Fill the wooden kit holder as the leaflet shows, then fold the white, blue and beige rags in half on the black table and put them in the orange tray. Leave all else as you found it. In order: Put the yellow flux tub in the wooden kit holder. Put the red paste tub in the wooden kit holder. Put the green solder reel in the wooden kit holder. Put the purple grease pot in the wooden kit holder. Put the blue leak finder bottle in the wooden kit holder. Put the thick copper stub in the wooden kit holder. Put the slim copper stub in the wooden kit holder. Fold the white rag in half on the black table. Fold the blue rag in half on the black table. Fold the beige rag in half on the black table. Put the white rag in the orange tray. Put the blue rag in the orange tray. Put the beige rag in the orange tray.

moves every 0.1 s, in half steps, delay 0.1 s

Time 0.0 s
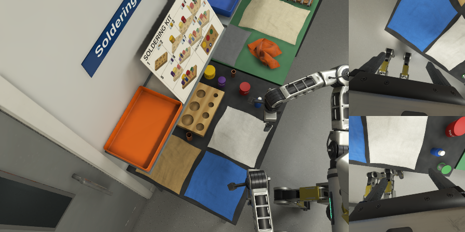C568 R568843372500600500510500599110e637794394 L542834292500600500511500599110e551794222

hold
R500496500 L500496500
R500484500e500484500 L500484500e500484500
R500468500e500466500 L500466500e500466500
R500454500e500456500 L500454500e500456500
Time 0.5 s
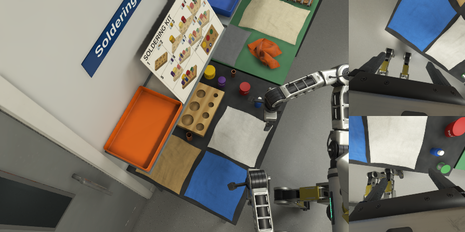C568 R568840372500600500510500599110e637792394 L542831292500600500511500599110e552792222

R500446500e501452498 L500446500e502452501
R500452500e501454498 L500452500e502454501
R500460500e500460500 L500460500e500460500
R500462500e500460500 L500462500e500462500
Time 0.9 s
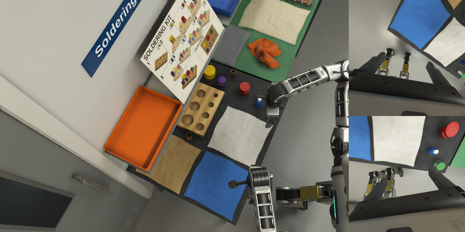C568 R568829372500600500510500599110e637782394 L542820292500600500511500599110e552782222

R500460500e500460500 L500460500e500462500
R500462500e500462500 L500462500e500462500
R500464500e500464500 L500464500e500462500
R500470500e499466502 L500470500e498466499
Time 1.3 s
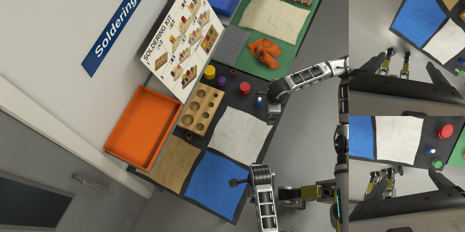C568 R568821372500600500510500599110e637774394 L542812291500600500511500599110e552774222

R500482500e499476504 L500482500e496474499
hold
hold
hold
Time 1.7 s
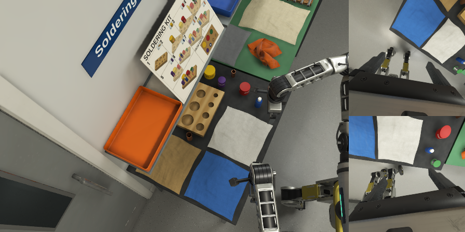C568 R568818372500600500510500599110e637769395 L542809292500600500511500599110e551769222

hold
hold
B505500494
B517500480
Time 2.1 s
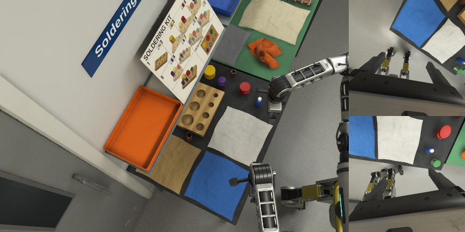C568 R568818372500600500510500599110e637769395 L542809292500600500511500599110e551769222

B530499466
B533499464
R499502502 L497502503 B523499474
L504498499
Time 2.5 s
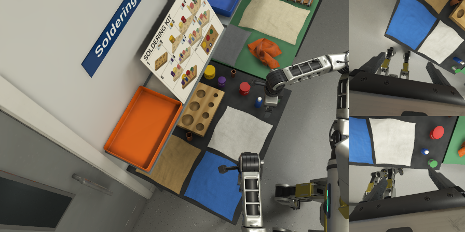C568 R566818380500600500519500598110e637769396 L533809303500600500520500598110e538769230

R505496498 L508496496 B500500499
B500500500
B502500498
B503500496
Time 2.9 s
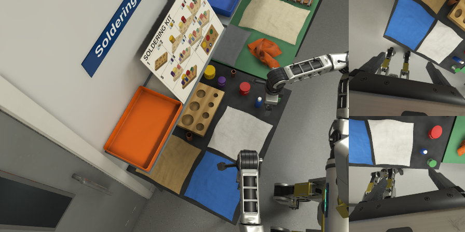C568 R567818381499600500521500598110e637769396 L533808303500600500521500598110e535769233

B504500495
B506500494
B507500493
B507500492
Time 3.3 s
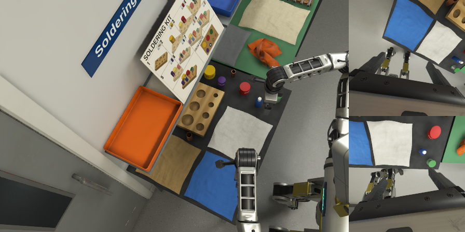C568 R567818382499600500522500598110e637769397 L531809305500600500522500597110e532769235

B507500491
B508500490
B509500490
B510500490
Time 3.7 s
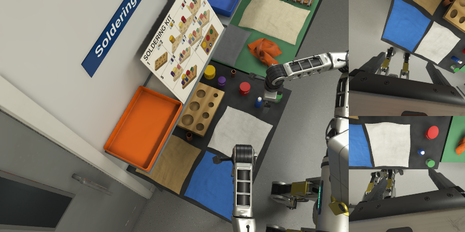C568 R567818385499600500525500597110e638769397 L529809309500600500525500597110e528769238

B510500489
B510500488
B510500488
B511500488
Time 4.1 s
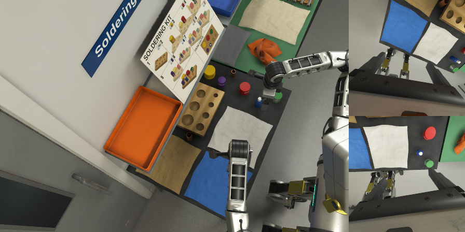C568 R566818388499600500528500596110e638769397 L526809313500600500528500596110e523769242

B511500488
B511500488
B510500488
B510500488
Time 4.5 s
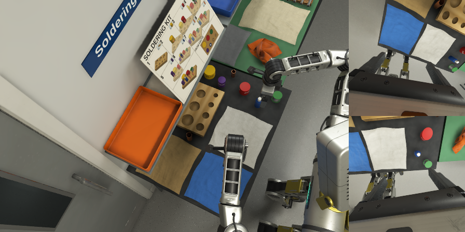C568 R566818391499600500532500595110e638769398 L523809318500600500532500595110e518769247

B510500488
B510500488
B510499488
B510499489
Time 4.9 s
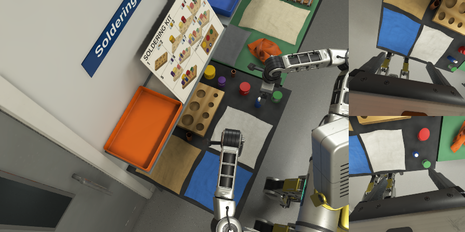C568 R566818394500600500535500594110e638769398 L521809323500600500535500594110e513769252

R500500500 B509500490
B508500491
B507500492
B507500492
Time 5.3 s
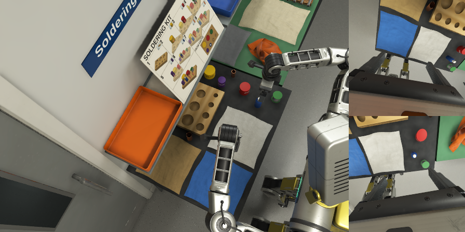C568 R566818397500600500538500593110e638769399 L519809327500600500538500592110e508769257

B506500493
B505500494
B505500495
B504500496
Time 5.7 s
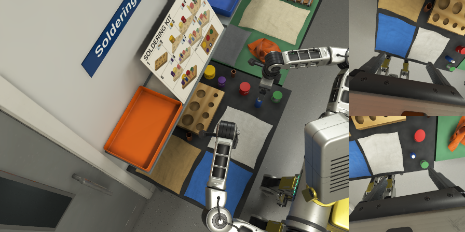C568 R566818398500600500540500592110e638769399 L517809329500600500540500592110e505769260

B503500497
hold
hold
hold
hold
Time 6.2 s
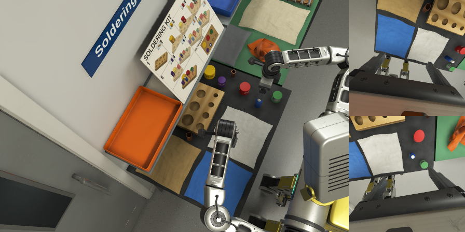C568 R566818399500600500540500592110e638769400 L517809330500600500541500591110e504769261

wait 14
R499500502
R497502509501502503500
R491508524504508508500
R487516542505514515500
R480524561506518519500
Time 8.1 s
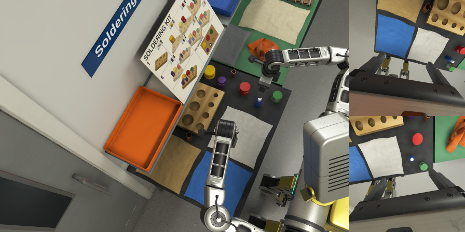C568 R565819403496600502544500590110e639770400 L517809330500600500541500591110e504769261

R473534575509522522500
R468544586511526523500e502576511
R463552591513528524500e491590512
R459562589513528522500e481596510
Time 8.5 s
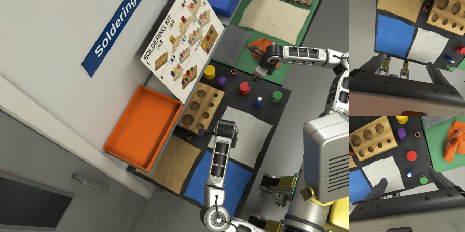C568 R559827420480597510559503581110e640784402 L517809330500600500541500591110e504769261

R450570584516526521500e470594506
R439572574517522519500e459594502
R432572558517518517500
R427566542519514513500
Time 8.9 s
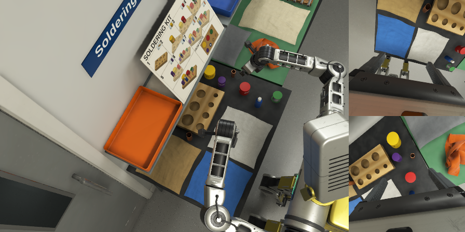C568 R548842437469592525572505570110e634804404 L517809330500600500541500591110e504769261

R424556528517510511500
R422546516516506508500
R428536506516502508500
R439524499514500507500
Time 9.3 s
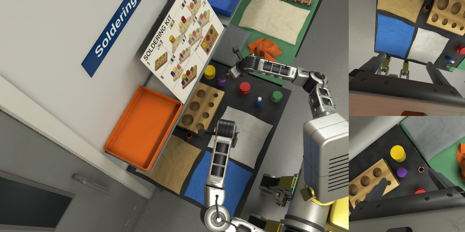C568 R531853442465586537576502565110e620819402 L517809330500600500541500591110e504769261

R454512498511500504500
R471506498508500503500
R488502498
R498500499
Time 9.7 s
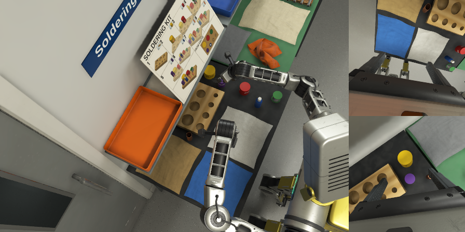C568 R523856441463582543576500565110e612825400 L517809330500600500541500591110e504769261

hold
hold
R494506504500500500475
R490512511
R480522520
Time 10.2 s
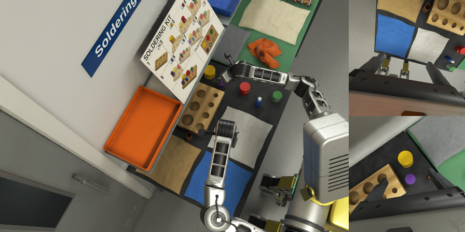C568 R522857442462582543576500565093e612825400 L517809330500600500541500591110e504769261

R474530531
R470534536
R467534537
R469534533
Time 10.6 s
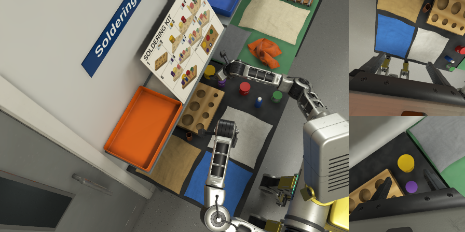C568 R517863448463582543576500565085e604827398 L517809330500600500541500591110e504769261

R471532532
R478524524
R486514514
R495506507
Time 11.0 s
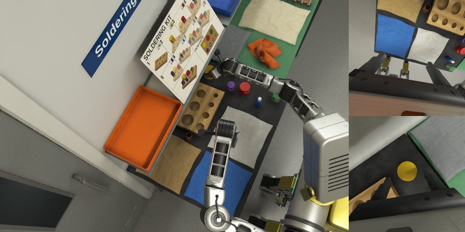C568 R511869454463582543576500565085e595827396 L517809330500600500541500591110e504769261

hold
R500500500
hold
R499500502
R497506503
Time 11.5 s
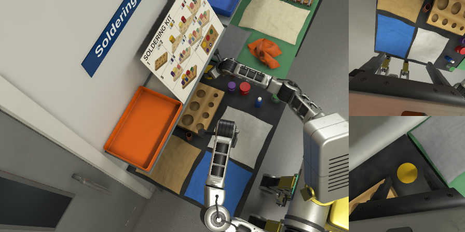C568 R510870455463582543576500565085e594827395 L517809330500600500541500591110e504769261

R496514505
R493524508
R491532512
R490536511
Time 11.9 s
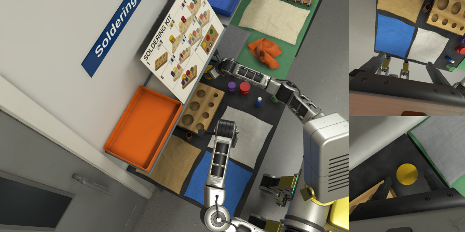C568 R509873457463582543576500565085e591827395 L517809330500600500541500591110e504769261

R490534511
R493526508
R495518507
hold
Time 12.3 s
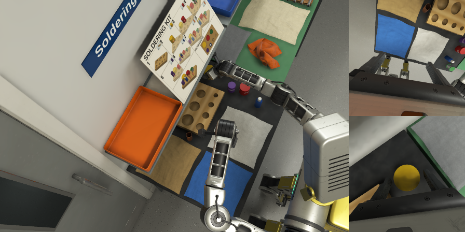C568 R507880459463582543576500565085e586827392 L517809330500600500541500591110e504769261

hold
hold
R502502501500500500496
hold
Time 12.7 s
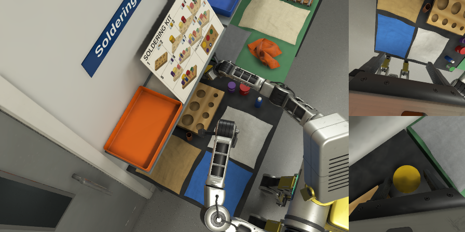C568 R507881459462582543576500565085e585827392 L517809330500600500541500591110e504769261

R500500500500500500496
hold
hold
R500500500500500500496
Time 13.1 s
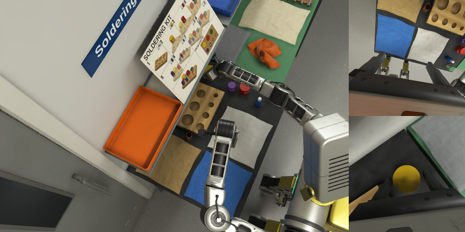C568 R507881459462582543576500565081e585827392 L517809330500600500541500591110e504769261

hold
R500500500500500500496
R500500500500500500496
R500500500500500500496
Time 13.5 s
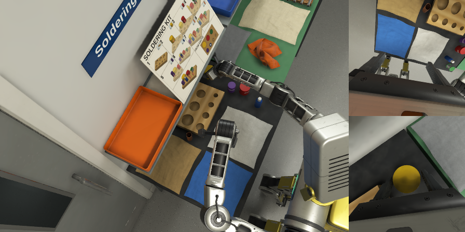C568 R507881459462582543576500565073e585827392 L517809330500600500541500591110e504769261

R500500500500500500496
R500500500500500500496
R500500500500500500496
R500500500500500500496
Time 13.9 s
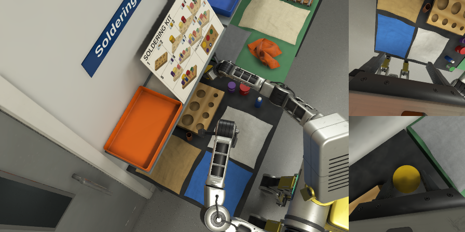C568 R507881459462582543576500565065e585827392 L517809330500600500541500591110e504769261

R500500500500500500496
R500500500500500500496
hold
R500500500500500500496
R500500500500500500505
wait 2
R500490500
R500478500
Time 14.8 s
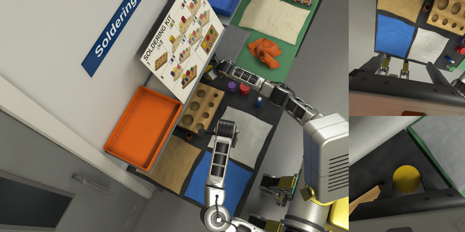C568 R507881459462582543576500565062e585827392 L517809330500600500541500591110e504769261

R498458499
R498446495500498500500
R489450479500496500500
R481464459500492500500
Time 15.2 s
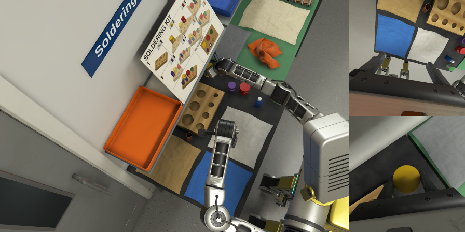C568 R507874459462582543575500566062e587826394 L517809330500600500541500591110e504769261

R471482438500490500500
R465494426500486500500
R460498417500484500500
R461500415500484500500e496510492
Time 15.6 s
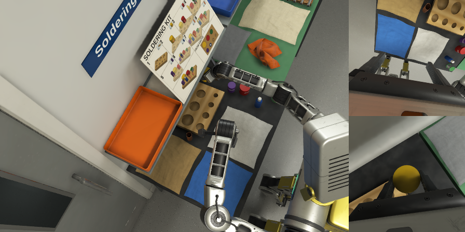C568 R501869447459582540570500571062e589828393 L517809330500600500541500591110e504769261

R461500415500486500500
R460498417500486500500
R460498417500484500500
R460498417500484500500
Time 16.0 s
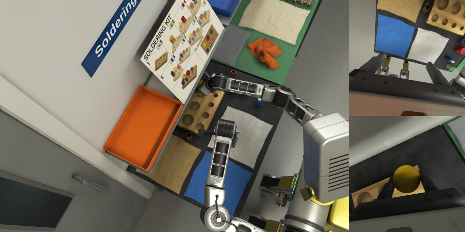C568 R492868428455582536562500579062e587831391 L517809330500600500541500591110e504769261

R461500415498484499500
R461498415500484500500
R462498418500486500500
R462498418499486502500
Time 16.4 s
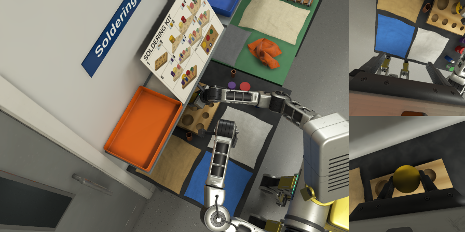C568 R484868410451582530552499586062e582833386 L517809330500600500541500591110e504769261

R462500422499486502500
R468504431500488500500
R477512451500490500500
R487518472
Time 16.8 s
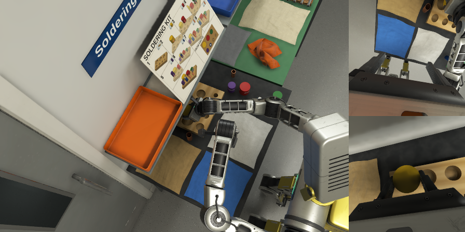C568 R476869393448582525543500590062e576835381 L517809330500600500541500591110e504769261

R495518490
R499512497
R502506501
hold
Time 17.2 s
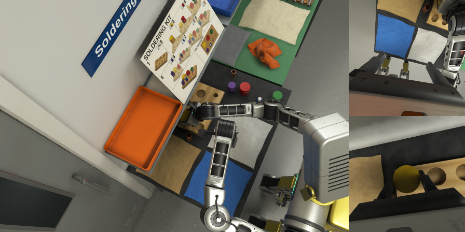C568 R474872390448582524541500591062e575836378 L517809330500600500541500591110e504769261

hold
R500500500
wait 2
R503502499
R503506499
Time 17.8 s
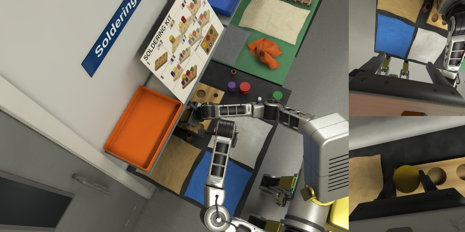C568 R474873390448582524541500591062e575836378 L517809330500600500541500591110e504769261

R502510501
R502512501
R500512500
R500514500
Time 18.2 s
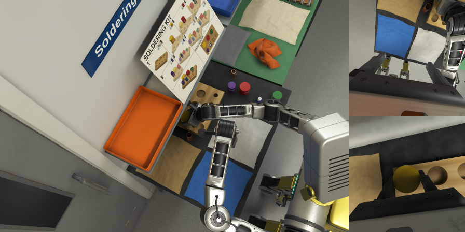C568 R475875390447582524541500591062e576837378 L517809330500600500541500591110e504769261

R500514500
R500512500
R500508500
hold
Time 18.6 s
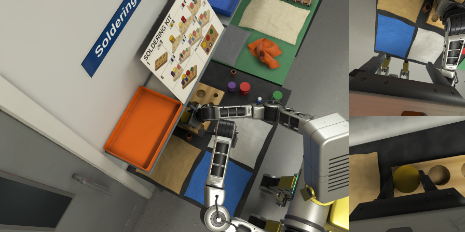C568 R475878390447582524541500591062e576838377 L517809330500600500541500591110e504769261

hold
R500502500500500500512
hold
hold
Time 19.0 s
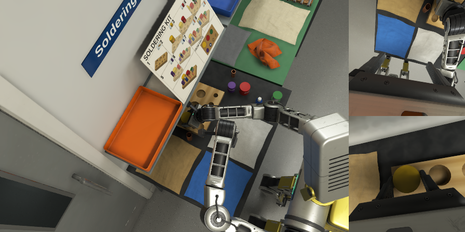C568 R475878390447582524541500591074e576838377 L517809330500600500541500591110e504769261

hold
R505492498
R508480496e506492513
R512462496
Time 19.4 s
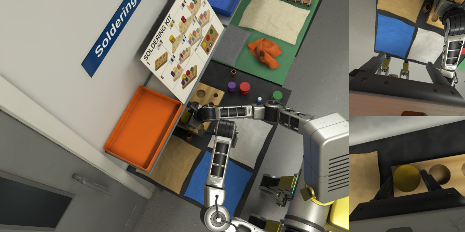C568 R475877389447582524541500591074e576838377 L517809330500600500541500591110e504769261

R515450495
R524448498
R535454504499500497500
R551470519499502497500
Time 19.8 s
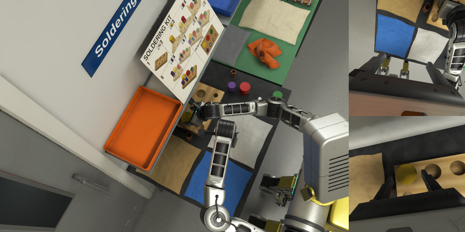C568 R480867389447582524541500591074e579836381 L517809330500600500541500591110e504769261

R564484530497504497500
R575496538498506495500
R579500541498506495500
R580502542497506497500
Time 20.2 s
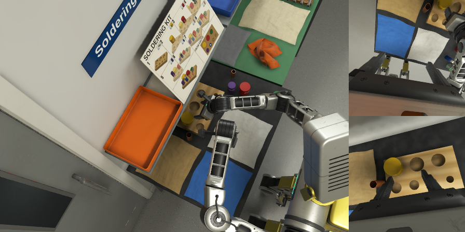C568 R494864395451583524544500590074e589836388 L517809330500600500541500591110e504769261

R582500545497506497500
R582502545499506496500
R580502544499506496500
R580502544498506495500
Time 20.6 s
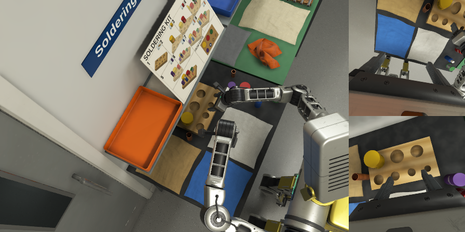C568 R512864405454585525548500588074e606833394 L517809330500600500541500591110e504769261

R582500545498506495500
R582500543497506497500
R582500543497506497500e579442518
R582502545498506495500e575428517
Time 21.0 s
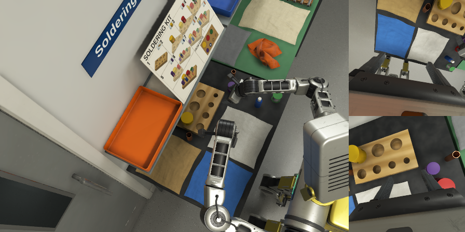C568 R530864414457587525552501585074e623826399 L517809330500600500541500591110e504769261

R580502544498506495500
R573502539498506495500
R564502534499506497500
R553506530499504497500
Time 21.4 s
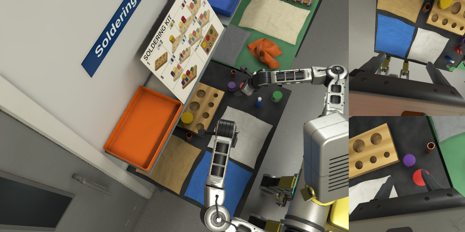C568 R546864423461588526556500583074e638808402 L517809330500600500541500591110e504769261

R539514527499502497500e495400507 Le500502500
R523518523499502497500e495460502
R509518516
R502516505
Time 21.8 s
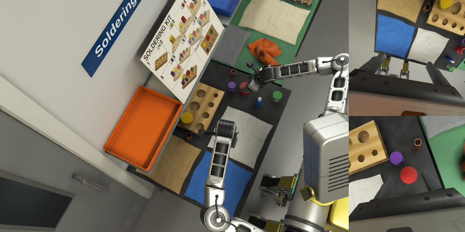C568 R553867429463589526557500582074e639789403 L517809330500600500541500591110e504769261

R499508502
hold
hold
R500508500
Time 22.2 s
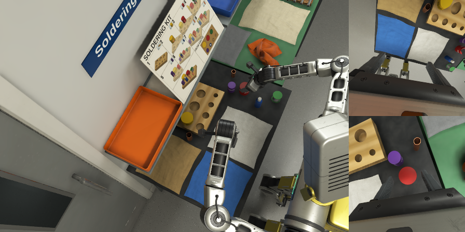C568 R553869429463589526557500582074e639793403 L517809330500600500541500591110e504769261

R497516501
R497526503
R494536504
R495542502
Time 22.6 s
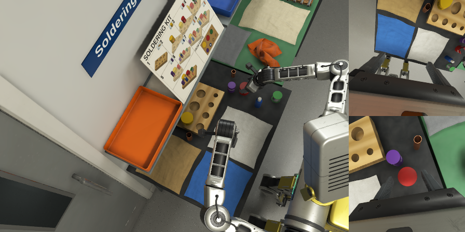C568 R553873430463589526557500582074e640799402 L517809330500600500541500591110e504769261

R495540502
R495530502
R497520501
R500510500
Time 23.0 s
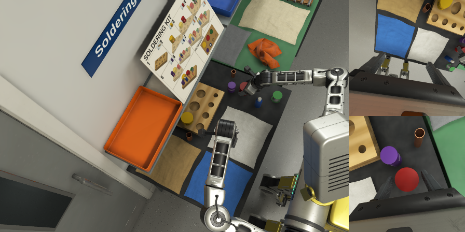C568 R552881430463589526557500582074e640811400 L517809330500600500541500591110e504769261

hold
hold
R500500500500500500496
hold
R500500500500500500496
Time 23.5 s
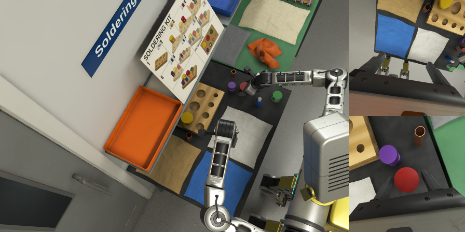C568 R552882430463589526557500582070e639812400 L517809330500600500541500591110e504769261

hold
R500500500500500500496
hold
R500500500500500500496
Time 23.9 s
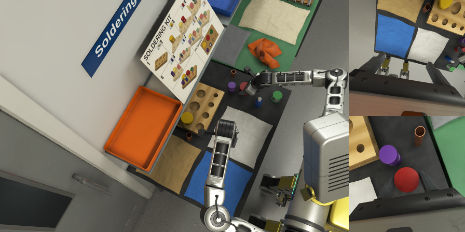C568 R552882430463589526557500582062e639812400 L517809330500600500541500591110e504769261

hold
R500500500500500500496
hold
R498500499500500500496
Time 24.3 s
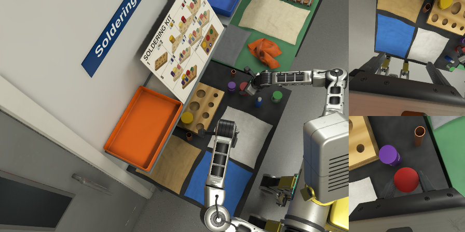C568 R552882430463589526557500582055e639812400 L517809330500600500541500591110e504769261

hold
R500500500500500500496
R500500500500500500505
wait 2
R500490500
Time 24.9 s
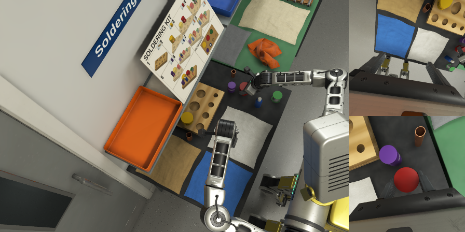C568 R552882430463589526557500582054e639812400 L517809330500600500541500591110e504769261

R500478500
R499460502
R500446500
R498438499
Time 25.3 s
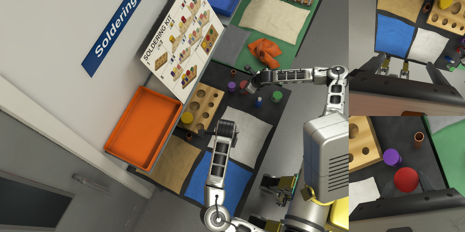C568 R552876430463589526557500582054e640808401 L517809330500600500541500591110e504769261

R494442498
R479454494
R462468488
R443488481500498500500
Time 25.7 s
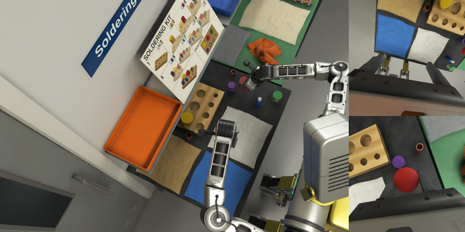C568 R549864429463589526557500582054e639802402 L517809330500600500541500591110e504769261

R427500478500496500500
R416506474501496503500
R416506474501496503500
R419504472500496500500
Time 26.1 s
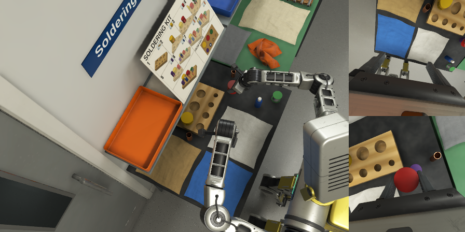C568 R533865424462589525555500583054e627821400 L517809330500600500541500591110e504769261

R419504472500496500500
R419506472500496500500
R419506472502496501500
R419504472502496501500
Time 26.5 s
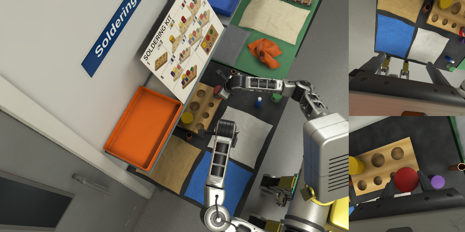C568 R515866418462589524553500585054e609829397 L517809330500600500541500591110e504769261

R418504474499496502500
R420506475499496502500
R422506474
R428508476502498501500
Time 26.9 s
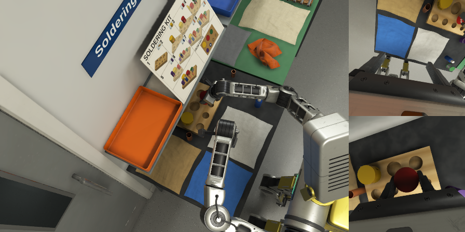C568 R497868413461589523550500587054e591832392 L517809330500600500541500591110e504769261

R437510479500496500500
R456516486
R477520492
R492518497
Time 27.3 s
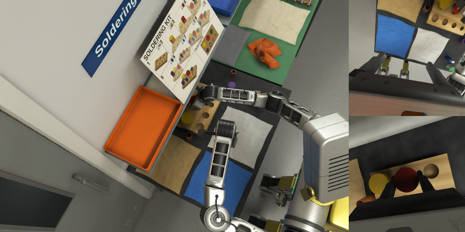C568 R485871409461589522549500587054e578830386 L517809330500600500541500591110e504769261

R499512497
R500506500
hold
hold
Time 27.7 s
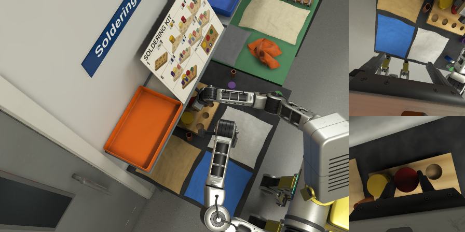C568 R485873409461589522549500587054e577831385 L517809330500600500541500591110e504769261

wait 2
R500502500
R501506498
R501508498
R500510500
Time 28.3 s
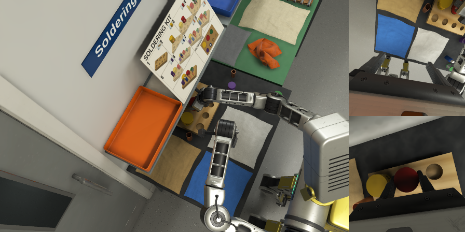C568 R485874408461589522549500587054e577831384 L517809330500600500541500591110e504769261

R502512501
R502514501
R500514500
R500512500
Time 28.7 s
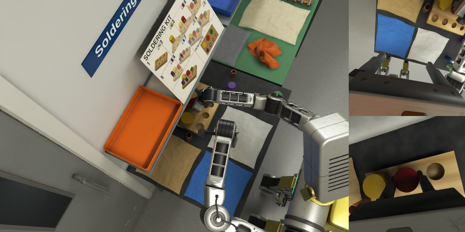C568 R485877409461589522549500587054e578832384 L517809330500600500541500591110e504769261

R500510500
hold
hold
hold
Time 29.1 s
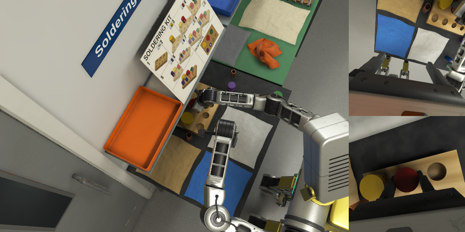C568 R485879409461589522549500587054e577833383 L517809330500600500541500591110e504769261

R501500498500500500510
R500500500500500500509
hold
R500500500
hold
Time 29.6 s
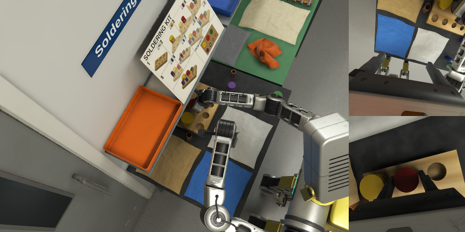C568 R485878409460589522549500587063e577833383 L517809330500600500541500591110e504769261

hold
R503490499
R508478496
R511460493
R515448493
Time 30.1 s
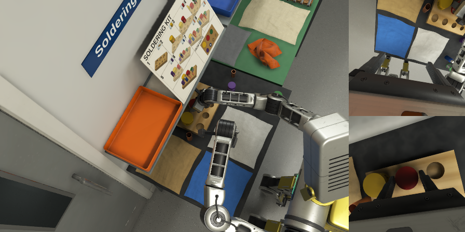C568 R486875408461589522549500587063e578833384 L517809330500600500541500591110e504769261

R522442493
R532446495500504500504
R550460497500508500500
R569476504500510500500e560502528
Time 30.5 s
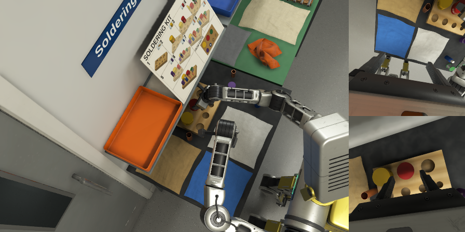C568 R492863406461589523550500586067e582831388 L517809330500600500541500591110e504769261

R585488507500514500500e576502530
R595494509500516500500
R597496510498516499500
R596498512498516499500
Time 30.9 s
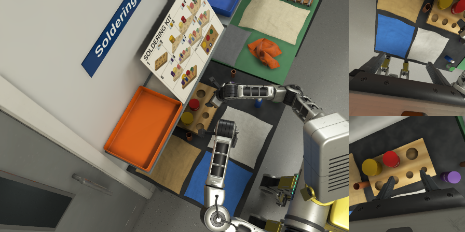C568 R511861408463589527559500581067e598832394 L517809330500600500541500591110e504769261

R597498510501518498500
R597496510501518498500
R597496510498516499500
R596498512498516499500
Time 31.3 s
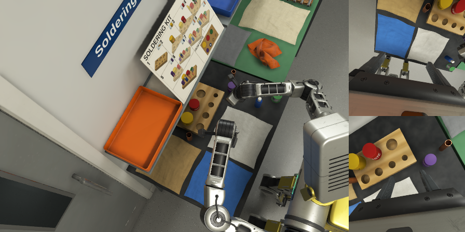C568 R531860410467589532569500573067e617829398 L517809330500600500541500591110e504769261

R590498510500516500500
R584496509500516500500e581410512
R570496506500512500500
R550500503500508500500e542432502
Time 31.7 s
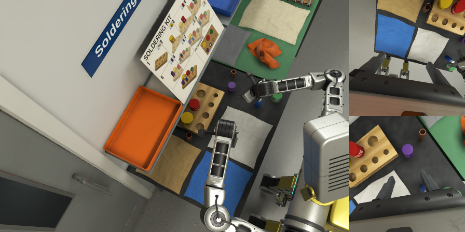C568 R550859412470589535577500564067e637814400 L517809330500600500541500591110e504769261

R540502500499506497500e535496487
R542502502499506497500e540542472
R543500505500506500500
R558504504500508500500
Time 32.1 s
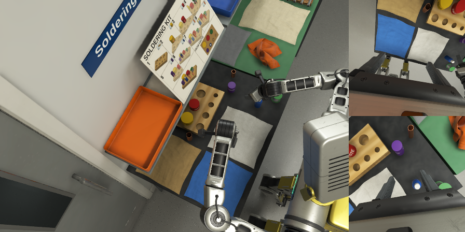C568 R560859412472589536580500561067e646810398 L517809330500600500541500591110e504769261

R580506504500512500500
R595508503501514498500
R599510504501514498500
R592512504501512498500
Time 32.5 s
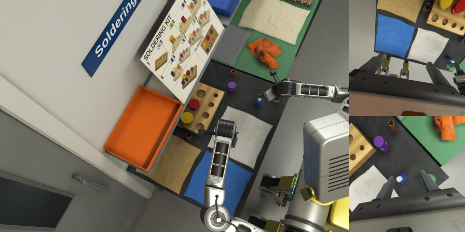C568 R577860413476589538584500554067e659823383 L517809330500600500541500591110e504769261

R581516504500510500500
R557524506500508500500e527528431
R531536509e506530453
R510536508500502500500e499518478
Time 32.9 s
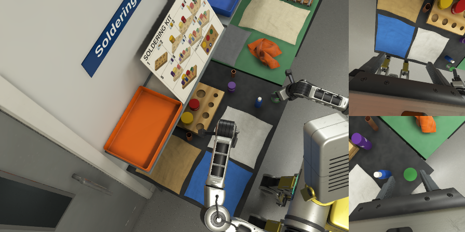C568 R593864414478589540588500548067e669829365 L517808330500600500541500591110e504769261

R500528506
R499516504
hold
hold
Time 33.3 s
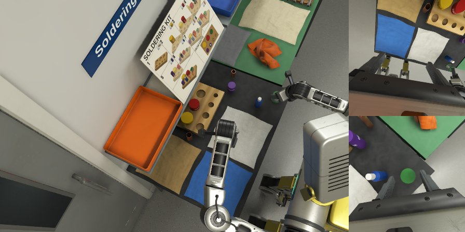C568 R593870416478589540588500547067e669832362 L517809330500600500541500591110e504769261

R498506499
R497514501
R497524503
R499532504502502501500
R499536504
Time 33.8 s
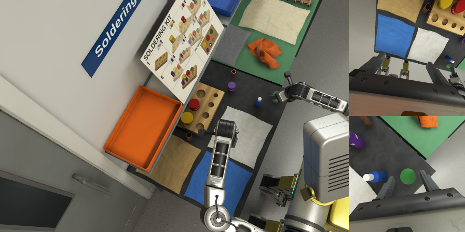C568 R593872416478589540588500547067e669832362 L517809330500600500541500591110e504769261

R496536505
R497526503
R499516502
R500508500
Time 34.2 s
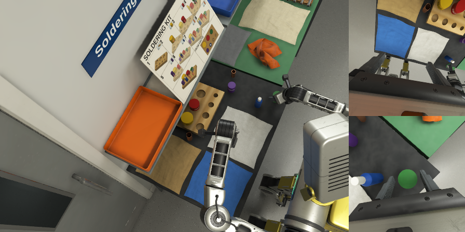C568 R592880417479589541589500546067e668835361 L517809330500600500541500591110e504769261

hold
hold
R500500500500500500495
hold
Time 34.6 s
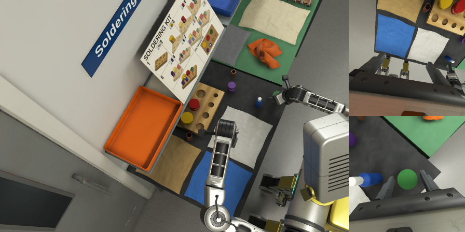C568 R592881417479589541589500547067e668835361 L517809330500600500541500591110e504769261

R500500500500500500495
hold
R500500500500500500495
hold
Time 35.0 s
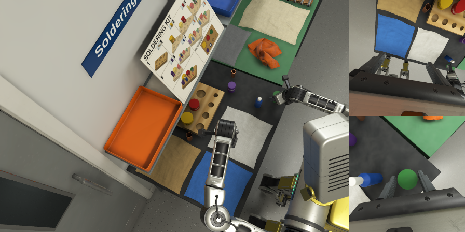C568 R592881417479589541588500547057e668835361 L517809330500600500541500591110e504769261

R500500500500500500495
hold
R500500500500500500495
hold
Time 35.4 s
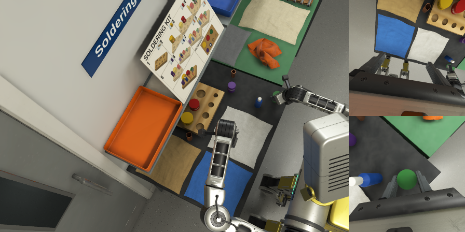C568 R592881417479589541589500547047e668835361 L517809330500600500541500591110e504769261

hold
hold
R500488500500500500495
R500476500
R497456501
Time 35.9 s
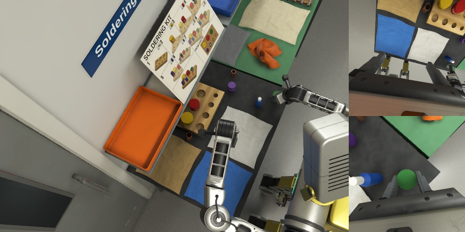C568 R592879417479589541589500546046e668835361 L517809330500600500541500591110e504769261

R497442501
R493436502
R485440505501498498500e491482537
R463454514501494498500e477480558
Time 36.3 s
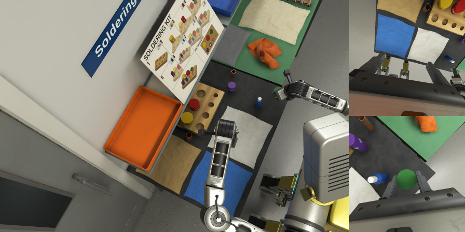C568 R591867417479589541588500547046e668833364 L517809330500600500541500591110e504769261

R442468524500490500500
R427478531500488500500
R418482532500488500500
R413488528499488502500
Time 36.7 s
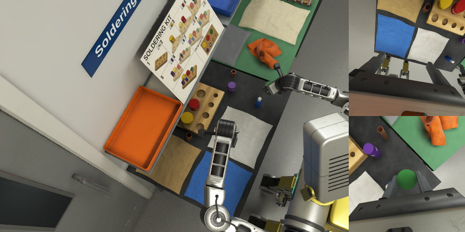C568 R578861422476589539585499553046e660828378 L517809330500600500541500591110e504769261

R411492521499486502500e442450572
R414496513500486500500e442442566
R419500507500486500500
R426502505499488502500
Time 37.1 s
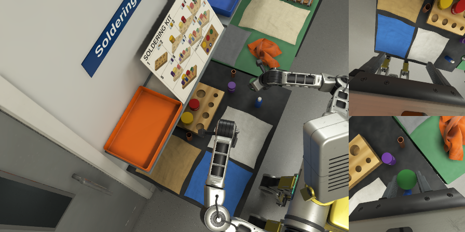C568 R559860427473589536579499561046e647818394 L517808330500600500541500591110e504769261

R432502505499488502500e443520515
R431502502499488502500e436558500
R420504498499486502500
R412502502502486501500
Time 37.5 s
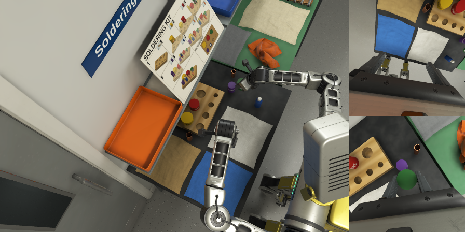C568 R544860428470589533574500568046e634819399 L517809331500600500541500591110e504769261

R406504502502486501500
R406504502500486500500
R407508498500486500500
R408512496501486503500
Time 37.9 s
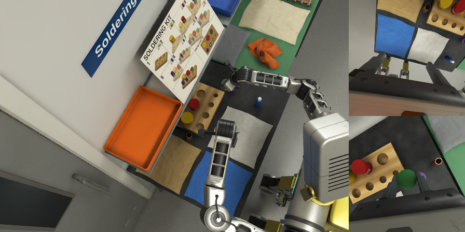C568 R524862428467590530566500575046e614828398 L517809330500600500541500591110e504769261

R408516496501488503500
R410516495499488502500
R415518494499490502500
R423520495502490501500
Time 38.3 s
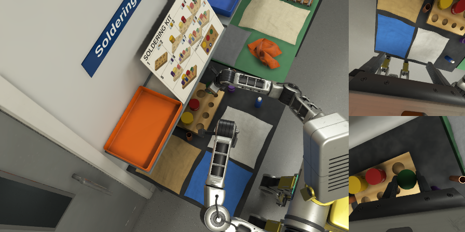C568 R504866427464590526558500581046e595830394 L517809330500600500541500591110e504769261

R444522496502492501500
R467524498
R487522500
R496514501499500502500
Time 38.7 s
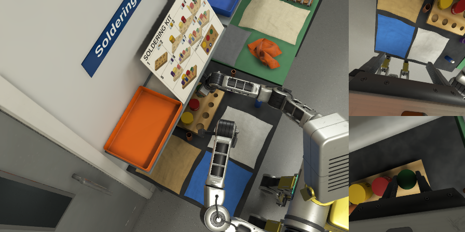C568 R494871426463589525555499584046e583829389 L517809330500600500541500591110e504769261

R500508500
hold
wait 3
R502500501
R503504499
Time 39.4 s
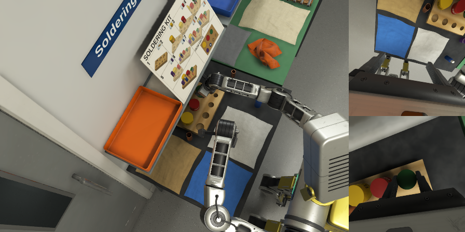C568 R494872426462589525555500584046e582830389 L517809330500600500541500591110e504769261

R501506498
R500510500
R500514500
R503514499
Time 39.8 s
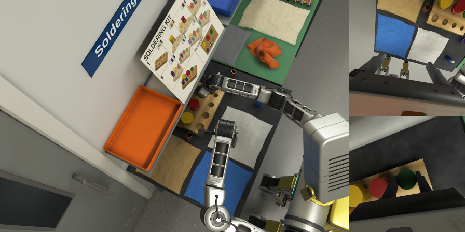C568 R494874426462589525555500584046e582830389 L517809330500600500541500591110e504769261

R501514498
R500510500
R500508500
R500504500
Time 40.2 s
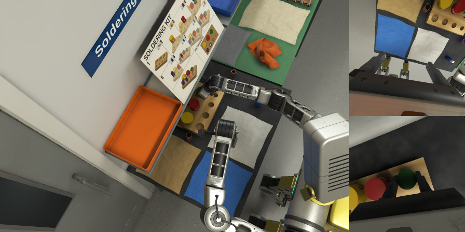C568 R494877426462589525555500584046e582831388 L517809330500600500541500591110e504769261

hold
hold
R500500500500500500512
hold
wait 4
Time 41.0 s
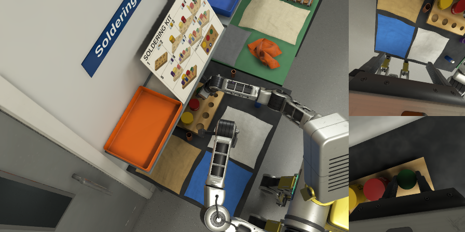C568 R494878426462589525555500584046e582831388 L517809330500600500541500591110e504769261

hold
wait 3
R503492499
R506482496
R511466493
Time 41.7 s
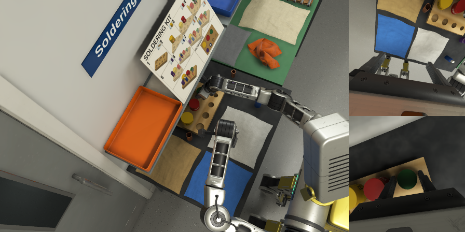C568 R494877426462589525555500584058e583831388 L517809330500600500541500591110e504769261

R516456491
R524452492500498500500
R534458495499496497500
R550472503498494495500
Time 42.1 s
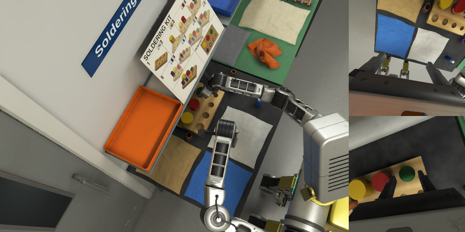C568 R498868425462589525554500584058e587831391 L517809330500600500541500591110e504769261

R567486510498492495500
R579496512496490494500
R584498516496488494500
R586500516496488494500
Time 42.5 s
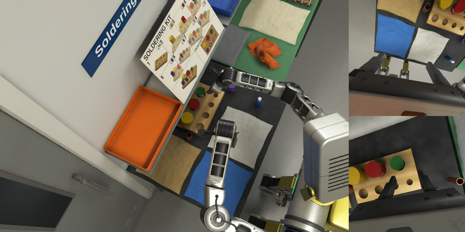C568 R511864426464591521550499587058e599830395 L517809330500600500541500591110e504769261

R584502516496488492500e578476520
R579504516496488492500
R573506516496490494500
R553514513495492496500
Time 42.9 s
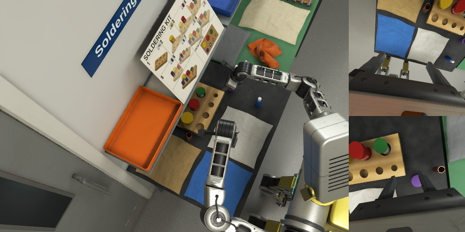C568 R529865430467593516541499591058e616825399 L517809330500600500541500591110e504769261

R531520509497494497500
R512522507
R501518504
R496512501
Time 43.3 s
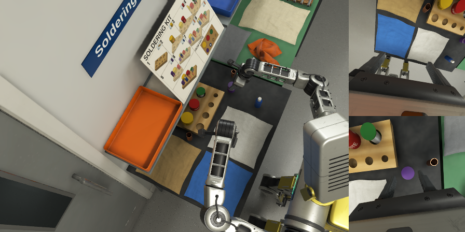C568 R537868432468594512537500593058e622823400 L517809330500600500541500591110e504769261

hold
R500500500
hold
hold
R500506500
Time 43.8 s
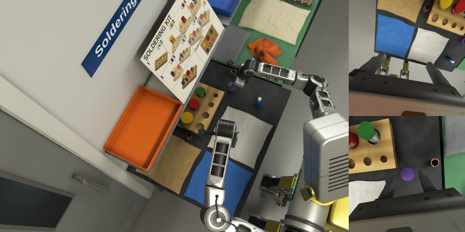C568 R537870432468594512537500593058e622824400 L517809330500600500541500591110e504769261

R497514501
R495526502
R495532502
R495536502
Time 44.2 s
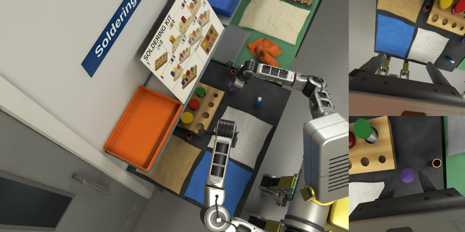C568 R536873432468594512537500593058e621825399 L517809330500600500541500591110e504769261

R495536502
R495528502503502499500
R497518501
R499508502500500500500
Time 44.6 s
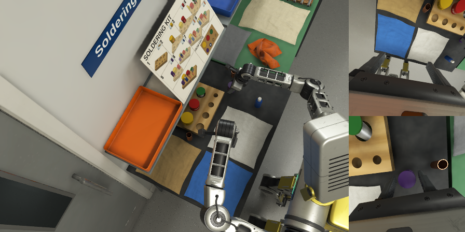C568 R535880433469594513538499593058e619828398 L517809330500600500541500591110e504769261

R500502500
hold
R500498500500500500496
hold
hold
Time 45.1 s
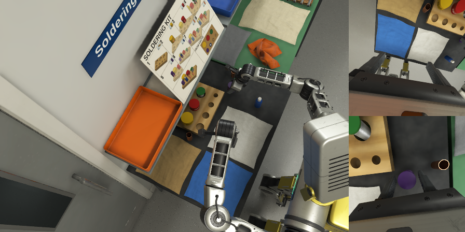C568 R535881433469594513538500593058e619829398 L517809330500600500541500591110e504769261

R500500500500500500496
hold
R500500500500500500496
hold
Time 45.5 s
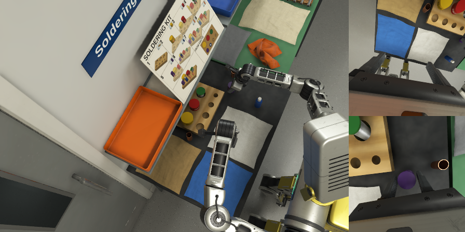C568 R535881433469594513538500593050e619829398 L517809330500600500541500591110e504769261

R500500500500500500496
hold
R500500500500500500496
hold
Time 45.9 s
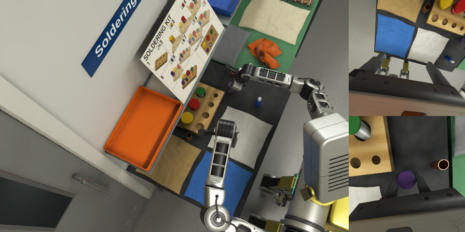C568 R535881433469594513538500593042e619829398 L517809330500600500541500591110e504769261

R500500500500500500496
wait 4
R500490500
R500478500
R500460500
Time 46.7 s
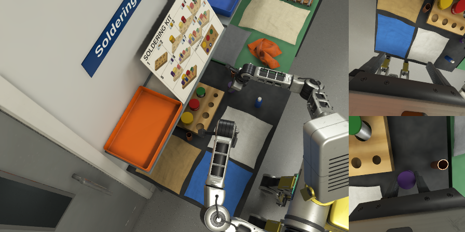C568 R535879433469594513538500593040e619828398 L517809330500600500541500591110e504769261

R499446497
R491446490
R482456479
R468474460
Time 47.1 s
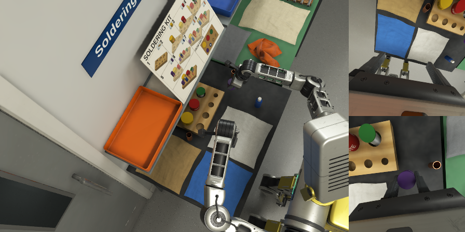C568 R534869431469594513538500593040e619825399 L517809330500600500541500591110e504769261

R457488444
R447498436
R446500433
R444502431
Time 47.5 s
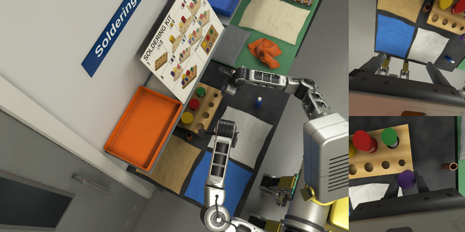C568 R524867419469594513538500593040e612828398 L517809330500600500541500591110e504769261

R444502431
R444500431
R444500433501500503500
R446502433
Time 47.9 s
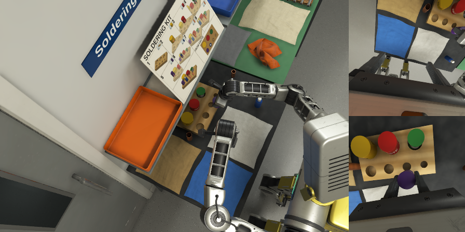C568 R512867404469594513538500593040e601832394 L517809330500600500541500591110e504769261

R446502431
R446500431
R446502433
R448504438
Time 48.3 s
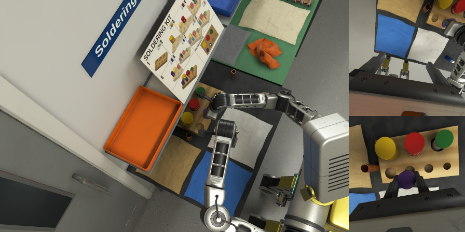C568 R500867389468594513538500593040e589835388 L517809330500600500541500591110e504769261

R456506446
R469514461
R484520479
R495518492
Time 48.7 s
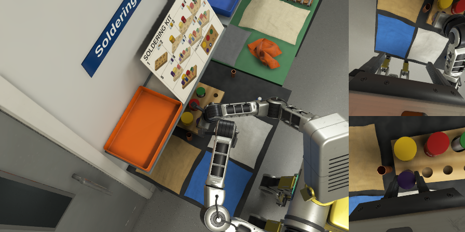C568 R492870379468594513538500593040e579837381 L517809330500600500541500591110e504769261

R499514497
hold
hold
hold
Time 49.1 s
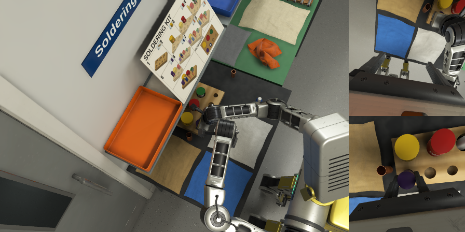C568 R491872379468594513538500593040e579838380 L517809330500600500541500591110e504769261

R500502500
hold
R498506499
R498510499
R500512500
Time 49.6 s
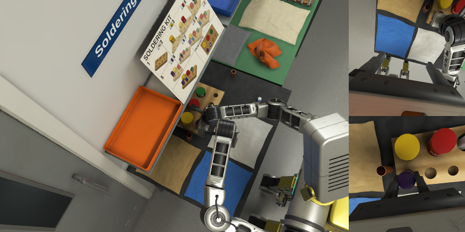C568 R491873379468594513538500593040e579838380 L517809330500600500541500591110e504769261

R500512500
R500514500
R500514500
R500512500
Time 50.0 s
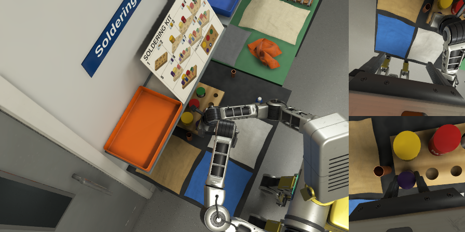C568 R491876379468594513538500593040e579839379 L517809330500600500541500591110e504769261

R500510500
hold
hold
hold
R500502500500500500514
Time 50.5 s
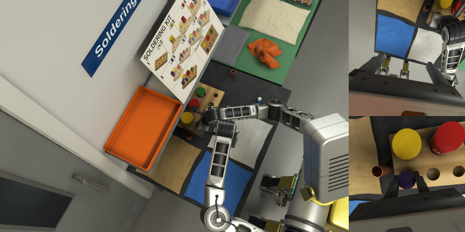C568 R491878379468594513538500593040e579839379 L517809330500600500541500591110e504769261

hold
hold
hold
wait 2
R504490499
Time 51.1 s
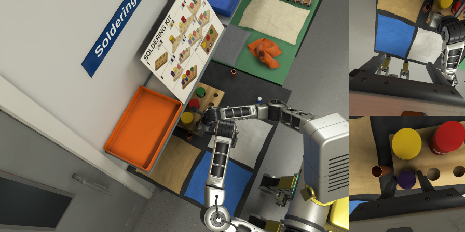C568 R491878379468594513538500593054e579839379 L517809330500600500541500591110e504769261

R507478498
R512464496
R519452494
R530452498500502500500
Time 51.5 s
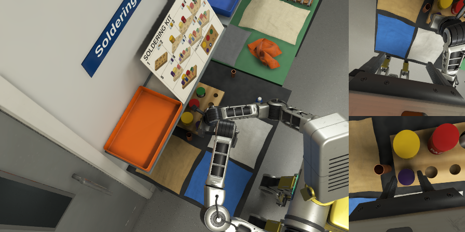C568 R493874378468594513538500593054e580839380 L517809330500600500541500591110e504769261

R541460504500506500500
R558474515500510500500
R574484525499512497500e559498532
R583492530499514497500
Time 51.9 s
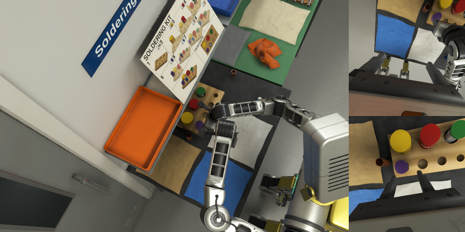C568 R502865379468594515542500591054e586838384 L517809330500600500541500591110e504769261

R584496533500516500500
R586496533500516500500
R586496533500516500500
R586496533501516498500
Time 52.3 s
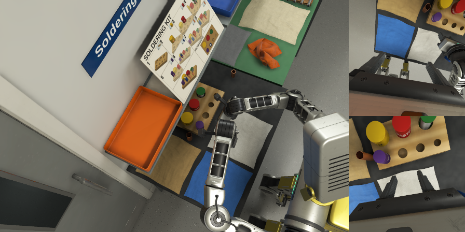C568 R520863386470594518551500586054e602837391 L517809330500600500541500591110e504769261

R584496533499516497500
R584496533498516499500
R586496533500514500500
R586496533500514500500
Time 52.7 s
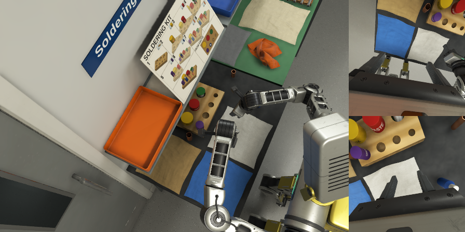C568 R539862393473594521561500579054e621832395 L517809330500600500541500591110e504769261

R582496532500516500500
R579496529501514498500e578472486
R577496528499514497500e571508464
R570502530499514497500
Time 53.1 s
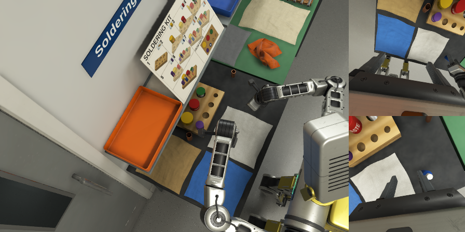C568 R556861400475594524569500572054e641822395 L517809330500600500541500591110e504769261

R557506529500512500500
R538510525500508500500
R518512515501504498500
R504510508501502498500
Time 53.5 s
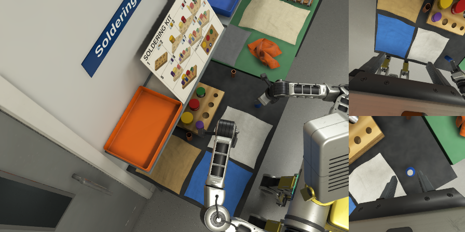C568 R569862406477594525575501566054e652826387 L517809330500600500541500591110e504769261

hold
hold
R499506502
R499514502
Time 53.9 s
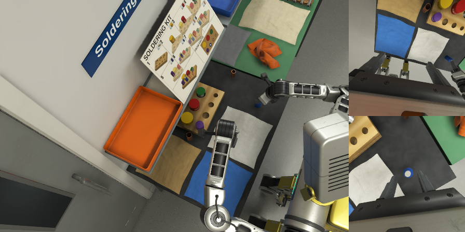C568 R569863407478594526576500566054e652826387 L517809330500600500541500591110e504769261

R499526502
R501536504
R498544506
R498546506
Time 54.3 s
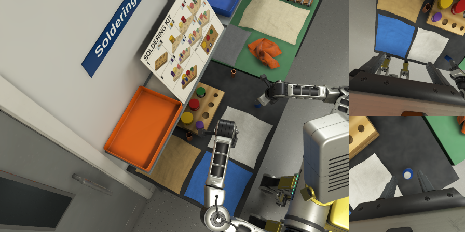C568 R569868408478594526576500565054e652828386 L517809330500600500541500591110e504769261

R498544506
R499540504
R499530502
R499518502
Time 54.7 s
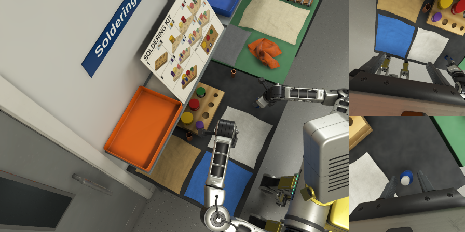C568 R569878409478594526576500566054e652830384 L517809330500600500541500591110e504769261

R499508502
hold
hold
R500500500500500500497
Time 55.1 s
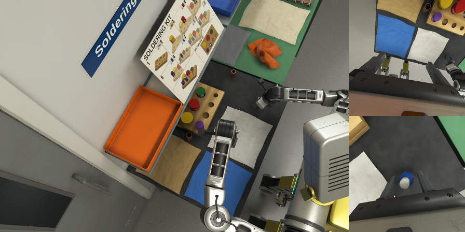C568 R568880409478594526576500566054e652831383 L517809330500600500541500591110e504769261

hold
R500500500500500500497
hold
R500500500500500500497
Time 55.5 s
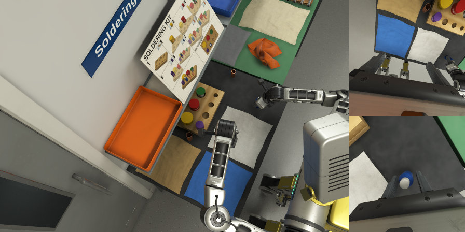C568 R568880409478594526576500566048e652831383 L517809330500600500541500591110e504769261

hold
R500500500500500500497
hold
R500500500500500500497
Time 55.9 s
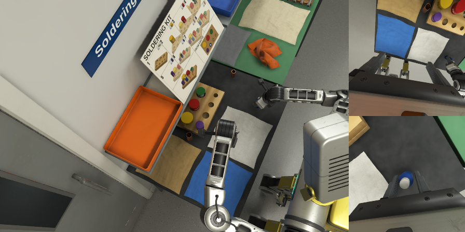C568 R568880409478594526576500566042e652831383 L517809330500600500541500591110e504769261

hold
R500500500500500500497
hold
R500500500500500500497
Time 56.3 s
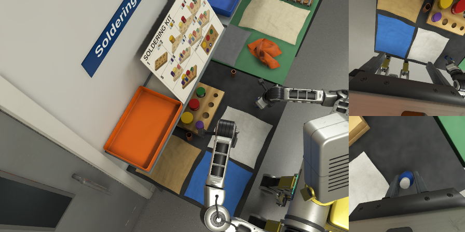C568 R568880409478594526576500566036e652831383 L517809330500600500541500591110e504769261

hold
R500500500500500500497
hold
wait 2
R500490500
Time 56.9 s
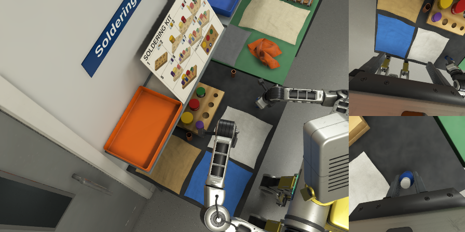C568 R568880409478594526576500566033e652831383 L517809330500600500541500591110e504769261

R500476500
R500460500
R498448499
R488448498
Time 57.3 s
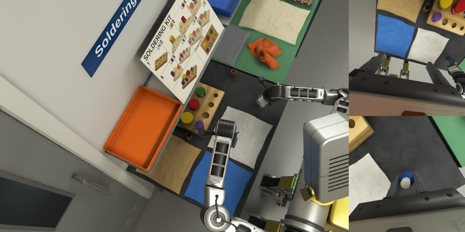C568 R568874409478594526576500566033e652830384 L517809330500600500541500591110e504769261

R472456494500496500500e476478532
R449474488500492500500
R429488485500488500500
R418496485500486500500
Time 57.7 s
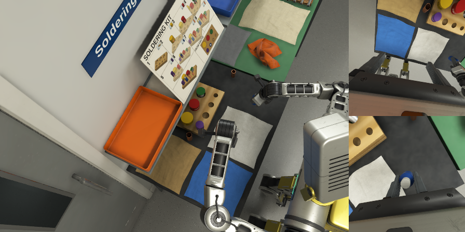C568 R560866407477594525573500569033e646825391 L517809330500600500541500591110e504769261

R414500484500486500500
R413502483500486500500
R411500480501486503500
R411500480501486503500
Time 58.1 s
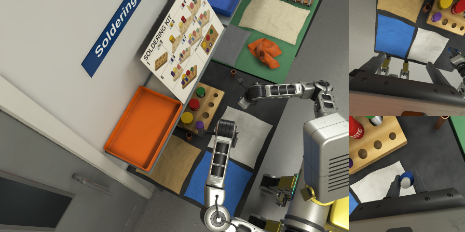C568 R542867404475594522565499576033e628829396 L517809330500600500541500591110e504769261

R411500482500486500500
R411500482500486500500
R413500481499486502500
R413500481499486502500
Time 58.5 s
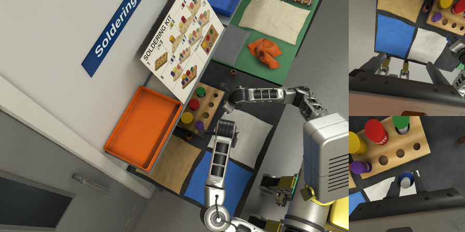C568 R522867399473594520557499582033e609836393 L517809330500600500541500591110e504769261

R415500482500486500500
R421504484502486501500
R431508485501488503500
R452514491499492502500
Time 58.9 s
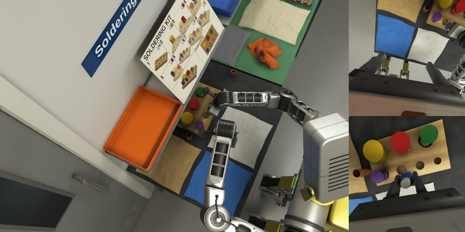C568 R505868396471594517548499588033e592836389 L517809330500600500541500591110e504769261

R472518494
R488518498
R496512499
hold
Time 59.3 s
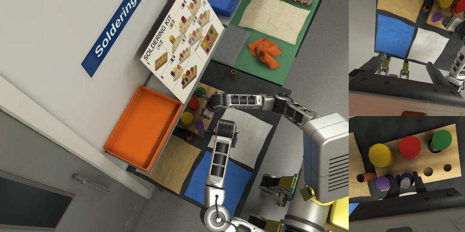C568 R499871395470594516546500589033e586836386 L517809330500600500541500591110e504769261

R502502501
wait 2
R500500500
R500502500
R502506501
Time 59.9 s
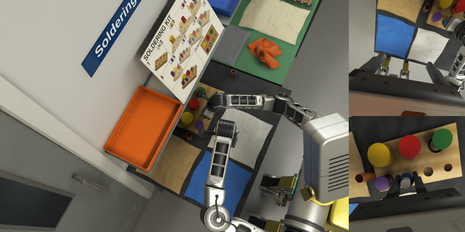C568 R499872395470594516546500589033e586837386 L517809330500600500541500591110e504769261

R503510499
R500512500
R500514500
R500516500
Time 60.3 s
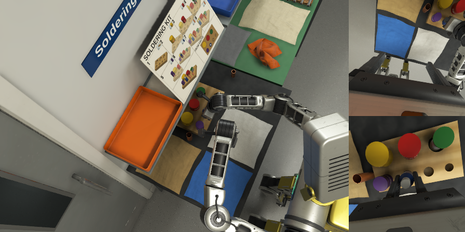C568 R499874395470594516546500589033e587837385 L517809330500600500541500591110e504769261

R500514500
R500512500
R500510500
hold
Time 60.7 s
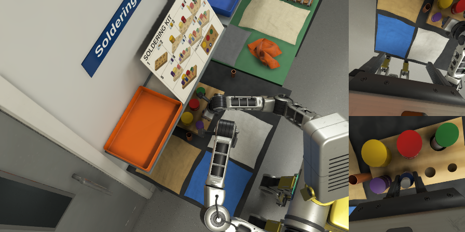C568 R499877395470594516546500589033e587838385 L517809330500600500541500591110e504769261

hold
R500500500500500500513 L499504491500492500460
L496510482501484498460
L496516471499474497460
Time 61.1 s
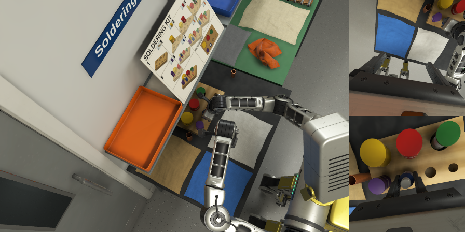C568 R499877395470594516546500589045e587838385 L517809330500600500538500592095e504769260

L495518462499468497470
L494520459499464497500
R503500499 L494520459499464496500
R505494498 L494520459499464496500
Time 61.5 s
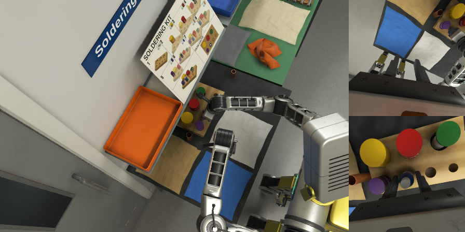C568 R499877395470594516546500589046e587838385 L516813322502600500517500599040e500771253

R511486493 L494520459499464497500
R521476490 L494520459501464498500
R526468486 L495522462501464496500
R528464482 L495524466499464496500
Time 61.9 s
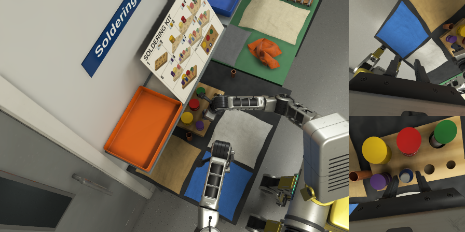C568 R502874393469594516546500589046e589838386 L514817314504600501489500599040e497773243

R525466479500498500500 L497528473499464497500
R510472474500494500500 L499530478501464498500
R489480466501490498500 L503532480503464497500e497506467
R468488459501488498500 L501532479503464497500e497508467
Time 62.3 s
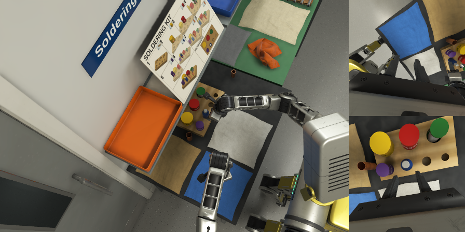C568 R507867389469594516544500590046e592838387 L514823307506600503463500593040e496776236

R457494454500486500500 L501532479503464497500
R453496453500484500500 L501532479501464496500
R451496454500484500500 L501532481501464496500
R453498455500486500500 L502532482503464497500
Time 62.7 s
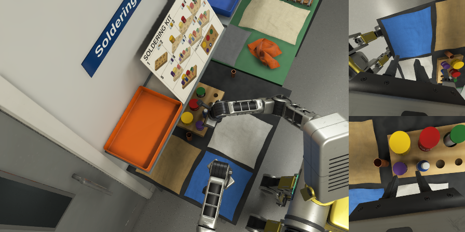C568 R498865379468594513535499594046e583837383 L514830303507600507439499579040e495778229

R455500460500488500500 L503532480503464497500
R457504465499492502500 L501532479501464496500
R457508472499496502500 L501532481501464496500
R460512477 L499526485503472499500
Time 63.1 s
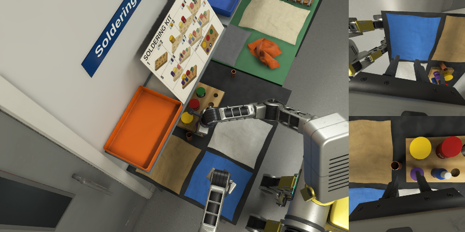C568 R488865371467594510526499596046e574836378 L515837298507599510420500559040e495782222

R463510480 L500516489503480499500
R474508484500500500500 L502508494
R483504489 L501504498500496500500
R491502497
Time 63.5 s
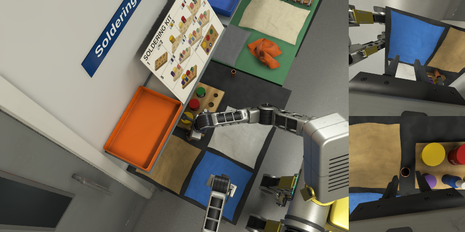C568 R481868366467594509526500597046e567834373 L515841296507599513411500546040e496784219

hold
R500500500
hold
hold
R499506502
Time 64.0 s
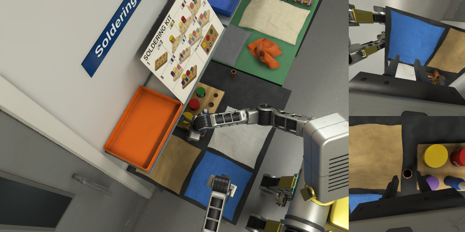C568 R479868365467594509526500597046e567834372 L515841296506599513411500545040e496784219

R497514501
R496524501
R494532500
R493538502
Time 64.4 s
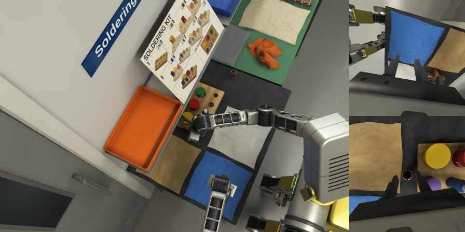C568 R479872366467594509526500597046e567835371 L515841296506599513411500545040e496784219

R493536502
R496526501
R497516501
R499508502
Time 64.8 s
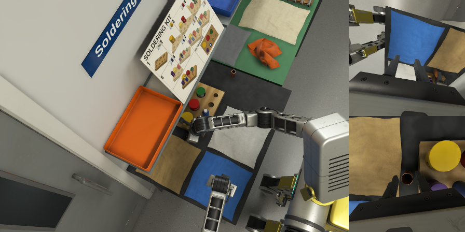C568 R477878366467594509526500597046e567836370 L515841296506599513411500545040e496784219

R500504500
hold
R500500500500500500497
hold
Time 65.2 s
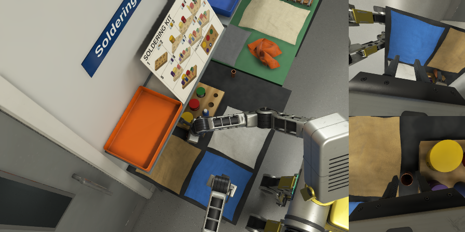C568 R477879366467594509526500597046e567836369 L515841296506599513411500545040e496784219

R500498500500500500497
hold
R500500500500500500497
hold
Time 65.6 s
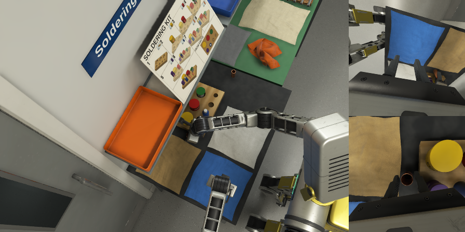C568 R477879366467594509526500597037e567836369 L515841296506599513411500545040e496784219

R500500500500500500497
R500500500
R500500500500500500497
hold
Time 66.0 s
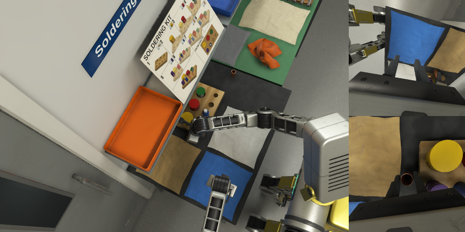C568 R477879366467594509526500597031e567836369 L515841296506599513411500545040e496784219

R500500500500500500497
hold
R500500500500500500497
hold
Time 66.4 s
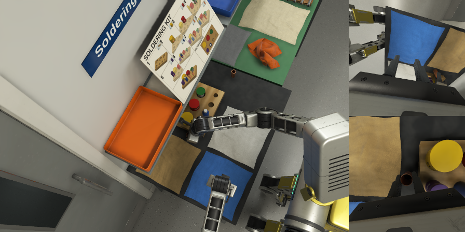C568 R477879366467594509526500597027e567836369 L515841296506599513411500545040e496784219

R500500500500500500497
hold
R500500500500500500497
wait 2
R500490500
R502478501
R507464498
R517456495
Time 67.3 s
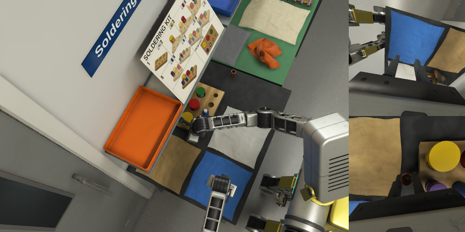C568 R478877366467594509526500597027e567836370 L515841296506599513411500545040e496784219

R536460490498502499500
R554472488498504499500
R564482487500504500500
R569486491500504500500e549518529
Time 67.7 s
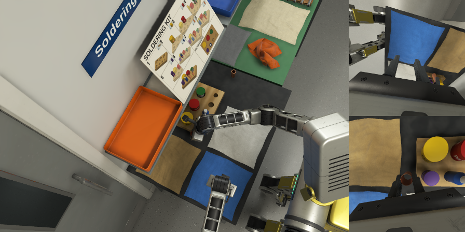C568 R485869364467594509527500596027e571837373 L515841296506599513411500545040e496784219

R567492510500506500500
R560496533498508499500
R552498555498510499500
R549500571501512498500
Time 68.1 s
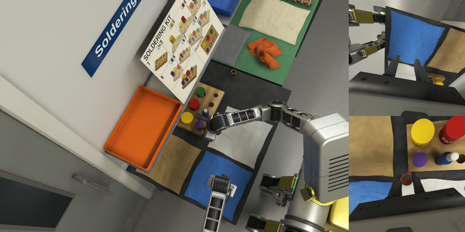C568 R499867366467594510531501595027e582840380 L515841296506599513411500545040e496784219

R547502577501512498500
R547500577500510500500
R545500576500510500500
R538500578500512500500
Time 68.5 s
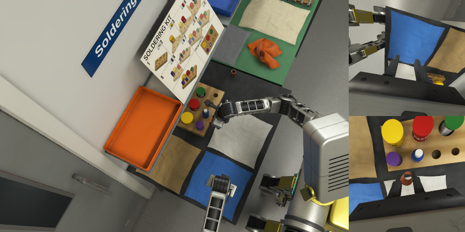C568 R509867382468594513539501592027e594839387 L515841296506599513411500545040e496784219

R519500575501510498500
R499502572501510498500
R477502568500510500500
R463504561500508500500
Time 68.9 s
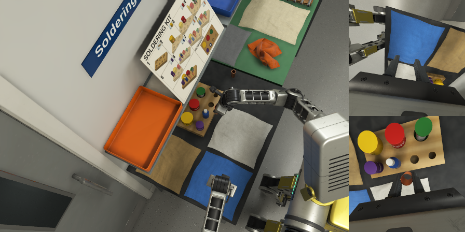C568 R514867398470594515546500589027e599836391 L515841296506599513411500545040e496784219

R466508545
R477516528502502501500
R490516511
R497512503
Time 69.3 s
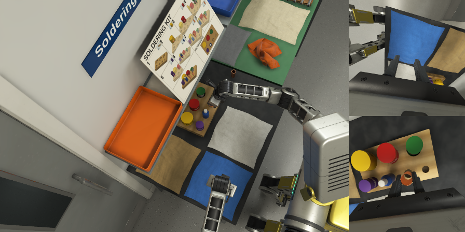C568 R507869409471594516550500587027e593834391 L515841296506599513411500545040e496784219

R500508500
hold
hold
hold
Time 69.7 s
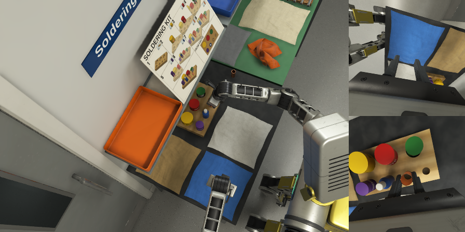C568 R507871409470594517550500587027e593835390 L515841296506599513411500545040e496784219

hold
R500502500
R502506501
R502508501
R500510500
R500514500
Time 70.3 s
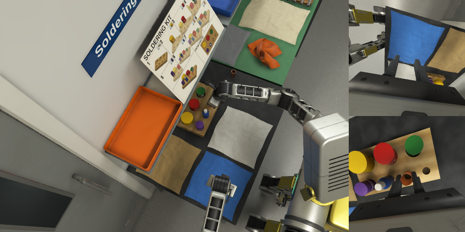C568 R507872409470594517550500587027e593835390 L515841296506599513411500545040e496784219

R501516498
R500514500
R498512499
R500510500
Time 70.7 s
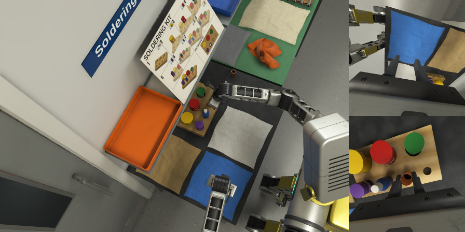C568 R507875409470594517550500587027e594836389 L515841296506599513411500545040e496784219

hold
hold
R500500500
hold
R500500500500500500513
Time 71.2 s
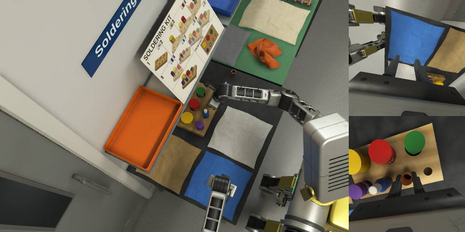C568 R507876409470594517550500587027e594837389 L515841296506599513411500545040e496784219

hold
hold
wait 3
R503492497
R508480496
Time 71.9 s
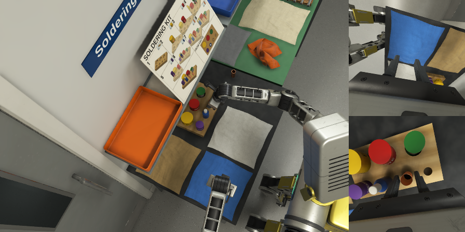C568 R507876409470594517550500587040e594837389 L515841296506599513411500545040e496784219

R513466494
R519456494500502500500
R527458508
R534468523498504499500
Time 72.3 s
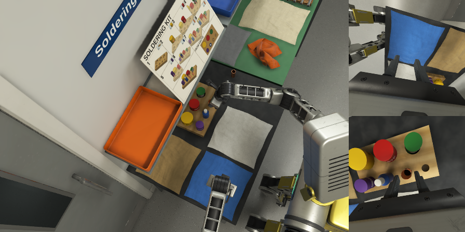C568 R510869408470594517550500586040e596835391 L515841296506599513411500545040e496784219

R541482545498508499500
R547492564500510500500
R550498572500510500500
R552500574500510500500
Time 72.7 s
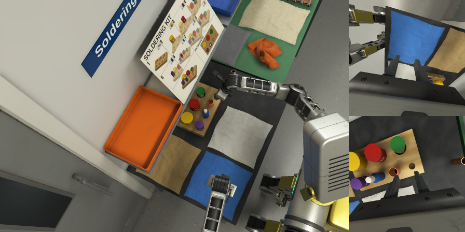C568 R519865417471594518555500584040e603832395 L515841296506599513411500545040e496784219

R552500574500510500500
R552500574500510500500
R552500574500510500500
R552502574500510500500
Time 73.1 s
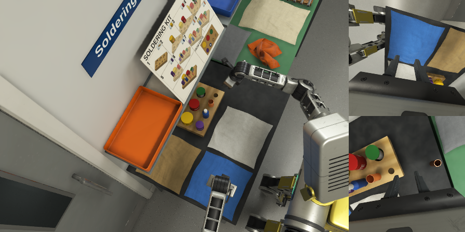C568 R530865433473594520561501579040e611829398 L515841296506599513411500545040e496784219

R547504570500510500500e522478510
R539510563503508499500
R524520545503506499500 L500500500
R511528529500504500500
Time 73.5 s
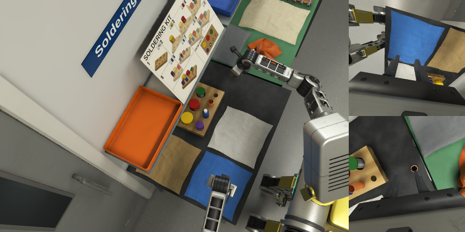C568 R540866448474594522566500575040e615825400 L515841296506599513411500545040e496784219

R503528516
R497520508
R497512501
hold
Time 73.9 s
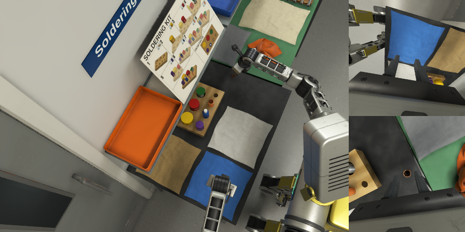C568 R541871453475594522567501574040e614826399 L515841296506599513411500545040e496784219

hold
hold
R500504500
R497512501
R497522503
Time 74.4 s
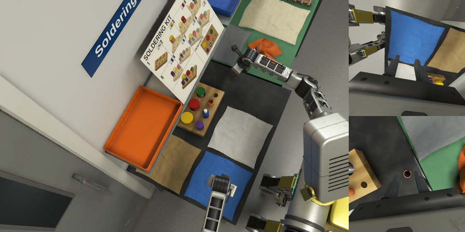C568 R541872453475594523567500574040e614826399 L515841296506599513411500545040e496784219

R496530505
R494532504
R494532504503500499500
R496524505
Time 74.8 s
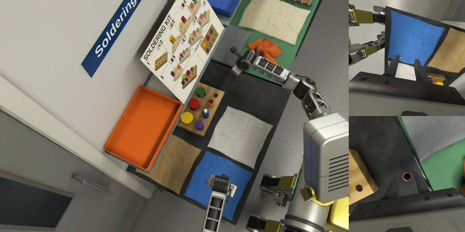C568 R540878453475594522567501574040e612828398 L515841296506599513411500545040e496784219

R497516503
hold
R500502500
R500500500500500500497
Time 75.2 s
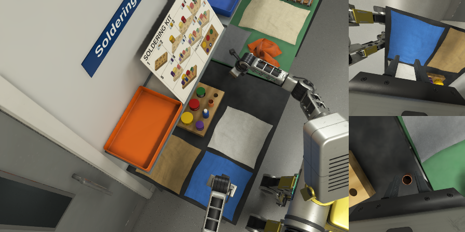C568 R539882454475594523567499574040e610829397 L515841296506599513411500545040e496784219

hold
R500500500500500500497
R500500500500500500497
R500498500500500500497
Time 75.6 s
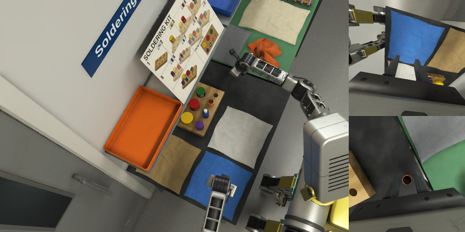C568 R539882454475594523567499574035e610829397 L515841296506599513411500545040e496784219

R500498500500500500497
R500500500500500500497
R500500500500500500497
R500500500500500500497
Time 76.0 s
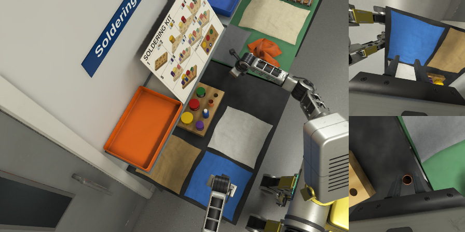C568 R539882454475594523567499574029e610829397 L515841296506599513411500545040e496784219

R500500500500500500497
R500500500500500500497
R500500500500500500497
R500500500500500500497
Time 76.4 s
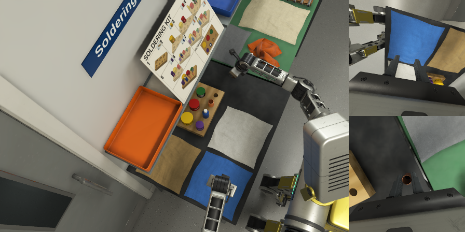C568 R539882454475594523567499574023e610829397 L515841296506599513411500545040e496784219

R500500500500500500497
hold
R500500500500500500497
hold
R500500500500500500497
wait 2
R500490500
R500478500
R500460500
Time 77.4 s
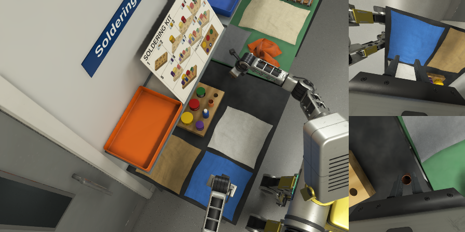C568 R539881454475594523567499574021e610829397 L515841296506599513411500545040e496784219

R499450497
R493448491499498502500
R484456479500496500500
R468472460500494500500
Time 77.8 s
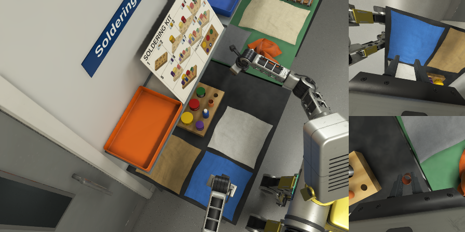C568 R539871453474594523567500574021e611826399 L515841296506599513411500545040e496784219

R454488445500492500500
R449500437498490499500
R446502433500490500500
R444504431499490502500
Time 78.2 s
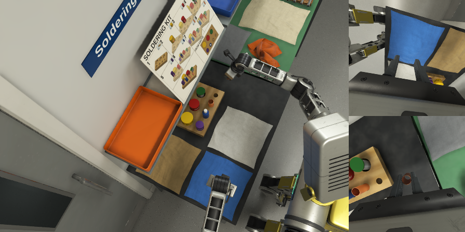C568 R530868443473594522563500578021e608828398 L515841296506599513411500545040e496784219

R446502433499490502500
R451506437500490500500
R456508446500492500500
R469514461
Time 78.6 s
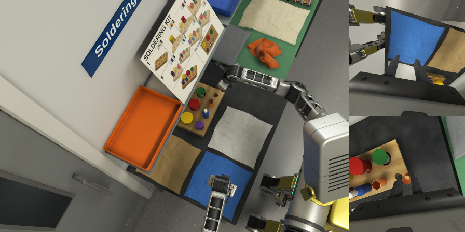C568 R519868428471594520557500582021e601831395 L515841296506599513411500545040e496784219

R484520479500498500500
R495520492
R498514499
hold
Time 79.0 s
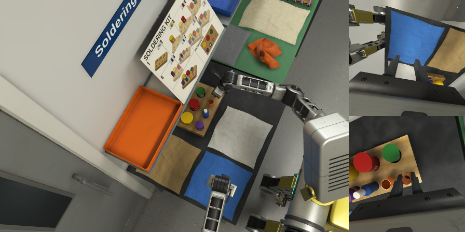C568 R514872422471594519555500584021e598833393 L515841296506599513411500545040e496784219

R500502500
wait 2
R500500500
R500504500
R499508502
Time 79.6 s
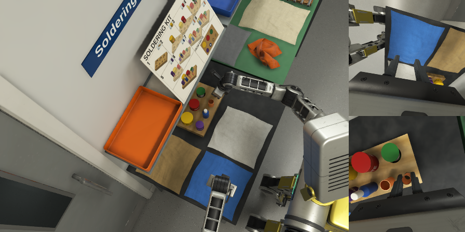C568 R514873422471594519555500584021e598834393 L515841296506599513411500545040e496784219

R499510502
R500512500
R501514498
R500514500
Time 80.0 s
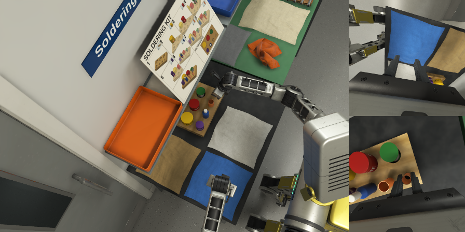C568 R514875423471594519555500584021e598834392 L515841296506599513411500545040e496784219

R500514500
R500514500
R501510498
R501506498
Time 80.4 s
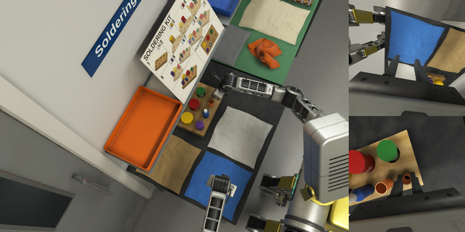C568 R514878423471594519555500584021e598835392 L515841296506599513411500545040e496784219

R500502500
hold
hold
R500500500500500500515 L501502504498500499510
L503506510
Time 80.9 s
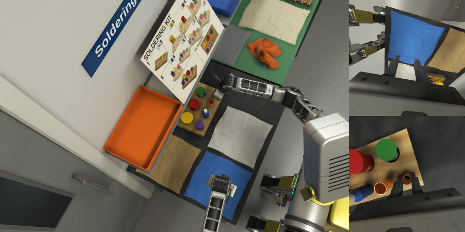C568 R514879423471594519555500584021e599835391 L515841296506599513411500545040e496784219

L505512515
L508516520499500502500
L508518524
L509518527497500501500e497500537
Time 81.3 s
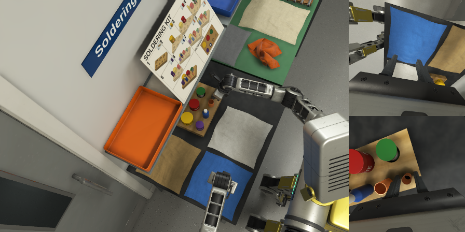C568 R514879422471594519555500584036e599835391 L516844300506599512411500545050e495785223

R505492498 L510518525e499498538
R510482495 L510516525497500501500
R519468490 L508516524
R526458488500498500514 L508518524
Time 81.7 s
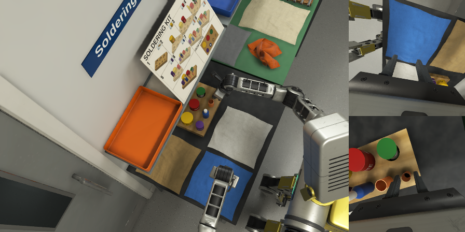C568 R515876422471594519555500584036e600835392 L518848305505599510411500545050e494785230

R529460485501494498500 L508518524497500501500
R528470481499486496500 L508518524
R525484479500478494500 L509518527499500502500
R523496479500470494500 L509518527499500502500
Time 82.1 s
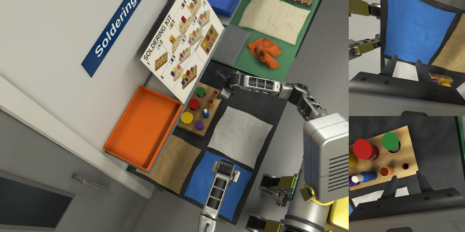C568 R521868418471594517548499588050e606833394 L520852311505600508411500545050e494787238

R523504479501466492500e524486511 L508518524497500501500
R520506480501464492500 L508518524
R521506478501464492500 L508518524
R521506478503464492500 L510518525499500502500
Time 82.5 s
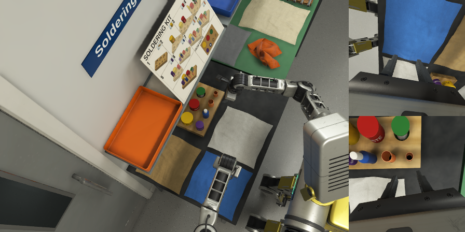C568 R526869413473596511524496597050e611831397 L522856316504600507411500545050e495789245

R523506479503464492500 L510518525497500501500
R523506479501464492500 L507518526497500501500
R523508479502464490500 L507518526
R523506479503464491500 L510518525499500502500
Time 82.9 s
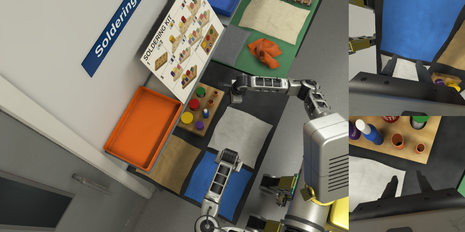C568 R531870409476597506497493600050e615829398 L524860322503600505411500545050e497791252

R523506479503466492500 L510518525497500501500
R523506479501466492500 L508518524
R522506480501464492500 L508518524497500501500
R523506479501464492500 L508518524
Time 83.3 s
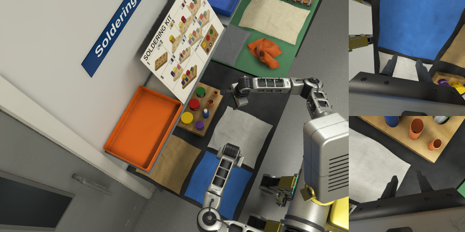C568 R536872404482598502470492595050e617827399 L525864327502600503411501545050e499794258

R523506479501464492500 L510518525
R523504479503464492500 L510518525499500502500
R523504479503464491500 L507516526
R524506481502466490500 L507516526497500501500
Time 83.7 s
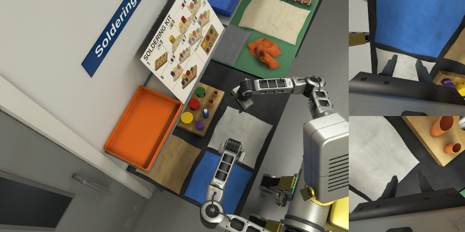C568 R541873399487599500445493583050e620825400 L528868333501600502411500545050e502796265

R521506482501466492500 L508518524
R522506480503464492500 L508520524497502501500
R523504479503464492500 L508518524
R524506481501466492500 L510520525
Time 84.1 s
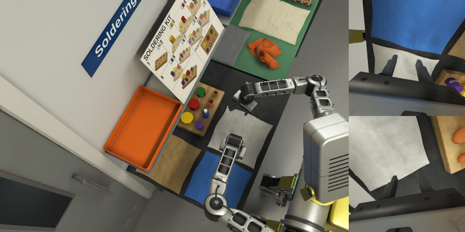C568 R546874395494600499424496565050e621823400 L529872338501600500411500546050e506799271

R524512481501468492500 L509524522499500502500
R523516479502474494500 L507530522
R523526479501484496500 L506534519
R522534480501492498500 L506534517
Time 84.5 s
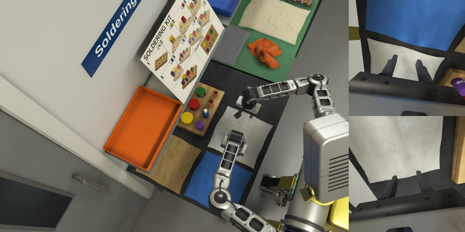C568 R551877390499600500412499548050e623822400 L531878343500600499411500546050e510802276

R516528487 L506526513
R510520491 L504518508
hold
hold
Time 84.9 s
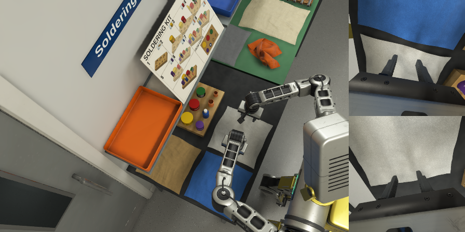C568 R554883388500600500411500546050e625823400 L532883345500600500411500546050e513806279

R500500500 L500500500
hold
L500502500
R500506500 L500506500
R500514500 L499512502
R502522501 L499520502500498500500
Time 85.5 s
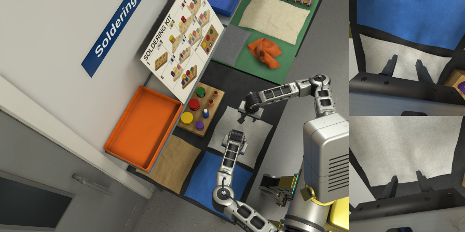C568 R554883388499600500411500546050e625823400 L532883345500600500411500546050e513807279

R502524501501500498500 L499524502
R500520500 L498520499
R498514499 L498514499
R500510500 L500508500
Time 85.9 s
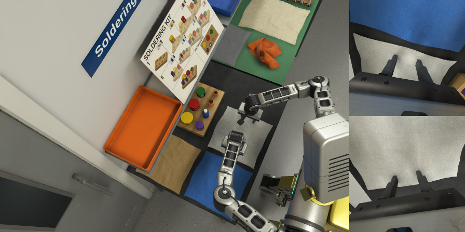C568 R554888388500600500411500546050e625825399 L532888346500600500411500545050e515809280

R500506500 L502506501
hold
L502504501501500498500
hold
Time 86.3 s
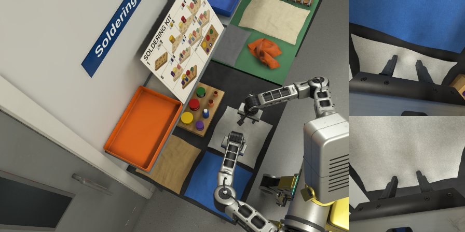C568 R554888388500600500411500546050e625825399 L532888346500600500411500545050e515810280

hold
R500506500498500499493 L502504501500500500493
hold
hold
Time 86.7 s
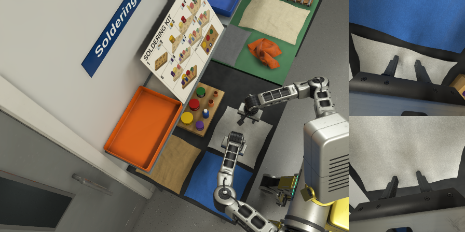C568 R554888388500600500411500546044e625825399 L532888346500600500411500545043e515810280

R503506499
R503506499500500500493 L500504500500500500493
hold
R502506501499500497497
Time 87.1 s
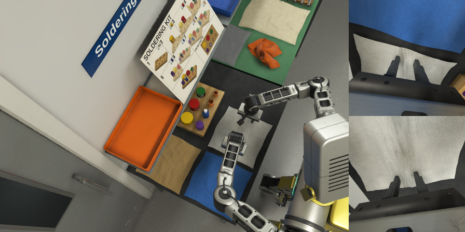C568 R554888388500600500411499546037e625825399 L532888346500600500411500545036e515810280

hold
hold
R503506499500500500495 L500504500501500498493
hold
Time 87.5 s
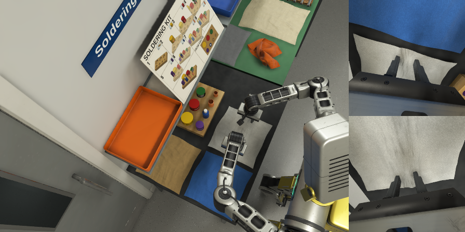C568 R554888388500600500411500546029e625825399 L532888346500600500411500545029e515810280

R503506499 L499504502500500500497
L500504500500500500490
L500504500
L500504500500500500509
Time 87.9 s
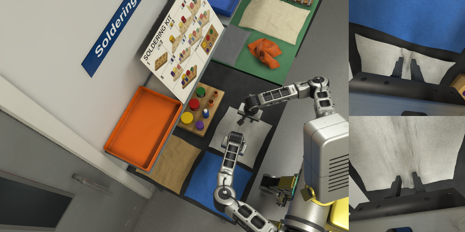C568 R554888388500600500411500546029e625825399 L532888346500600500411500545020e515810280

R503506499498500499493
L500504500498500499493
hold
hold
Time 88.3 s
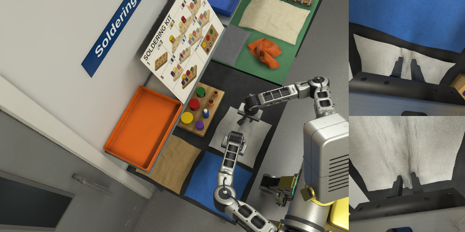C568 R554888388500600500411500546023e625825399 L532888346500600500411500545022e515810280

hold
R502506501501500498493 L501504498500500500493
hold
R502506501500500500497
hold
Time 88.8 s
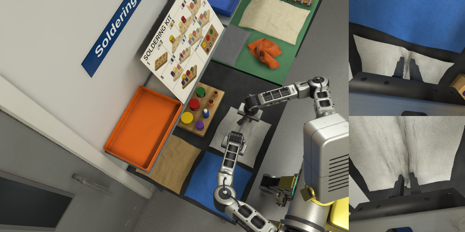C568 R554888388500600500411500546016e625825399 L532888346500600500411500545015e515810280

R502506501498500499495 L500504500500500500494
hold
R502506501501500498497 L500504500500500500497
hold
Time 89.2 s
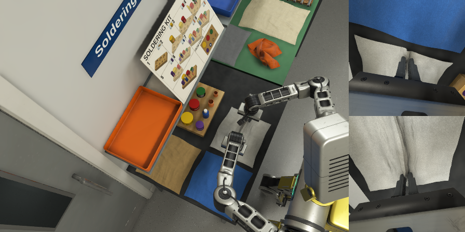C568 R554888388500600499411500545009e625825399 L532888346500600500411500545008e515810280

R502506501500500500497 L501504498498500499497
hold
hold
R502506501501502498504 L500504500500500500504
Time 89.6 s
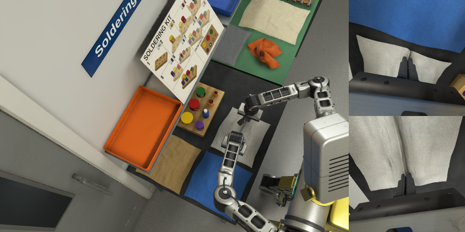C568 R554888388499600500411500545002e625825399 L532888346500600500411500545002e515810280

hold
hold
R502506501498500499500
hold
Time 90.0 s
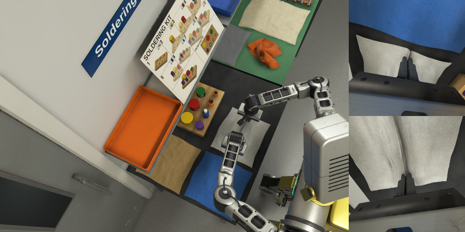C568 R554888388500600500411500546002e625825399 L532888346500600500411500545002e515810280

hold
R500502500 L500500500
R499496502 L498494499
R497486503 L497484501
R493476506 L495474502501500498500
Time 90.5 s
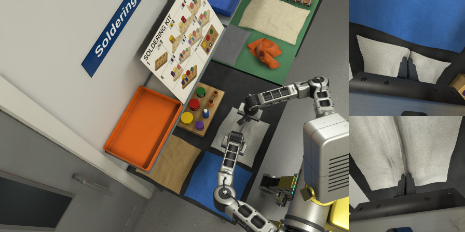C568 R554888388500600499411500545002e625825399 L532888346500600500411500545002e515809280

R489470507 L490470503
R485468507 L488468504
R482466508 L485466507
R479464511501500498500 L479464510
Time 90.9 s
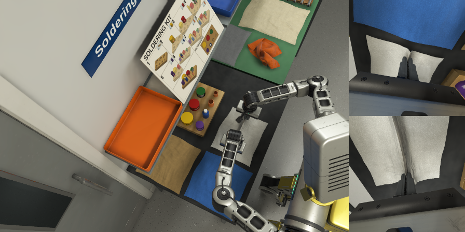C568 R552882389500600499411500545002e623824399 L530882347501600500411500545002e513806279

R476464513 L476464513
R474464514 L474464512
R474464514 L474464512
R476464514 L474462514
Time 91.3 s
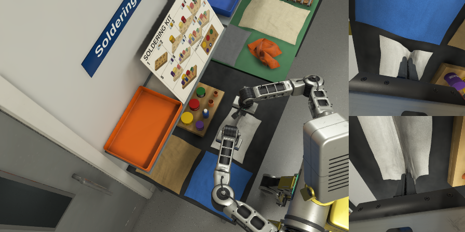C568 R547874391501600500411501545002e618824400 L525874349501600500411501545002e513802280

R476464513 L474462512
R474462514 L474462512
R474462514 L474464514
R476464513e473486505 L474464514
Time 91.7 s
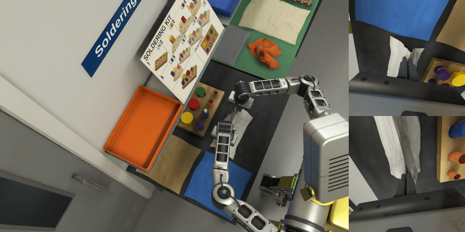C568 R541866394501600499411501545002e612823400 L519865352501600500411501545002e513798281

R476466513e476476508 L476464513
R476468513e478474509 L477468511
R482476508e483480506 L482476508
R489484507e490484505 L490484505
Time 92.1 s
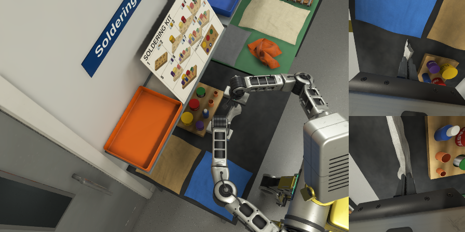C568 R536858397501600500411501545002e606819402 L514858355501600500411501545002e515795283

L495492502
R499498502
R500500500
hold
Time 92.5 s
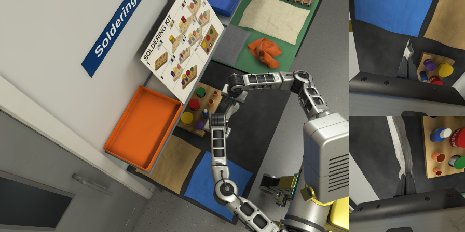C568 R534856398501600500411501545002e604817402 L513856355501600500411500545002e515793284

hold
hold
hold
hold
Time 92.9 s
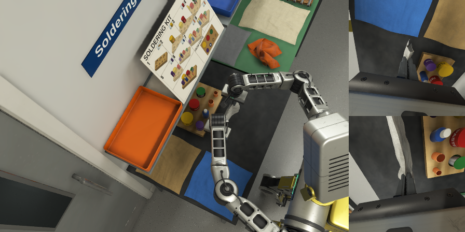C568 R534856398501600500411501545002e604817402 L513856355501600500411500545002e515793284

hold
hold
hold
hold
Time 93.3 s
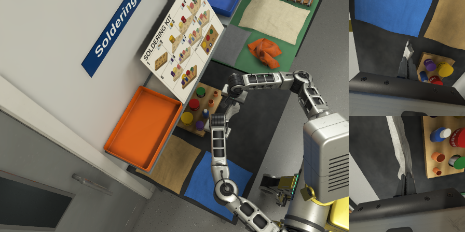C568 R534856398501600500411501545002e604817402 L513856355501600500411500545002e515793284

hold
hold
hold
hold
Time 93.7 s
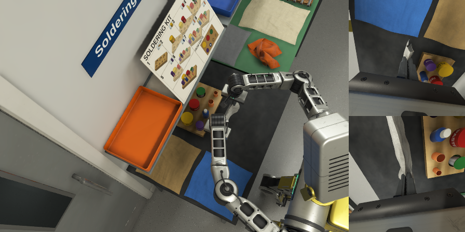C568 R534856398501600500411501545002e604817402 L513856355501600500411500545002e515793284

R504504499503500503500 L505504498501502503500
R510510495504500506500 L510510495502502507500
R518518492505500510500 L516518491504500512500
R525524490507502515500 L524524487505500515500
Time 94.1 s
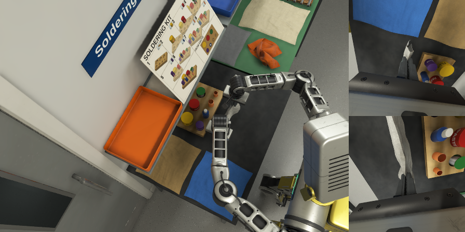C568 R536857397498600502411497545002e606817403 L514857355497600501411497546002e514793283

R531526486510502519500 L530528483507500515500
R533528485510500519500 L534528483508500518500
R533528485510500519500 L532528482510500519500
R533528485510500519500 L532528482510500519500
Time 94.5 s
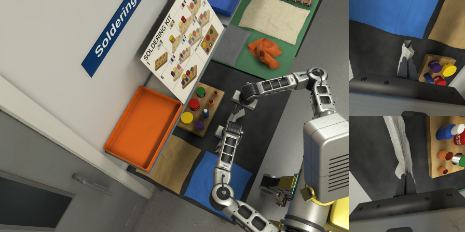C568 R542863394484598509413482545002e620815403 L521863351484598508413483545002e512793279

R531530484508500518500 L530530483510500519500
R531530486508500518500 L530530483508500518500
R530530488510500519500 L530530483508500518500
R530530488511500517500 L529530485508500518500
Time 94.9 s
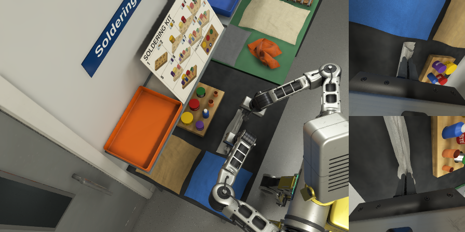C568 R549870390470594515416467543002e632808403 L527870348471595515416468543002e511793279

R528530487509500516500 L529530485508500518500
R528530487509500516500 L527528484508500518500e514522514
R528528487509500516500 L527528484509500516500e512538509
R526528488507500515500 L524528486507500515500e512546507
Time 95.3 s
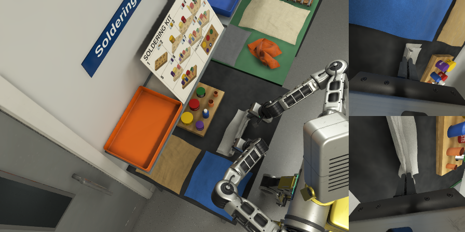C568 R555876387459589522421454540002e638801403 L534876345459589521421454541002e514796282

R525526490508500514500 L524526487505500515500e513548505
R525524490508500514500 L524524487506500513500e516550504
R523522489508500514500 L524522487506500513500e516548502
R522522491507500511500 L522522487506500513500e518538504
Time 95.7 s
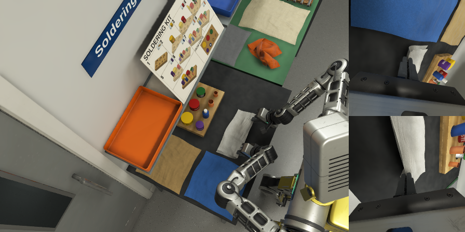C568 R561882384450582526427443537002e640798402 L539882342450583526427444538002e517806283

R515516493505500508500 L516516491505500508500e514520507
R510510495 L511510493502500505500
R505504498501500503500
L501502498
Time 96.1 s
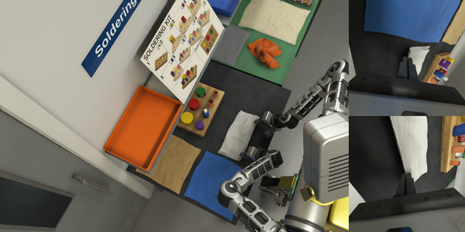C568 R564885382445579528430439536002e641799402 L542885340446579528430439537002e520812284

hold
hold
R499500502500502500518 L500500500500500500518
hold
R500500500
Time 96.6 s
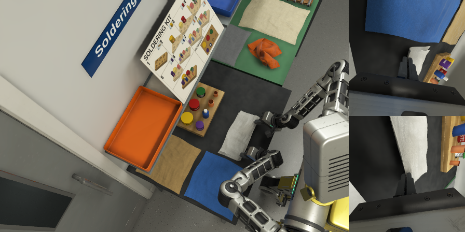C568 R564885383445579528430438536005e641799402 L542885340446579528430439537002e520812284

hold
hold
hold
hold
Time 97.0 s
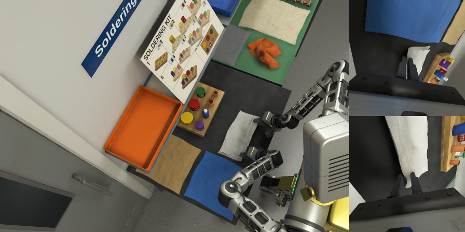C568 R564885383445579528430438536020e641800402 L542885340446579528430439537019e520812284

hold
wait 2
R502498501498500495500 L500496500498500495500
R502494501496500488500 L503492499495500490500
R502486501492500482500 L503488499490498481500
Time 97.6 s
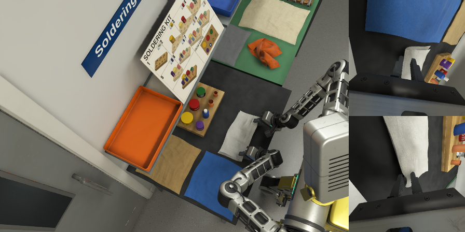C568 R564885383447581528428441537020e641799402 L542884340447581527429441537020e520812284

R504482499488500474500 L503484497486498474500
R505478498486500469500 L503480497485498471500
R504478495484500469530 L504478495486500469530
R497482484484500473500 L496478488487500472500
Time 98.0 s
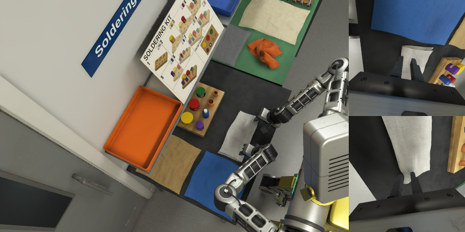C568 R565880382464591520419459541020e640796403 L543880339464591518419459541020e515810281

R487486472486500476500 L486484476487500476500
R470492455488500481500 L471492457490500481500
R458496440492500486500 L457496444494500487500
R450500433495500490500 L447500434495500490500
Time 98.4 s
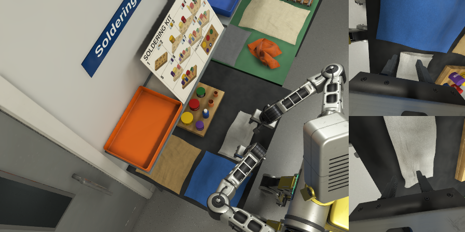C568 R560878375479597511413477544050e636807403 L539877332479597511413477544050e509808273

R449500430497500490500 L446500431495500492500
R447502430496500492500 L446500431495500492500
R446502431496500492500 L446500431495500492500
R446502431496500492500 L444502431495500492500
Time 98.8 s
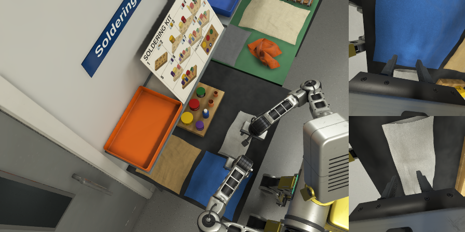C568 R549878360486599507412484545050e619830397 L527877318486599507412484545050e500806256

R447500430496500492500 L444502431495500492500
R447500430495500492500e407530457 L444500431496500492500
R447500430495500492500e405504468 L446500431496500492500
R447500430496500492500e405482476 L446500431495498492500
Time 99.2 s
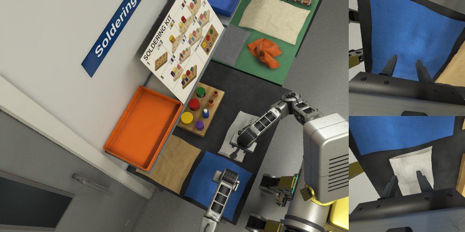C568 R537878345493600504411492545050e598840388 L515877303492600504411491545050e495803237

R448502432496500492500e406474476 L447502434495500492500
R452506438496500492500e424484468 L451506437495500492500
R460510447496500494500 L456510446496500494500
R473522463497500497500 L471522464497500497500
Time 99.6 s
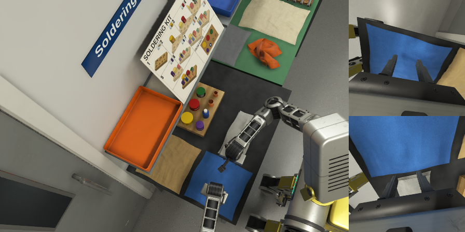C568 R527879331499600502411498545050e579836381 L504878289499600501411498545050e495801222

R483534481 L486534480
R494538493498500499500 L494536493
R501536498 L498534499
R500526500 L500526500500500500500
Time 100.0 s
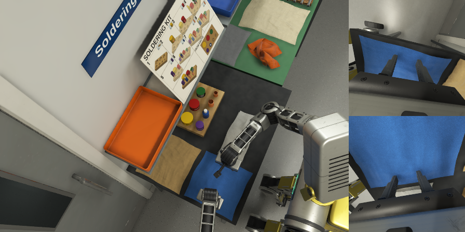C568 R524886327500600501411500545050e575839376 L501885285500600500411500545050e496803218

R499516502 L500518500
R500510500 L500510500
R502508501 L500506500
hold
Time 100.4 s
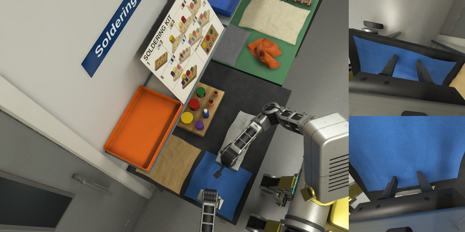C568 R524888327500600500411500545050e576840376 L501888285500600500411500545050e497805218

hold
hold
R502508501500500500493 L500502500500500500493
hold
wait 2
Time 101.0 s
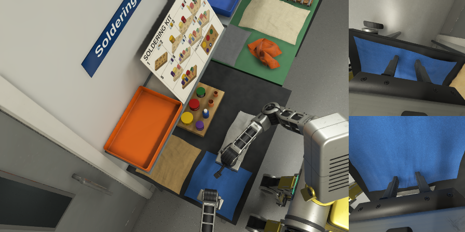C568 R524888327500600500411500545044e576840376 L501888285500600500411500545043e497805218

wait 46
R500508500500500500493 L497502501500500500493
hold
R502508501500500500497
L500502500500500500497
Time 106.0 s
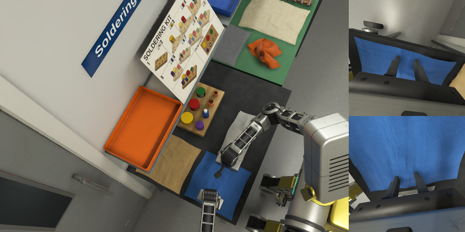C568 R524888326500600500411500545038e576840376 L501888285500600500411500546036e497805219

hold
R499508502
R499508502501500498493 L500502500500500500495
hold
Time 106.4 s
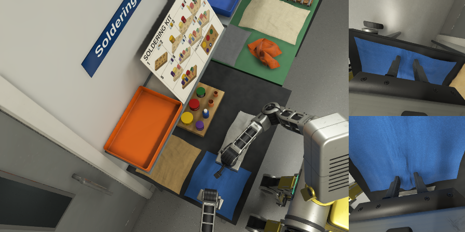C568 R524888326500600500411500545035e576840376 L501888285500600500411500546033e497805219

R502508501502500501493 L498502499500500500493
hold
R502508501500500500493 L498502499500500500493
hold
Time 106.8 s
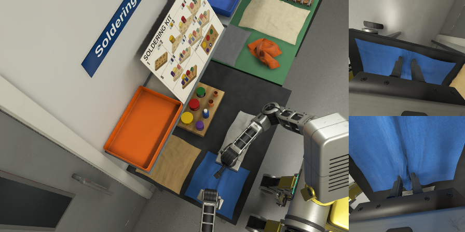C568 R523888326499600501411499545022e576840376 L501888285500600500411500546022e497805219

hold
hold
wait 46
R499508502501502498494 L499502502500500500494
hold
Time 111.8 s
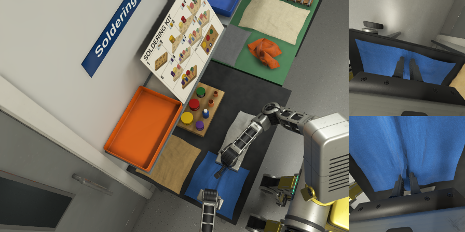C568 R524888326500600500411500545016e576840376 L501888285500600500411500546014e497805218

R501508503500500500497 L500502500500500500497
hold
R504508501500500500497 L500502500500500500497
hold
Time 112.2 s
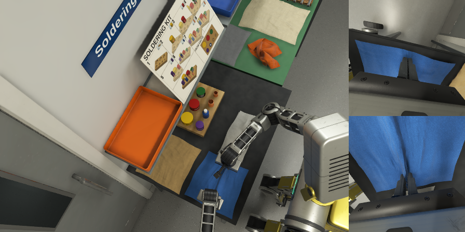C568 R523888326499600500411499545003e576840376 L501888285499600500411500546000e497805219

R504508501
hold
R504508501501500498497
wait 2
R504508501501500498504 L500496500
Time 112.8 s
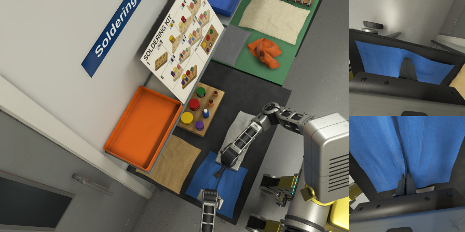C568 R523888326499600500411499545002e576840376 L501888285499600500411500546000e497805219

L499490502501500498540
L497488508501498498540
L497492509500500500538
L499496508500500500500
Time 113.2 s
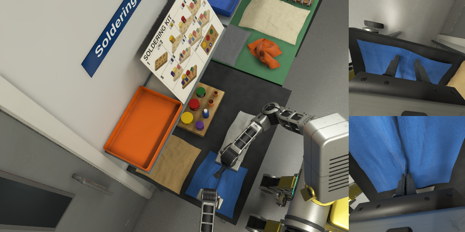C568 R523888326499600500411499545003e576840376 L501887285500600500411500545050e496805218

hold
hold
L500502500
L500506500
L500512500
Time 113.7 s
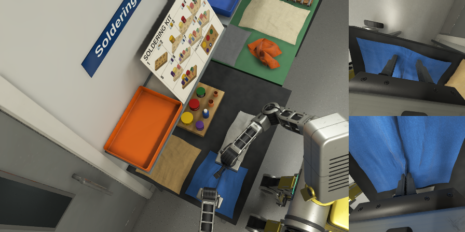C568 R523888326499600500411499545003e576840376 L501886286500600500411500545050e496805219

L500512500
L500510500
L500508500
L500508500
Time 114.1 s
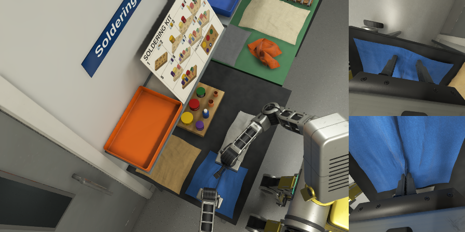C568 R523888326499600500411499545003e576840376 L501888286500600500411500545050e496806220

hold
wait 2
L500508500500500500494
hold
hold
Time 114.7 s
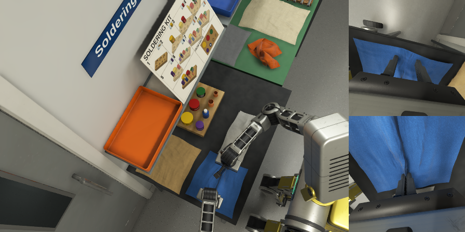C568 R523888326499600500411499545003e576840376 L501888286500600500411500545045e496806220

L500508500
L500508500501500498495
hold
hold
hold
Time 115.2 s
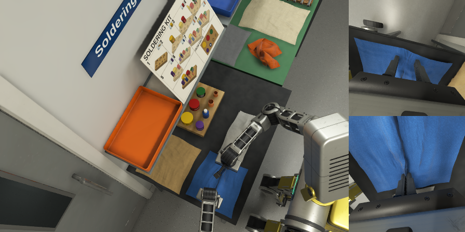C568 R523888326499600500411499545003e576840376 L500888286500600500411500545040e496806220

L501508498500500500494
hold
hold
hold
L501508498498500499495
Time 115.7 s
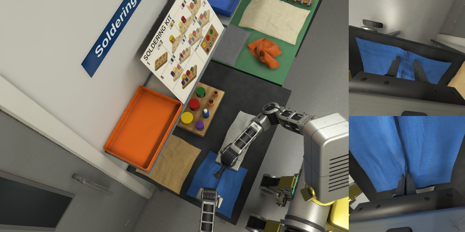C568 R523888326499600500411499545003e576840376 L500888286500600500411500545035e496806220

hold
hold
hold
L501508498501500498494
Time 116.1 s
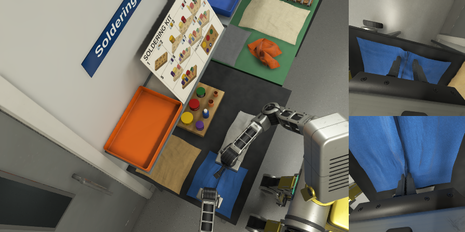C568 R523888326499600500411499545003e576840376 L500888286500600500411500545030e496806220

hold
hold
hold
L503508499498500499495
hold
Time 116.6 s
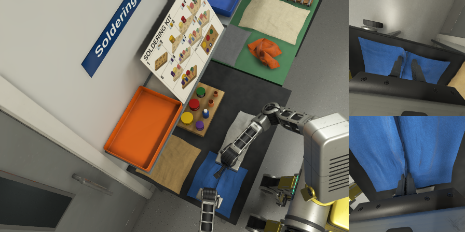C568 R523888326499600500411499545003e576840376 L500888286500600500411500545025e496806220

hold
hold
L503508499501500498494
hold
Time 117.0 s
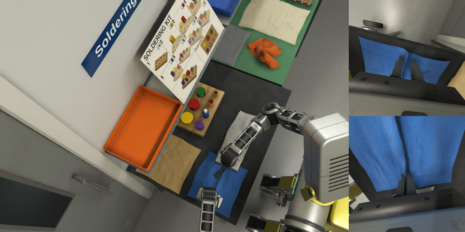C568 R523888326499600500411499545003e576840376 L500888286500600500411500545015e496806220

hold
hold
L503508499500500500495
hold
hold
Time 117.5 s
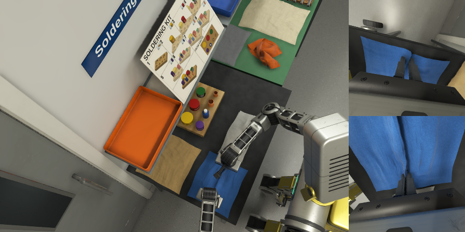C568 R523888326499600500411499545003e576840376 L500888286500600500411499545011e496806220

L501508498499500497497
L501508498499500497496
L501508498
L501508498500500500497
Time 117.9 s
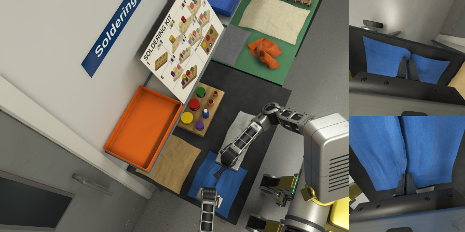C568 R523888326499600500411499545003e576840376 L500888286500600500411500545005e496806220

hold
hold
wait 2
L503508499501500498504
hold
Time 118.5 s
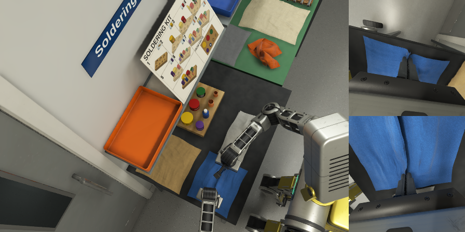C568 R523888326499600500411499545003e576840376 L500888286500600500411500545002e496806220

hold
L503508499498500499500
hold
hold
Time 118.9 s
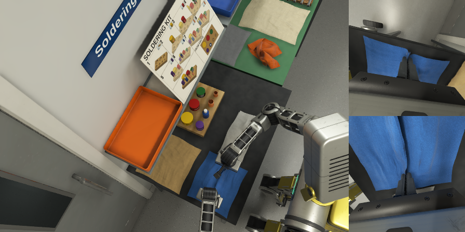C568 R523888326499600500411499545003e576840376 L500888286500600500411500545002e496806220

R503504503 L503504499
R501498503 L503498499
R499488504 L501486498
R494476504501502498500 L498474499
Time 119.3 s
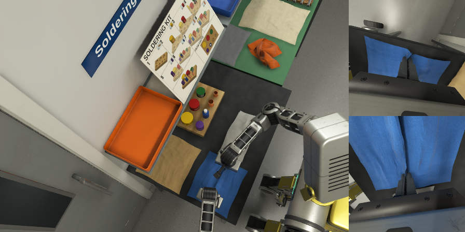C568 R523888327500600500411500545003e576840376 L501888286500600500411500545002e496806220

R492468505 L498468499500502500500
R490464505 L496466501
R490462505 L492462504
R487458506e479472510 L490458505
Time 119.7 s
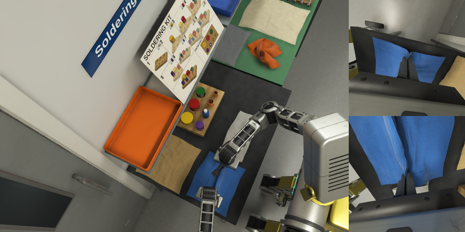C568 R521881328501600500411500546003e574837376 L500881286500600500411500546002e496803218

R486456508e475460516 L488456504
R486456508e477456517 L487456506e497472501
R486456508e477454515 L487456506
R486456508e477452515 L486456508
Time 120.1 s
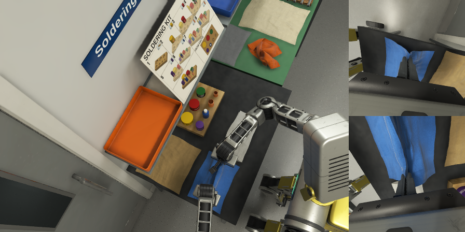C568 R519871329500600500411500546003e569830379 L497871288500600500411500546002e496798218

R486456508e480452514 L486456508
R486456508e483452513 L486456508
R487458506e484454509 L487458506
R487462506e487464506 L487462506
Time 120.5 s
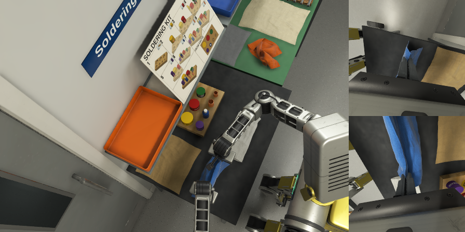C568 R516861331500600500411500546003e565819382 L494861289500600500411500546002e495793218

R490472505e490474503 L490470505
R495482502e494478504 L495480502
R497490501
hold
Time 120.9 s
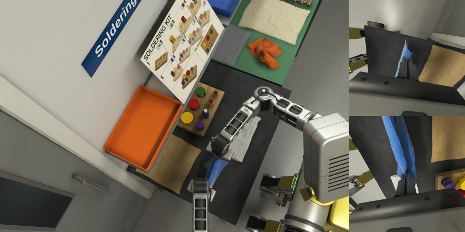C568 R514856331501600500411500546003e563813383 L493856290500600500411500546002e495790219

hold
hold
L500500500
hold
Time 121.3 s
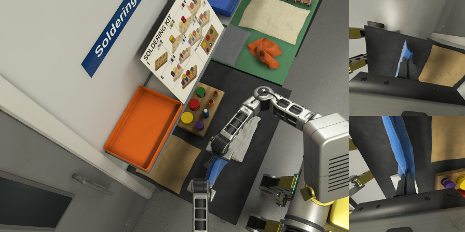C568 R514856332500600500411500546003e562812383 L493856290500600500411500546002e495790219

hold
hold
hold
hold
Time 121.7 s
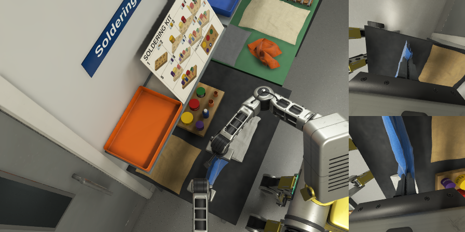C568 R514856332500600500411500546003e562812383 L493856290500600500411500546002e495790219

hold
hold
hold
hold
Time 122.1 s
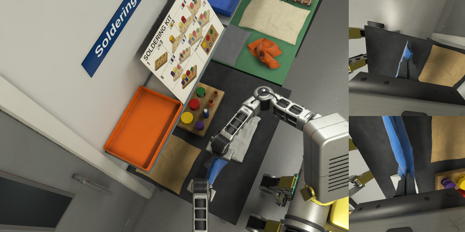C568 R514856332500600500411500546003e562812383 L493856290500600500411500546002e495790219

hold
hold
hold
hold
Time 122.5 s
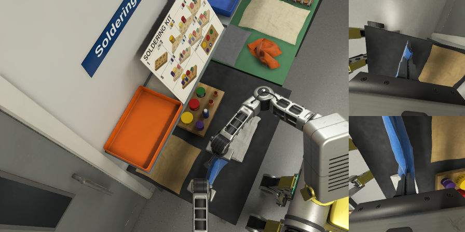C568 R514856332500600500411500546003e562812383 L493856290500600500411500546002e495790219

hold
hold
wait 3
R500502500 L500502500
R503508499 L503508499502500501500
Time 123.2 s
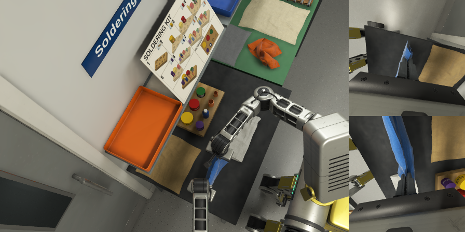C568 R514856332500600500411500546003e562812383 L493856290500600500411500546002e495790219

R508516496501500503500 L505516498503500503500
R515524493504500508500 L513526494504498508500
R521532489505500510500 L521532490505498510500
R527532484506500513500 L526532486506500513500
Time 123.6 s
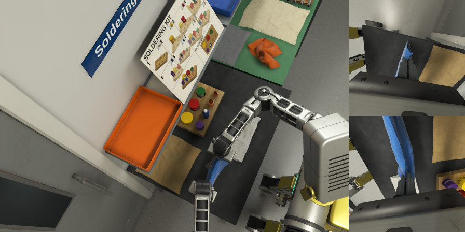C568 R515859331498600502411497546003e564814384 L494859289498600502411497545002e495791218

R531528484506500513500 L531528484508500514500
R534526483508500514500 L534524483508500514500
R534524483507500515500 L534522483508500514500
R531524484507500515500 L531524484505500515500
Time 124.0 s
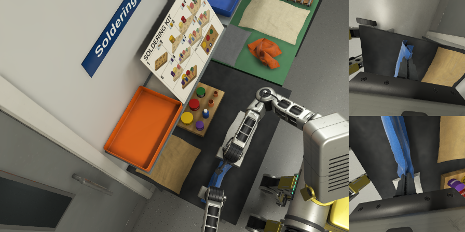C568 R522865327488599507412486545003e567818384 L501865286488599507412486545002e496794213

R528524487508500514500 L528524487507500515500
R526524486508500514500 L526526486507500515500
R526524486509500516500 L526526486509500516500
R526524486509500516500 L526524488509500516500
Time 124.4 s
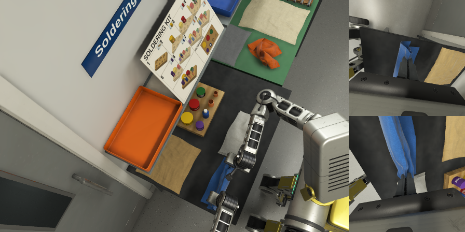C568 R528870324477597512414474544003e569822384 L507871283476596512414473544002e497798210

R526526488507500515500 L524524487507500515500e502520501
R524526487507500515500 L524526487507500515500
R524526487508500514500 L523528489506500513500
R524528487506500513500 L523528489506500513500
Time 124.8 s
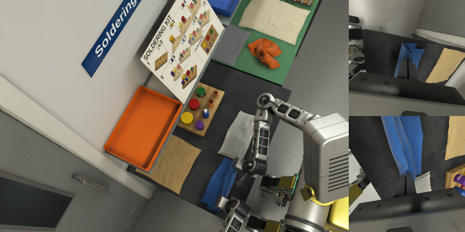C568 R534876321465592518418461542003e570827382 L513876280465592518418461542002e498803210

R521528489506500513500 L523528489506500513500
R521526490507500511500 L522526491507500511500
R519522490507500509500 L522522493507500511500e483486551
R515520493504500508500 L520518497506500507500e466436605
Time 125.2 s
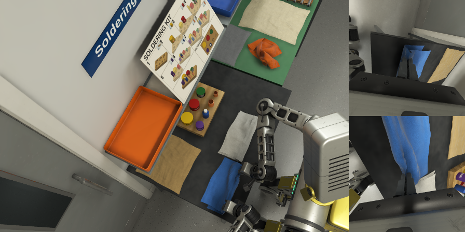C568 R539882319457588522422452540003e570832378 L518882278457588522422452539002e500811211

R510514497502500507500 L510512497502500505500e470412634
R507508498 L501508492499500504500e487436600
L496504492e499472544
hold
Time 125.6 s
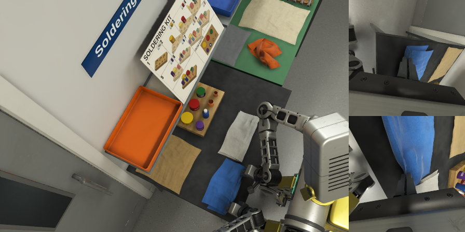C568 R541885317453585524425447539003e571835376 L520885277453585525425447539002e494797234

L498500499500498500500
L500500500500498500518
L500500500500500500500
hold
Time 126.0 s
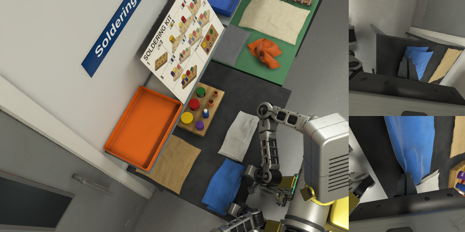C568 R541885317453585524424448539003e571835376 L520885277453585524424447538007e494797235

hold
hold
L501498498499500497500
L501494498496500492500e501490485
L503490499492500486500e498484470
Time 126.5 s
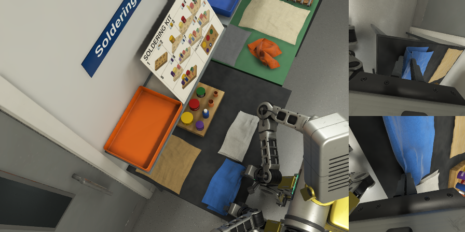C568 R541885317453585524424448539003e571835376 L520885276454585524424448539020e494796234

L505486498489500479514e501478462
L506484496486500474500e501476456
Re500500500 L503484497485500471500e503476456
L500488500485500471500e505482463
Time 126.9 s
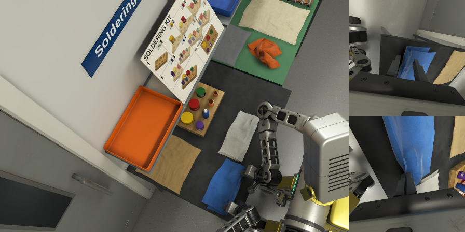C568 R541885317453585524424448539003e571835376 L521882276466593517417462542034e494792226

L495492502485500471500e504486472
L495496502485500471500e504498478
L495498502487500472500e504506482
L496500501489500477500
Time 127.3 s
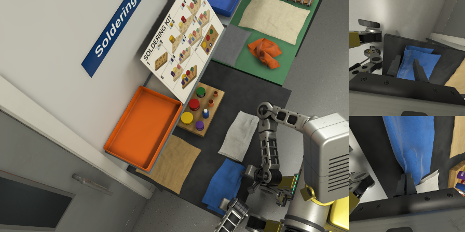C568 R541885317453585524424448539003e571835376 L520880276487599506412486545034e495789220

L495498502493500485500
L497498501496500492500
hold
hold
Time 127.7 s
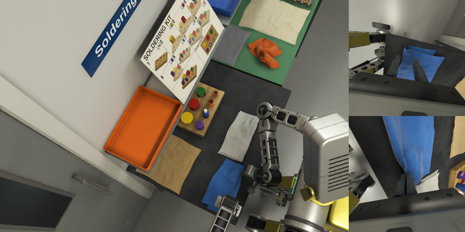C568 R541885317453585524424448539003e571835376 L519880277500600500411500545034e495789219

L500506500499500502500
L502514501501500504500
L503522499502500505500
L503526499502500505500
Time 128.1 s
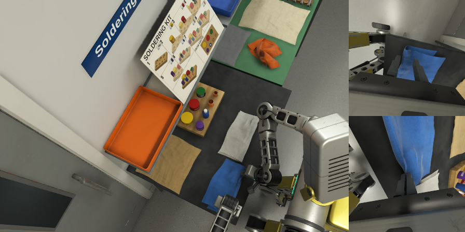C568 R541885317453585524424448539003e571835376 L519881277499600500411499545034e495790219

L502524501502500505500
L500520500
L500516500
L500512500e503522492
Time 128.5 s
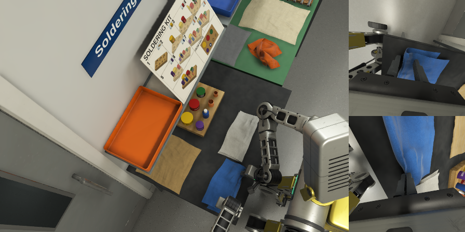C568 R541885317453585524424448539003e571835376 L520887276495600502411495545034e495794220

L500510500e504526489
L501508498500500500497e503520491
hold
L505504498500500500493
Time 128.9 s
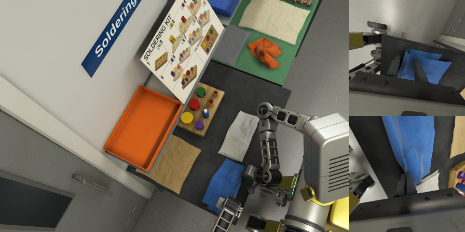C568 R541885317453585524424448539003e571835376 L520888276495600502411495545034e495798219

L506504496
L508504496
L508504496500500500494
L508504495
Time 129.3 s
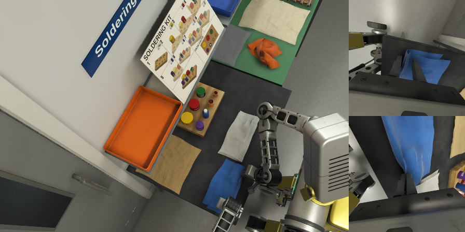C568 R541885317453585524424448539003e571835376 L520888276495600502411494545027e496798218

L508504495499500497494
L508504495
L508504495498500499495
L511504493
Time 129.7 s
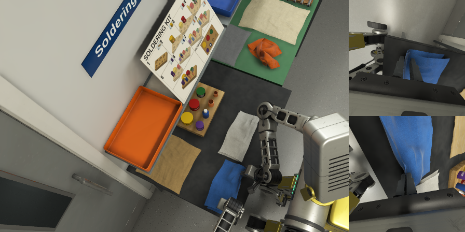C568 R541885317453585524424448539003e571835376 L521888276495600502411494545016e496799218

L511504493499500497496
L511504493
L508504495499500497497
hold
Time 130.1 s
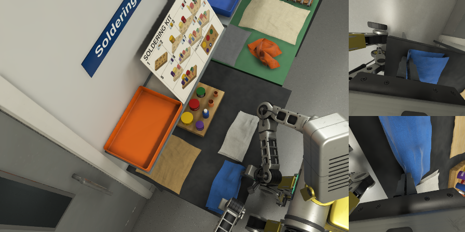C568 R541885317453585524424448539003e571835376 L522888275494600502411494545005e496799218

L506504496
hold
hold
R497498501501500498500 L503500499503500503504
R495494502498500495500 L498492499505500508500
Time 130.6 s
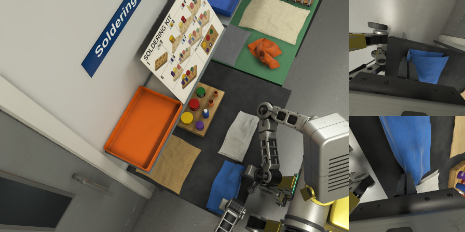C568 R541885317454585524424448539003e571835376 L523888275494600502411494546002e496799218

R494486504495500490500 L490482503508500518500
R494482504494500487500 L483472506512500526500
R490478505492500486500 L479466510515500529500
R482474508494500487500 L474464512515500529500
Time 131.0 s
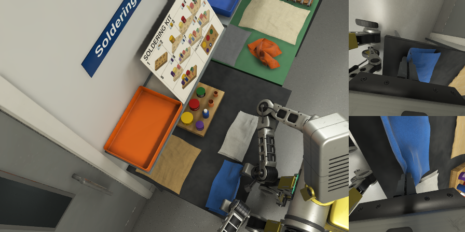C568 R540882318460589521420455541003e571833378 L521884276480597510413478545002e496799216

R474470514e490470516 L466462517513498524500
R463466519 L458460523509500516500
R453460523502500505500 L451458525507500511500e499466496
R447458528504500508500 L448458526505500510500e498464499
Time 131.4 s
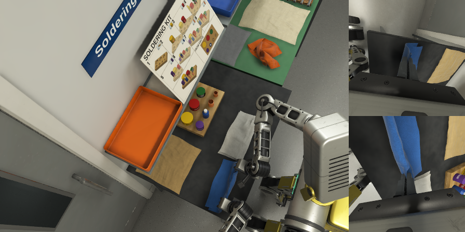C568 R533875321464591519419459542003e569827381 L513875280465592518418461542002e496796215

R447456529504500508500 L447456528505500510500e501466498
R447456528504500508500 L445456527504500508500e501466496
R445456527505500508500 L445458527504500508500
R445456527505500508500 L445458527505500508500
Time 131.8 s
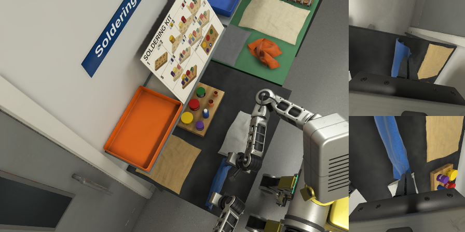C568 R522865327459589521421453540003e567820384 L501866286459589521421454540002e496788214

R450460526504500508500 L448458526505500508500
R453462523504500508500 L452460525504500508500
R463470519504500508500 L463470519502500507500
R476480513 L476482513
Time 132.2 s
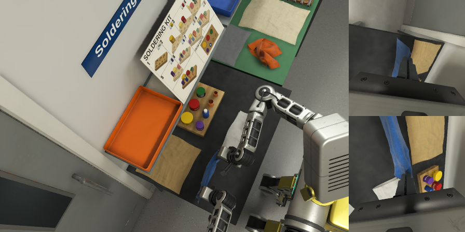C568 R511856333454585524424448539003e566814385 L490857291454586523423449539002e497784214

R489490507501500503500 L487490506501500503500
hold
hold
R500500500
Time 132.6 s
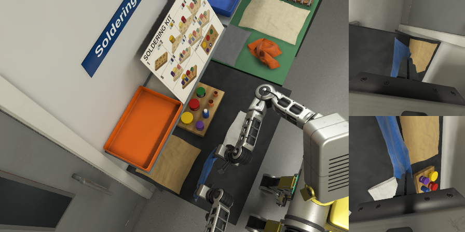C568 R509855334452584525425447538003e565813386 L488855292453585524424447539002e497782214

hold
hold
hold
hold
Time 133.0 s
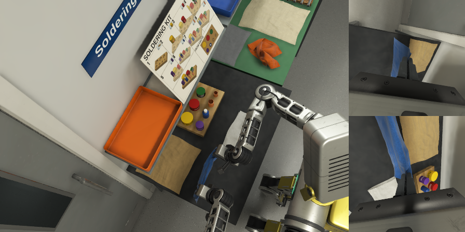C568 R509855334453585525425447538003e565813386 L488856292453585524424447539002e497782214

hold
hold
hold
hold
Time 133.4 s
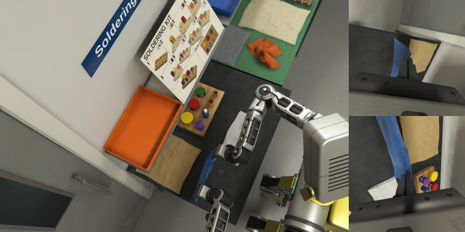C568 R509855334453585525425447538003e565813386 L488856292453585524424447539002e497782214

hold
hold
hold
hold
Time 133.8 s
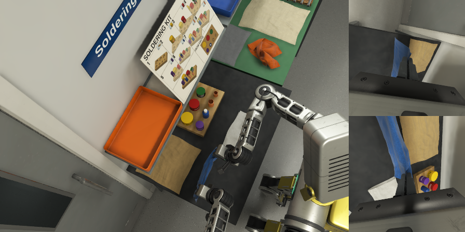C568 R509855334453585525425447538003e565813386 L488856292453585524424447539002e497782214

R503508499 L503508499
R505518498 L504518499
R508532495 L507530498e497514509
R513542494 L510536495e497514509
R521542490 L520536492
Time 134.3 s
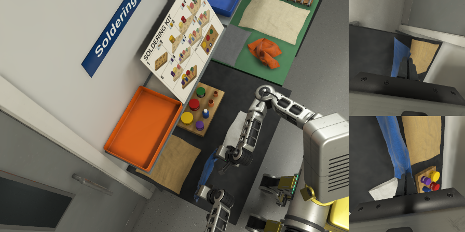C568 R510858333453584525425447538003e566815385 L489859292453585523424448539002e496784215

R528534489498500499500 L528532489
R533526485 L531526484
R537520481 L535520481
R537518480 L537518480
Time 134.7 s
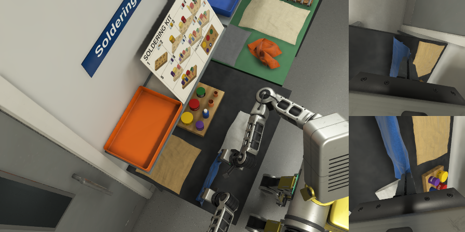C568 R515866331453585524425447539003e568820385 L494866290453585524424447539002e496789216

R539518480 L539518480
R539522480e499514491 L539522480
R539524480 L539524480
R537524480 L539524480
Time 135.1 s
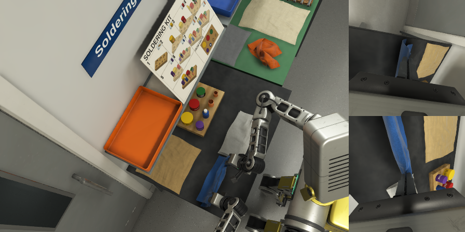C568 R524870327453585524425447539003e568823383 L503871285453585524424447539002e496793215

R539524480 L539524480
R537526481 L537526481
R534526483 L534526483e500524506
R531528484 L531528484e501526509
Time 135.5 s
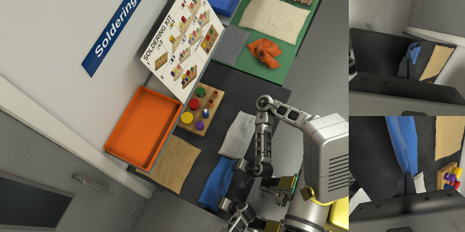C568 R532876322453585524425447539003e569828380 L511876281453585524424447539002e496800216

R529526485 L528526487e501526504
R526526486 L528526489e499520519
R524524487 L526524488e487478564
R518518492 L518518492e484456584
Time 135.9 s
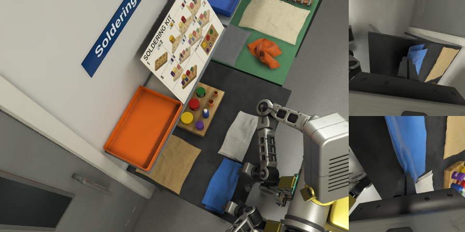C568 R538882319453585524425447539003e570833378 L517882278453585524424447539002e496805219

R512510496 L509510493500500500500e491456571
R507506498 L504506495e496476539
Le498490512
hold
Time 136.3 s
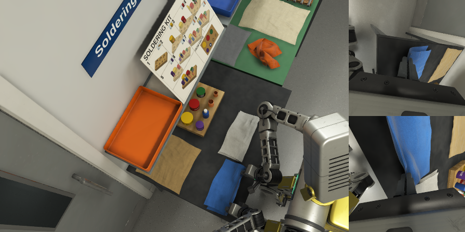C568 R541884318453585524425447539003e571835376 L520884276453585524424447538002e494797233

hold
R500500500500500500520 L500500500500500500520
L500500500
hold
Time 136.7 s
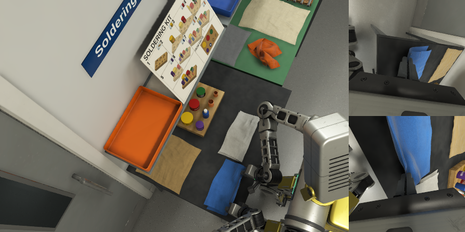C568 R541884318453585524424447539011e571835377 L520885276453585524424447538014e494797233

hold
hold
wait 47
R501494498499500496500 L503492499497500497500
R505484498496498492500 L506484496496500492500e499488478
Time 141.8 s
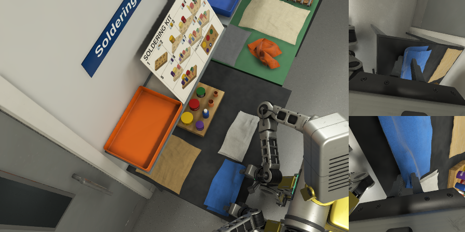C568 R541884318453585524424448539023e571835377 L520884276453585524424448539022e494797233

R508472495492498486500 L508474495493500485500e500478460
R510464495490500479514 L508464495490500481514e500468453
R500466500491500478500e498486506 L497464501489500479500e505464453
R482472508490500479500e496480516 L482472508490500481500e506470453
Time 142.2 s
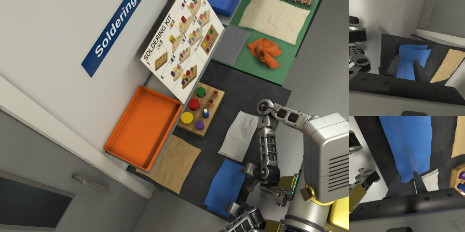C568 R543878317464591518418459541037e571832378 L522878275464591518419459542036e494792226

R458484521491500484500e498472523 L458484523491500484500e506484460
R435492532492500486500 L437494532493500485500e505490474
R424500538494500487500 L424500538494500487500e501482496
R420502539493500489500 L419500541495502490500
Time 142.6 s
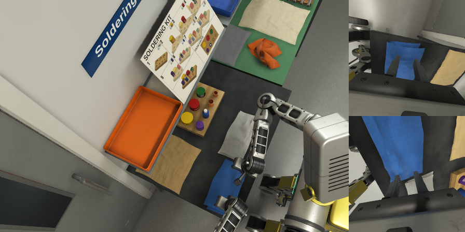C568 R532875322475596513414472543037e570827382 L511875281475596512414472543036e495788218

R419504541493500489500 L418500543495502490500
R417502540495500490500 L418502543494500487500
R418502538495500490500 L418504543494500487500
R419502541495500490500 L421504541493500489500
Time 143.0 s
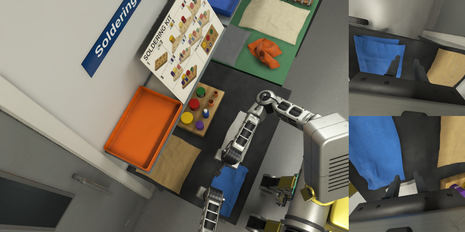C568 R515875330484598509412482544037e568822383 L493875290484598508412482545036e495785222

R419502541493500489500 L419502541495500490500
R419500541493500489500 L419502541495500490500
R419502541495500490500 L417502540493500489500
R420502539495502490500 L419502541493500489500
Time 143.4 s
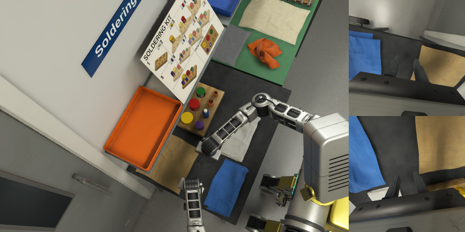C568 R497876339493600504411492545037e562819379 L476876299493600504411492545036e494789232

R429508536495502490500 L427508537495500492500
R440514531496500492500 L438516530496500494500
R463528520 L460528517497500497500
R481540510 L480538508
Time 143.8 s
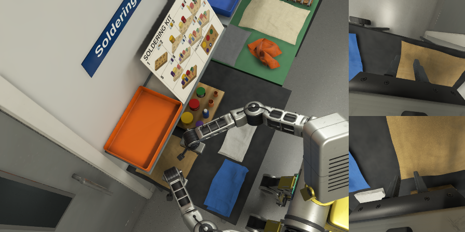C568 R483878346500600500411500545037e552816368 L462878307500600500411500546036e496797247

R494544504 L491542501500500500500
R497538501 L496538501
R500530500500500500500 L498528499
R502520501 L500518500
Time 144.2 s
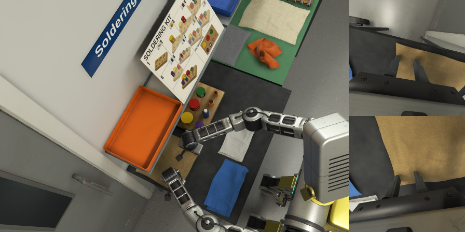C568 R481887347500600500411500545037e551819363 L460887307501600500411501546036e498804252

R500510500 L500512500
R500506500 L500506500
L500506500
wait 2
R505506498 L505506498
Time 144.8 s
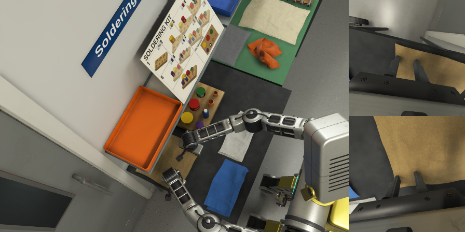C568 R481888347500600500411500545037e551820361 L460888307500600500411500546036e499805253

R513506494 L513506494
R526506488 L524506487
R533506485 L534506483
R538506482e519506530 L537506480
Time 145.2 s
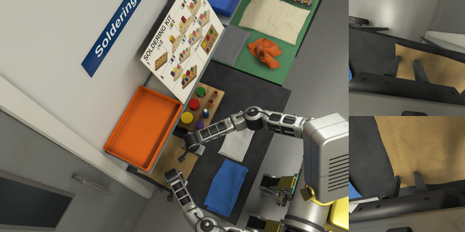C568 R484888345499600500411499545036e552821364 L463888306500600500411500546036e498804250

R541506481 L540506478
R541506481 L540506478e493482468
R542506479 L541506476e493482472
R542506479 L540506478
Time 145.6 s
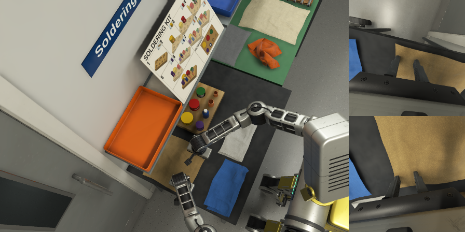C568 R492888342499600500411499545036e557822370 L471888302499600500411499546036e496800243

R541506481 L542506479
R539506480 L540506478
R538506482 L537506480
R531506486 L530506483
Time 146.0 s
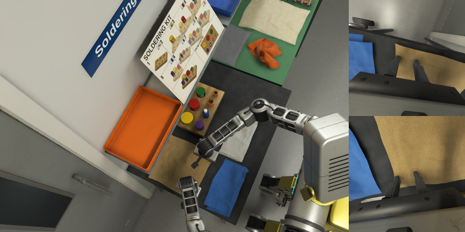C568 R499888338499600500411499545036e561824374 L478888298500600500411499546036e495797238

R522506491 L522506487
hold
hold
hold
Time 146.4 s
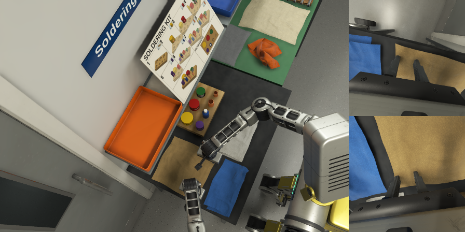C568 R502888336499600500411499545036e562825376 L481888296500600500411500546036e494796236

R504500499 L503500497
R503492499 L503492497
R497482501 L497482501
R489476507500500500508 L487476506500500500508
R472484518 L470482512
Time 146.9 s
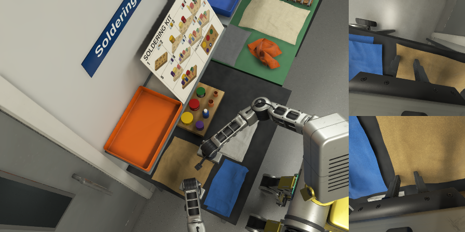C568 R502886336500600500411500545037e562824376 L481887296500600500411500546036e494795235

R454492526 L454492521
R444498531 L444498526
R443500533 L438500529
R446502531 L441502527
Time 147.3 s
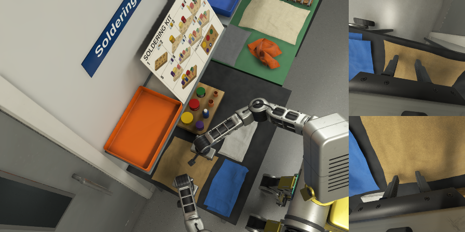C568 R494884341500600500411500545045e558821373 L472884300500600500411500546044e495797240

R449504528 L446506525
R465512519 L464512517
R483518511 L482518508
R494518504 L493518502
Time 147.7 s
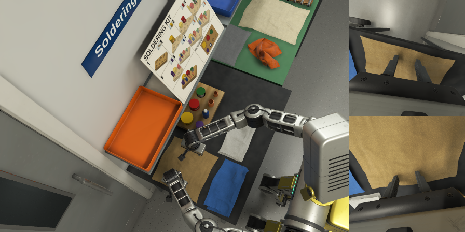C568 R484885347500600500411500545045e552819366 L462886305501600500411501546044e497802250

R500514500 L498516499
R500510500 L498510499
R500506500 L500506500
L500506500
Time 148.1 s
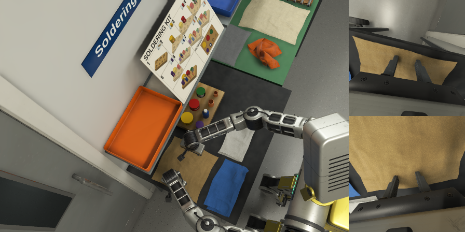C568 R483888347500600500411500545045e552820364 L461888306500600500411500546044e498804251

hold
hold
R500504500500500500494 L500506500500500500494
hold
hold
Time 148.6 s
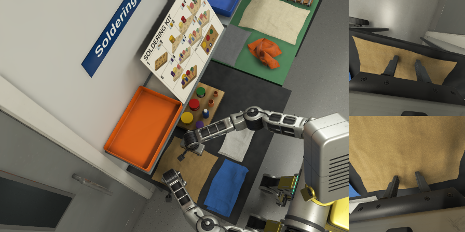C568 R483888347500600500411500545039e552820364 L461888306500600500411500546040e498804251

hold
R499504502500502500495 L500506500500500500495
hold
R499504502500500500500
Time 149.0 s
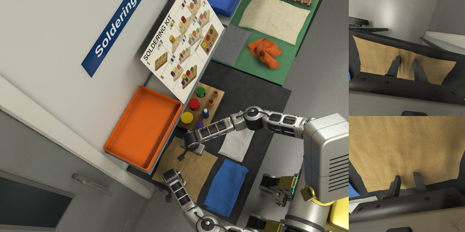C568 R483888347500600500411500545034e552820364 L461888306500600500411500546034e498804251

hold
R499504502500500500495 L500506500500500500494
hold
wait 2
R499504502500500500494 L500506500501500498495
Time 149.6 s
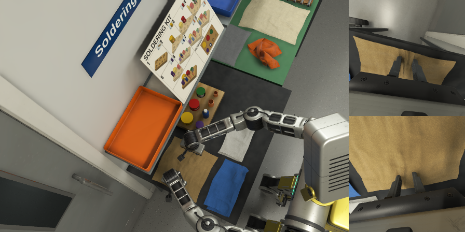C568 R483888347500600500411500545029e552820364 L461888306500600500411500546028e498804251

hold
L500506500500500500500
hold
R500504500500500500495 L501506498500500500495
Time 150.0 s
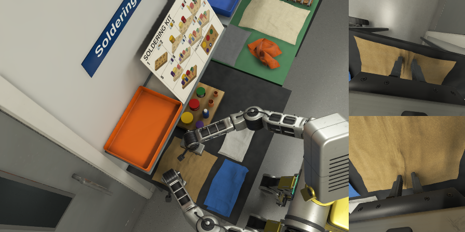C568 R483888347500600500411500545024e552820364 L461888306500600500411500546024e498805252

hold
hold
hold
R499504502500500500495 L500506500500500500494
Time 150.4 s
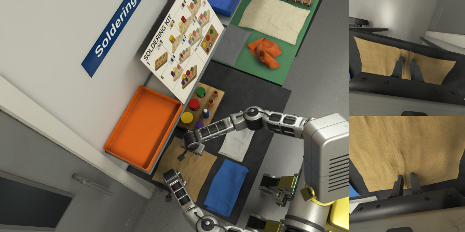C568 R483888347500600500411500545019e552820364 L461888306500600500411500546019e498804251

hold
hold
hold
R500504500500502500495 L501506498500500500495
hold
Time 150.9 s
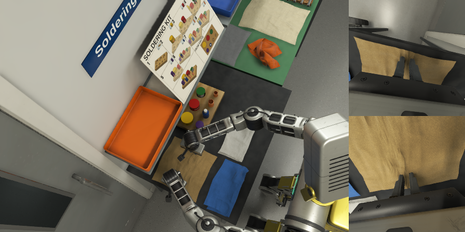C568 R483888347500600500411500545008e552820364 L461888306500600500411500546008e498804251

R499504502500500500497 L500506500501500498497
hold
R499504502501500498507 L500506500500500500507
hold
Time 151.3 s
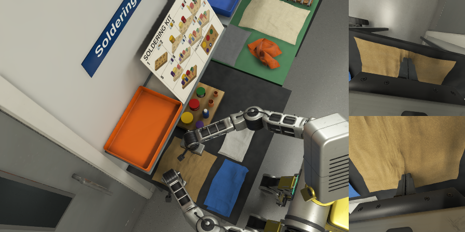C568 R483888347500600500411500545002e552820364 L461888306500600500411500546001e498805251

hold
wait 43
R502504501500500500497 L501506498500498500497
hold
hold
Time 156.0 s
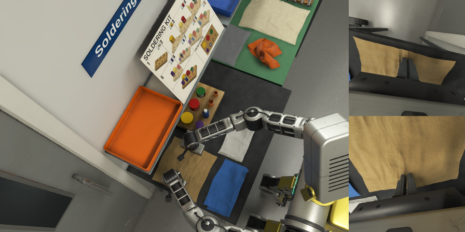C568 R483888347500600500411500545001e552820364 L461888306499600500411499546000e498804251

hold
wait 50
R500496500 L501496498
R500486500500500500540 L501488498499500497540
R499484504500500500540 L497484501500500500540
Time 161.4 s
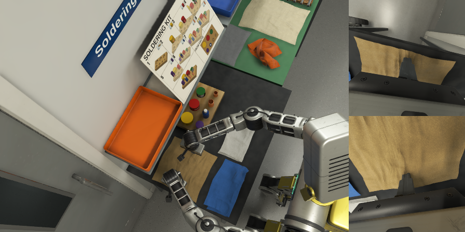C568 R483888347500600500411500545000e552820364 L461888306500600500411500546000e498804251

R498488506500500500540 L496486505500500500540
R497494503500500500522 L497494501500500500531
L500498500
L498500499
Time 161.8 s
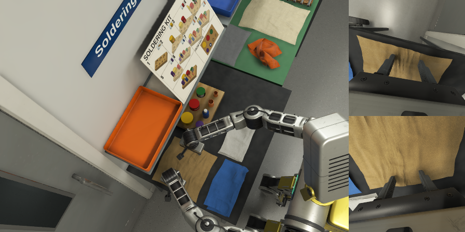C568 R483885348500600500411500545062e552819365 L460886306500600500411500545062e498803251

R500504500 L500504500
R500508500 L502508501
R500512500 L500510500
R500512500 L498510499
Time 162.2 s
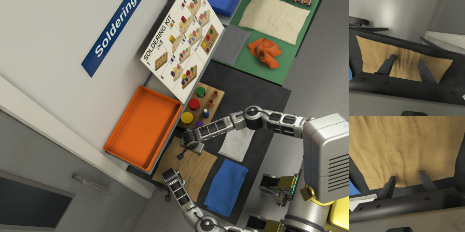C568 R482886348500600500411500545062e552819364 L460887306500600500411500545062e498803251

R500510500 L500510500
R500508500 L500510500
R500506500 L500508500
hold
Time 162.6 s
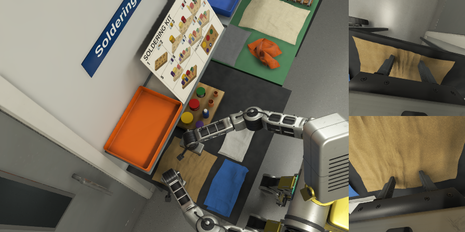C568 R482888348500600500411500545062e552820363 L460888306500600500411500546061e498805252

hold
L500504500
R500504500500500500493 L500504500500500500494
hold
hold
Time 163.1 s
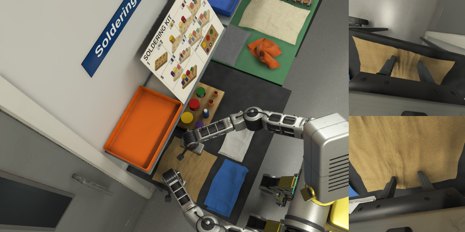C568 R482888348500600500411500545056e552820363 L460888306500600500411500546056e498805252

hold
R500504500500500500494 L500504500500500500493
hold
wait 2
R500504500500500500494 L500506500500500500494
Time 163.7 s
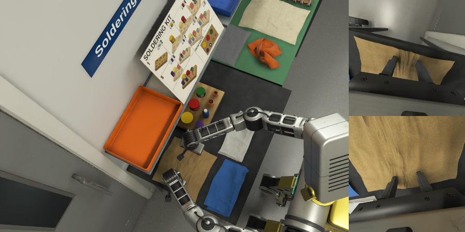C568 R482888348500600500411500545050e552820363 L460888306500600500411500546049e498805252

hold
hold
hold
R500504500500502500493 L500506500500500500494
hold
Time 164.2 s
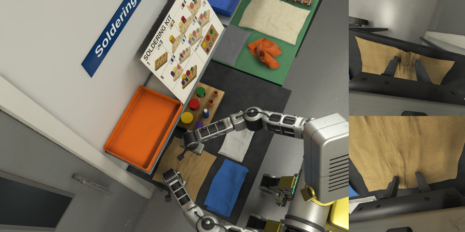C568 R483888348500600500411500545044e552820363 L460888306500600500411500546043e498805252

R500506500500500500500
hold
R500506500500500500494 L500506500500500500493
hold
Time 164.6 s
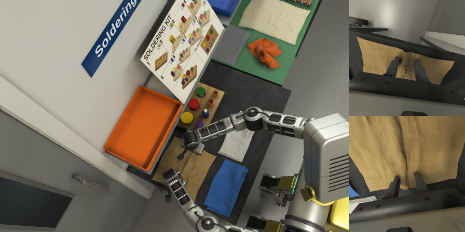C568 R483888348500600500411500545037e552820363 L460888306500600500411500546038e498805252

hold
hold
R499506502500500500494 L500506500500500500494
hold
hold
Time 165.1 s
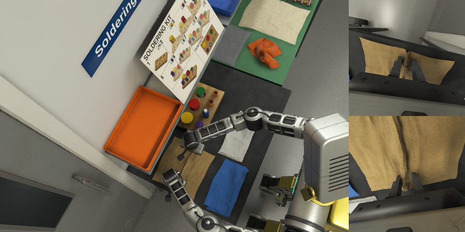C568 R483888348500600500411500545026e552820363 L460888306500600500411500546026e498805252

hold
R499506502500500500493 L500506500501500498494
hold
hold
hold
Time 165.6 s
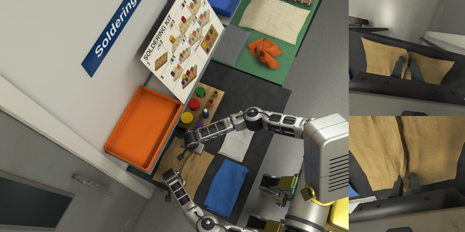C568 R483888348500600500411500545020e552820363 L460888306500600500411500545020e498805252

R499506502500500500494 L500508500500500500493
hold
hold
hold
R499506502502500501495 L500508500500500500495
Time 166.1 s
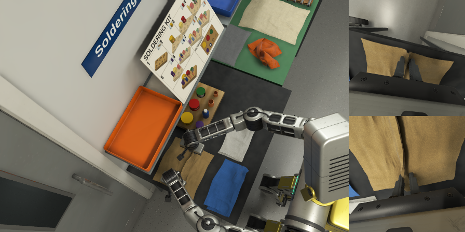C568 R483888348500600500411500545014e552820363 L460888306500600500411500545013e498805252

hold
R499508502500500500497 L500508500500500500497
hold
L500508500500500500505
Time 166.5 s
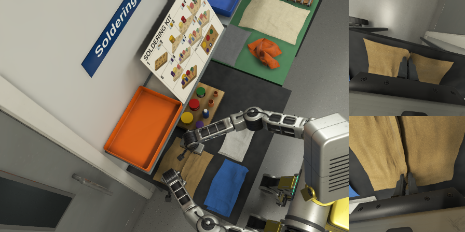C568 R483888348500600500411499545009e552820363 L460888306500600500411500545002e498805252

hold
hold
R498502499 L498502499
hold
hold
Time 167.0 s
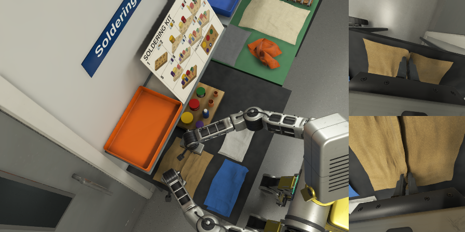C568 R483888348500600500411500545009e552820363 L460888306500600500411500546005e498805252

L500502500
R499502502
R499502502500500500497 L500502500500500500497
hold
R500502500
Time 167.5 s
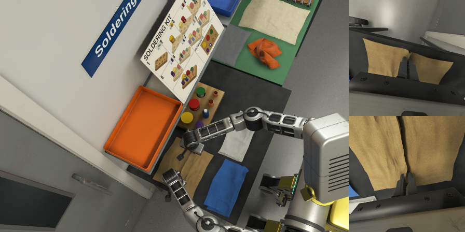C568 R482888348500600500411500545007e552820363 L460888306500600500411500545002e498805252

hold
R500502500500500500497
R500502500500500500504 L500502500500500500504
R502504501500500500504
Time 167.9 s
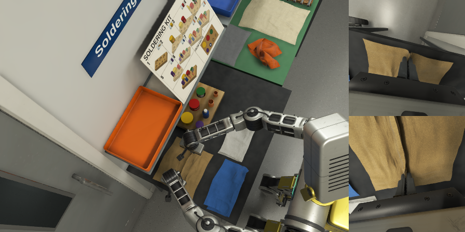C568 R482888348499600500411499545003e552820363 L460888306500600500411500545002e498805252

hold
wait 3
R501500503 L499498502
R499494502502500501500 L499492502501500503500
R499484504503500503500 L497480501504500506500
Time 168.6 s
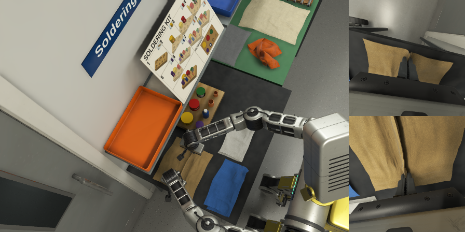C568 R482888348499600500411499545003e552820364 L460888306500600500411500545002e498805252

R497474503504500508500 L498472499505500508500
R495468502505502510500 L498466499505500510500
R494466504507502511500 L497464501506500513500
R492462505508500514500 L492460504507500515500
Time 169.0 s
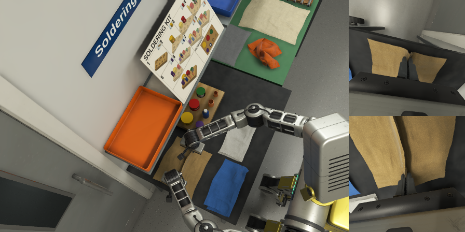C568 R482883348494600503411494545003e553819368 L460883306494600503411493545002e496800247

R489458507509500516500 L490458505509500516500
R489456507510500519500 L488456504510500519500
R489454507511500521500 L487454506510500521500
R487454506511500521500 L489452507510500521500
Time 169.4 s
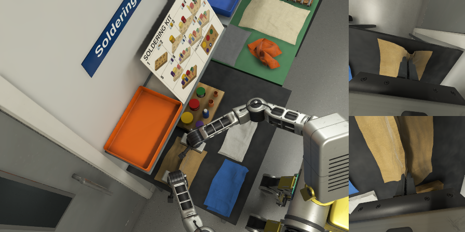C568 R480874350482598509413480545003e556816373 L458874307481598510413479544002e495792241

R487454506510500521500 L487454506510500521500
R487454506510500521500 L487454506511500521500
R487454506511500521500 L487454506511500521500
R487454506512500519500e505480515 L489454507510500519500
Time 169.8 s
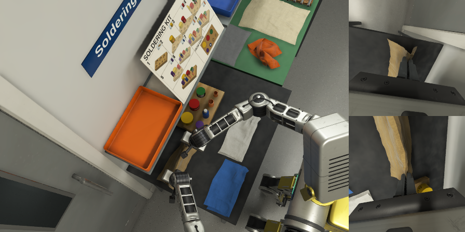C568 R477864351467593517417463543003e558814377 L455864308466592517418462542002e494785236

R487458506510500519500e505478515 L490458505508500518500
R492468505508500514500e505488510 L492468504508500514500
R495480502504500508500 L495480502505500510500
R497490501502500505500 L496492501
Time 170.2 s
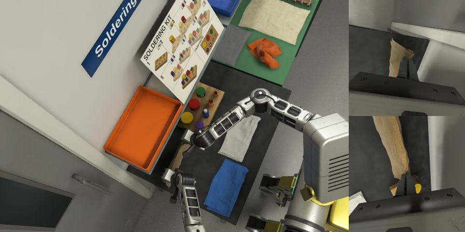C568 R475855352455586524423449539003e559810380 L453855310455586524423449539002e495780232

L497498501
R500502500
L500500500
hold
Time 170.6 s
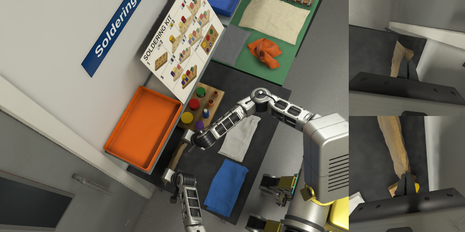C568 R474854352453585524424447539003e559810380 L453854310453585524425447539002e495780232

hold
hold
hold
hold
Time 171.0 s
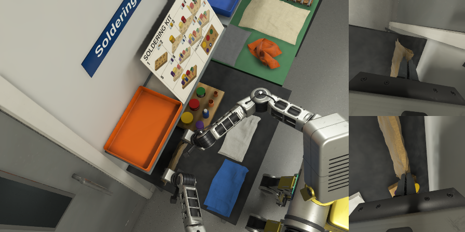C568 R474854352453585524424447539003e559810380 L453854310453585524425447539002e495780232

hold
hold
R503508499 L503508499
R505516498 L505516498
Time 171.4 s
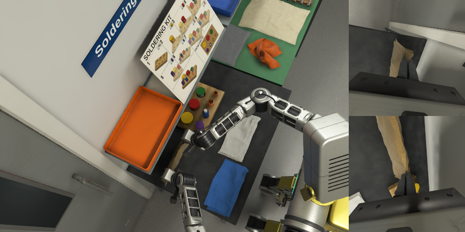C568 R474854352453585524424447539003e559810380 L453854310453585524425447539002e495780232

R510528495 L508530495e499506502
R514536492 L514538492
R521536490499500502500 L521538490502500501500
R526532486 L526534486
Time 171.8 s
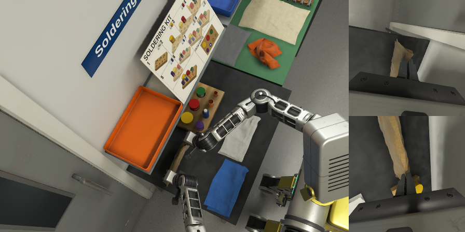C568 R476859351453585524424447539003e560813380 L454859309453585524425447539002e495782232

R532526482501498503500 L534526483501500503500
R537522481503500503500 L537522480501500504500
R538520482 L539520480
R539522480501500503500 L539520480501500503500
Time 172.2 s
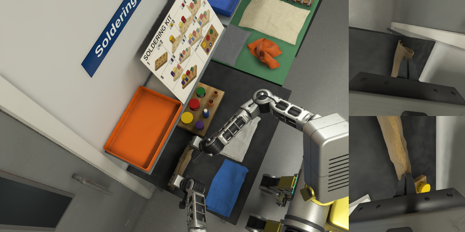C568 R483865348451584525425445538003e563817382 L461865305451584525426445538002e495784229

R539524480 L537524480501500503500
R539526480501500503500 L537528480501500503500
R538528482503500503500 L538528482503500503500
R539530480503500503500 L538530482e500520494
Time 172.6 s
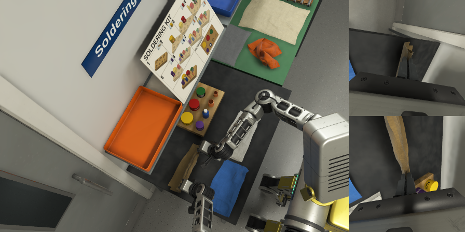C568 R491870343450583525426444538003e567821383 L470870301450582526427443538002e494788225

R537530481501500503500 L537530481501500503500e499518496
R534530483 L535530481
R531528484 L531528484
R530528483e507512498 L530530483
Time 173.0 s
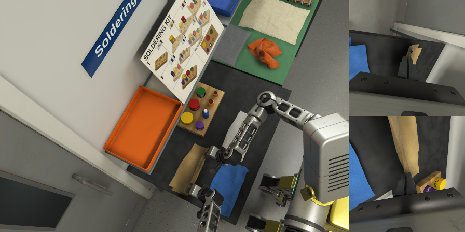C568 R499877339448581526427442537003e570825383 L478877297448581527428441537002e495792223

R528528487 L527528484
R526526488 L526526488
R519520490 L518518492
R513512494 L513512494499500502500
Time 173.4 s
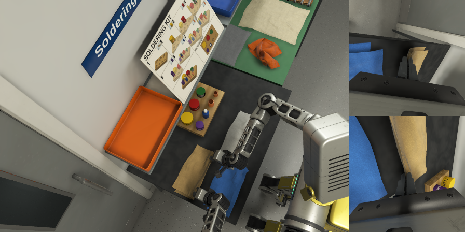C568 R506883336448581526428442537003e572828383 L484883294448581527428442537002e495797222

R506506496
L503502499
hold
R499500502499500502500
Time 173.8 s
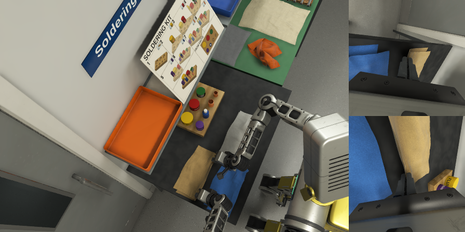C568 R507885335448581526427442537003e572830382 L485884293448581527428441537002e495799222

hold
R500500500
R500500500502500501520 L500500500500500500520
hold
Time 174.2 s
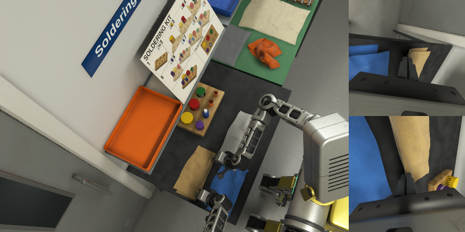C568 R507885335448581526428442537003e573830382 L486885293448581527428441537002e495799222

R500500500500500500500
hold
hold
hold
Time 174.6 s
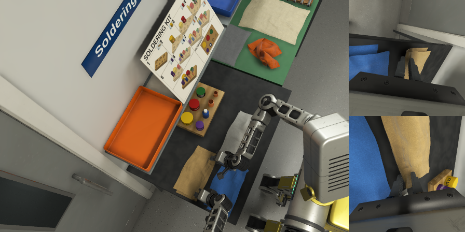C568 R507885335448581526428441537023e572830382 L486885293448581527428441537022e495799222

hold
hold
R503494497498500495500 L503496499498500495500
R508490496496500488500 L506490496495500490500
R510482495492500482500 L511482493492500482500
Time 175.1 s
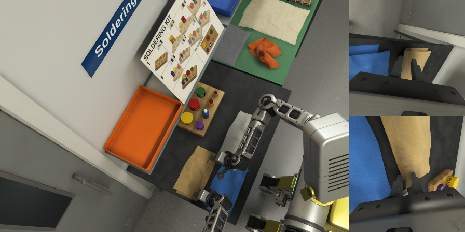C568 R508884335450583525426444538023e572830382 L486884293450582526427443538022e495798222

R514480492489500479500 L515480493489500477500e497460501
R514482492490500481500e497492503 L513482494490500479500e498462506
R510486495493500485500e493488502 L510488497492500486500
R505492498 L505494498496500492500
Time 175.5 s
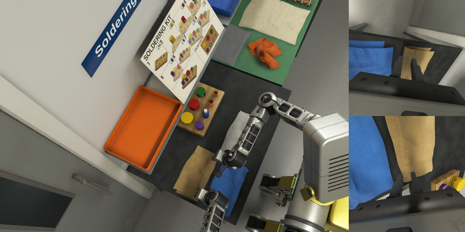C568 R510880333462590519419457541023e571827383 L489880291462590520419457541022e495791222

hold
hold
hold
R500496500 L500494500
R500484500e500482500 L500482500e499482502
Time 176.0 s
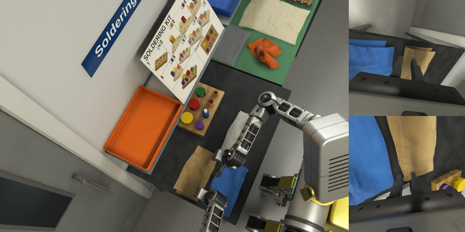C568 R511879333464591519419459541023e570826383 L489880291464591519419459541022e495790222

R500466500e500464500 L500466500e499466502
R500454500e500454500 L499454502e500456500
R500450500e499454502 L500450500e501452498
R500450500e499456502 L498450499e501454498
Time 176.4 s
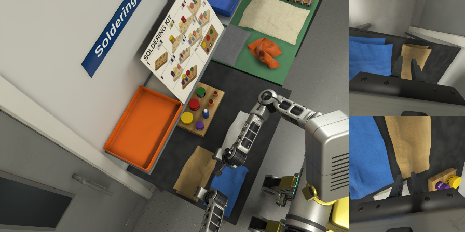C568 R511873333464591519419459541023e570820383 L489873291464591519419459541022e495783222

R500456500e500458500 L500456500e500458500
R500466500e503460499 L500466500e499464504
R500482500e503474499 L500482500e498476506
Le499490502
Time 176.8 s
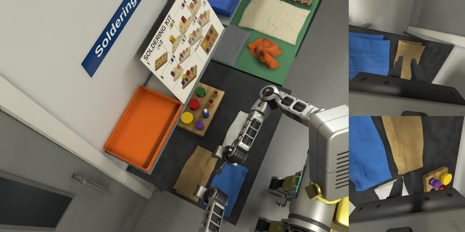C568 R511863333464591519419459541023e570810383 L489863291464591519419459541022e495774222

hold
hold
R500498500
R500498500500500500518 L500500500500500500518
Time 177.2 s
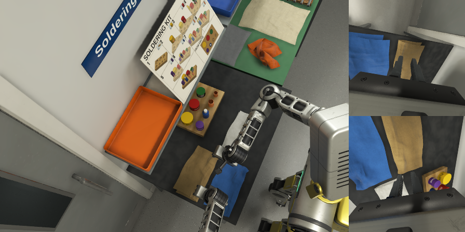C568 R511863333464591519419459541023e570809383 L489863291464591519419459541022e495772222

R506502507498500499500 L506502507498500499500
R514504514497500497500 L516504514497500497500
R530510528498500495500 L530508528498500495500
R544514542497500490500 L546514542496500492500
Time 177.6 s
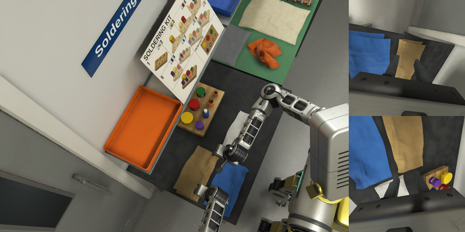C568 R512863335465592518418461542041e572809385 L491863293465592518418461542040e494773224

R556518550494500487500 L557518553493500489500
R559518555491500488500 L562518559494500487500
R562518557493500489500 L563518559494500487500
R562518557494500487500 L563518559493500489500e512518577
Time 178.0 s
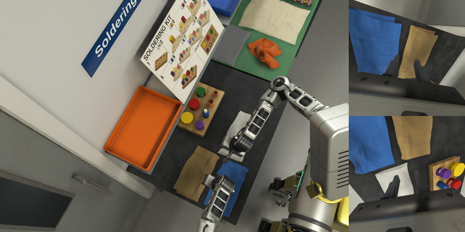C568 R523866345472595514415469543041e584807393 L502867303472595515415468543040e494777238

R562518557494500487500 L563518559493500489500e518518579
R562518557494500487500 L563518559494500487500
R562520557494500487500 L563518559494500487500
R560518556494502487500 L563516559494500487500
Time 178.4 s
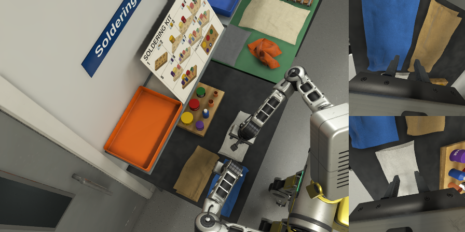C568 R537870357481598510413478544041e599803401 L516871316481598510413479544040e498782254

R562518557492502486500 L563518559494500487500
R562518557492500486500 L563518559494500487500
R561518554493500489500 L562516557493500489500
R558516551495500490500 L559516554495500490500
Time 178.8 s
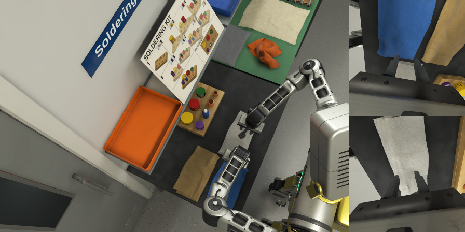C568 R550874370490599504412489546041e613796404 L530875329490599505411489545040e506789269

R546512542495500490500 L547514545497500490500
R531510531496500492500 L533508531498500493500
R517506517 L517504517
R508502507 L506502507
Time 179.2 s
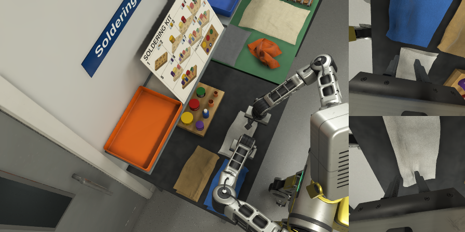C568 R560877379497600501411497546041e622792405 L540877339497600501411497545040e514794278

L500500500500500500500
L498500499
R498500499500500500494 L500500500500500500494
R502504501 L500506500
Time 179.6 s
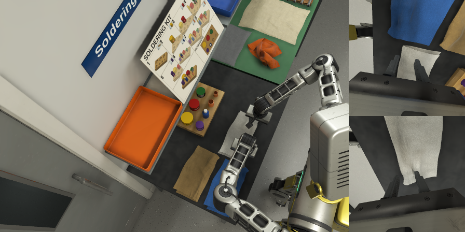C568 R561878380497600501411497546041e623791405 L541878340497600501411497545040e515795279

R505512504 L502514501
R507524509502500501500 L504524501501500503500
R510534512503500503500 L506534502
R511534510 L506534502
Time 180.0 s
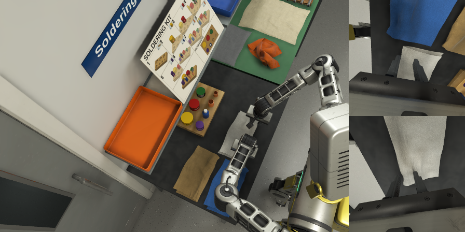C568 R562881381497600502411496546035e623792405 L542881340496600502411496545034e516796279

R508528507 L504528501501502503500
R503520503 L502520501
R500516500 L499516502
R500512500 L500514500
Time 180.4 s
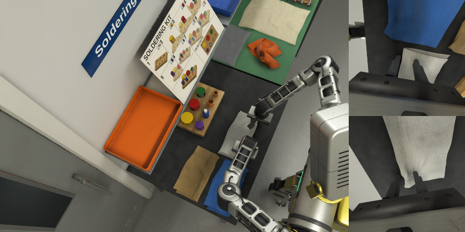C568 R564887383496600502411495546035e623794405 L542887340495600502411495546034e518800280

R500510500500500500495 L500510500500500500495
L500504500
R500504500500500500495 L497504501500500500495
R497504501
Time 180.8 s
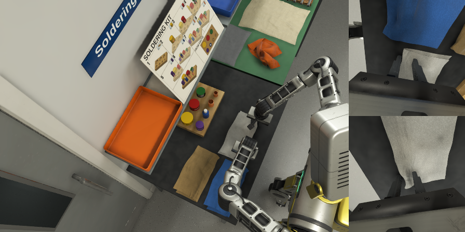C568 R564888383495600502411495546025e622794404 L542889340495600502411495546024e519801280

R497504501500500500494 L497504501501498498494
L496504501
R500504500500500500496 L497504501500500500496
hold
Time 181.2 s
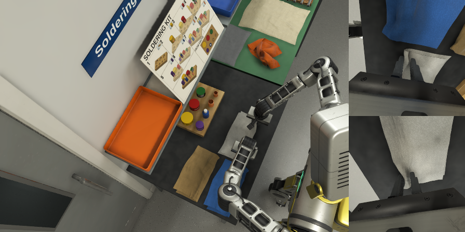C568 R563888383495600503411494546015e622795404 L542888341495600503411495545014e519801280

R499504502499500497495 L497504501498500499495
R497506501
R497506501 L496506501
R497506501500500500497 L496506501500500500497
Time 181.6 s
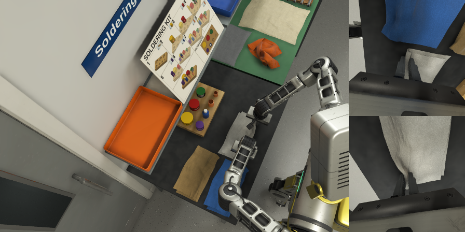C568 R563888383496600502411495546010e622795404 L542888341496600502411495546010e519801281

L495506502500500500497
R497508501500500500497
hold
L493506502500500500497
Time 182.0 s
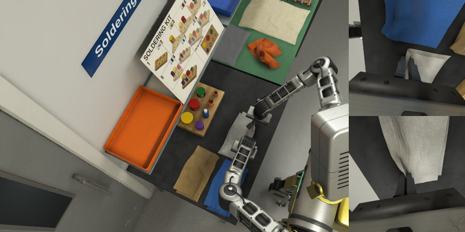C568 R563888383496600503411495546003e622795404 L542888341496600502411495546009e519801281

hold
L493506502502500501497
R497510501498500499504
hold
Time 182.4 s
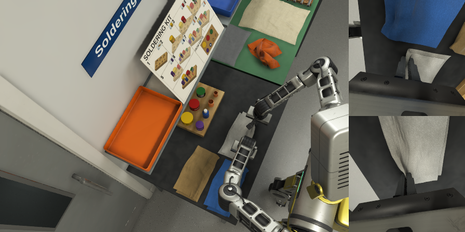C568 R563888383496600503411495546003e622795404 L542888341496600503411495546008e519801280

hold
hold
R500512500
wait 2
R500506500499498502500 L493500502499500502500
R497500501501498504500 L493494502501500504500
R497492501502500507500 L492484504504498508497
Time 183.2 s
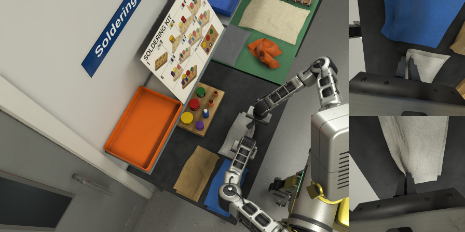C568 R562887383495600503411494546003e622795404 L541888341496600502411495546008e519801280

R497480501502500507500 L492474504505498508500
R493468502503500510500 L490464503505500510500
R486460503506500513500 L484458503504500512500
R477452504507500515500 L476450502507500515497
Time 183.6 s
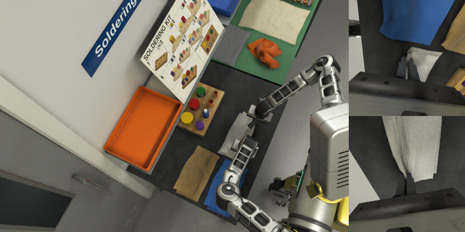C568 R562883383490599505411489545003e625792405 L540883342489599505412488545006e517797280

R469446504509500516500 L467444503508500518504
R463442503508500518500 L463440503508500518504
R460438505510500519500 L460438505508500518500
R457436506510500519500 L458438504510500519500
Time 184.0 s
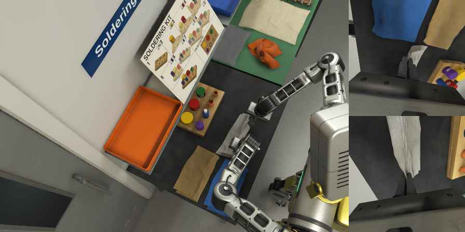C568 R555872384478597511414475544003e628788405 L533871342477597511414475544002e513788279

R458438504510500519500 L458438504510500519500
R458440504508500518500 L461440503508500518500
R463446503508500518500 L464444504506500517500
R473458503508500514500e499496502 L471458502506500513500e495464496
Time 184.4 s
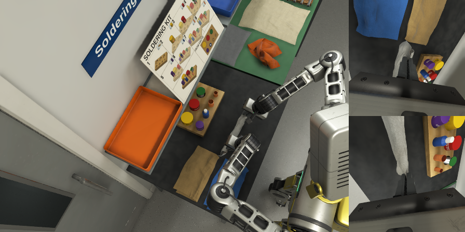C568 R546858385465592517418461542003e628786405 L524857343464592518418460542002e509778277

R482472502505500508500e495492502 L482474502505500508500
R491486501 L491488501502500505500
R498498499499500502500
hold
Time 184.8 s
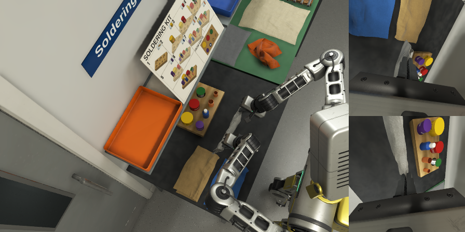C568 R542851386458588521421453540003e627784406 L520851343458588521421453540002e509772276

R500502500
hold
hold
hold
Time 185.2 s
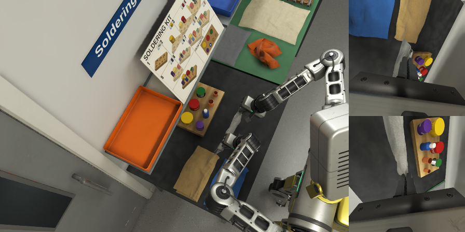C568 R542851385458588521421453540003e628784406 L520851343458588521422453540002e509772276

hold
hold
hold
hold
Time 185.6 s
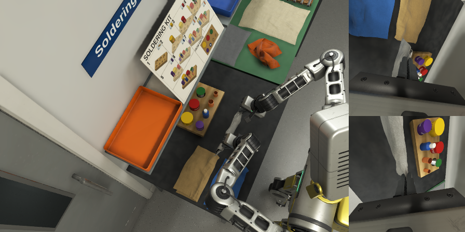C568 R542851385458588521421453540003e627784406 L520851343458588521422453540002e509772276

hold
hold
hold
hold
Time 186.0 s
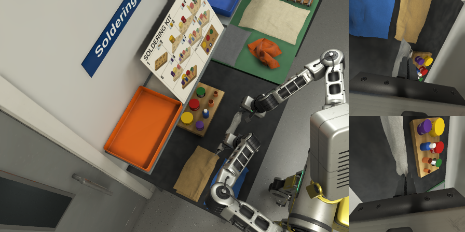C568 R542851385458588521421453540003e627785406 L520851343458588521422453540002e509772276

hold
hold
R493488495501500503500 L491488495501500503500
R483472489502500505500 L483472487502500505500
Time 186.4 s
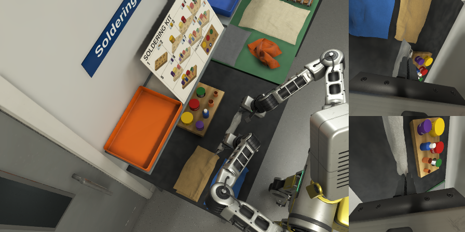C568 R542851385458588521421453540003e627785406 L520851343458588521422453540002e509772276

R469452480504500506500 L470452478504500506500
R456436473505500508500 L457438472505500508500
R450426469507500511500 L450428469505500510500
R448422466506500513500 L450424467504498512500
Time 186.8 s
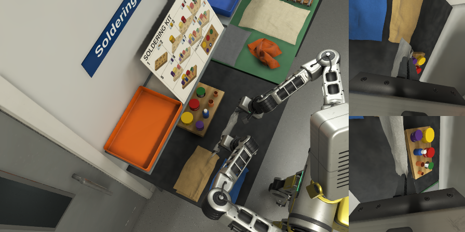C568 R536842382454586523424449539003e622785406 L514841339454585524424448539002e505765269

R448422466506500513500 L450422467506498513500
R448422466508500514500 L448422466506500513500
R447420466508500514500e427490497 L447422466506500513500
R447420466507500511500 L448422466506500513500
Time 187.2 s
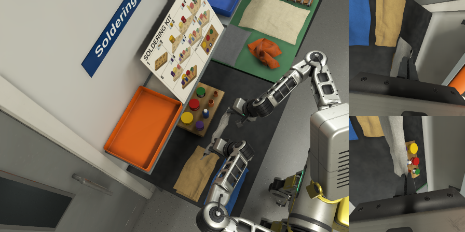C568 R525825374446580527429440536003e609787407 L503824332446580527429440536002e501755257

R448422468507500511500 L450420467506500513500
R448422468506500513500 L450422467506500513500
R448420466506500513500 L448422466507500511500
R448420466506500513500 L448422466507500511500e508466437
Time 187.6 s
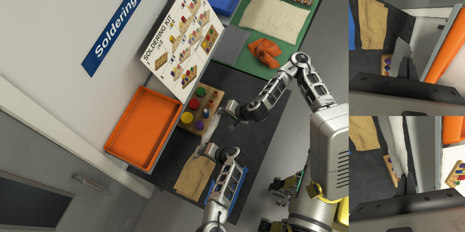C568 R513807367439573530434432533003e592783404 L492807325439573531435432533002e501746243

R448420466508500514500 L448422466506500513500
R450422469508502514500 L450422467506500513500
R450424473506500513500 L451424471506500513500
R449424477506500513500 L451424478506498513500
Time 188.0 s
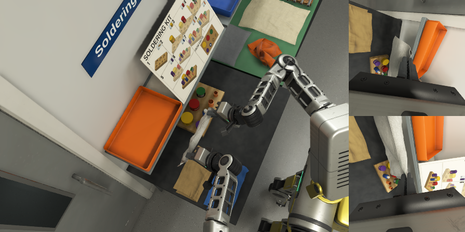C568 R502790360433566534441425530003e577776398 L481790317433566534441425530002e502740229

R451426482508500514500 L451426482506498513500
R451426482508500514500e467456473 L450428484508500514500
R450428484507500515500e472458473 L450430486508500514500
R449432488506500513500 L449432488506500513500
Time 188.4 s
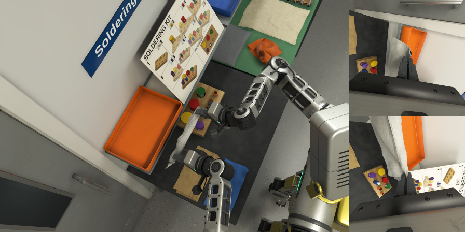C568 R491774355427558538449418526003e568768391 L470774313427558537449418526002e504738221

R445448499506500513500 L445444499506500513500
R438460512506498513500 L439462510506500513500e500498506
R433478525505498510500 L432480524505500510500
R430490534504500508500 L428490533504500508500
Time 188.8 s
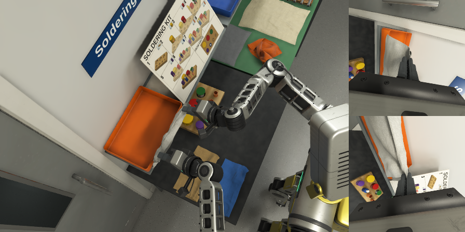C568 R479762355422549540456413522003e562763386 L458762312422549539456413522002e505738219

R427498537505500508500 L427498537504500508500
R426500539505500508500 L427498537505500508500
R429502536504500508500 L431500537504500508500
R434506534 L436504534502500505500
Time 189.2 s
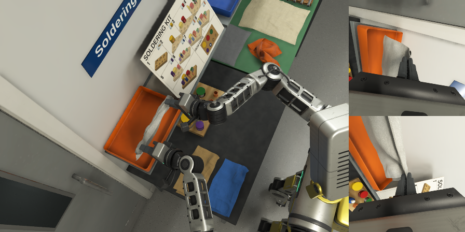C568 R464760362420543541461410519003e559764383 L442761320420544541461410520002e502741227

R442512532501500504500 L442510532
R445516529 L445516529501500503500
R447518528 L447518528
R448518526 L447518528
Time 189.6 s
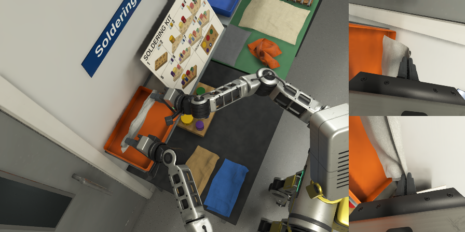C568 R450762369419541542464409519003e555765378 L429762327419541541463409519002e500745238

R451518525 L450516526
R453516523 L455514524
R466512517 L466510517
R479508511 L479508511
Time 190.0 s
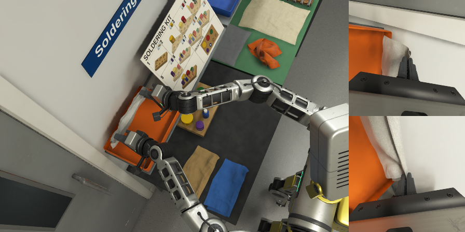C568 R439766375419541542464409519003e550766371 L418766332418541541464409519002e500751249

R490504505 L490502505
R497502501
hold
hold
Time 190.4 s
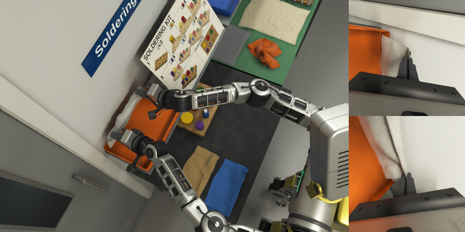C568 R436767376419541542464409519003e548766368 L415767334418541541464409519002e501753253

hold
hold
R503506499 L504506499
R508516496 L508514496500502500500
R512528496501498498500 L513526494501502498500
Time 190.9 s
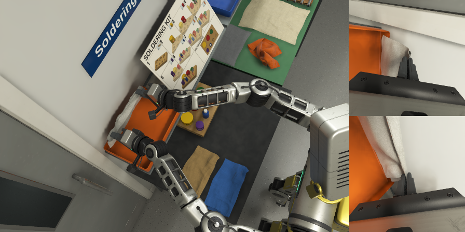C568 R437767376419541542464409519003e549766369 L415767334418541541464409519002e500753252

R515536495e513512524 L515536495e495498479
R515540495498500495500 L515540495498500495500
R515538495496500492500 L515538495496500492500
R518534492493500489500 L517536489495500490500
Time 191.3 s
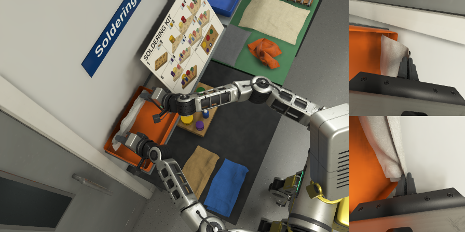C568 R440774375419542541462409519003e551769373 L418774333419542542462409519002e499753248

R521528489492500486500 L522530487492500486500
R526522486493500485500 L526522486491500484500
R528520487492500482500 L529518485492500482500
R529522485490500481500 L529520485490500481500
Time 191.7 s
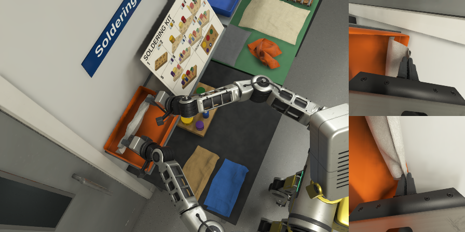C568 R444781373424552539454414523003e552771375 L422781330424552539454414524002e499753245

R527522484490500479500 L528522487490500479500
R526522488490500479500 L526524488490500479500
R524522487489500479500 L523524489489500479500
R521526489489500479500 L521524489489500479500
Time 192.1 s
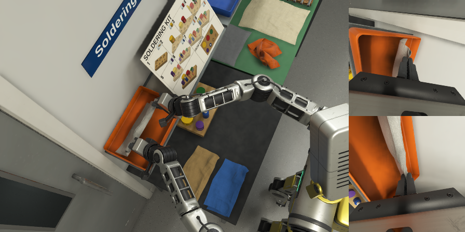C568 R450785370432565535442424529003e552770375 L429785327433565535442424529002e499752244

R521526489489500479500 L521526489489500479500
R521526490489500479500 L519526490489500479500
R519524490490500479500 L518524492489500479500
R518524492490500479500 L518524492490500481500
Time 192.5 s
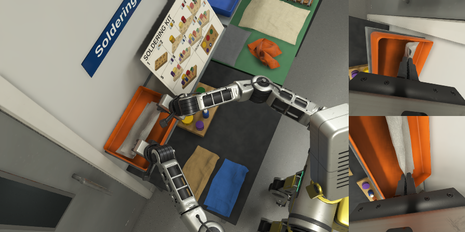C568 R455791367443577528431437535003e551770374 L433791325444578529431437535002e499753246

R516524491490502481500 L516524491492500482500
R515522493492502482500 L516522491492500482500
R513520494494500483500 L514522492491500484500
R510514495494500487500 L510516495493500489500
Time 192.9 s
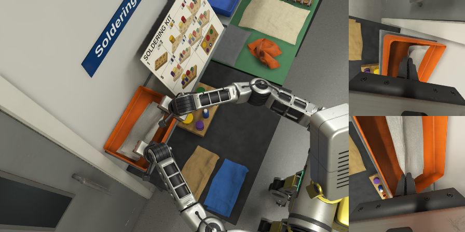C568 R458796365455586523423450539003e549770371 L437796323456586524423450539002e499755249

R508510496496500492500 L508510496496500492500
L503504497498500495500
hold
hold
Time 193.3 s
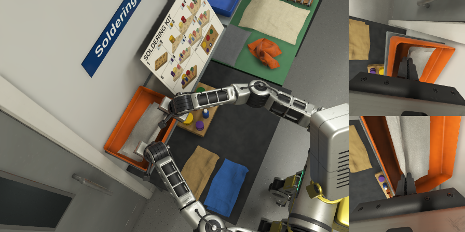C568 R460798365461590520420456540003e549770369 L438798322462590520420456541002e499756251

hold
hold
R499500502498500499513 L497498501500500500513
R497498503 L495498502
R497498503500500500500
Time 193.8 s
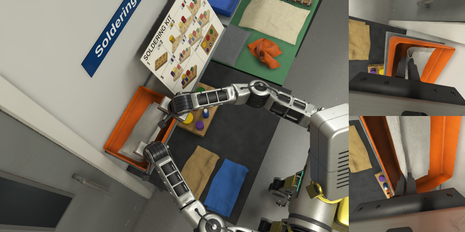C568 R460798365461590520420457541016e549770369 L438798322462590520420457541016e499756251

R498498499 L500498500
R503492499 L504492499
R508484496 L508482496
R513472494 L513472494
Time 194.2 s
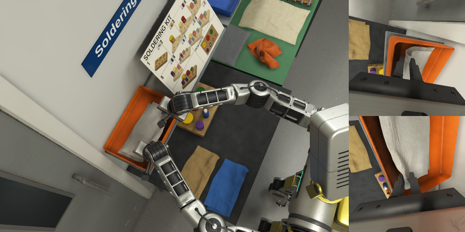C568 R460797365461590520420456540016e548770369 L438797322462590520420457541015e500756252

R515464493 L516466491
R518462492 L517464489
R521464489 L519464488
R531466484 L531466486499500502500
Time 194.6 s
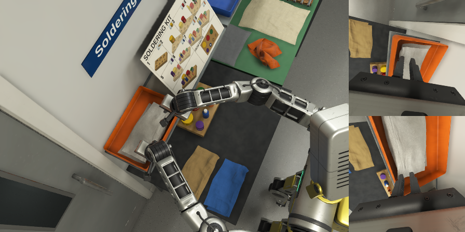C568 R463790363461590520420456540016e549767370 L442790320462590520420457541015e500752249

R539468480 L541466481
R537474481e516488521 L538472482
R526480486498502499500 L526482486
R514492492 L514492492
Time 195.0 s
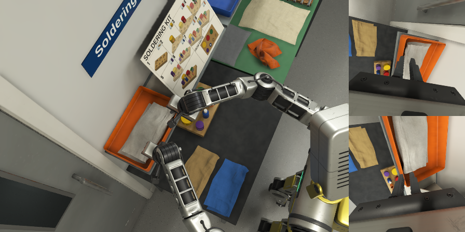C568 R471783359461590520420456540016e552765374 L449783317460590520421455541015e500747241

hold
hold
R500500500
R503500499500500500518 L503502499500498500518
R513506494 L513508494
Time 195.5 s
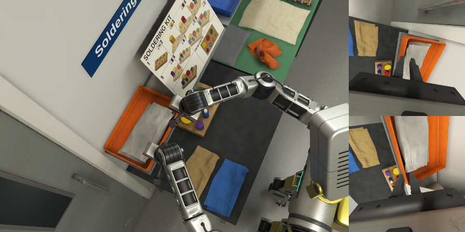C568 R472783359461590520420457541016e553764375 L450783316461590520420456541015e500746240

R526516488499500497500 L524514487499500497500
R547526477498498495500 L544524478498500495500
R563536468496498494500e524520534 L563536468496500492500
R571546464496500494500e527508536 L571546464496500492500
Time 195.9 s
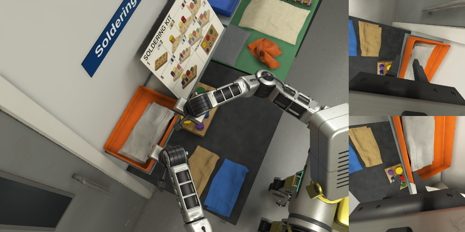C568 R478786356463591519419458541034e555767378 L456786313462591519419458541033e500746235

R571554462496500492500e530502534 L569552463496500492500e499504455
R564566466497500490500e526514529 L564564466495500490500
R557576467495500490500 L558574468495500490500
R551582470495500490500 L553582471495500490500
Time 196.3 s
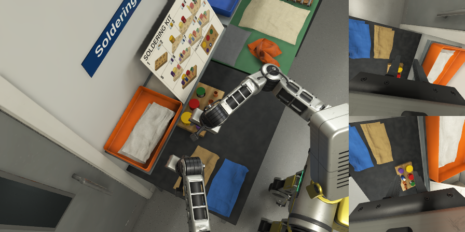C568 R493797348467593517417463542034e561769385 L471797305467593517417463542033e500747225

R551580470495500492500 L551582470495500492500
R551580470495500492500 L551582470496500492500
R550582469496500492500 L551580470496500492500
R550582469496500492500 L551580470495500492500e494526487
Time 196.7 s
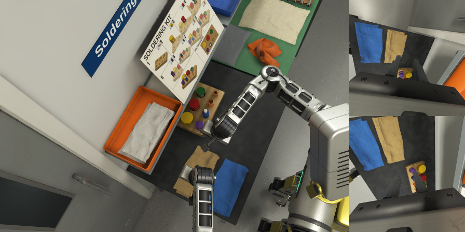C568 R504815341473595513415470543034e564779388 L482815299473595514415470543033e498754220

R551582472495500490500 L551582470495500490500e495526492
R551580470495500490500 L551580470497500490500
R552578468496500492500 L553578471496500492500
R555576467495500492500 L557576467495500492500
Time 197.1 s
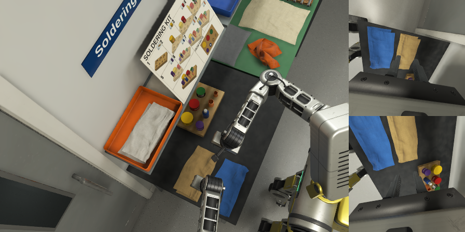C568 R515833335479597510413477544034e566788389 L494833292480597511413477544033e497760217

R557574467495500490500 L559574466495500490500
R558572464495500490500 L560572464495500490500
R559572462495498490500 L561572463495500490500e498538499
R561572463495498490500 L561572463495500490500e498538499
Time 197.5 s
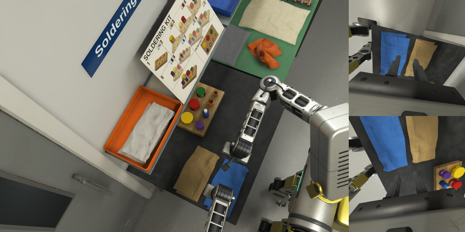C568 R527849327486599507412484545034e568798387 L506849285486599507412484545033e496769216

R560570464495500490500e507526494 L560570464495500490500e499540504
R551568470495500492500e512534490 L551568470495500492500
R538566478495500492500e519544488 L542566477496500492500
R524562486e522546487 L526562486498500495500
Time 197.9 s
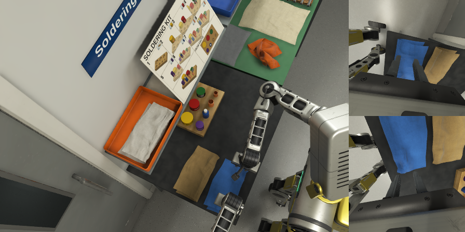C568 R539864320493600504411492545034e570807385 L519864277493600503411492545033e496777217

R511554493499500497500e517534489 L511554493498500495500
R503540497499500497500 L503540497
R500526500 L498526499
R499512502 L500512500
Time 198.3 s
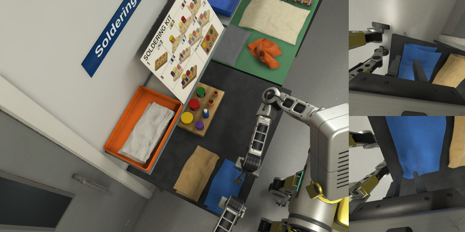C568 R543876318496600502411496545034e574814382 L522876275497600502411496545033e496785219

hold
hold
hold
R500508500 L498508499
R501518498 L498518499
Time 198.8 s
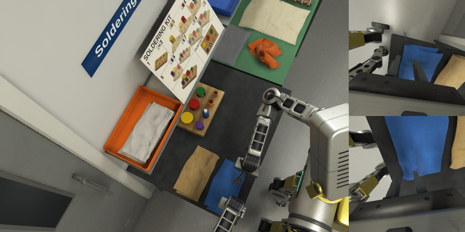C568 R543878318496600502411496545034e574815382 L523878275497600502411496545033e496786219

R501528498 L498528499499500502500
R499532497501500503500 L499534497501500503500
R499530497 L499532497
R500524500 L501526498
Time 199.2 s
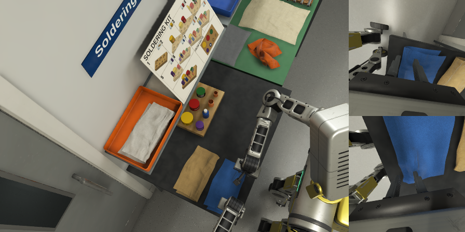C568 R543883318496600502411495545034e575817381 L522883275496600502411495545033e496790220

R502520501 L500518500
R500516500 L500514500
R498510499 L499512502
R500506500500500500495 L500508500500502500495
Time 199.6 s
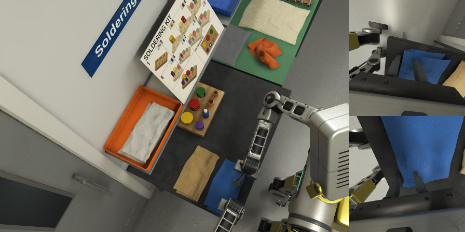C568 R543888318495600502411495545034e576819380 L522888275496600502411495545033e497792220

R500504500 Le504508495
R500504500500500500493 L503502499500500500494
R499504502500502500495
R499504502500502500493 L503504497500500500495
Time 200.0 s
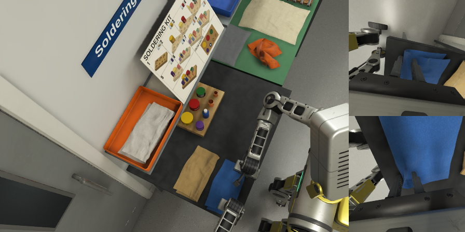C568 R542888318495600502411495545027e576819380 L522888275495600502411495546024e498794220

L505504498
R500504500501500498493 L506504496498500499494
R499504502 L506504496
R497504503500500500495 L506504496499500497496
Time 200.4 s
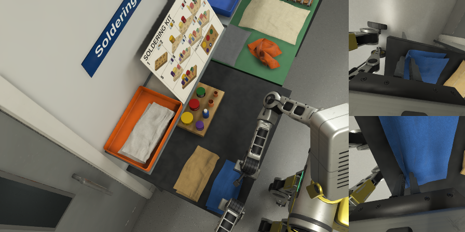C568 R542888317495600503411495546014e576819380 L522888275494600503411494546013e498794220

L507504494
R496504505500500500497 L507504494501500498497
R494504504
L504504495498498499500
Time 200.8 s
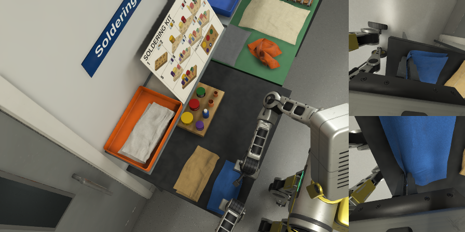C568 R542888318495600502411495545005e576818380 L523888275495600503411494546005e498794219

R501506503500500500504
hold
hold
R501504503501500498497 L503504497
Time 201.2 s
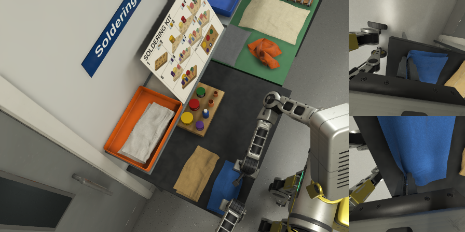C568 R542888318495600502411495545006e576818380 L523888275494600503411494546005e498794220

hold
R501504503500500500505
R501504503500500500505
R500500500 L500500500500500500500
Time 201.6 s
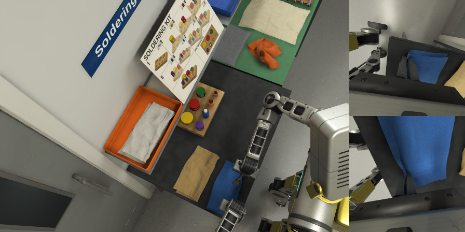C568 R542888318495600502411495545008e576818380 L523888275494600503411494545005e498794220

hold
hold
hold
hold
R500500500500500500497 L500502500500500500497
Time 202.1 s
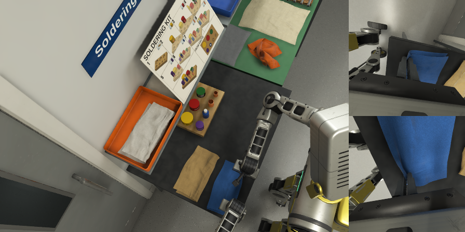C568 R542888318495600502411495545006e576818380 L523888275494600503411493546004e498794220

hold
hold
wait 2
L501500498500500500504
R500502500500500500504
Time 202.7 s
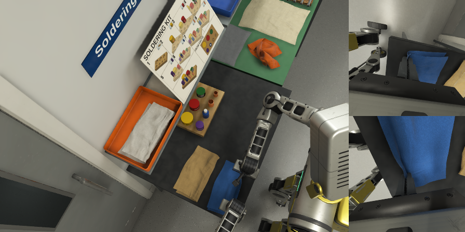C568 R542888318495600502411495545003e576818380 L523888275494600503411493546002e498794220

hold
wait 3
R500496500 L497496501
R500490500501500503500 L495490502501500503500
R499480502504500506500 L492480504502500505500
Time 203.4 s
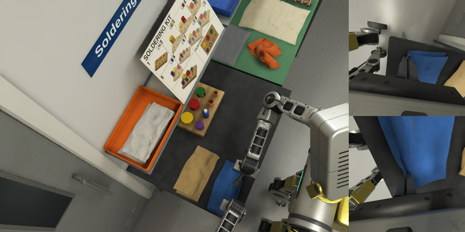C568 R542888318495600502411495545003e576818380 L523888275494600503411493546002e498794219

R499472502505500508500 L490472505502500507500
R494466504505500510500 L482464508504500508500
R486460508507500511500 L476460513505500510500
R473452516508500514500 L466452517508500514500
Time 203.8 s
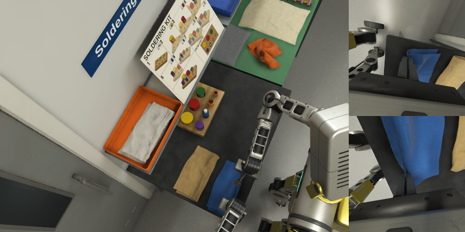C568 R541882318489599505412488545003e575817381 L521882276489599505412488545002e497791218

R460446522509500516500 L458446523509500516500
R451442525510500519500 L448440526508500518500
R445438527510500519500 L445438527508500520500e494460498
R445436529510500519500 L445436529510500521500e496462499
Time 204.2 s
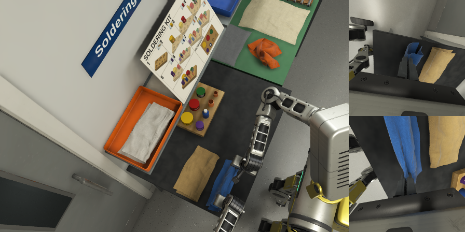C568 R533871322478597511414475544003e572812383 L512871281478597511414476544002e496785216

R444436531510500519500 L445436529510500519500e498462495
R447440528510500519500 L445440527510500519500
R451444525508500518500 L451446525508500518500
R463458519508500514500 L463458519506500513500
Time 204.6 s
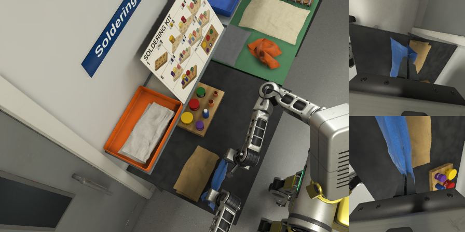C568 R521857328465592518418461542003e569805385 L500857287465592518418460542002e496777215

R476472513505500508500 L474472512504500508500
R487486506 L487486506502500505500
hold
hold
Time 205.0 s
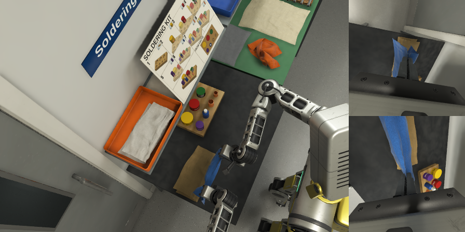C568 R515850331458588521421453540003e568801385 L494850290459589521421453541002e496774215

hold
hold
hold
hold
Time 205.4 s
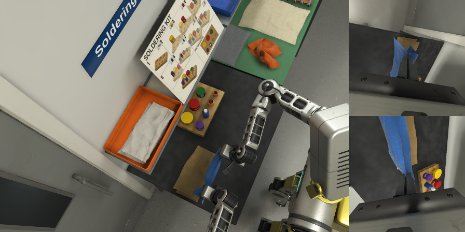C568 R515850331459588521421453540003e568801385 L494850290458588521422453541002e496774215

hold
hold
hold
hold
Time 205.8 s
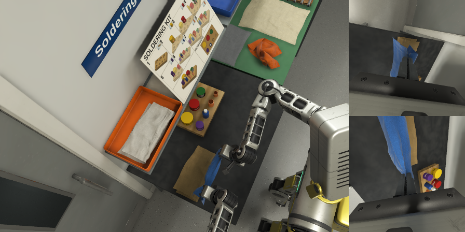C568 R515850331459588521421453540003e568801385 L494850290458588521422453541002e496774215

R497488503501500503500 L495488502501498503500
R491472507502500505500e496480505 L489472507502498505500
R483448513504500508500e493466508 L483448513504500508500
R477432517505502510500 L477432515505500510500
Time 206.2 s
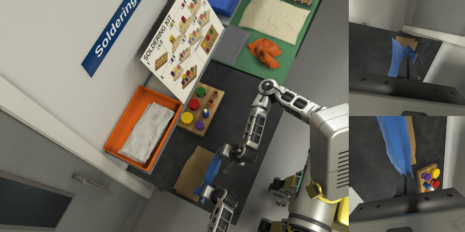C568 R515847332457588522422452540003e567799386 L493847290457587522422452540002e496773215

R473422520506502513500 L472422518507500511500
R473418520508500514500 L472418519506500513500e505458493
R471416521508500514500 L472416519506500513500e506456500
R473416522508500514500 L472416519506500513500e507460498
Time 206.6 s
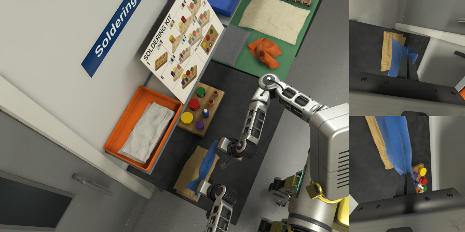C568 R509831336450582526427443538003e566791388 L488831294450583526426444538002e497765213

R473418522508500514500 L472418519508500514500e508468496
R472418519506500513500 L472418519508500514500e509468499
R472416519506500513500 L470418519505498515500e508466503
R473416520508500514500 L472418519505498515500e508468503
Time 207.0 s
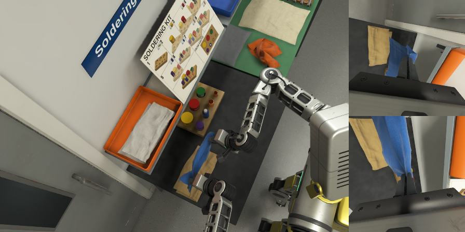C568 R503813340442576530433435535003e565782389 L482813298442576530432435534002e499757213

R473418522508502514500 L472416519506500513500e509468503
R471418521506502513500 L472416519508500514500
R472418519505500515500 L470418519508500514500
R472418519507500515500 L470420519508500514500
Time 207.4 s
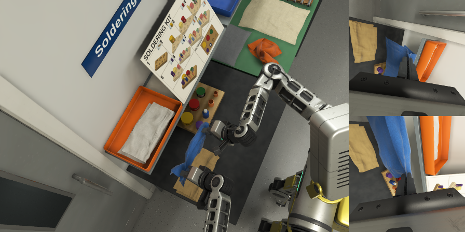C568 R497795345435568533439427532003e564773389 L475795303435568533439427531002e500750214

R469420521508500514500 L468422518506500513500
R468422518508500514500 L466422517505500515500
R466424517508500514500 L466424517507500515500e510474508
R465426519508500514500 L464426517507500515500
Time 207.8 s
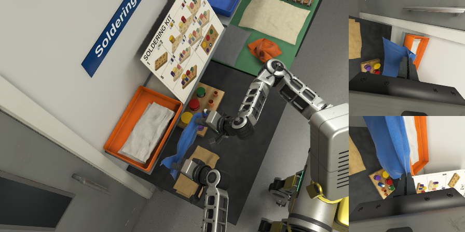C568 R491777349428560536447420528003e564766388 L469778307429560536446420527002e502746215

R460434522507500515500 L459434519508498514500
R452446525508500514500 L451446523506498513500
R442466532507500511500 L440466529504500512500
R431480537505500510500e491496490 L430482534505500510500
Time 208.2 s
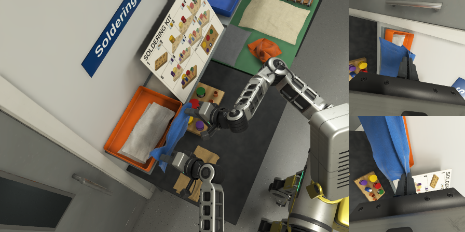C568 R482763353423550539455414523003e563761386 L460763311423551539455414523002e503742218

R424492540505500510500e489500490 L422492538505500508500
R424496540505500510500 L420496537505500508500
R426500539504500508500 L423502536504500508500
R429504538502500505500 L427506535504500508500
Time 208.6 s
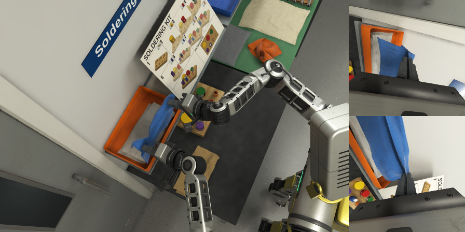C568 R466760361420544541461410520003e561761384 L444760319420545541460410520002e501744226

R434510535502500505500 L433510533
R439516533 L438516529
R444520531 L441520527
R444520531 L444522526
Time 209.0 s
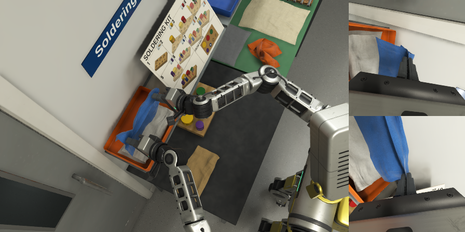C568 R452761368419541541464409519003e556763379 L430762327419541542463409519002e499748237

R447520529 L444522524
R452518527 L447518523
R462516522 L460514517
R476512514 L474512512
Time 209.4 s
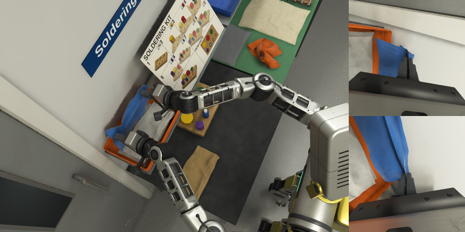C568 R440765374418541541464409519003e551764372 L418765332419541542463409519002e499753248

R488506509 L486506503
hold
hold
L499504497
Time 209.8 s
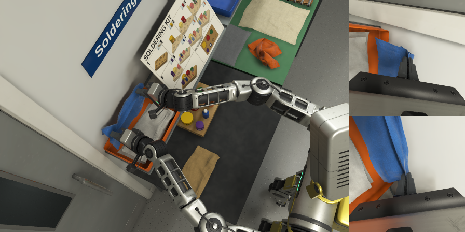C568 R437766376418540541464409519003e549764369 L415766334419541542463409519002e500754253

hold
hold
hold
hold
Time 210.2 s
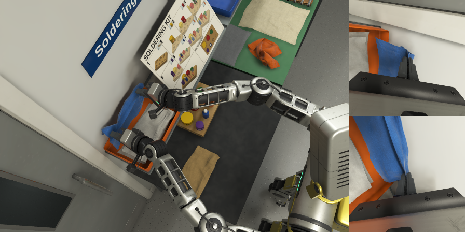C568 R437766376418540541464408519003e549764369 L415766334419541542463409518002e500754253

R502512501 L501512496
R505522498 L504520495
R508534496501502498500 L507532494
R510540497499502496500 L511538493498498499500
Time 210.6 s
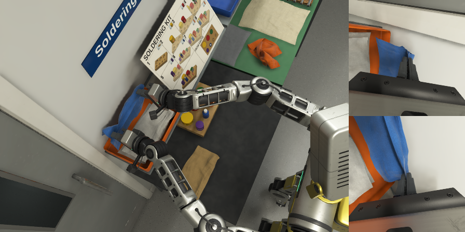C568 R437768376418540541464408519003e550765370 L415768334419541542463409518002e499755251

R510540495498500495500e508510514 L512540491497498497500
R513534494496500492500 L514536492496500494500
R518528492495500490500 L516530491495500490500
R523526489494500487500 L521526489493500485500e502488490
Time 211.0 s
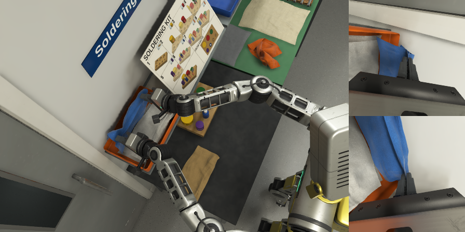C568 R439776375420544541461410520003e551768372 L418776333420543541461410520002e498757248

R528524489491500484500 L526522486491500484500e500490489
R528520487490500481500 L529520485489498483500e502490490
R529520485490500481500 L530522483490498481500e499496491
R528520487490502479500 L527520484490500479500e500496494
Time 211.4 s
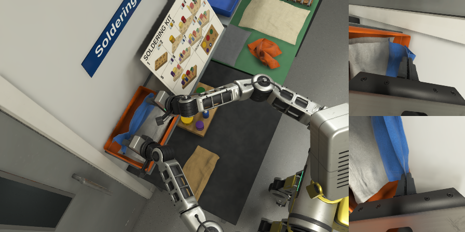C568 R445781372426555538451417525003e552768374 L423781330425555537451416525002e498755246

R526524488490502479500 L524524487490500479500
R523524489490500479500 L522524487490500479500
R523526489489500479500 L523526489489500479500
R521526489489500479500 L521526489489500479500
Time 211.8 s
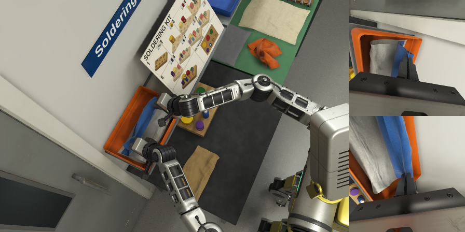C568 R450786369435568534439427531003e552768374 L429786327435568533439427531002e498755245

R521524490490500479500 L519524490489500479500
R518524492490500479500 L519524490489500479500
R518524492490502479500 L516524491490498481500
R516524491490500481500 L516524491490498481500
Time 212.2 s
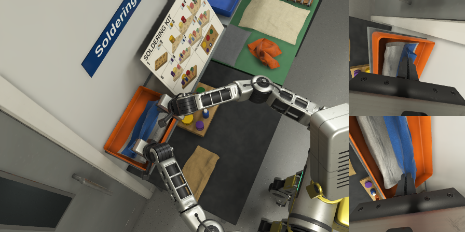C568 R455791367446580528429440536003e550768372 L433791325447580527429440536002e498756248

R515524493492500482500 L514524490492500482500
R515522495491500484500 L514522492493500485500
R510516495494500487500 L510516495493500489500
R508510496496500492500 L508508496495500492500
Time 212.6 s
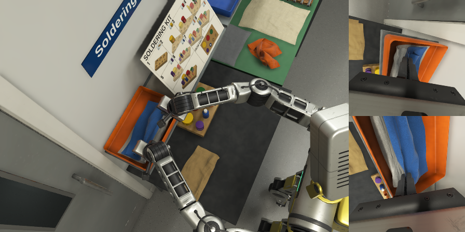C568 R458796365458588522422452540003e549768370 L437796323457588522421452539002e499757251

L503504497
hold
hold
R497500503501500498513 L497500501500500500514
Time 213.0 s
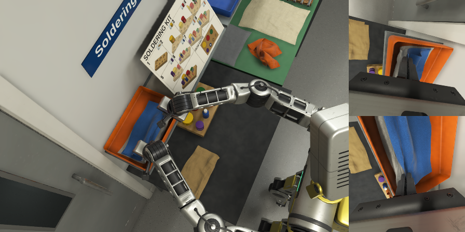C568 R459797364461590520420456541003e548768369 L438797323461590520420456541002e499758252

R497498503 L495498502
hold
R500498500 L500498500
R503492499 L504492499
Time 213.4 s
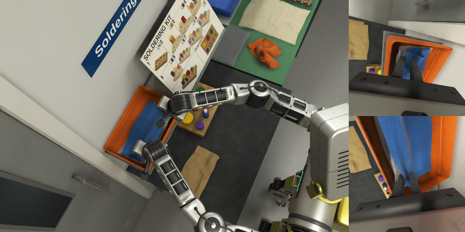C568 R459797365461590520420456541016e548768368 L437797323461590520420456540016e499758253

R506482496 L508482496
R511472493 L511472493
R516466491 L515466493
R519464490 L520464492
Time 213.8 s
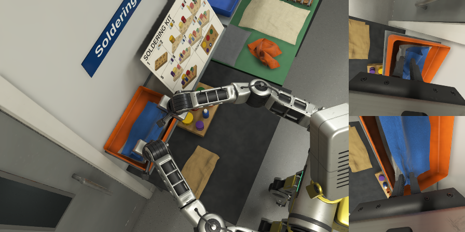C568 R460794364461590520420456541016e548766368 L438794322461590520420456540016e499756252

R521466489 L523464489
R531468484 L532468482
R542470479 L542472477
R539476480 L540478478
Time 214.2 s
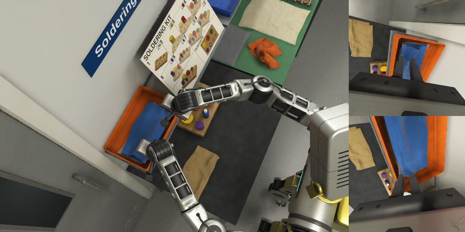C568 R465786361461590520420456541016e550764371 L444786320461590520420456541016e499751247

R529484485 L531484486
R516494491 L515492493
R505500498
hold
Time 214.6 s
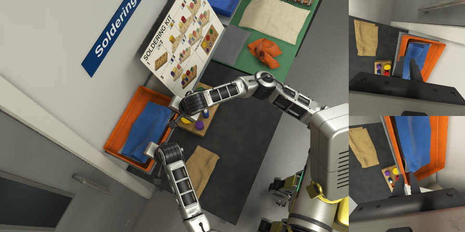C568 R472782358461590521420456541016e553763375 L450783316461590520420456540016e499749240

hold
hold
hold
R511508493499500497518e504498506 L511510493498502499518
R526518486497500497500 L526518486499502497500
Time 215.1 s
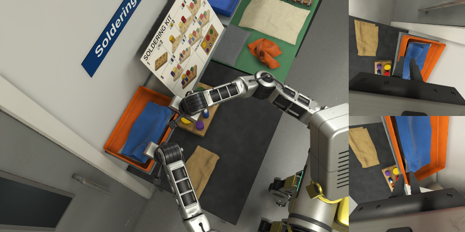C568 R472783358461590520420456541016e553763375 L450782316461590520420456540016e499749240

R547530477498500495500 L545530476498500495500
R560542469496500494500 L560542469496500494500
R564554466495500492500 L564556466496500492500
R561564467495500490500e520524527 L559564466495500490500
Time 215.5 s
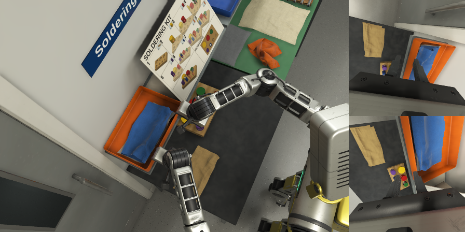C568 R481789353464591518419460542034e556767380 L459789311464591518419459542034e498750233

R551576470495500490500e521520525 L549576471495500490500e495520468
R543586475493500489500e515530518 L541586475493500489500
R536594477493500489500 L536592477494500487500
R534594478493500489500 L532596477494500487500
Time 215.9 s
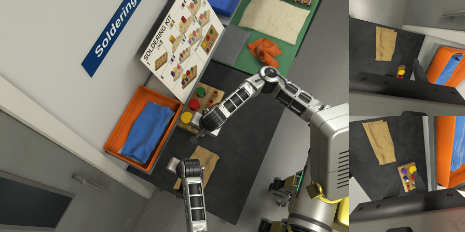C568 R492805347471594515416467543034e560773385 L471805305470594515416466543034e497755225

R531594479494500487500 L531596479495500490500
R531594479496500488500 L532596477495500490500
R531596479495500490500 L529594479493500489500
R528596481493500489500 L527596480494500487500
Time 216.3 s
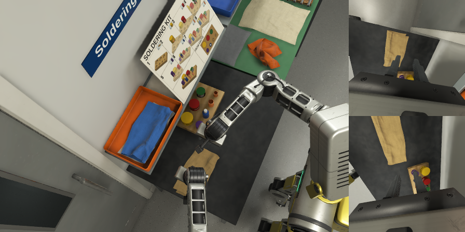C568 R499825342479597511414476544034e562784386 L478826300478597511414475544034e495764223

R524596481493500489500 L523598485494502487500e496542505
R521598482493500489500 L518598485495500490500e497540509
R521598484493500489500 L516598485495500490500
R520598486494500487500 L516598485493500489500
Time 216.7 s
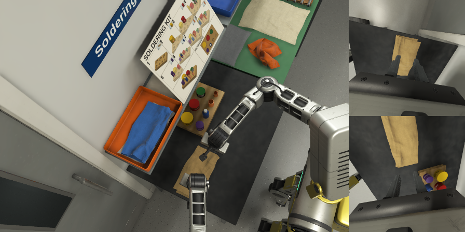C568 R505847338487599506412485545034e564795385 L483847296487599507412485546034e495773223

R516592487495500490500 L513592488493500489500
R513584488495500492500 L510584489495500490500
R509572493496500494500 L507572494
R505560498 L503560497499500497500
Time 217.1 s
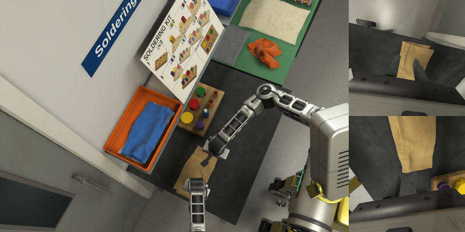C568 R508867335495600502411495546034e565804381 L485867293495600502411494546034e495784226

R503542499499500497500 L500542500499500497500
R500526500 L500526500
R500514500 L500512500
R500504500
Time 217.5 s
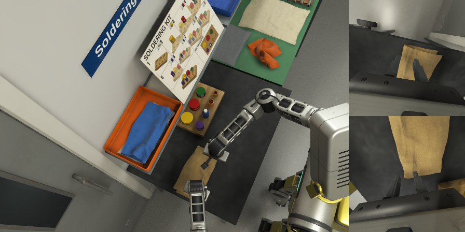C568 R509877335498600501411497546034e566809379 L486877293497600501411497546034e496790229

L500500500
hold
R500500500
R499508502 L500508500
R497516501502500501500 L499518502
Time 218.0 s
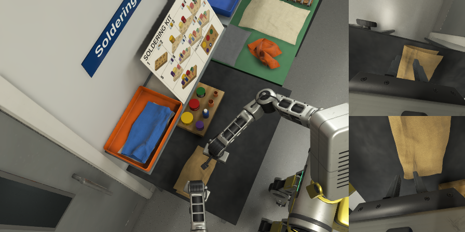C568 R509878335497600501411497546034e566809379 L486878293497600501411496546034e496790229

R498528499501500503500 L501528503502500501500
R498536499501500503500 L501534503501500503500
R499532502501498503500 L500532500
R497524501 L500526500
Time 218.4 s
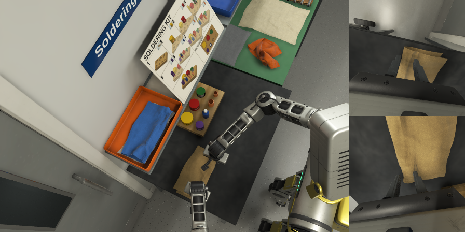C568 R509884335496600502411496546034e566811377 L486884293496600502411495546034e496793230

R499520502 L500518500502500501500
R500516500 L500514500
R501510498 L500510500
R500506500 L499508502
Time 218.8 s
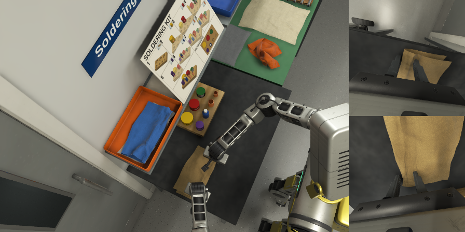C568 R508888335495600502411495545034e567813376 L486888293495600503411495546034e497796231

R500504500 L500504500
hold
hold
R500502500500500500496 L500504500500500500495
hold
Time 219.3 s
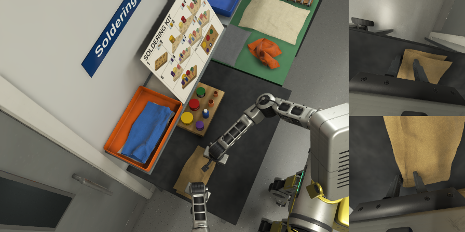C568 R509888335495600502411495545034e567814375 L486888293495600503411495546034e497796231

L500504500
R499502502500502500497
hold
hold
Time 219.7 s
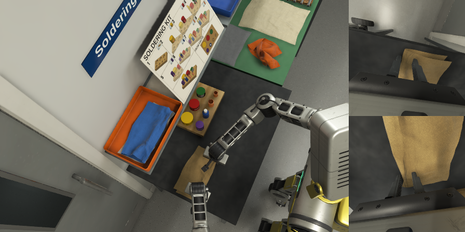C568 R508888335495600502411494546027e567814375 L486888294495600503411495546029e497796231

hold
hold
hold
R500502500500500500503
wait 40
R499502502500500500495 L503504499500500500494
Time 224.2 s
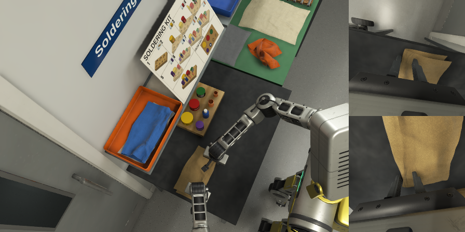C568 R508888335495600502411494546030e567814376 L486888294495600503411495546029e497796231

hold
hold
hold
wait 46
R499502502501500498494 L503504499499500497495
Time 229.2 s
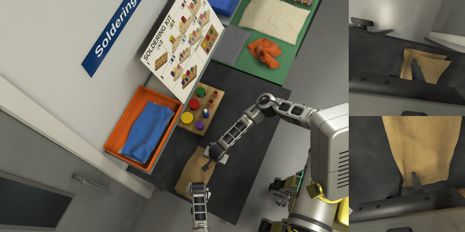C568 R508888335495600502411494546025e567814376 L486888294495600503411494546024e497796231

hold
L503504497
hold
hold
R500504500500500500495 L503504499500498500495
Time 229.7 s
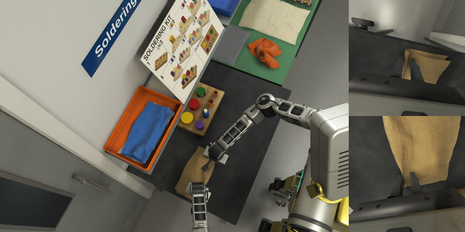C568 R508888335495600503411495546019e566814375 L486888293495600503411495546019e497796231

hold
R497504501 L503504497
hold
R497504501500500500495 L503504497499502497495
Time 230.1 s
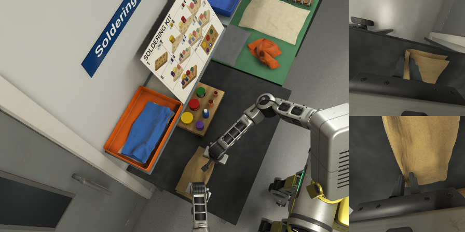C568 R508888335495600503411495546015e566814375 L486888293495600503411494545014e497796231

hold
hold
hold
R497504503500500500496 L503506497500500500497
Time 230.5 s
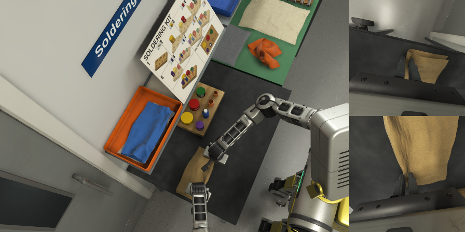C568 R508888335496600503411495546011e566814375 L487888293495600503411495546010e497796231

R497504503500500500504
R497506501500500500490
R498506499500500500497
L503506497499500497497
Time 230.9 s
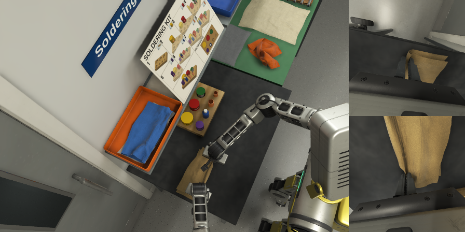C568 R508888336495600503411495545003e566813375 L487888293495600503411494546009e497796231

L503506497499500497504
R500506500500500500500 L501506496498500499504
R500506500500500500504
hold
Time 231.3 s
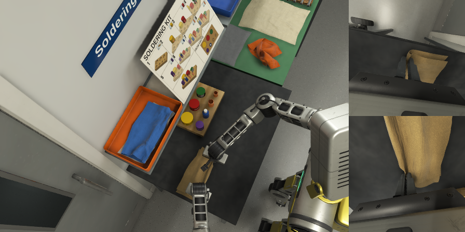C568 R508888336495600503411494545003e566813375 L487888293495600503411494546007e497796231

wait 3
L501504496
R501504498
R501502498 L501502496
R500502500 L501500496
R500502500
hold
hold
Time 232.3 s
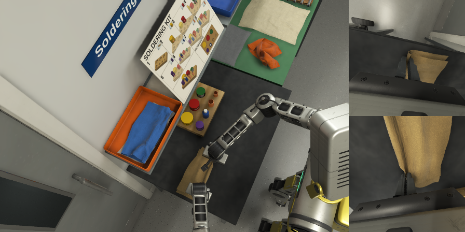C568 R508888335495600503411494545003e566813375 L487888293495600503411494546007e497796230

R500498500 L498498499
R500494500501500503500 L498492499499498502500e496486499
R497486501 L496484501501498503500
R497480501502500505500 L495478502502500505500
R497474501504500506500 L495474502502500505500
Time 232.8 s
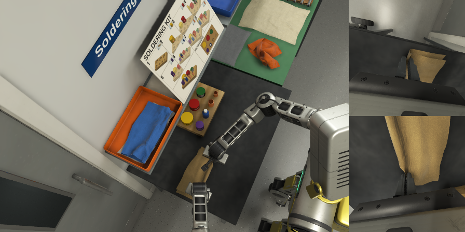C568 R508885335494600503411493545003e566813376 L487886293494600503411493545007e497794230

R497472501504500508500 L495470502504500508500
R494464504505500510500 L490462505505500510500
R486454508506500513500 L485452507506500513500
R481442510509500516500 L479442510508500518500
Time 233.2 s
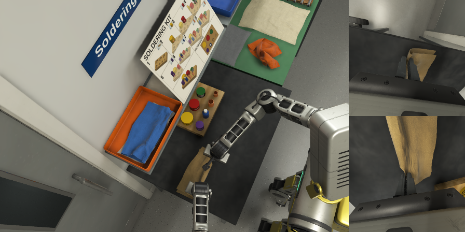C568 R507878336486599507412485545003e567811379 L485878294487599507412485545007e496790228

R476434513511500521500 L477432511511500521500
R474428514513500524500 L476428513511500523500
R476428514511500521500 L474428514511500523500
R476432513511500521500 L474432512511498521500
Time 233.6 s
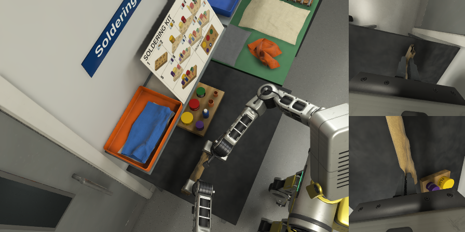C568 R501864339471595514416468543003e567805382 L480863297471595514416468543007e495783223

R477436511510500519500e494470511 L477438511510498519500
R484452509509500516500e493474506 L482452508507500515500
R489470507507500511500 L490468505505500510500
R494486504 L497486503
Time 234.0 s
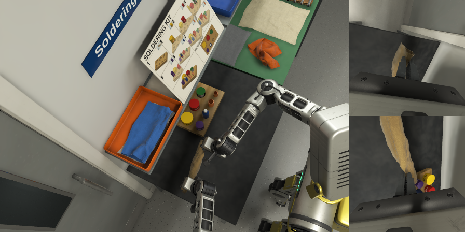C568 R497851341459589521421454540003e566800385 L476851299459589521421454540007e495778220

hold
hold
L500500500
hold
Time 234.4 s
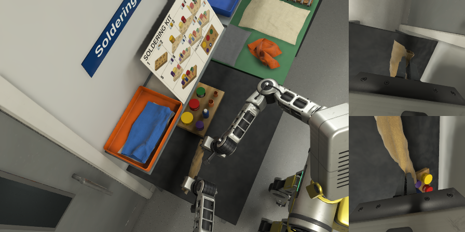C568 R497850341458588521421453540003e566799385 L475850299458588521421453540007e495777220

hold
hold
hold
hold
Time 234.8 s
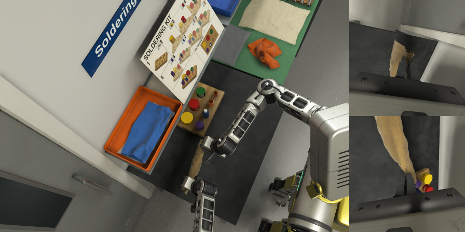C568 R497850341458588521421453540003e566799385 L475850299458589521421453540007e495777220

hold
hold
hold
hold
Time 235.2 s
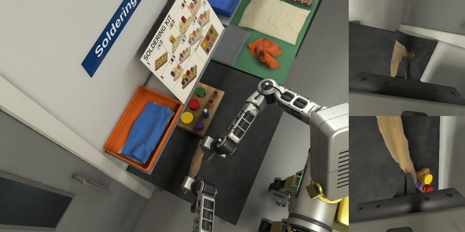C568 R497850341458588521421453540003e566799385 L475850299458589521421453540007e495777220

hold
hold
hold
hold
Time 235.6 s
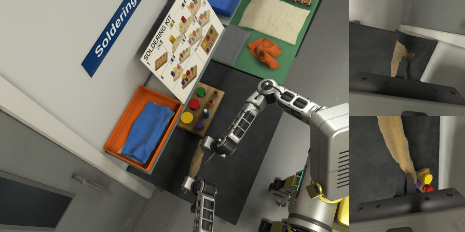C568 R497850341458588521421453540003e566799385 L475850299458589521421453540007e495777220

hold
hold
hold
hold
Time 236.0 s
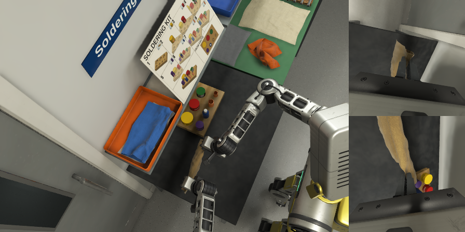C568 R497850341458588521421453540003e566799385 L475850299458589521421453540007e495777220

hold
hold
hold
R500486500501502503500 L498488499501500503500
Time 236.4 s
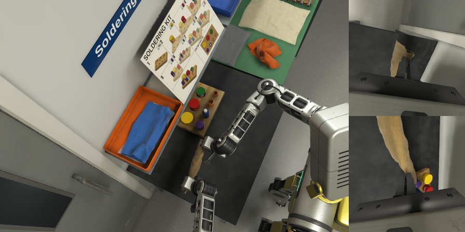C568 R497850341458588521421453540003e566799385 L475850299458589521421453540007e495777220

R499470502502502505500 L499470502502500505500
R498448506504500508500e501492504 L499446504504500508500e500470494
R497430508507500511500e498468512 L498428506505500510504
R499418508508500514500e497458514 L497418508506500513500
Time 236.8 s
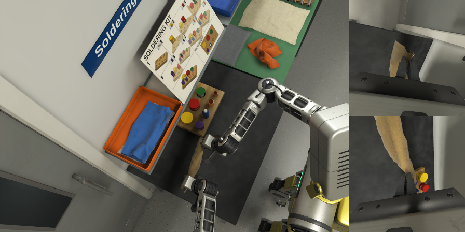C568 R497842342455586523424449540003e566797386 L475842300454586523423449539004e495774219

R498412506508500514500e495458509 L497414508508500514504
R498414506506500513500 L497414508506500513500
R497414508506500513500 L497414508506500513500
R497414508508500514500 L497414508507502515500
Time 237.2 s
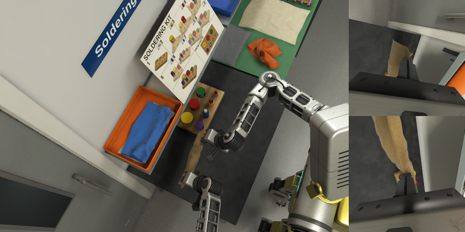C568 R496823343446580527429440537003e565789388 L474823301446580527429440536002e496766216

R497412508508500514500 L500412506507502515500
R498412506508500514500 L498412506506500513500
R497414508508500514500 L497414508506500513500e510460497
R497414508506500513500 L497414509508500514500
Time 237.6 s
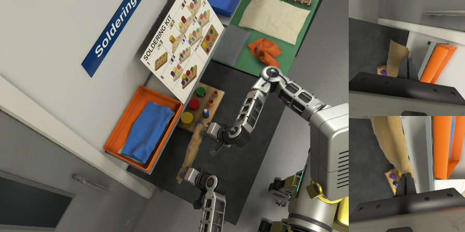C568 R496804345438572532436431533003e565780389 L474804303439573531436431533002e498759214

R495414507506502513500 L497414508508500514500
R490416509508502514500 L490416509508500514500
R483418511508500514500 L483418513507500515500
R476420514508500514500 L476422514505500515500
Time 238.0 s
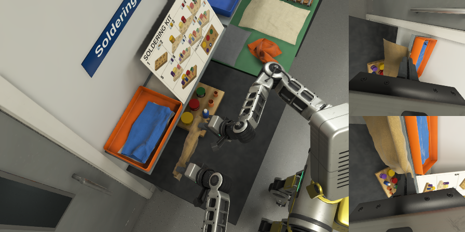C568 R494786347432564535443423530003e564772389 L473786305432564535443423529002e500752214

R469424516508500514500 L470422517506500513500
R466424517507500515500e502462494 L466424517508500514500e509474505
R463428519505500515500 L463428519508500514500
R458438523506500513500 L458438521506500513500
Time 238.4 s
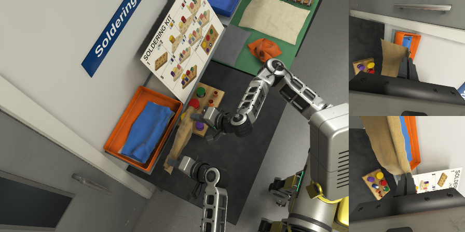C568 R488769350426555539451416525003e564764387 L466769308426555538451416525002e501746215

R447454528507500511500 L449452528506500513500
R436474534507500511500 L436472534507500511500
R427486537505498510500 L427488537505500508500
R424492540504498508500 L422494540504500508500
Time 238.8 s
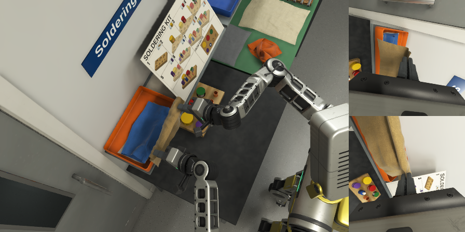C568 R475760357422547541458412522003e562761385 L454760315422547540458412522002e501745220

R424496540504500508500 L422496540504500508500
R427500537504500508500 L427500537504500508500
R432506535504500508500 L432504535504500508500
R440510531 L440510531
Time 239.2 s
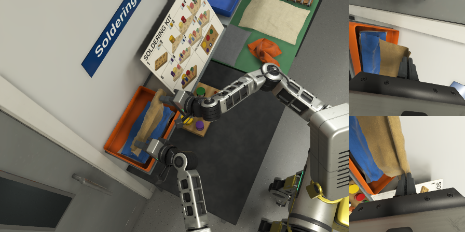C568 R459759365420542542463409520003e559762382 L437759323419542541462409520002e499748230

R445514529 L447514529
R450516526 L450516526
R451518523 L451516525
R453516523 L453516523
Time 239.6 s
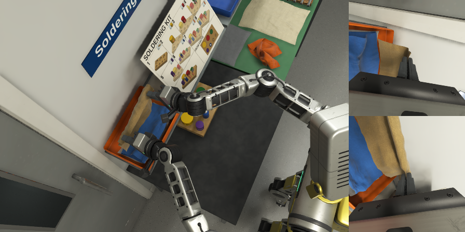C568 R447762371419541542464409519003e554764377 L426762329419541541464409519002e498751240

R458514523 L458514523
R468510518 L468510518
R479508511 L479508511
hold
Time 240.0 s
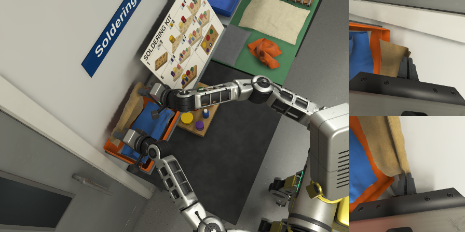C568 R439765376419541542464409519003e550764371 L417765334419541542463409519002e499755250

R498500499 L497500501
hold
L500500500
hold
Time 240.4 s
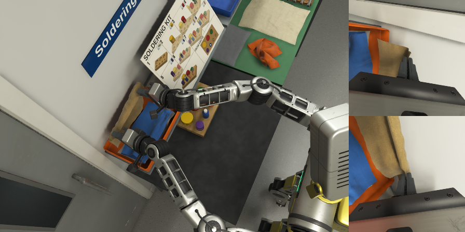C568 R438765376419541542464409519003e549765370 L417765334419541542464409519002e499755251

hold
hold
hold
hold
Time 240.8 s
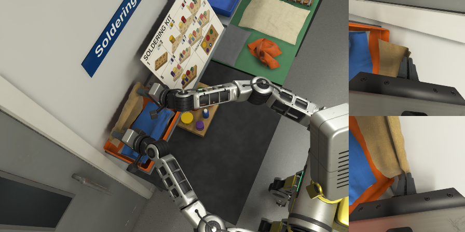C568 R438765376419541542464409519003e549764370 L417765334419541542464409519002e499755251

hold
hold
hold
hold
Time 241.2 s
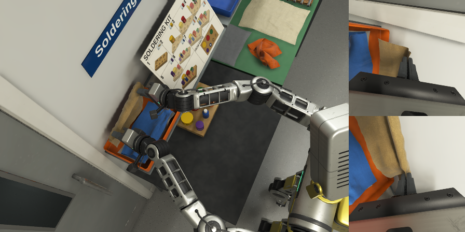C568 R438765376419541542464409519003e549764370 L417765334419541542464409519002e499755251

hold
hold
R503508499501500498500 L500506500
R506516496499500496500e504498506 L501516498501500498500
R511530493496500492500 L501528496499500496500
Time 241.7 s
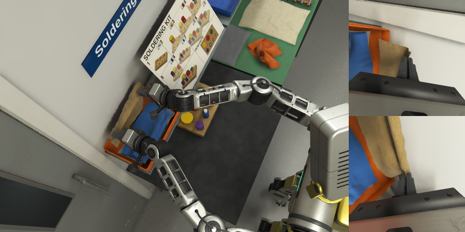C568 R439766376419542542463409519003e550765370 L417766334419541542464409519002e499755251

R514540490495498492500 L501534496498500495500
R512548491495498490500 L503538497496500492500
R510546495495500490500 L508536496495500492500
R514540492495500490500 L515530493493500489500
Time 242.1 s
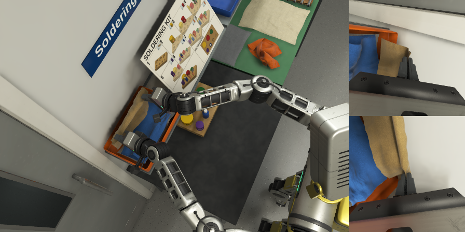C568 R441775374422548540457413522003e551767372 L417773333421546541459411521002e498758250

R518532492494500487500 L523526489492500486500
R523524489493500485500 L526522486493500485500
R524518487493500485500 L530520483492500482500
R524518487491500484500 L530520483490500481500
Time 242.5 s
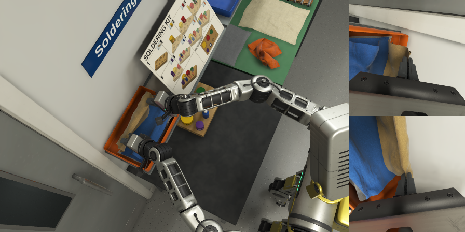C568 R445781372427558537448418526003e551769373 L422779331426556538450417525002e498758248

R524518487491500484500 L529520485490500481500
R521518489491500484500 L526522486490500481500
R519516490492502482500 L524522487490500479500
R518516492490502481500 L523522489492500480500
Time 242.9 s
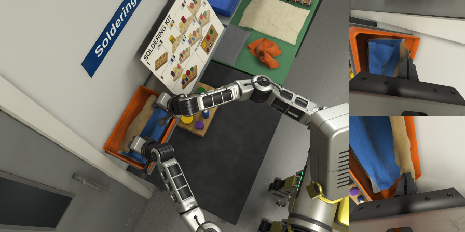C568 R450785369435568533439427531003e551769374 L428784327435568533439427531002e498757246

R518516492490500481500 L523522489492500482500
R518516492492500482500 L521522489490500481500
R516516491492500482500 L519520490490500481500
R514516492490500481500 L519520490490500481500
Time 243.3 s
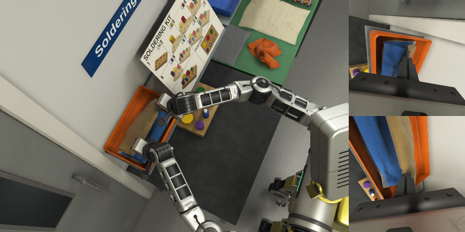C568 R454789367445579528430438536003e550768372 L433788325445579529430438536002e498757247

R513516494490500481500 L518520492490500481500
R513516494492500482500 L515518493491500484500
R513514494493500485500 L514516492491500484500
R510510495494500487500 L511514493494500487500
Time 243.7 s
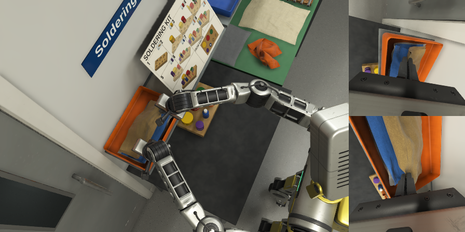C568 R457792366456587522422451540003e548767368 L437792323456587523423451540002e498758250

R505506498496500492500 L508508496496500492500
R503502499 L505504498
R502500501499500497500
hold
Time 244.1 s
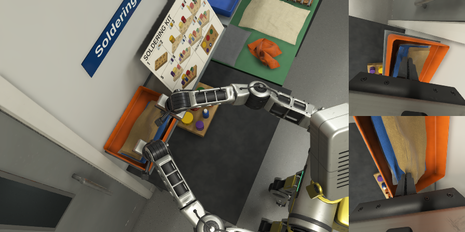C568 R458794365461590520420456541003e547766366 L438794322461590521420456541002e499758252

R500500500500500500500
hold
hold
R503500499500500500517 L500500500500500500518
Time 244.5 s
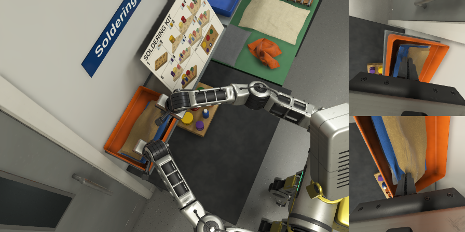C568 R458794365461590520420456541003e547766366 L438794322461590521420456541002e499758252

R505500498
R508500496 L503500499
R508500496
R506498496 L503496499
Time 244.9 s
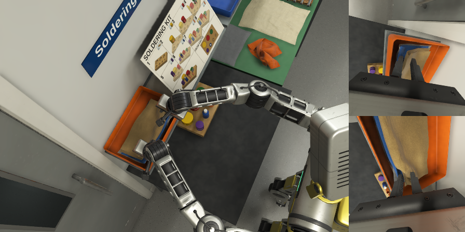C568 R459793365461590520420456541020e548767367 L439794322461590521420456541020e499758252

R505494498 L503494497
R506488496 L506488496
R508482495 L508484495
R510476495 L512476496
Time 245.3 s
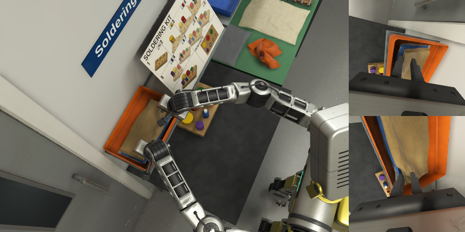C568 R460792364461590520420456541020e548766368 L439792322461590521420455541020e499757251

R513472494 L513472494
R518468492e509480510 L518468492
R524468487 L521468489
R531470484 L529468485498498499500e504474478
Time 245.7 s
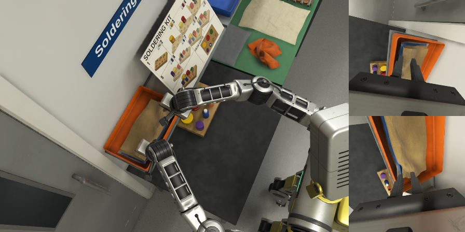C568 R464785362461590520420456541020e549763369 L443786320461590521420456541020e499754248

R537476481 L537472481
R533482485 L531480484
R524488487 L521488489
R511494493 L510494495
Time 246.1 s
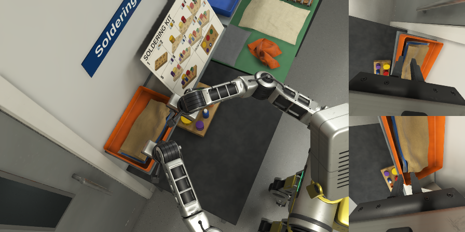C568 R471781359461590520420456541020e552762374 L449780317460590520420456541020e499750243

hold
R500500500
hold
R503502499500500500520 L503502499500500500520
R510504495 L511504493
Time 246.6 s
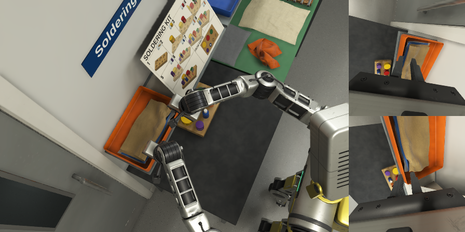C568 R472780358461590520420456541020e553762374 L450780316461590520420456541020e499749242

R523508489 L521508489499500497500
R540514478 L539514480
R553520472499500497540 L555520473499502497540
R562528471498500495540e526506533 L560528464499500497540
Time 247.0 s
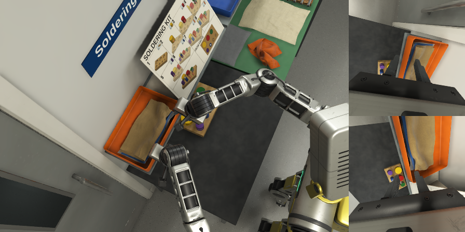C568 R478782355461590520420456541055e554764377 L457782313462590519420457541055e499750237

R565538473498500495540e535490538 L561538463498500495540
R569552480496500494500e535498538 L557552459496500492500
R569564485495500492500e535518538 L554564458496500492500
R568574489495500490500e529536532 L552572457496500492500
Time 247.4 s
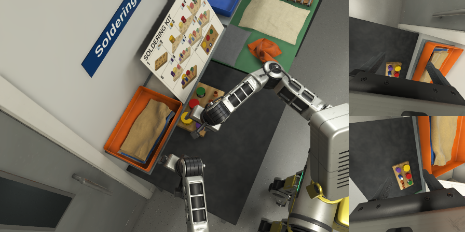C568 R493792350464592518419460542095e561765385 L470792305465592518418461542110e498752226

R566574488495500490500 L552572457495500490500
R568572489495500492500 L552572457495500490500
R568572489495500492500 L552572457495500492500
R565570490497500490500 L551570459495500492500
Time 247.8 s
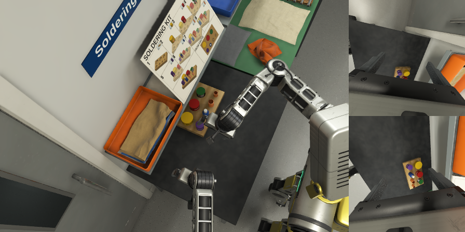C568 R507808347470594515416466543110e568773392 L481808295471594515416467543110e497759216

R561564490497500490500 L546564461496500492500
R545550493 L534550470498500493500
R529534496497500497500 L524532481498500495500
R516516497 L512516491
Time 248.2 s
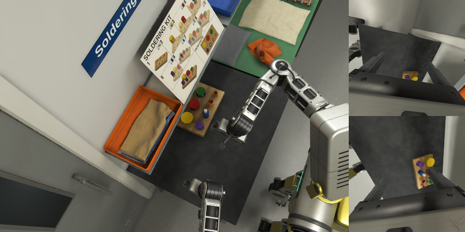C568 R519820345474596513415471544110e574780396 L490820288475596513414472543110e498765209

hold
R500500500501500498500
hold
L500500500
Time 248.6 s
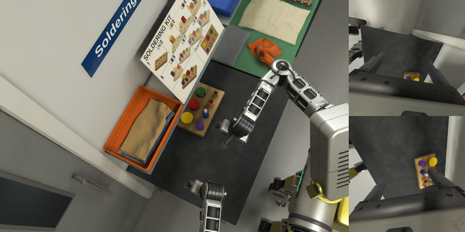C568 R520821345476596513414472544110e575781396 L491821287476596512414473544110e498766209

hold
hold
hold
hold
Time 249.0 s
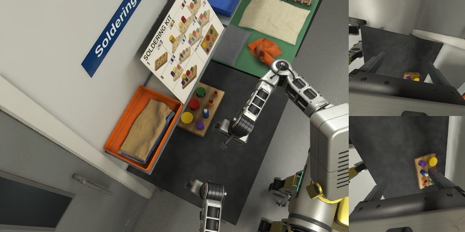C568 R520821345476596513414473544110e575781396 L491821287476596512414473544110e498766209

hold
hold
hold
hold
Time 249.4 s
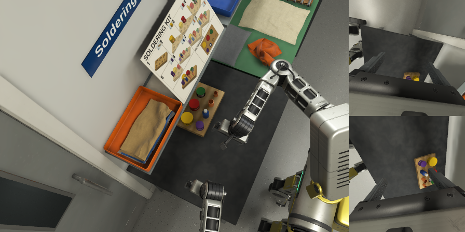C568 R520821345476596513414473544110e575781396 L491821287476596512414473544110e498766209

done
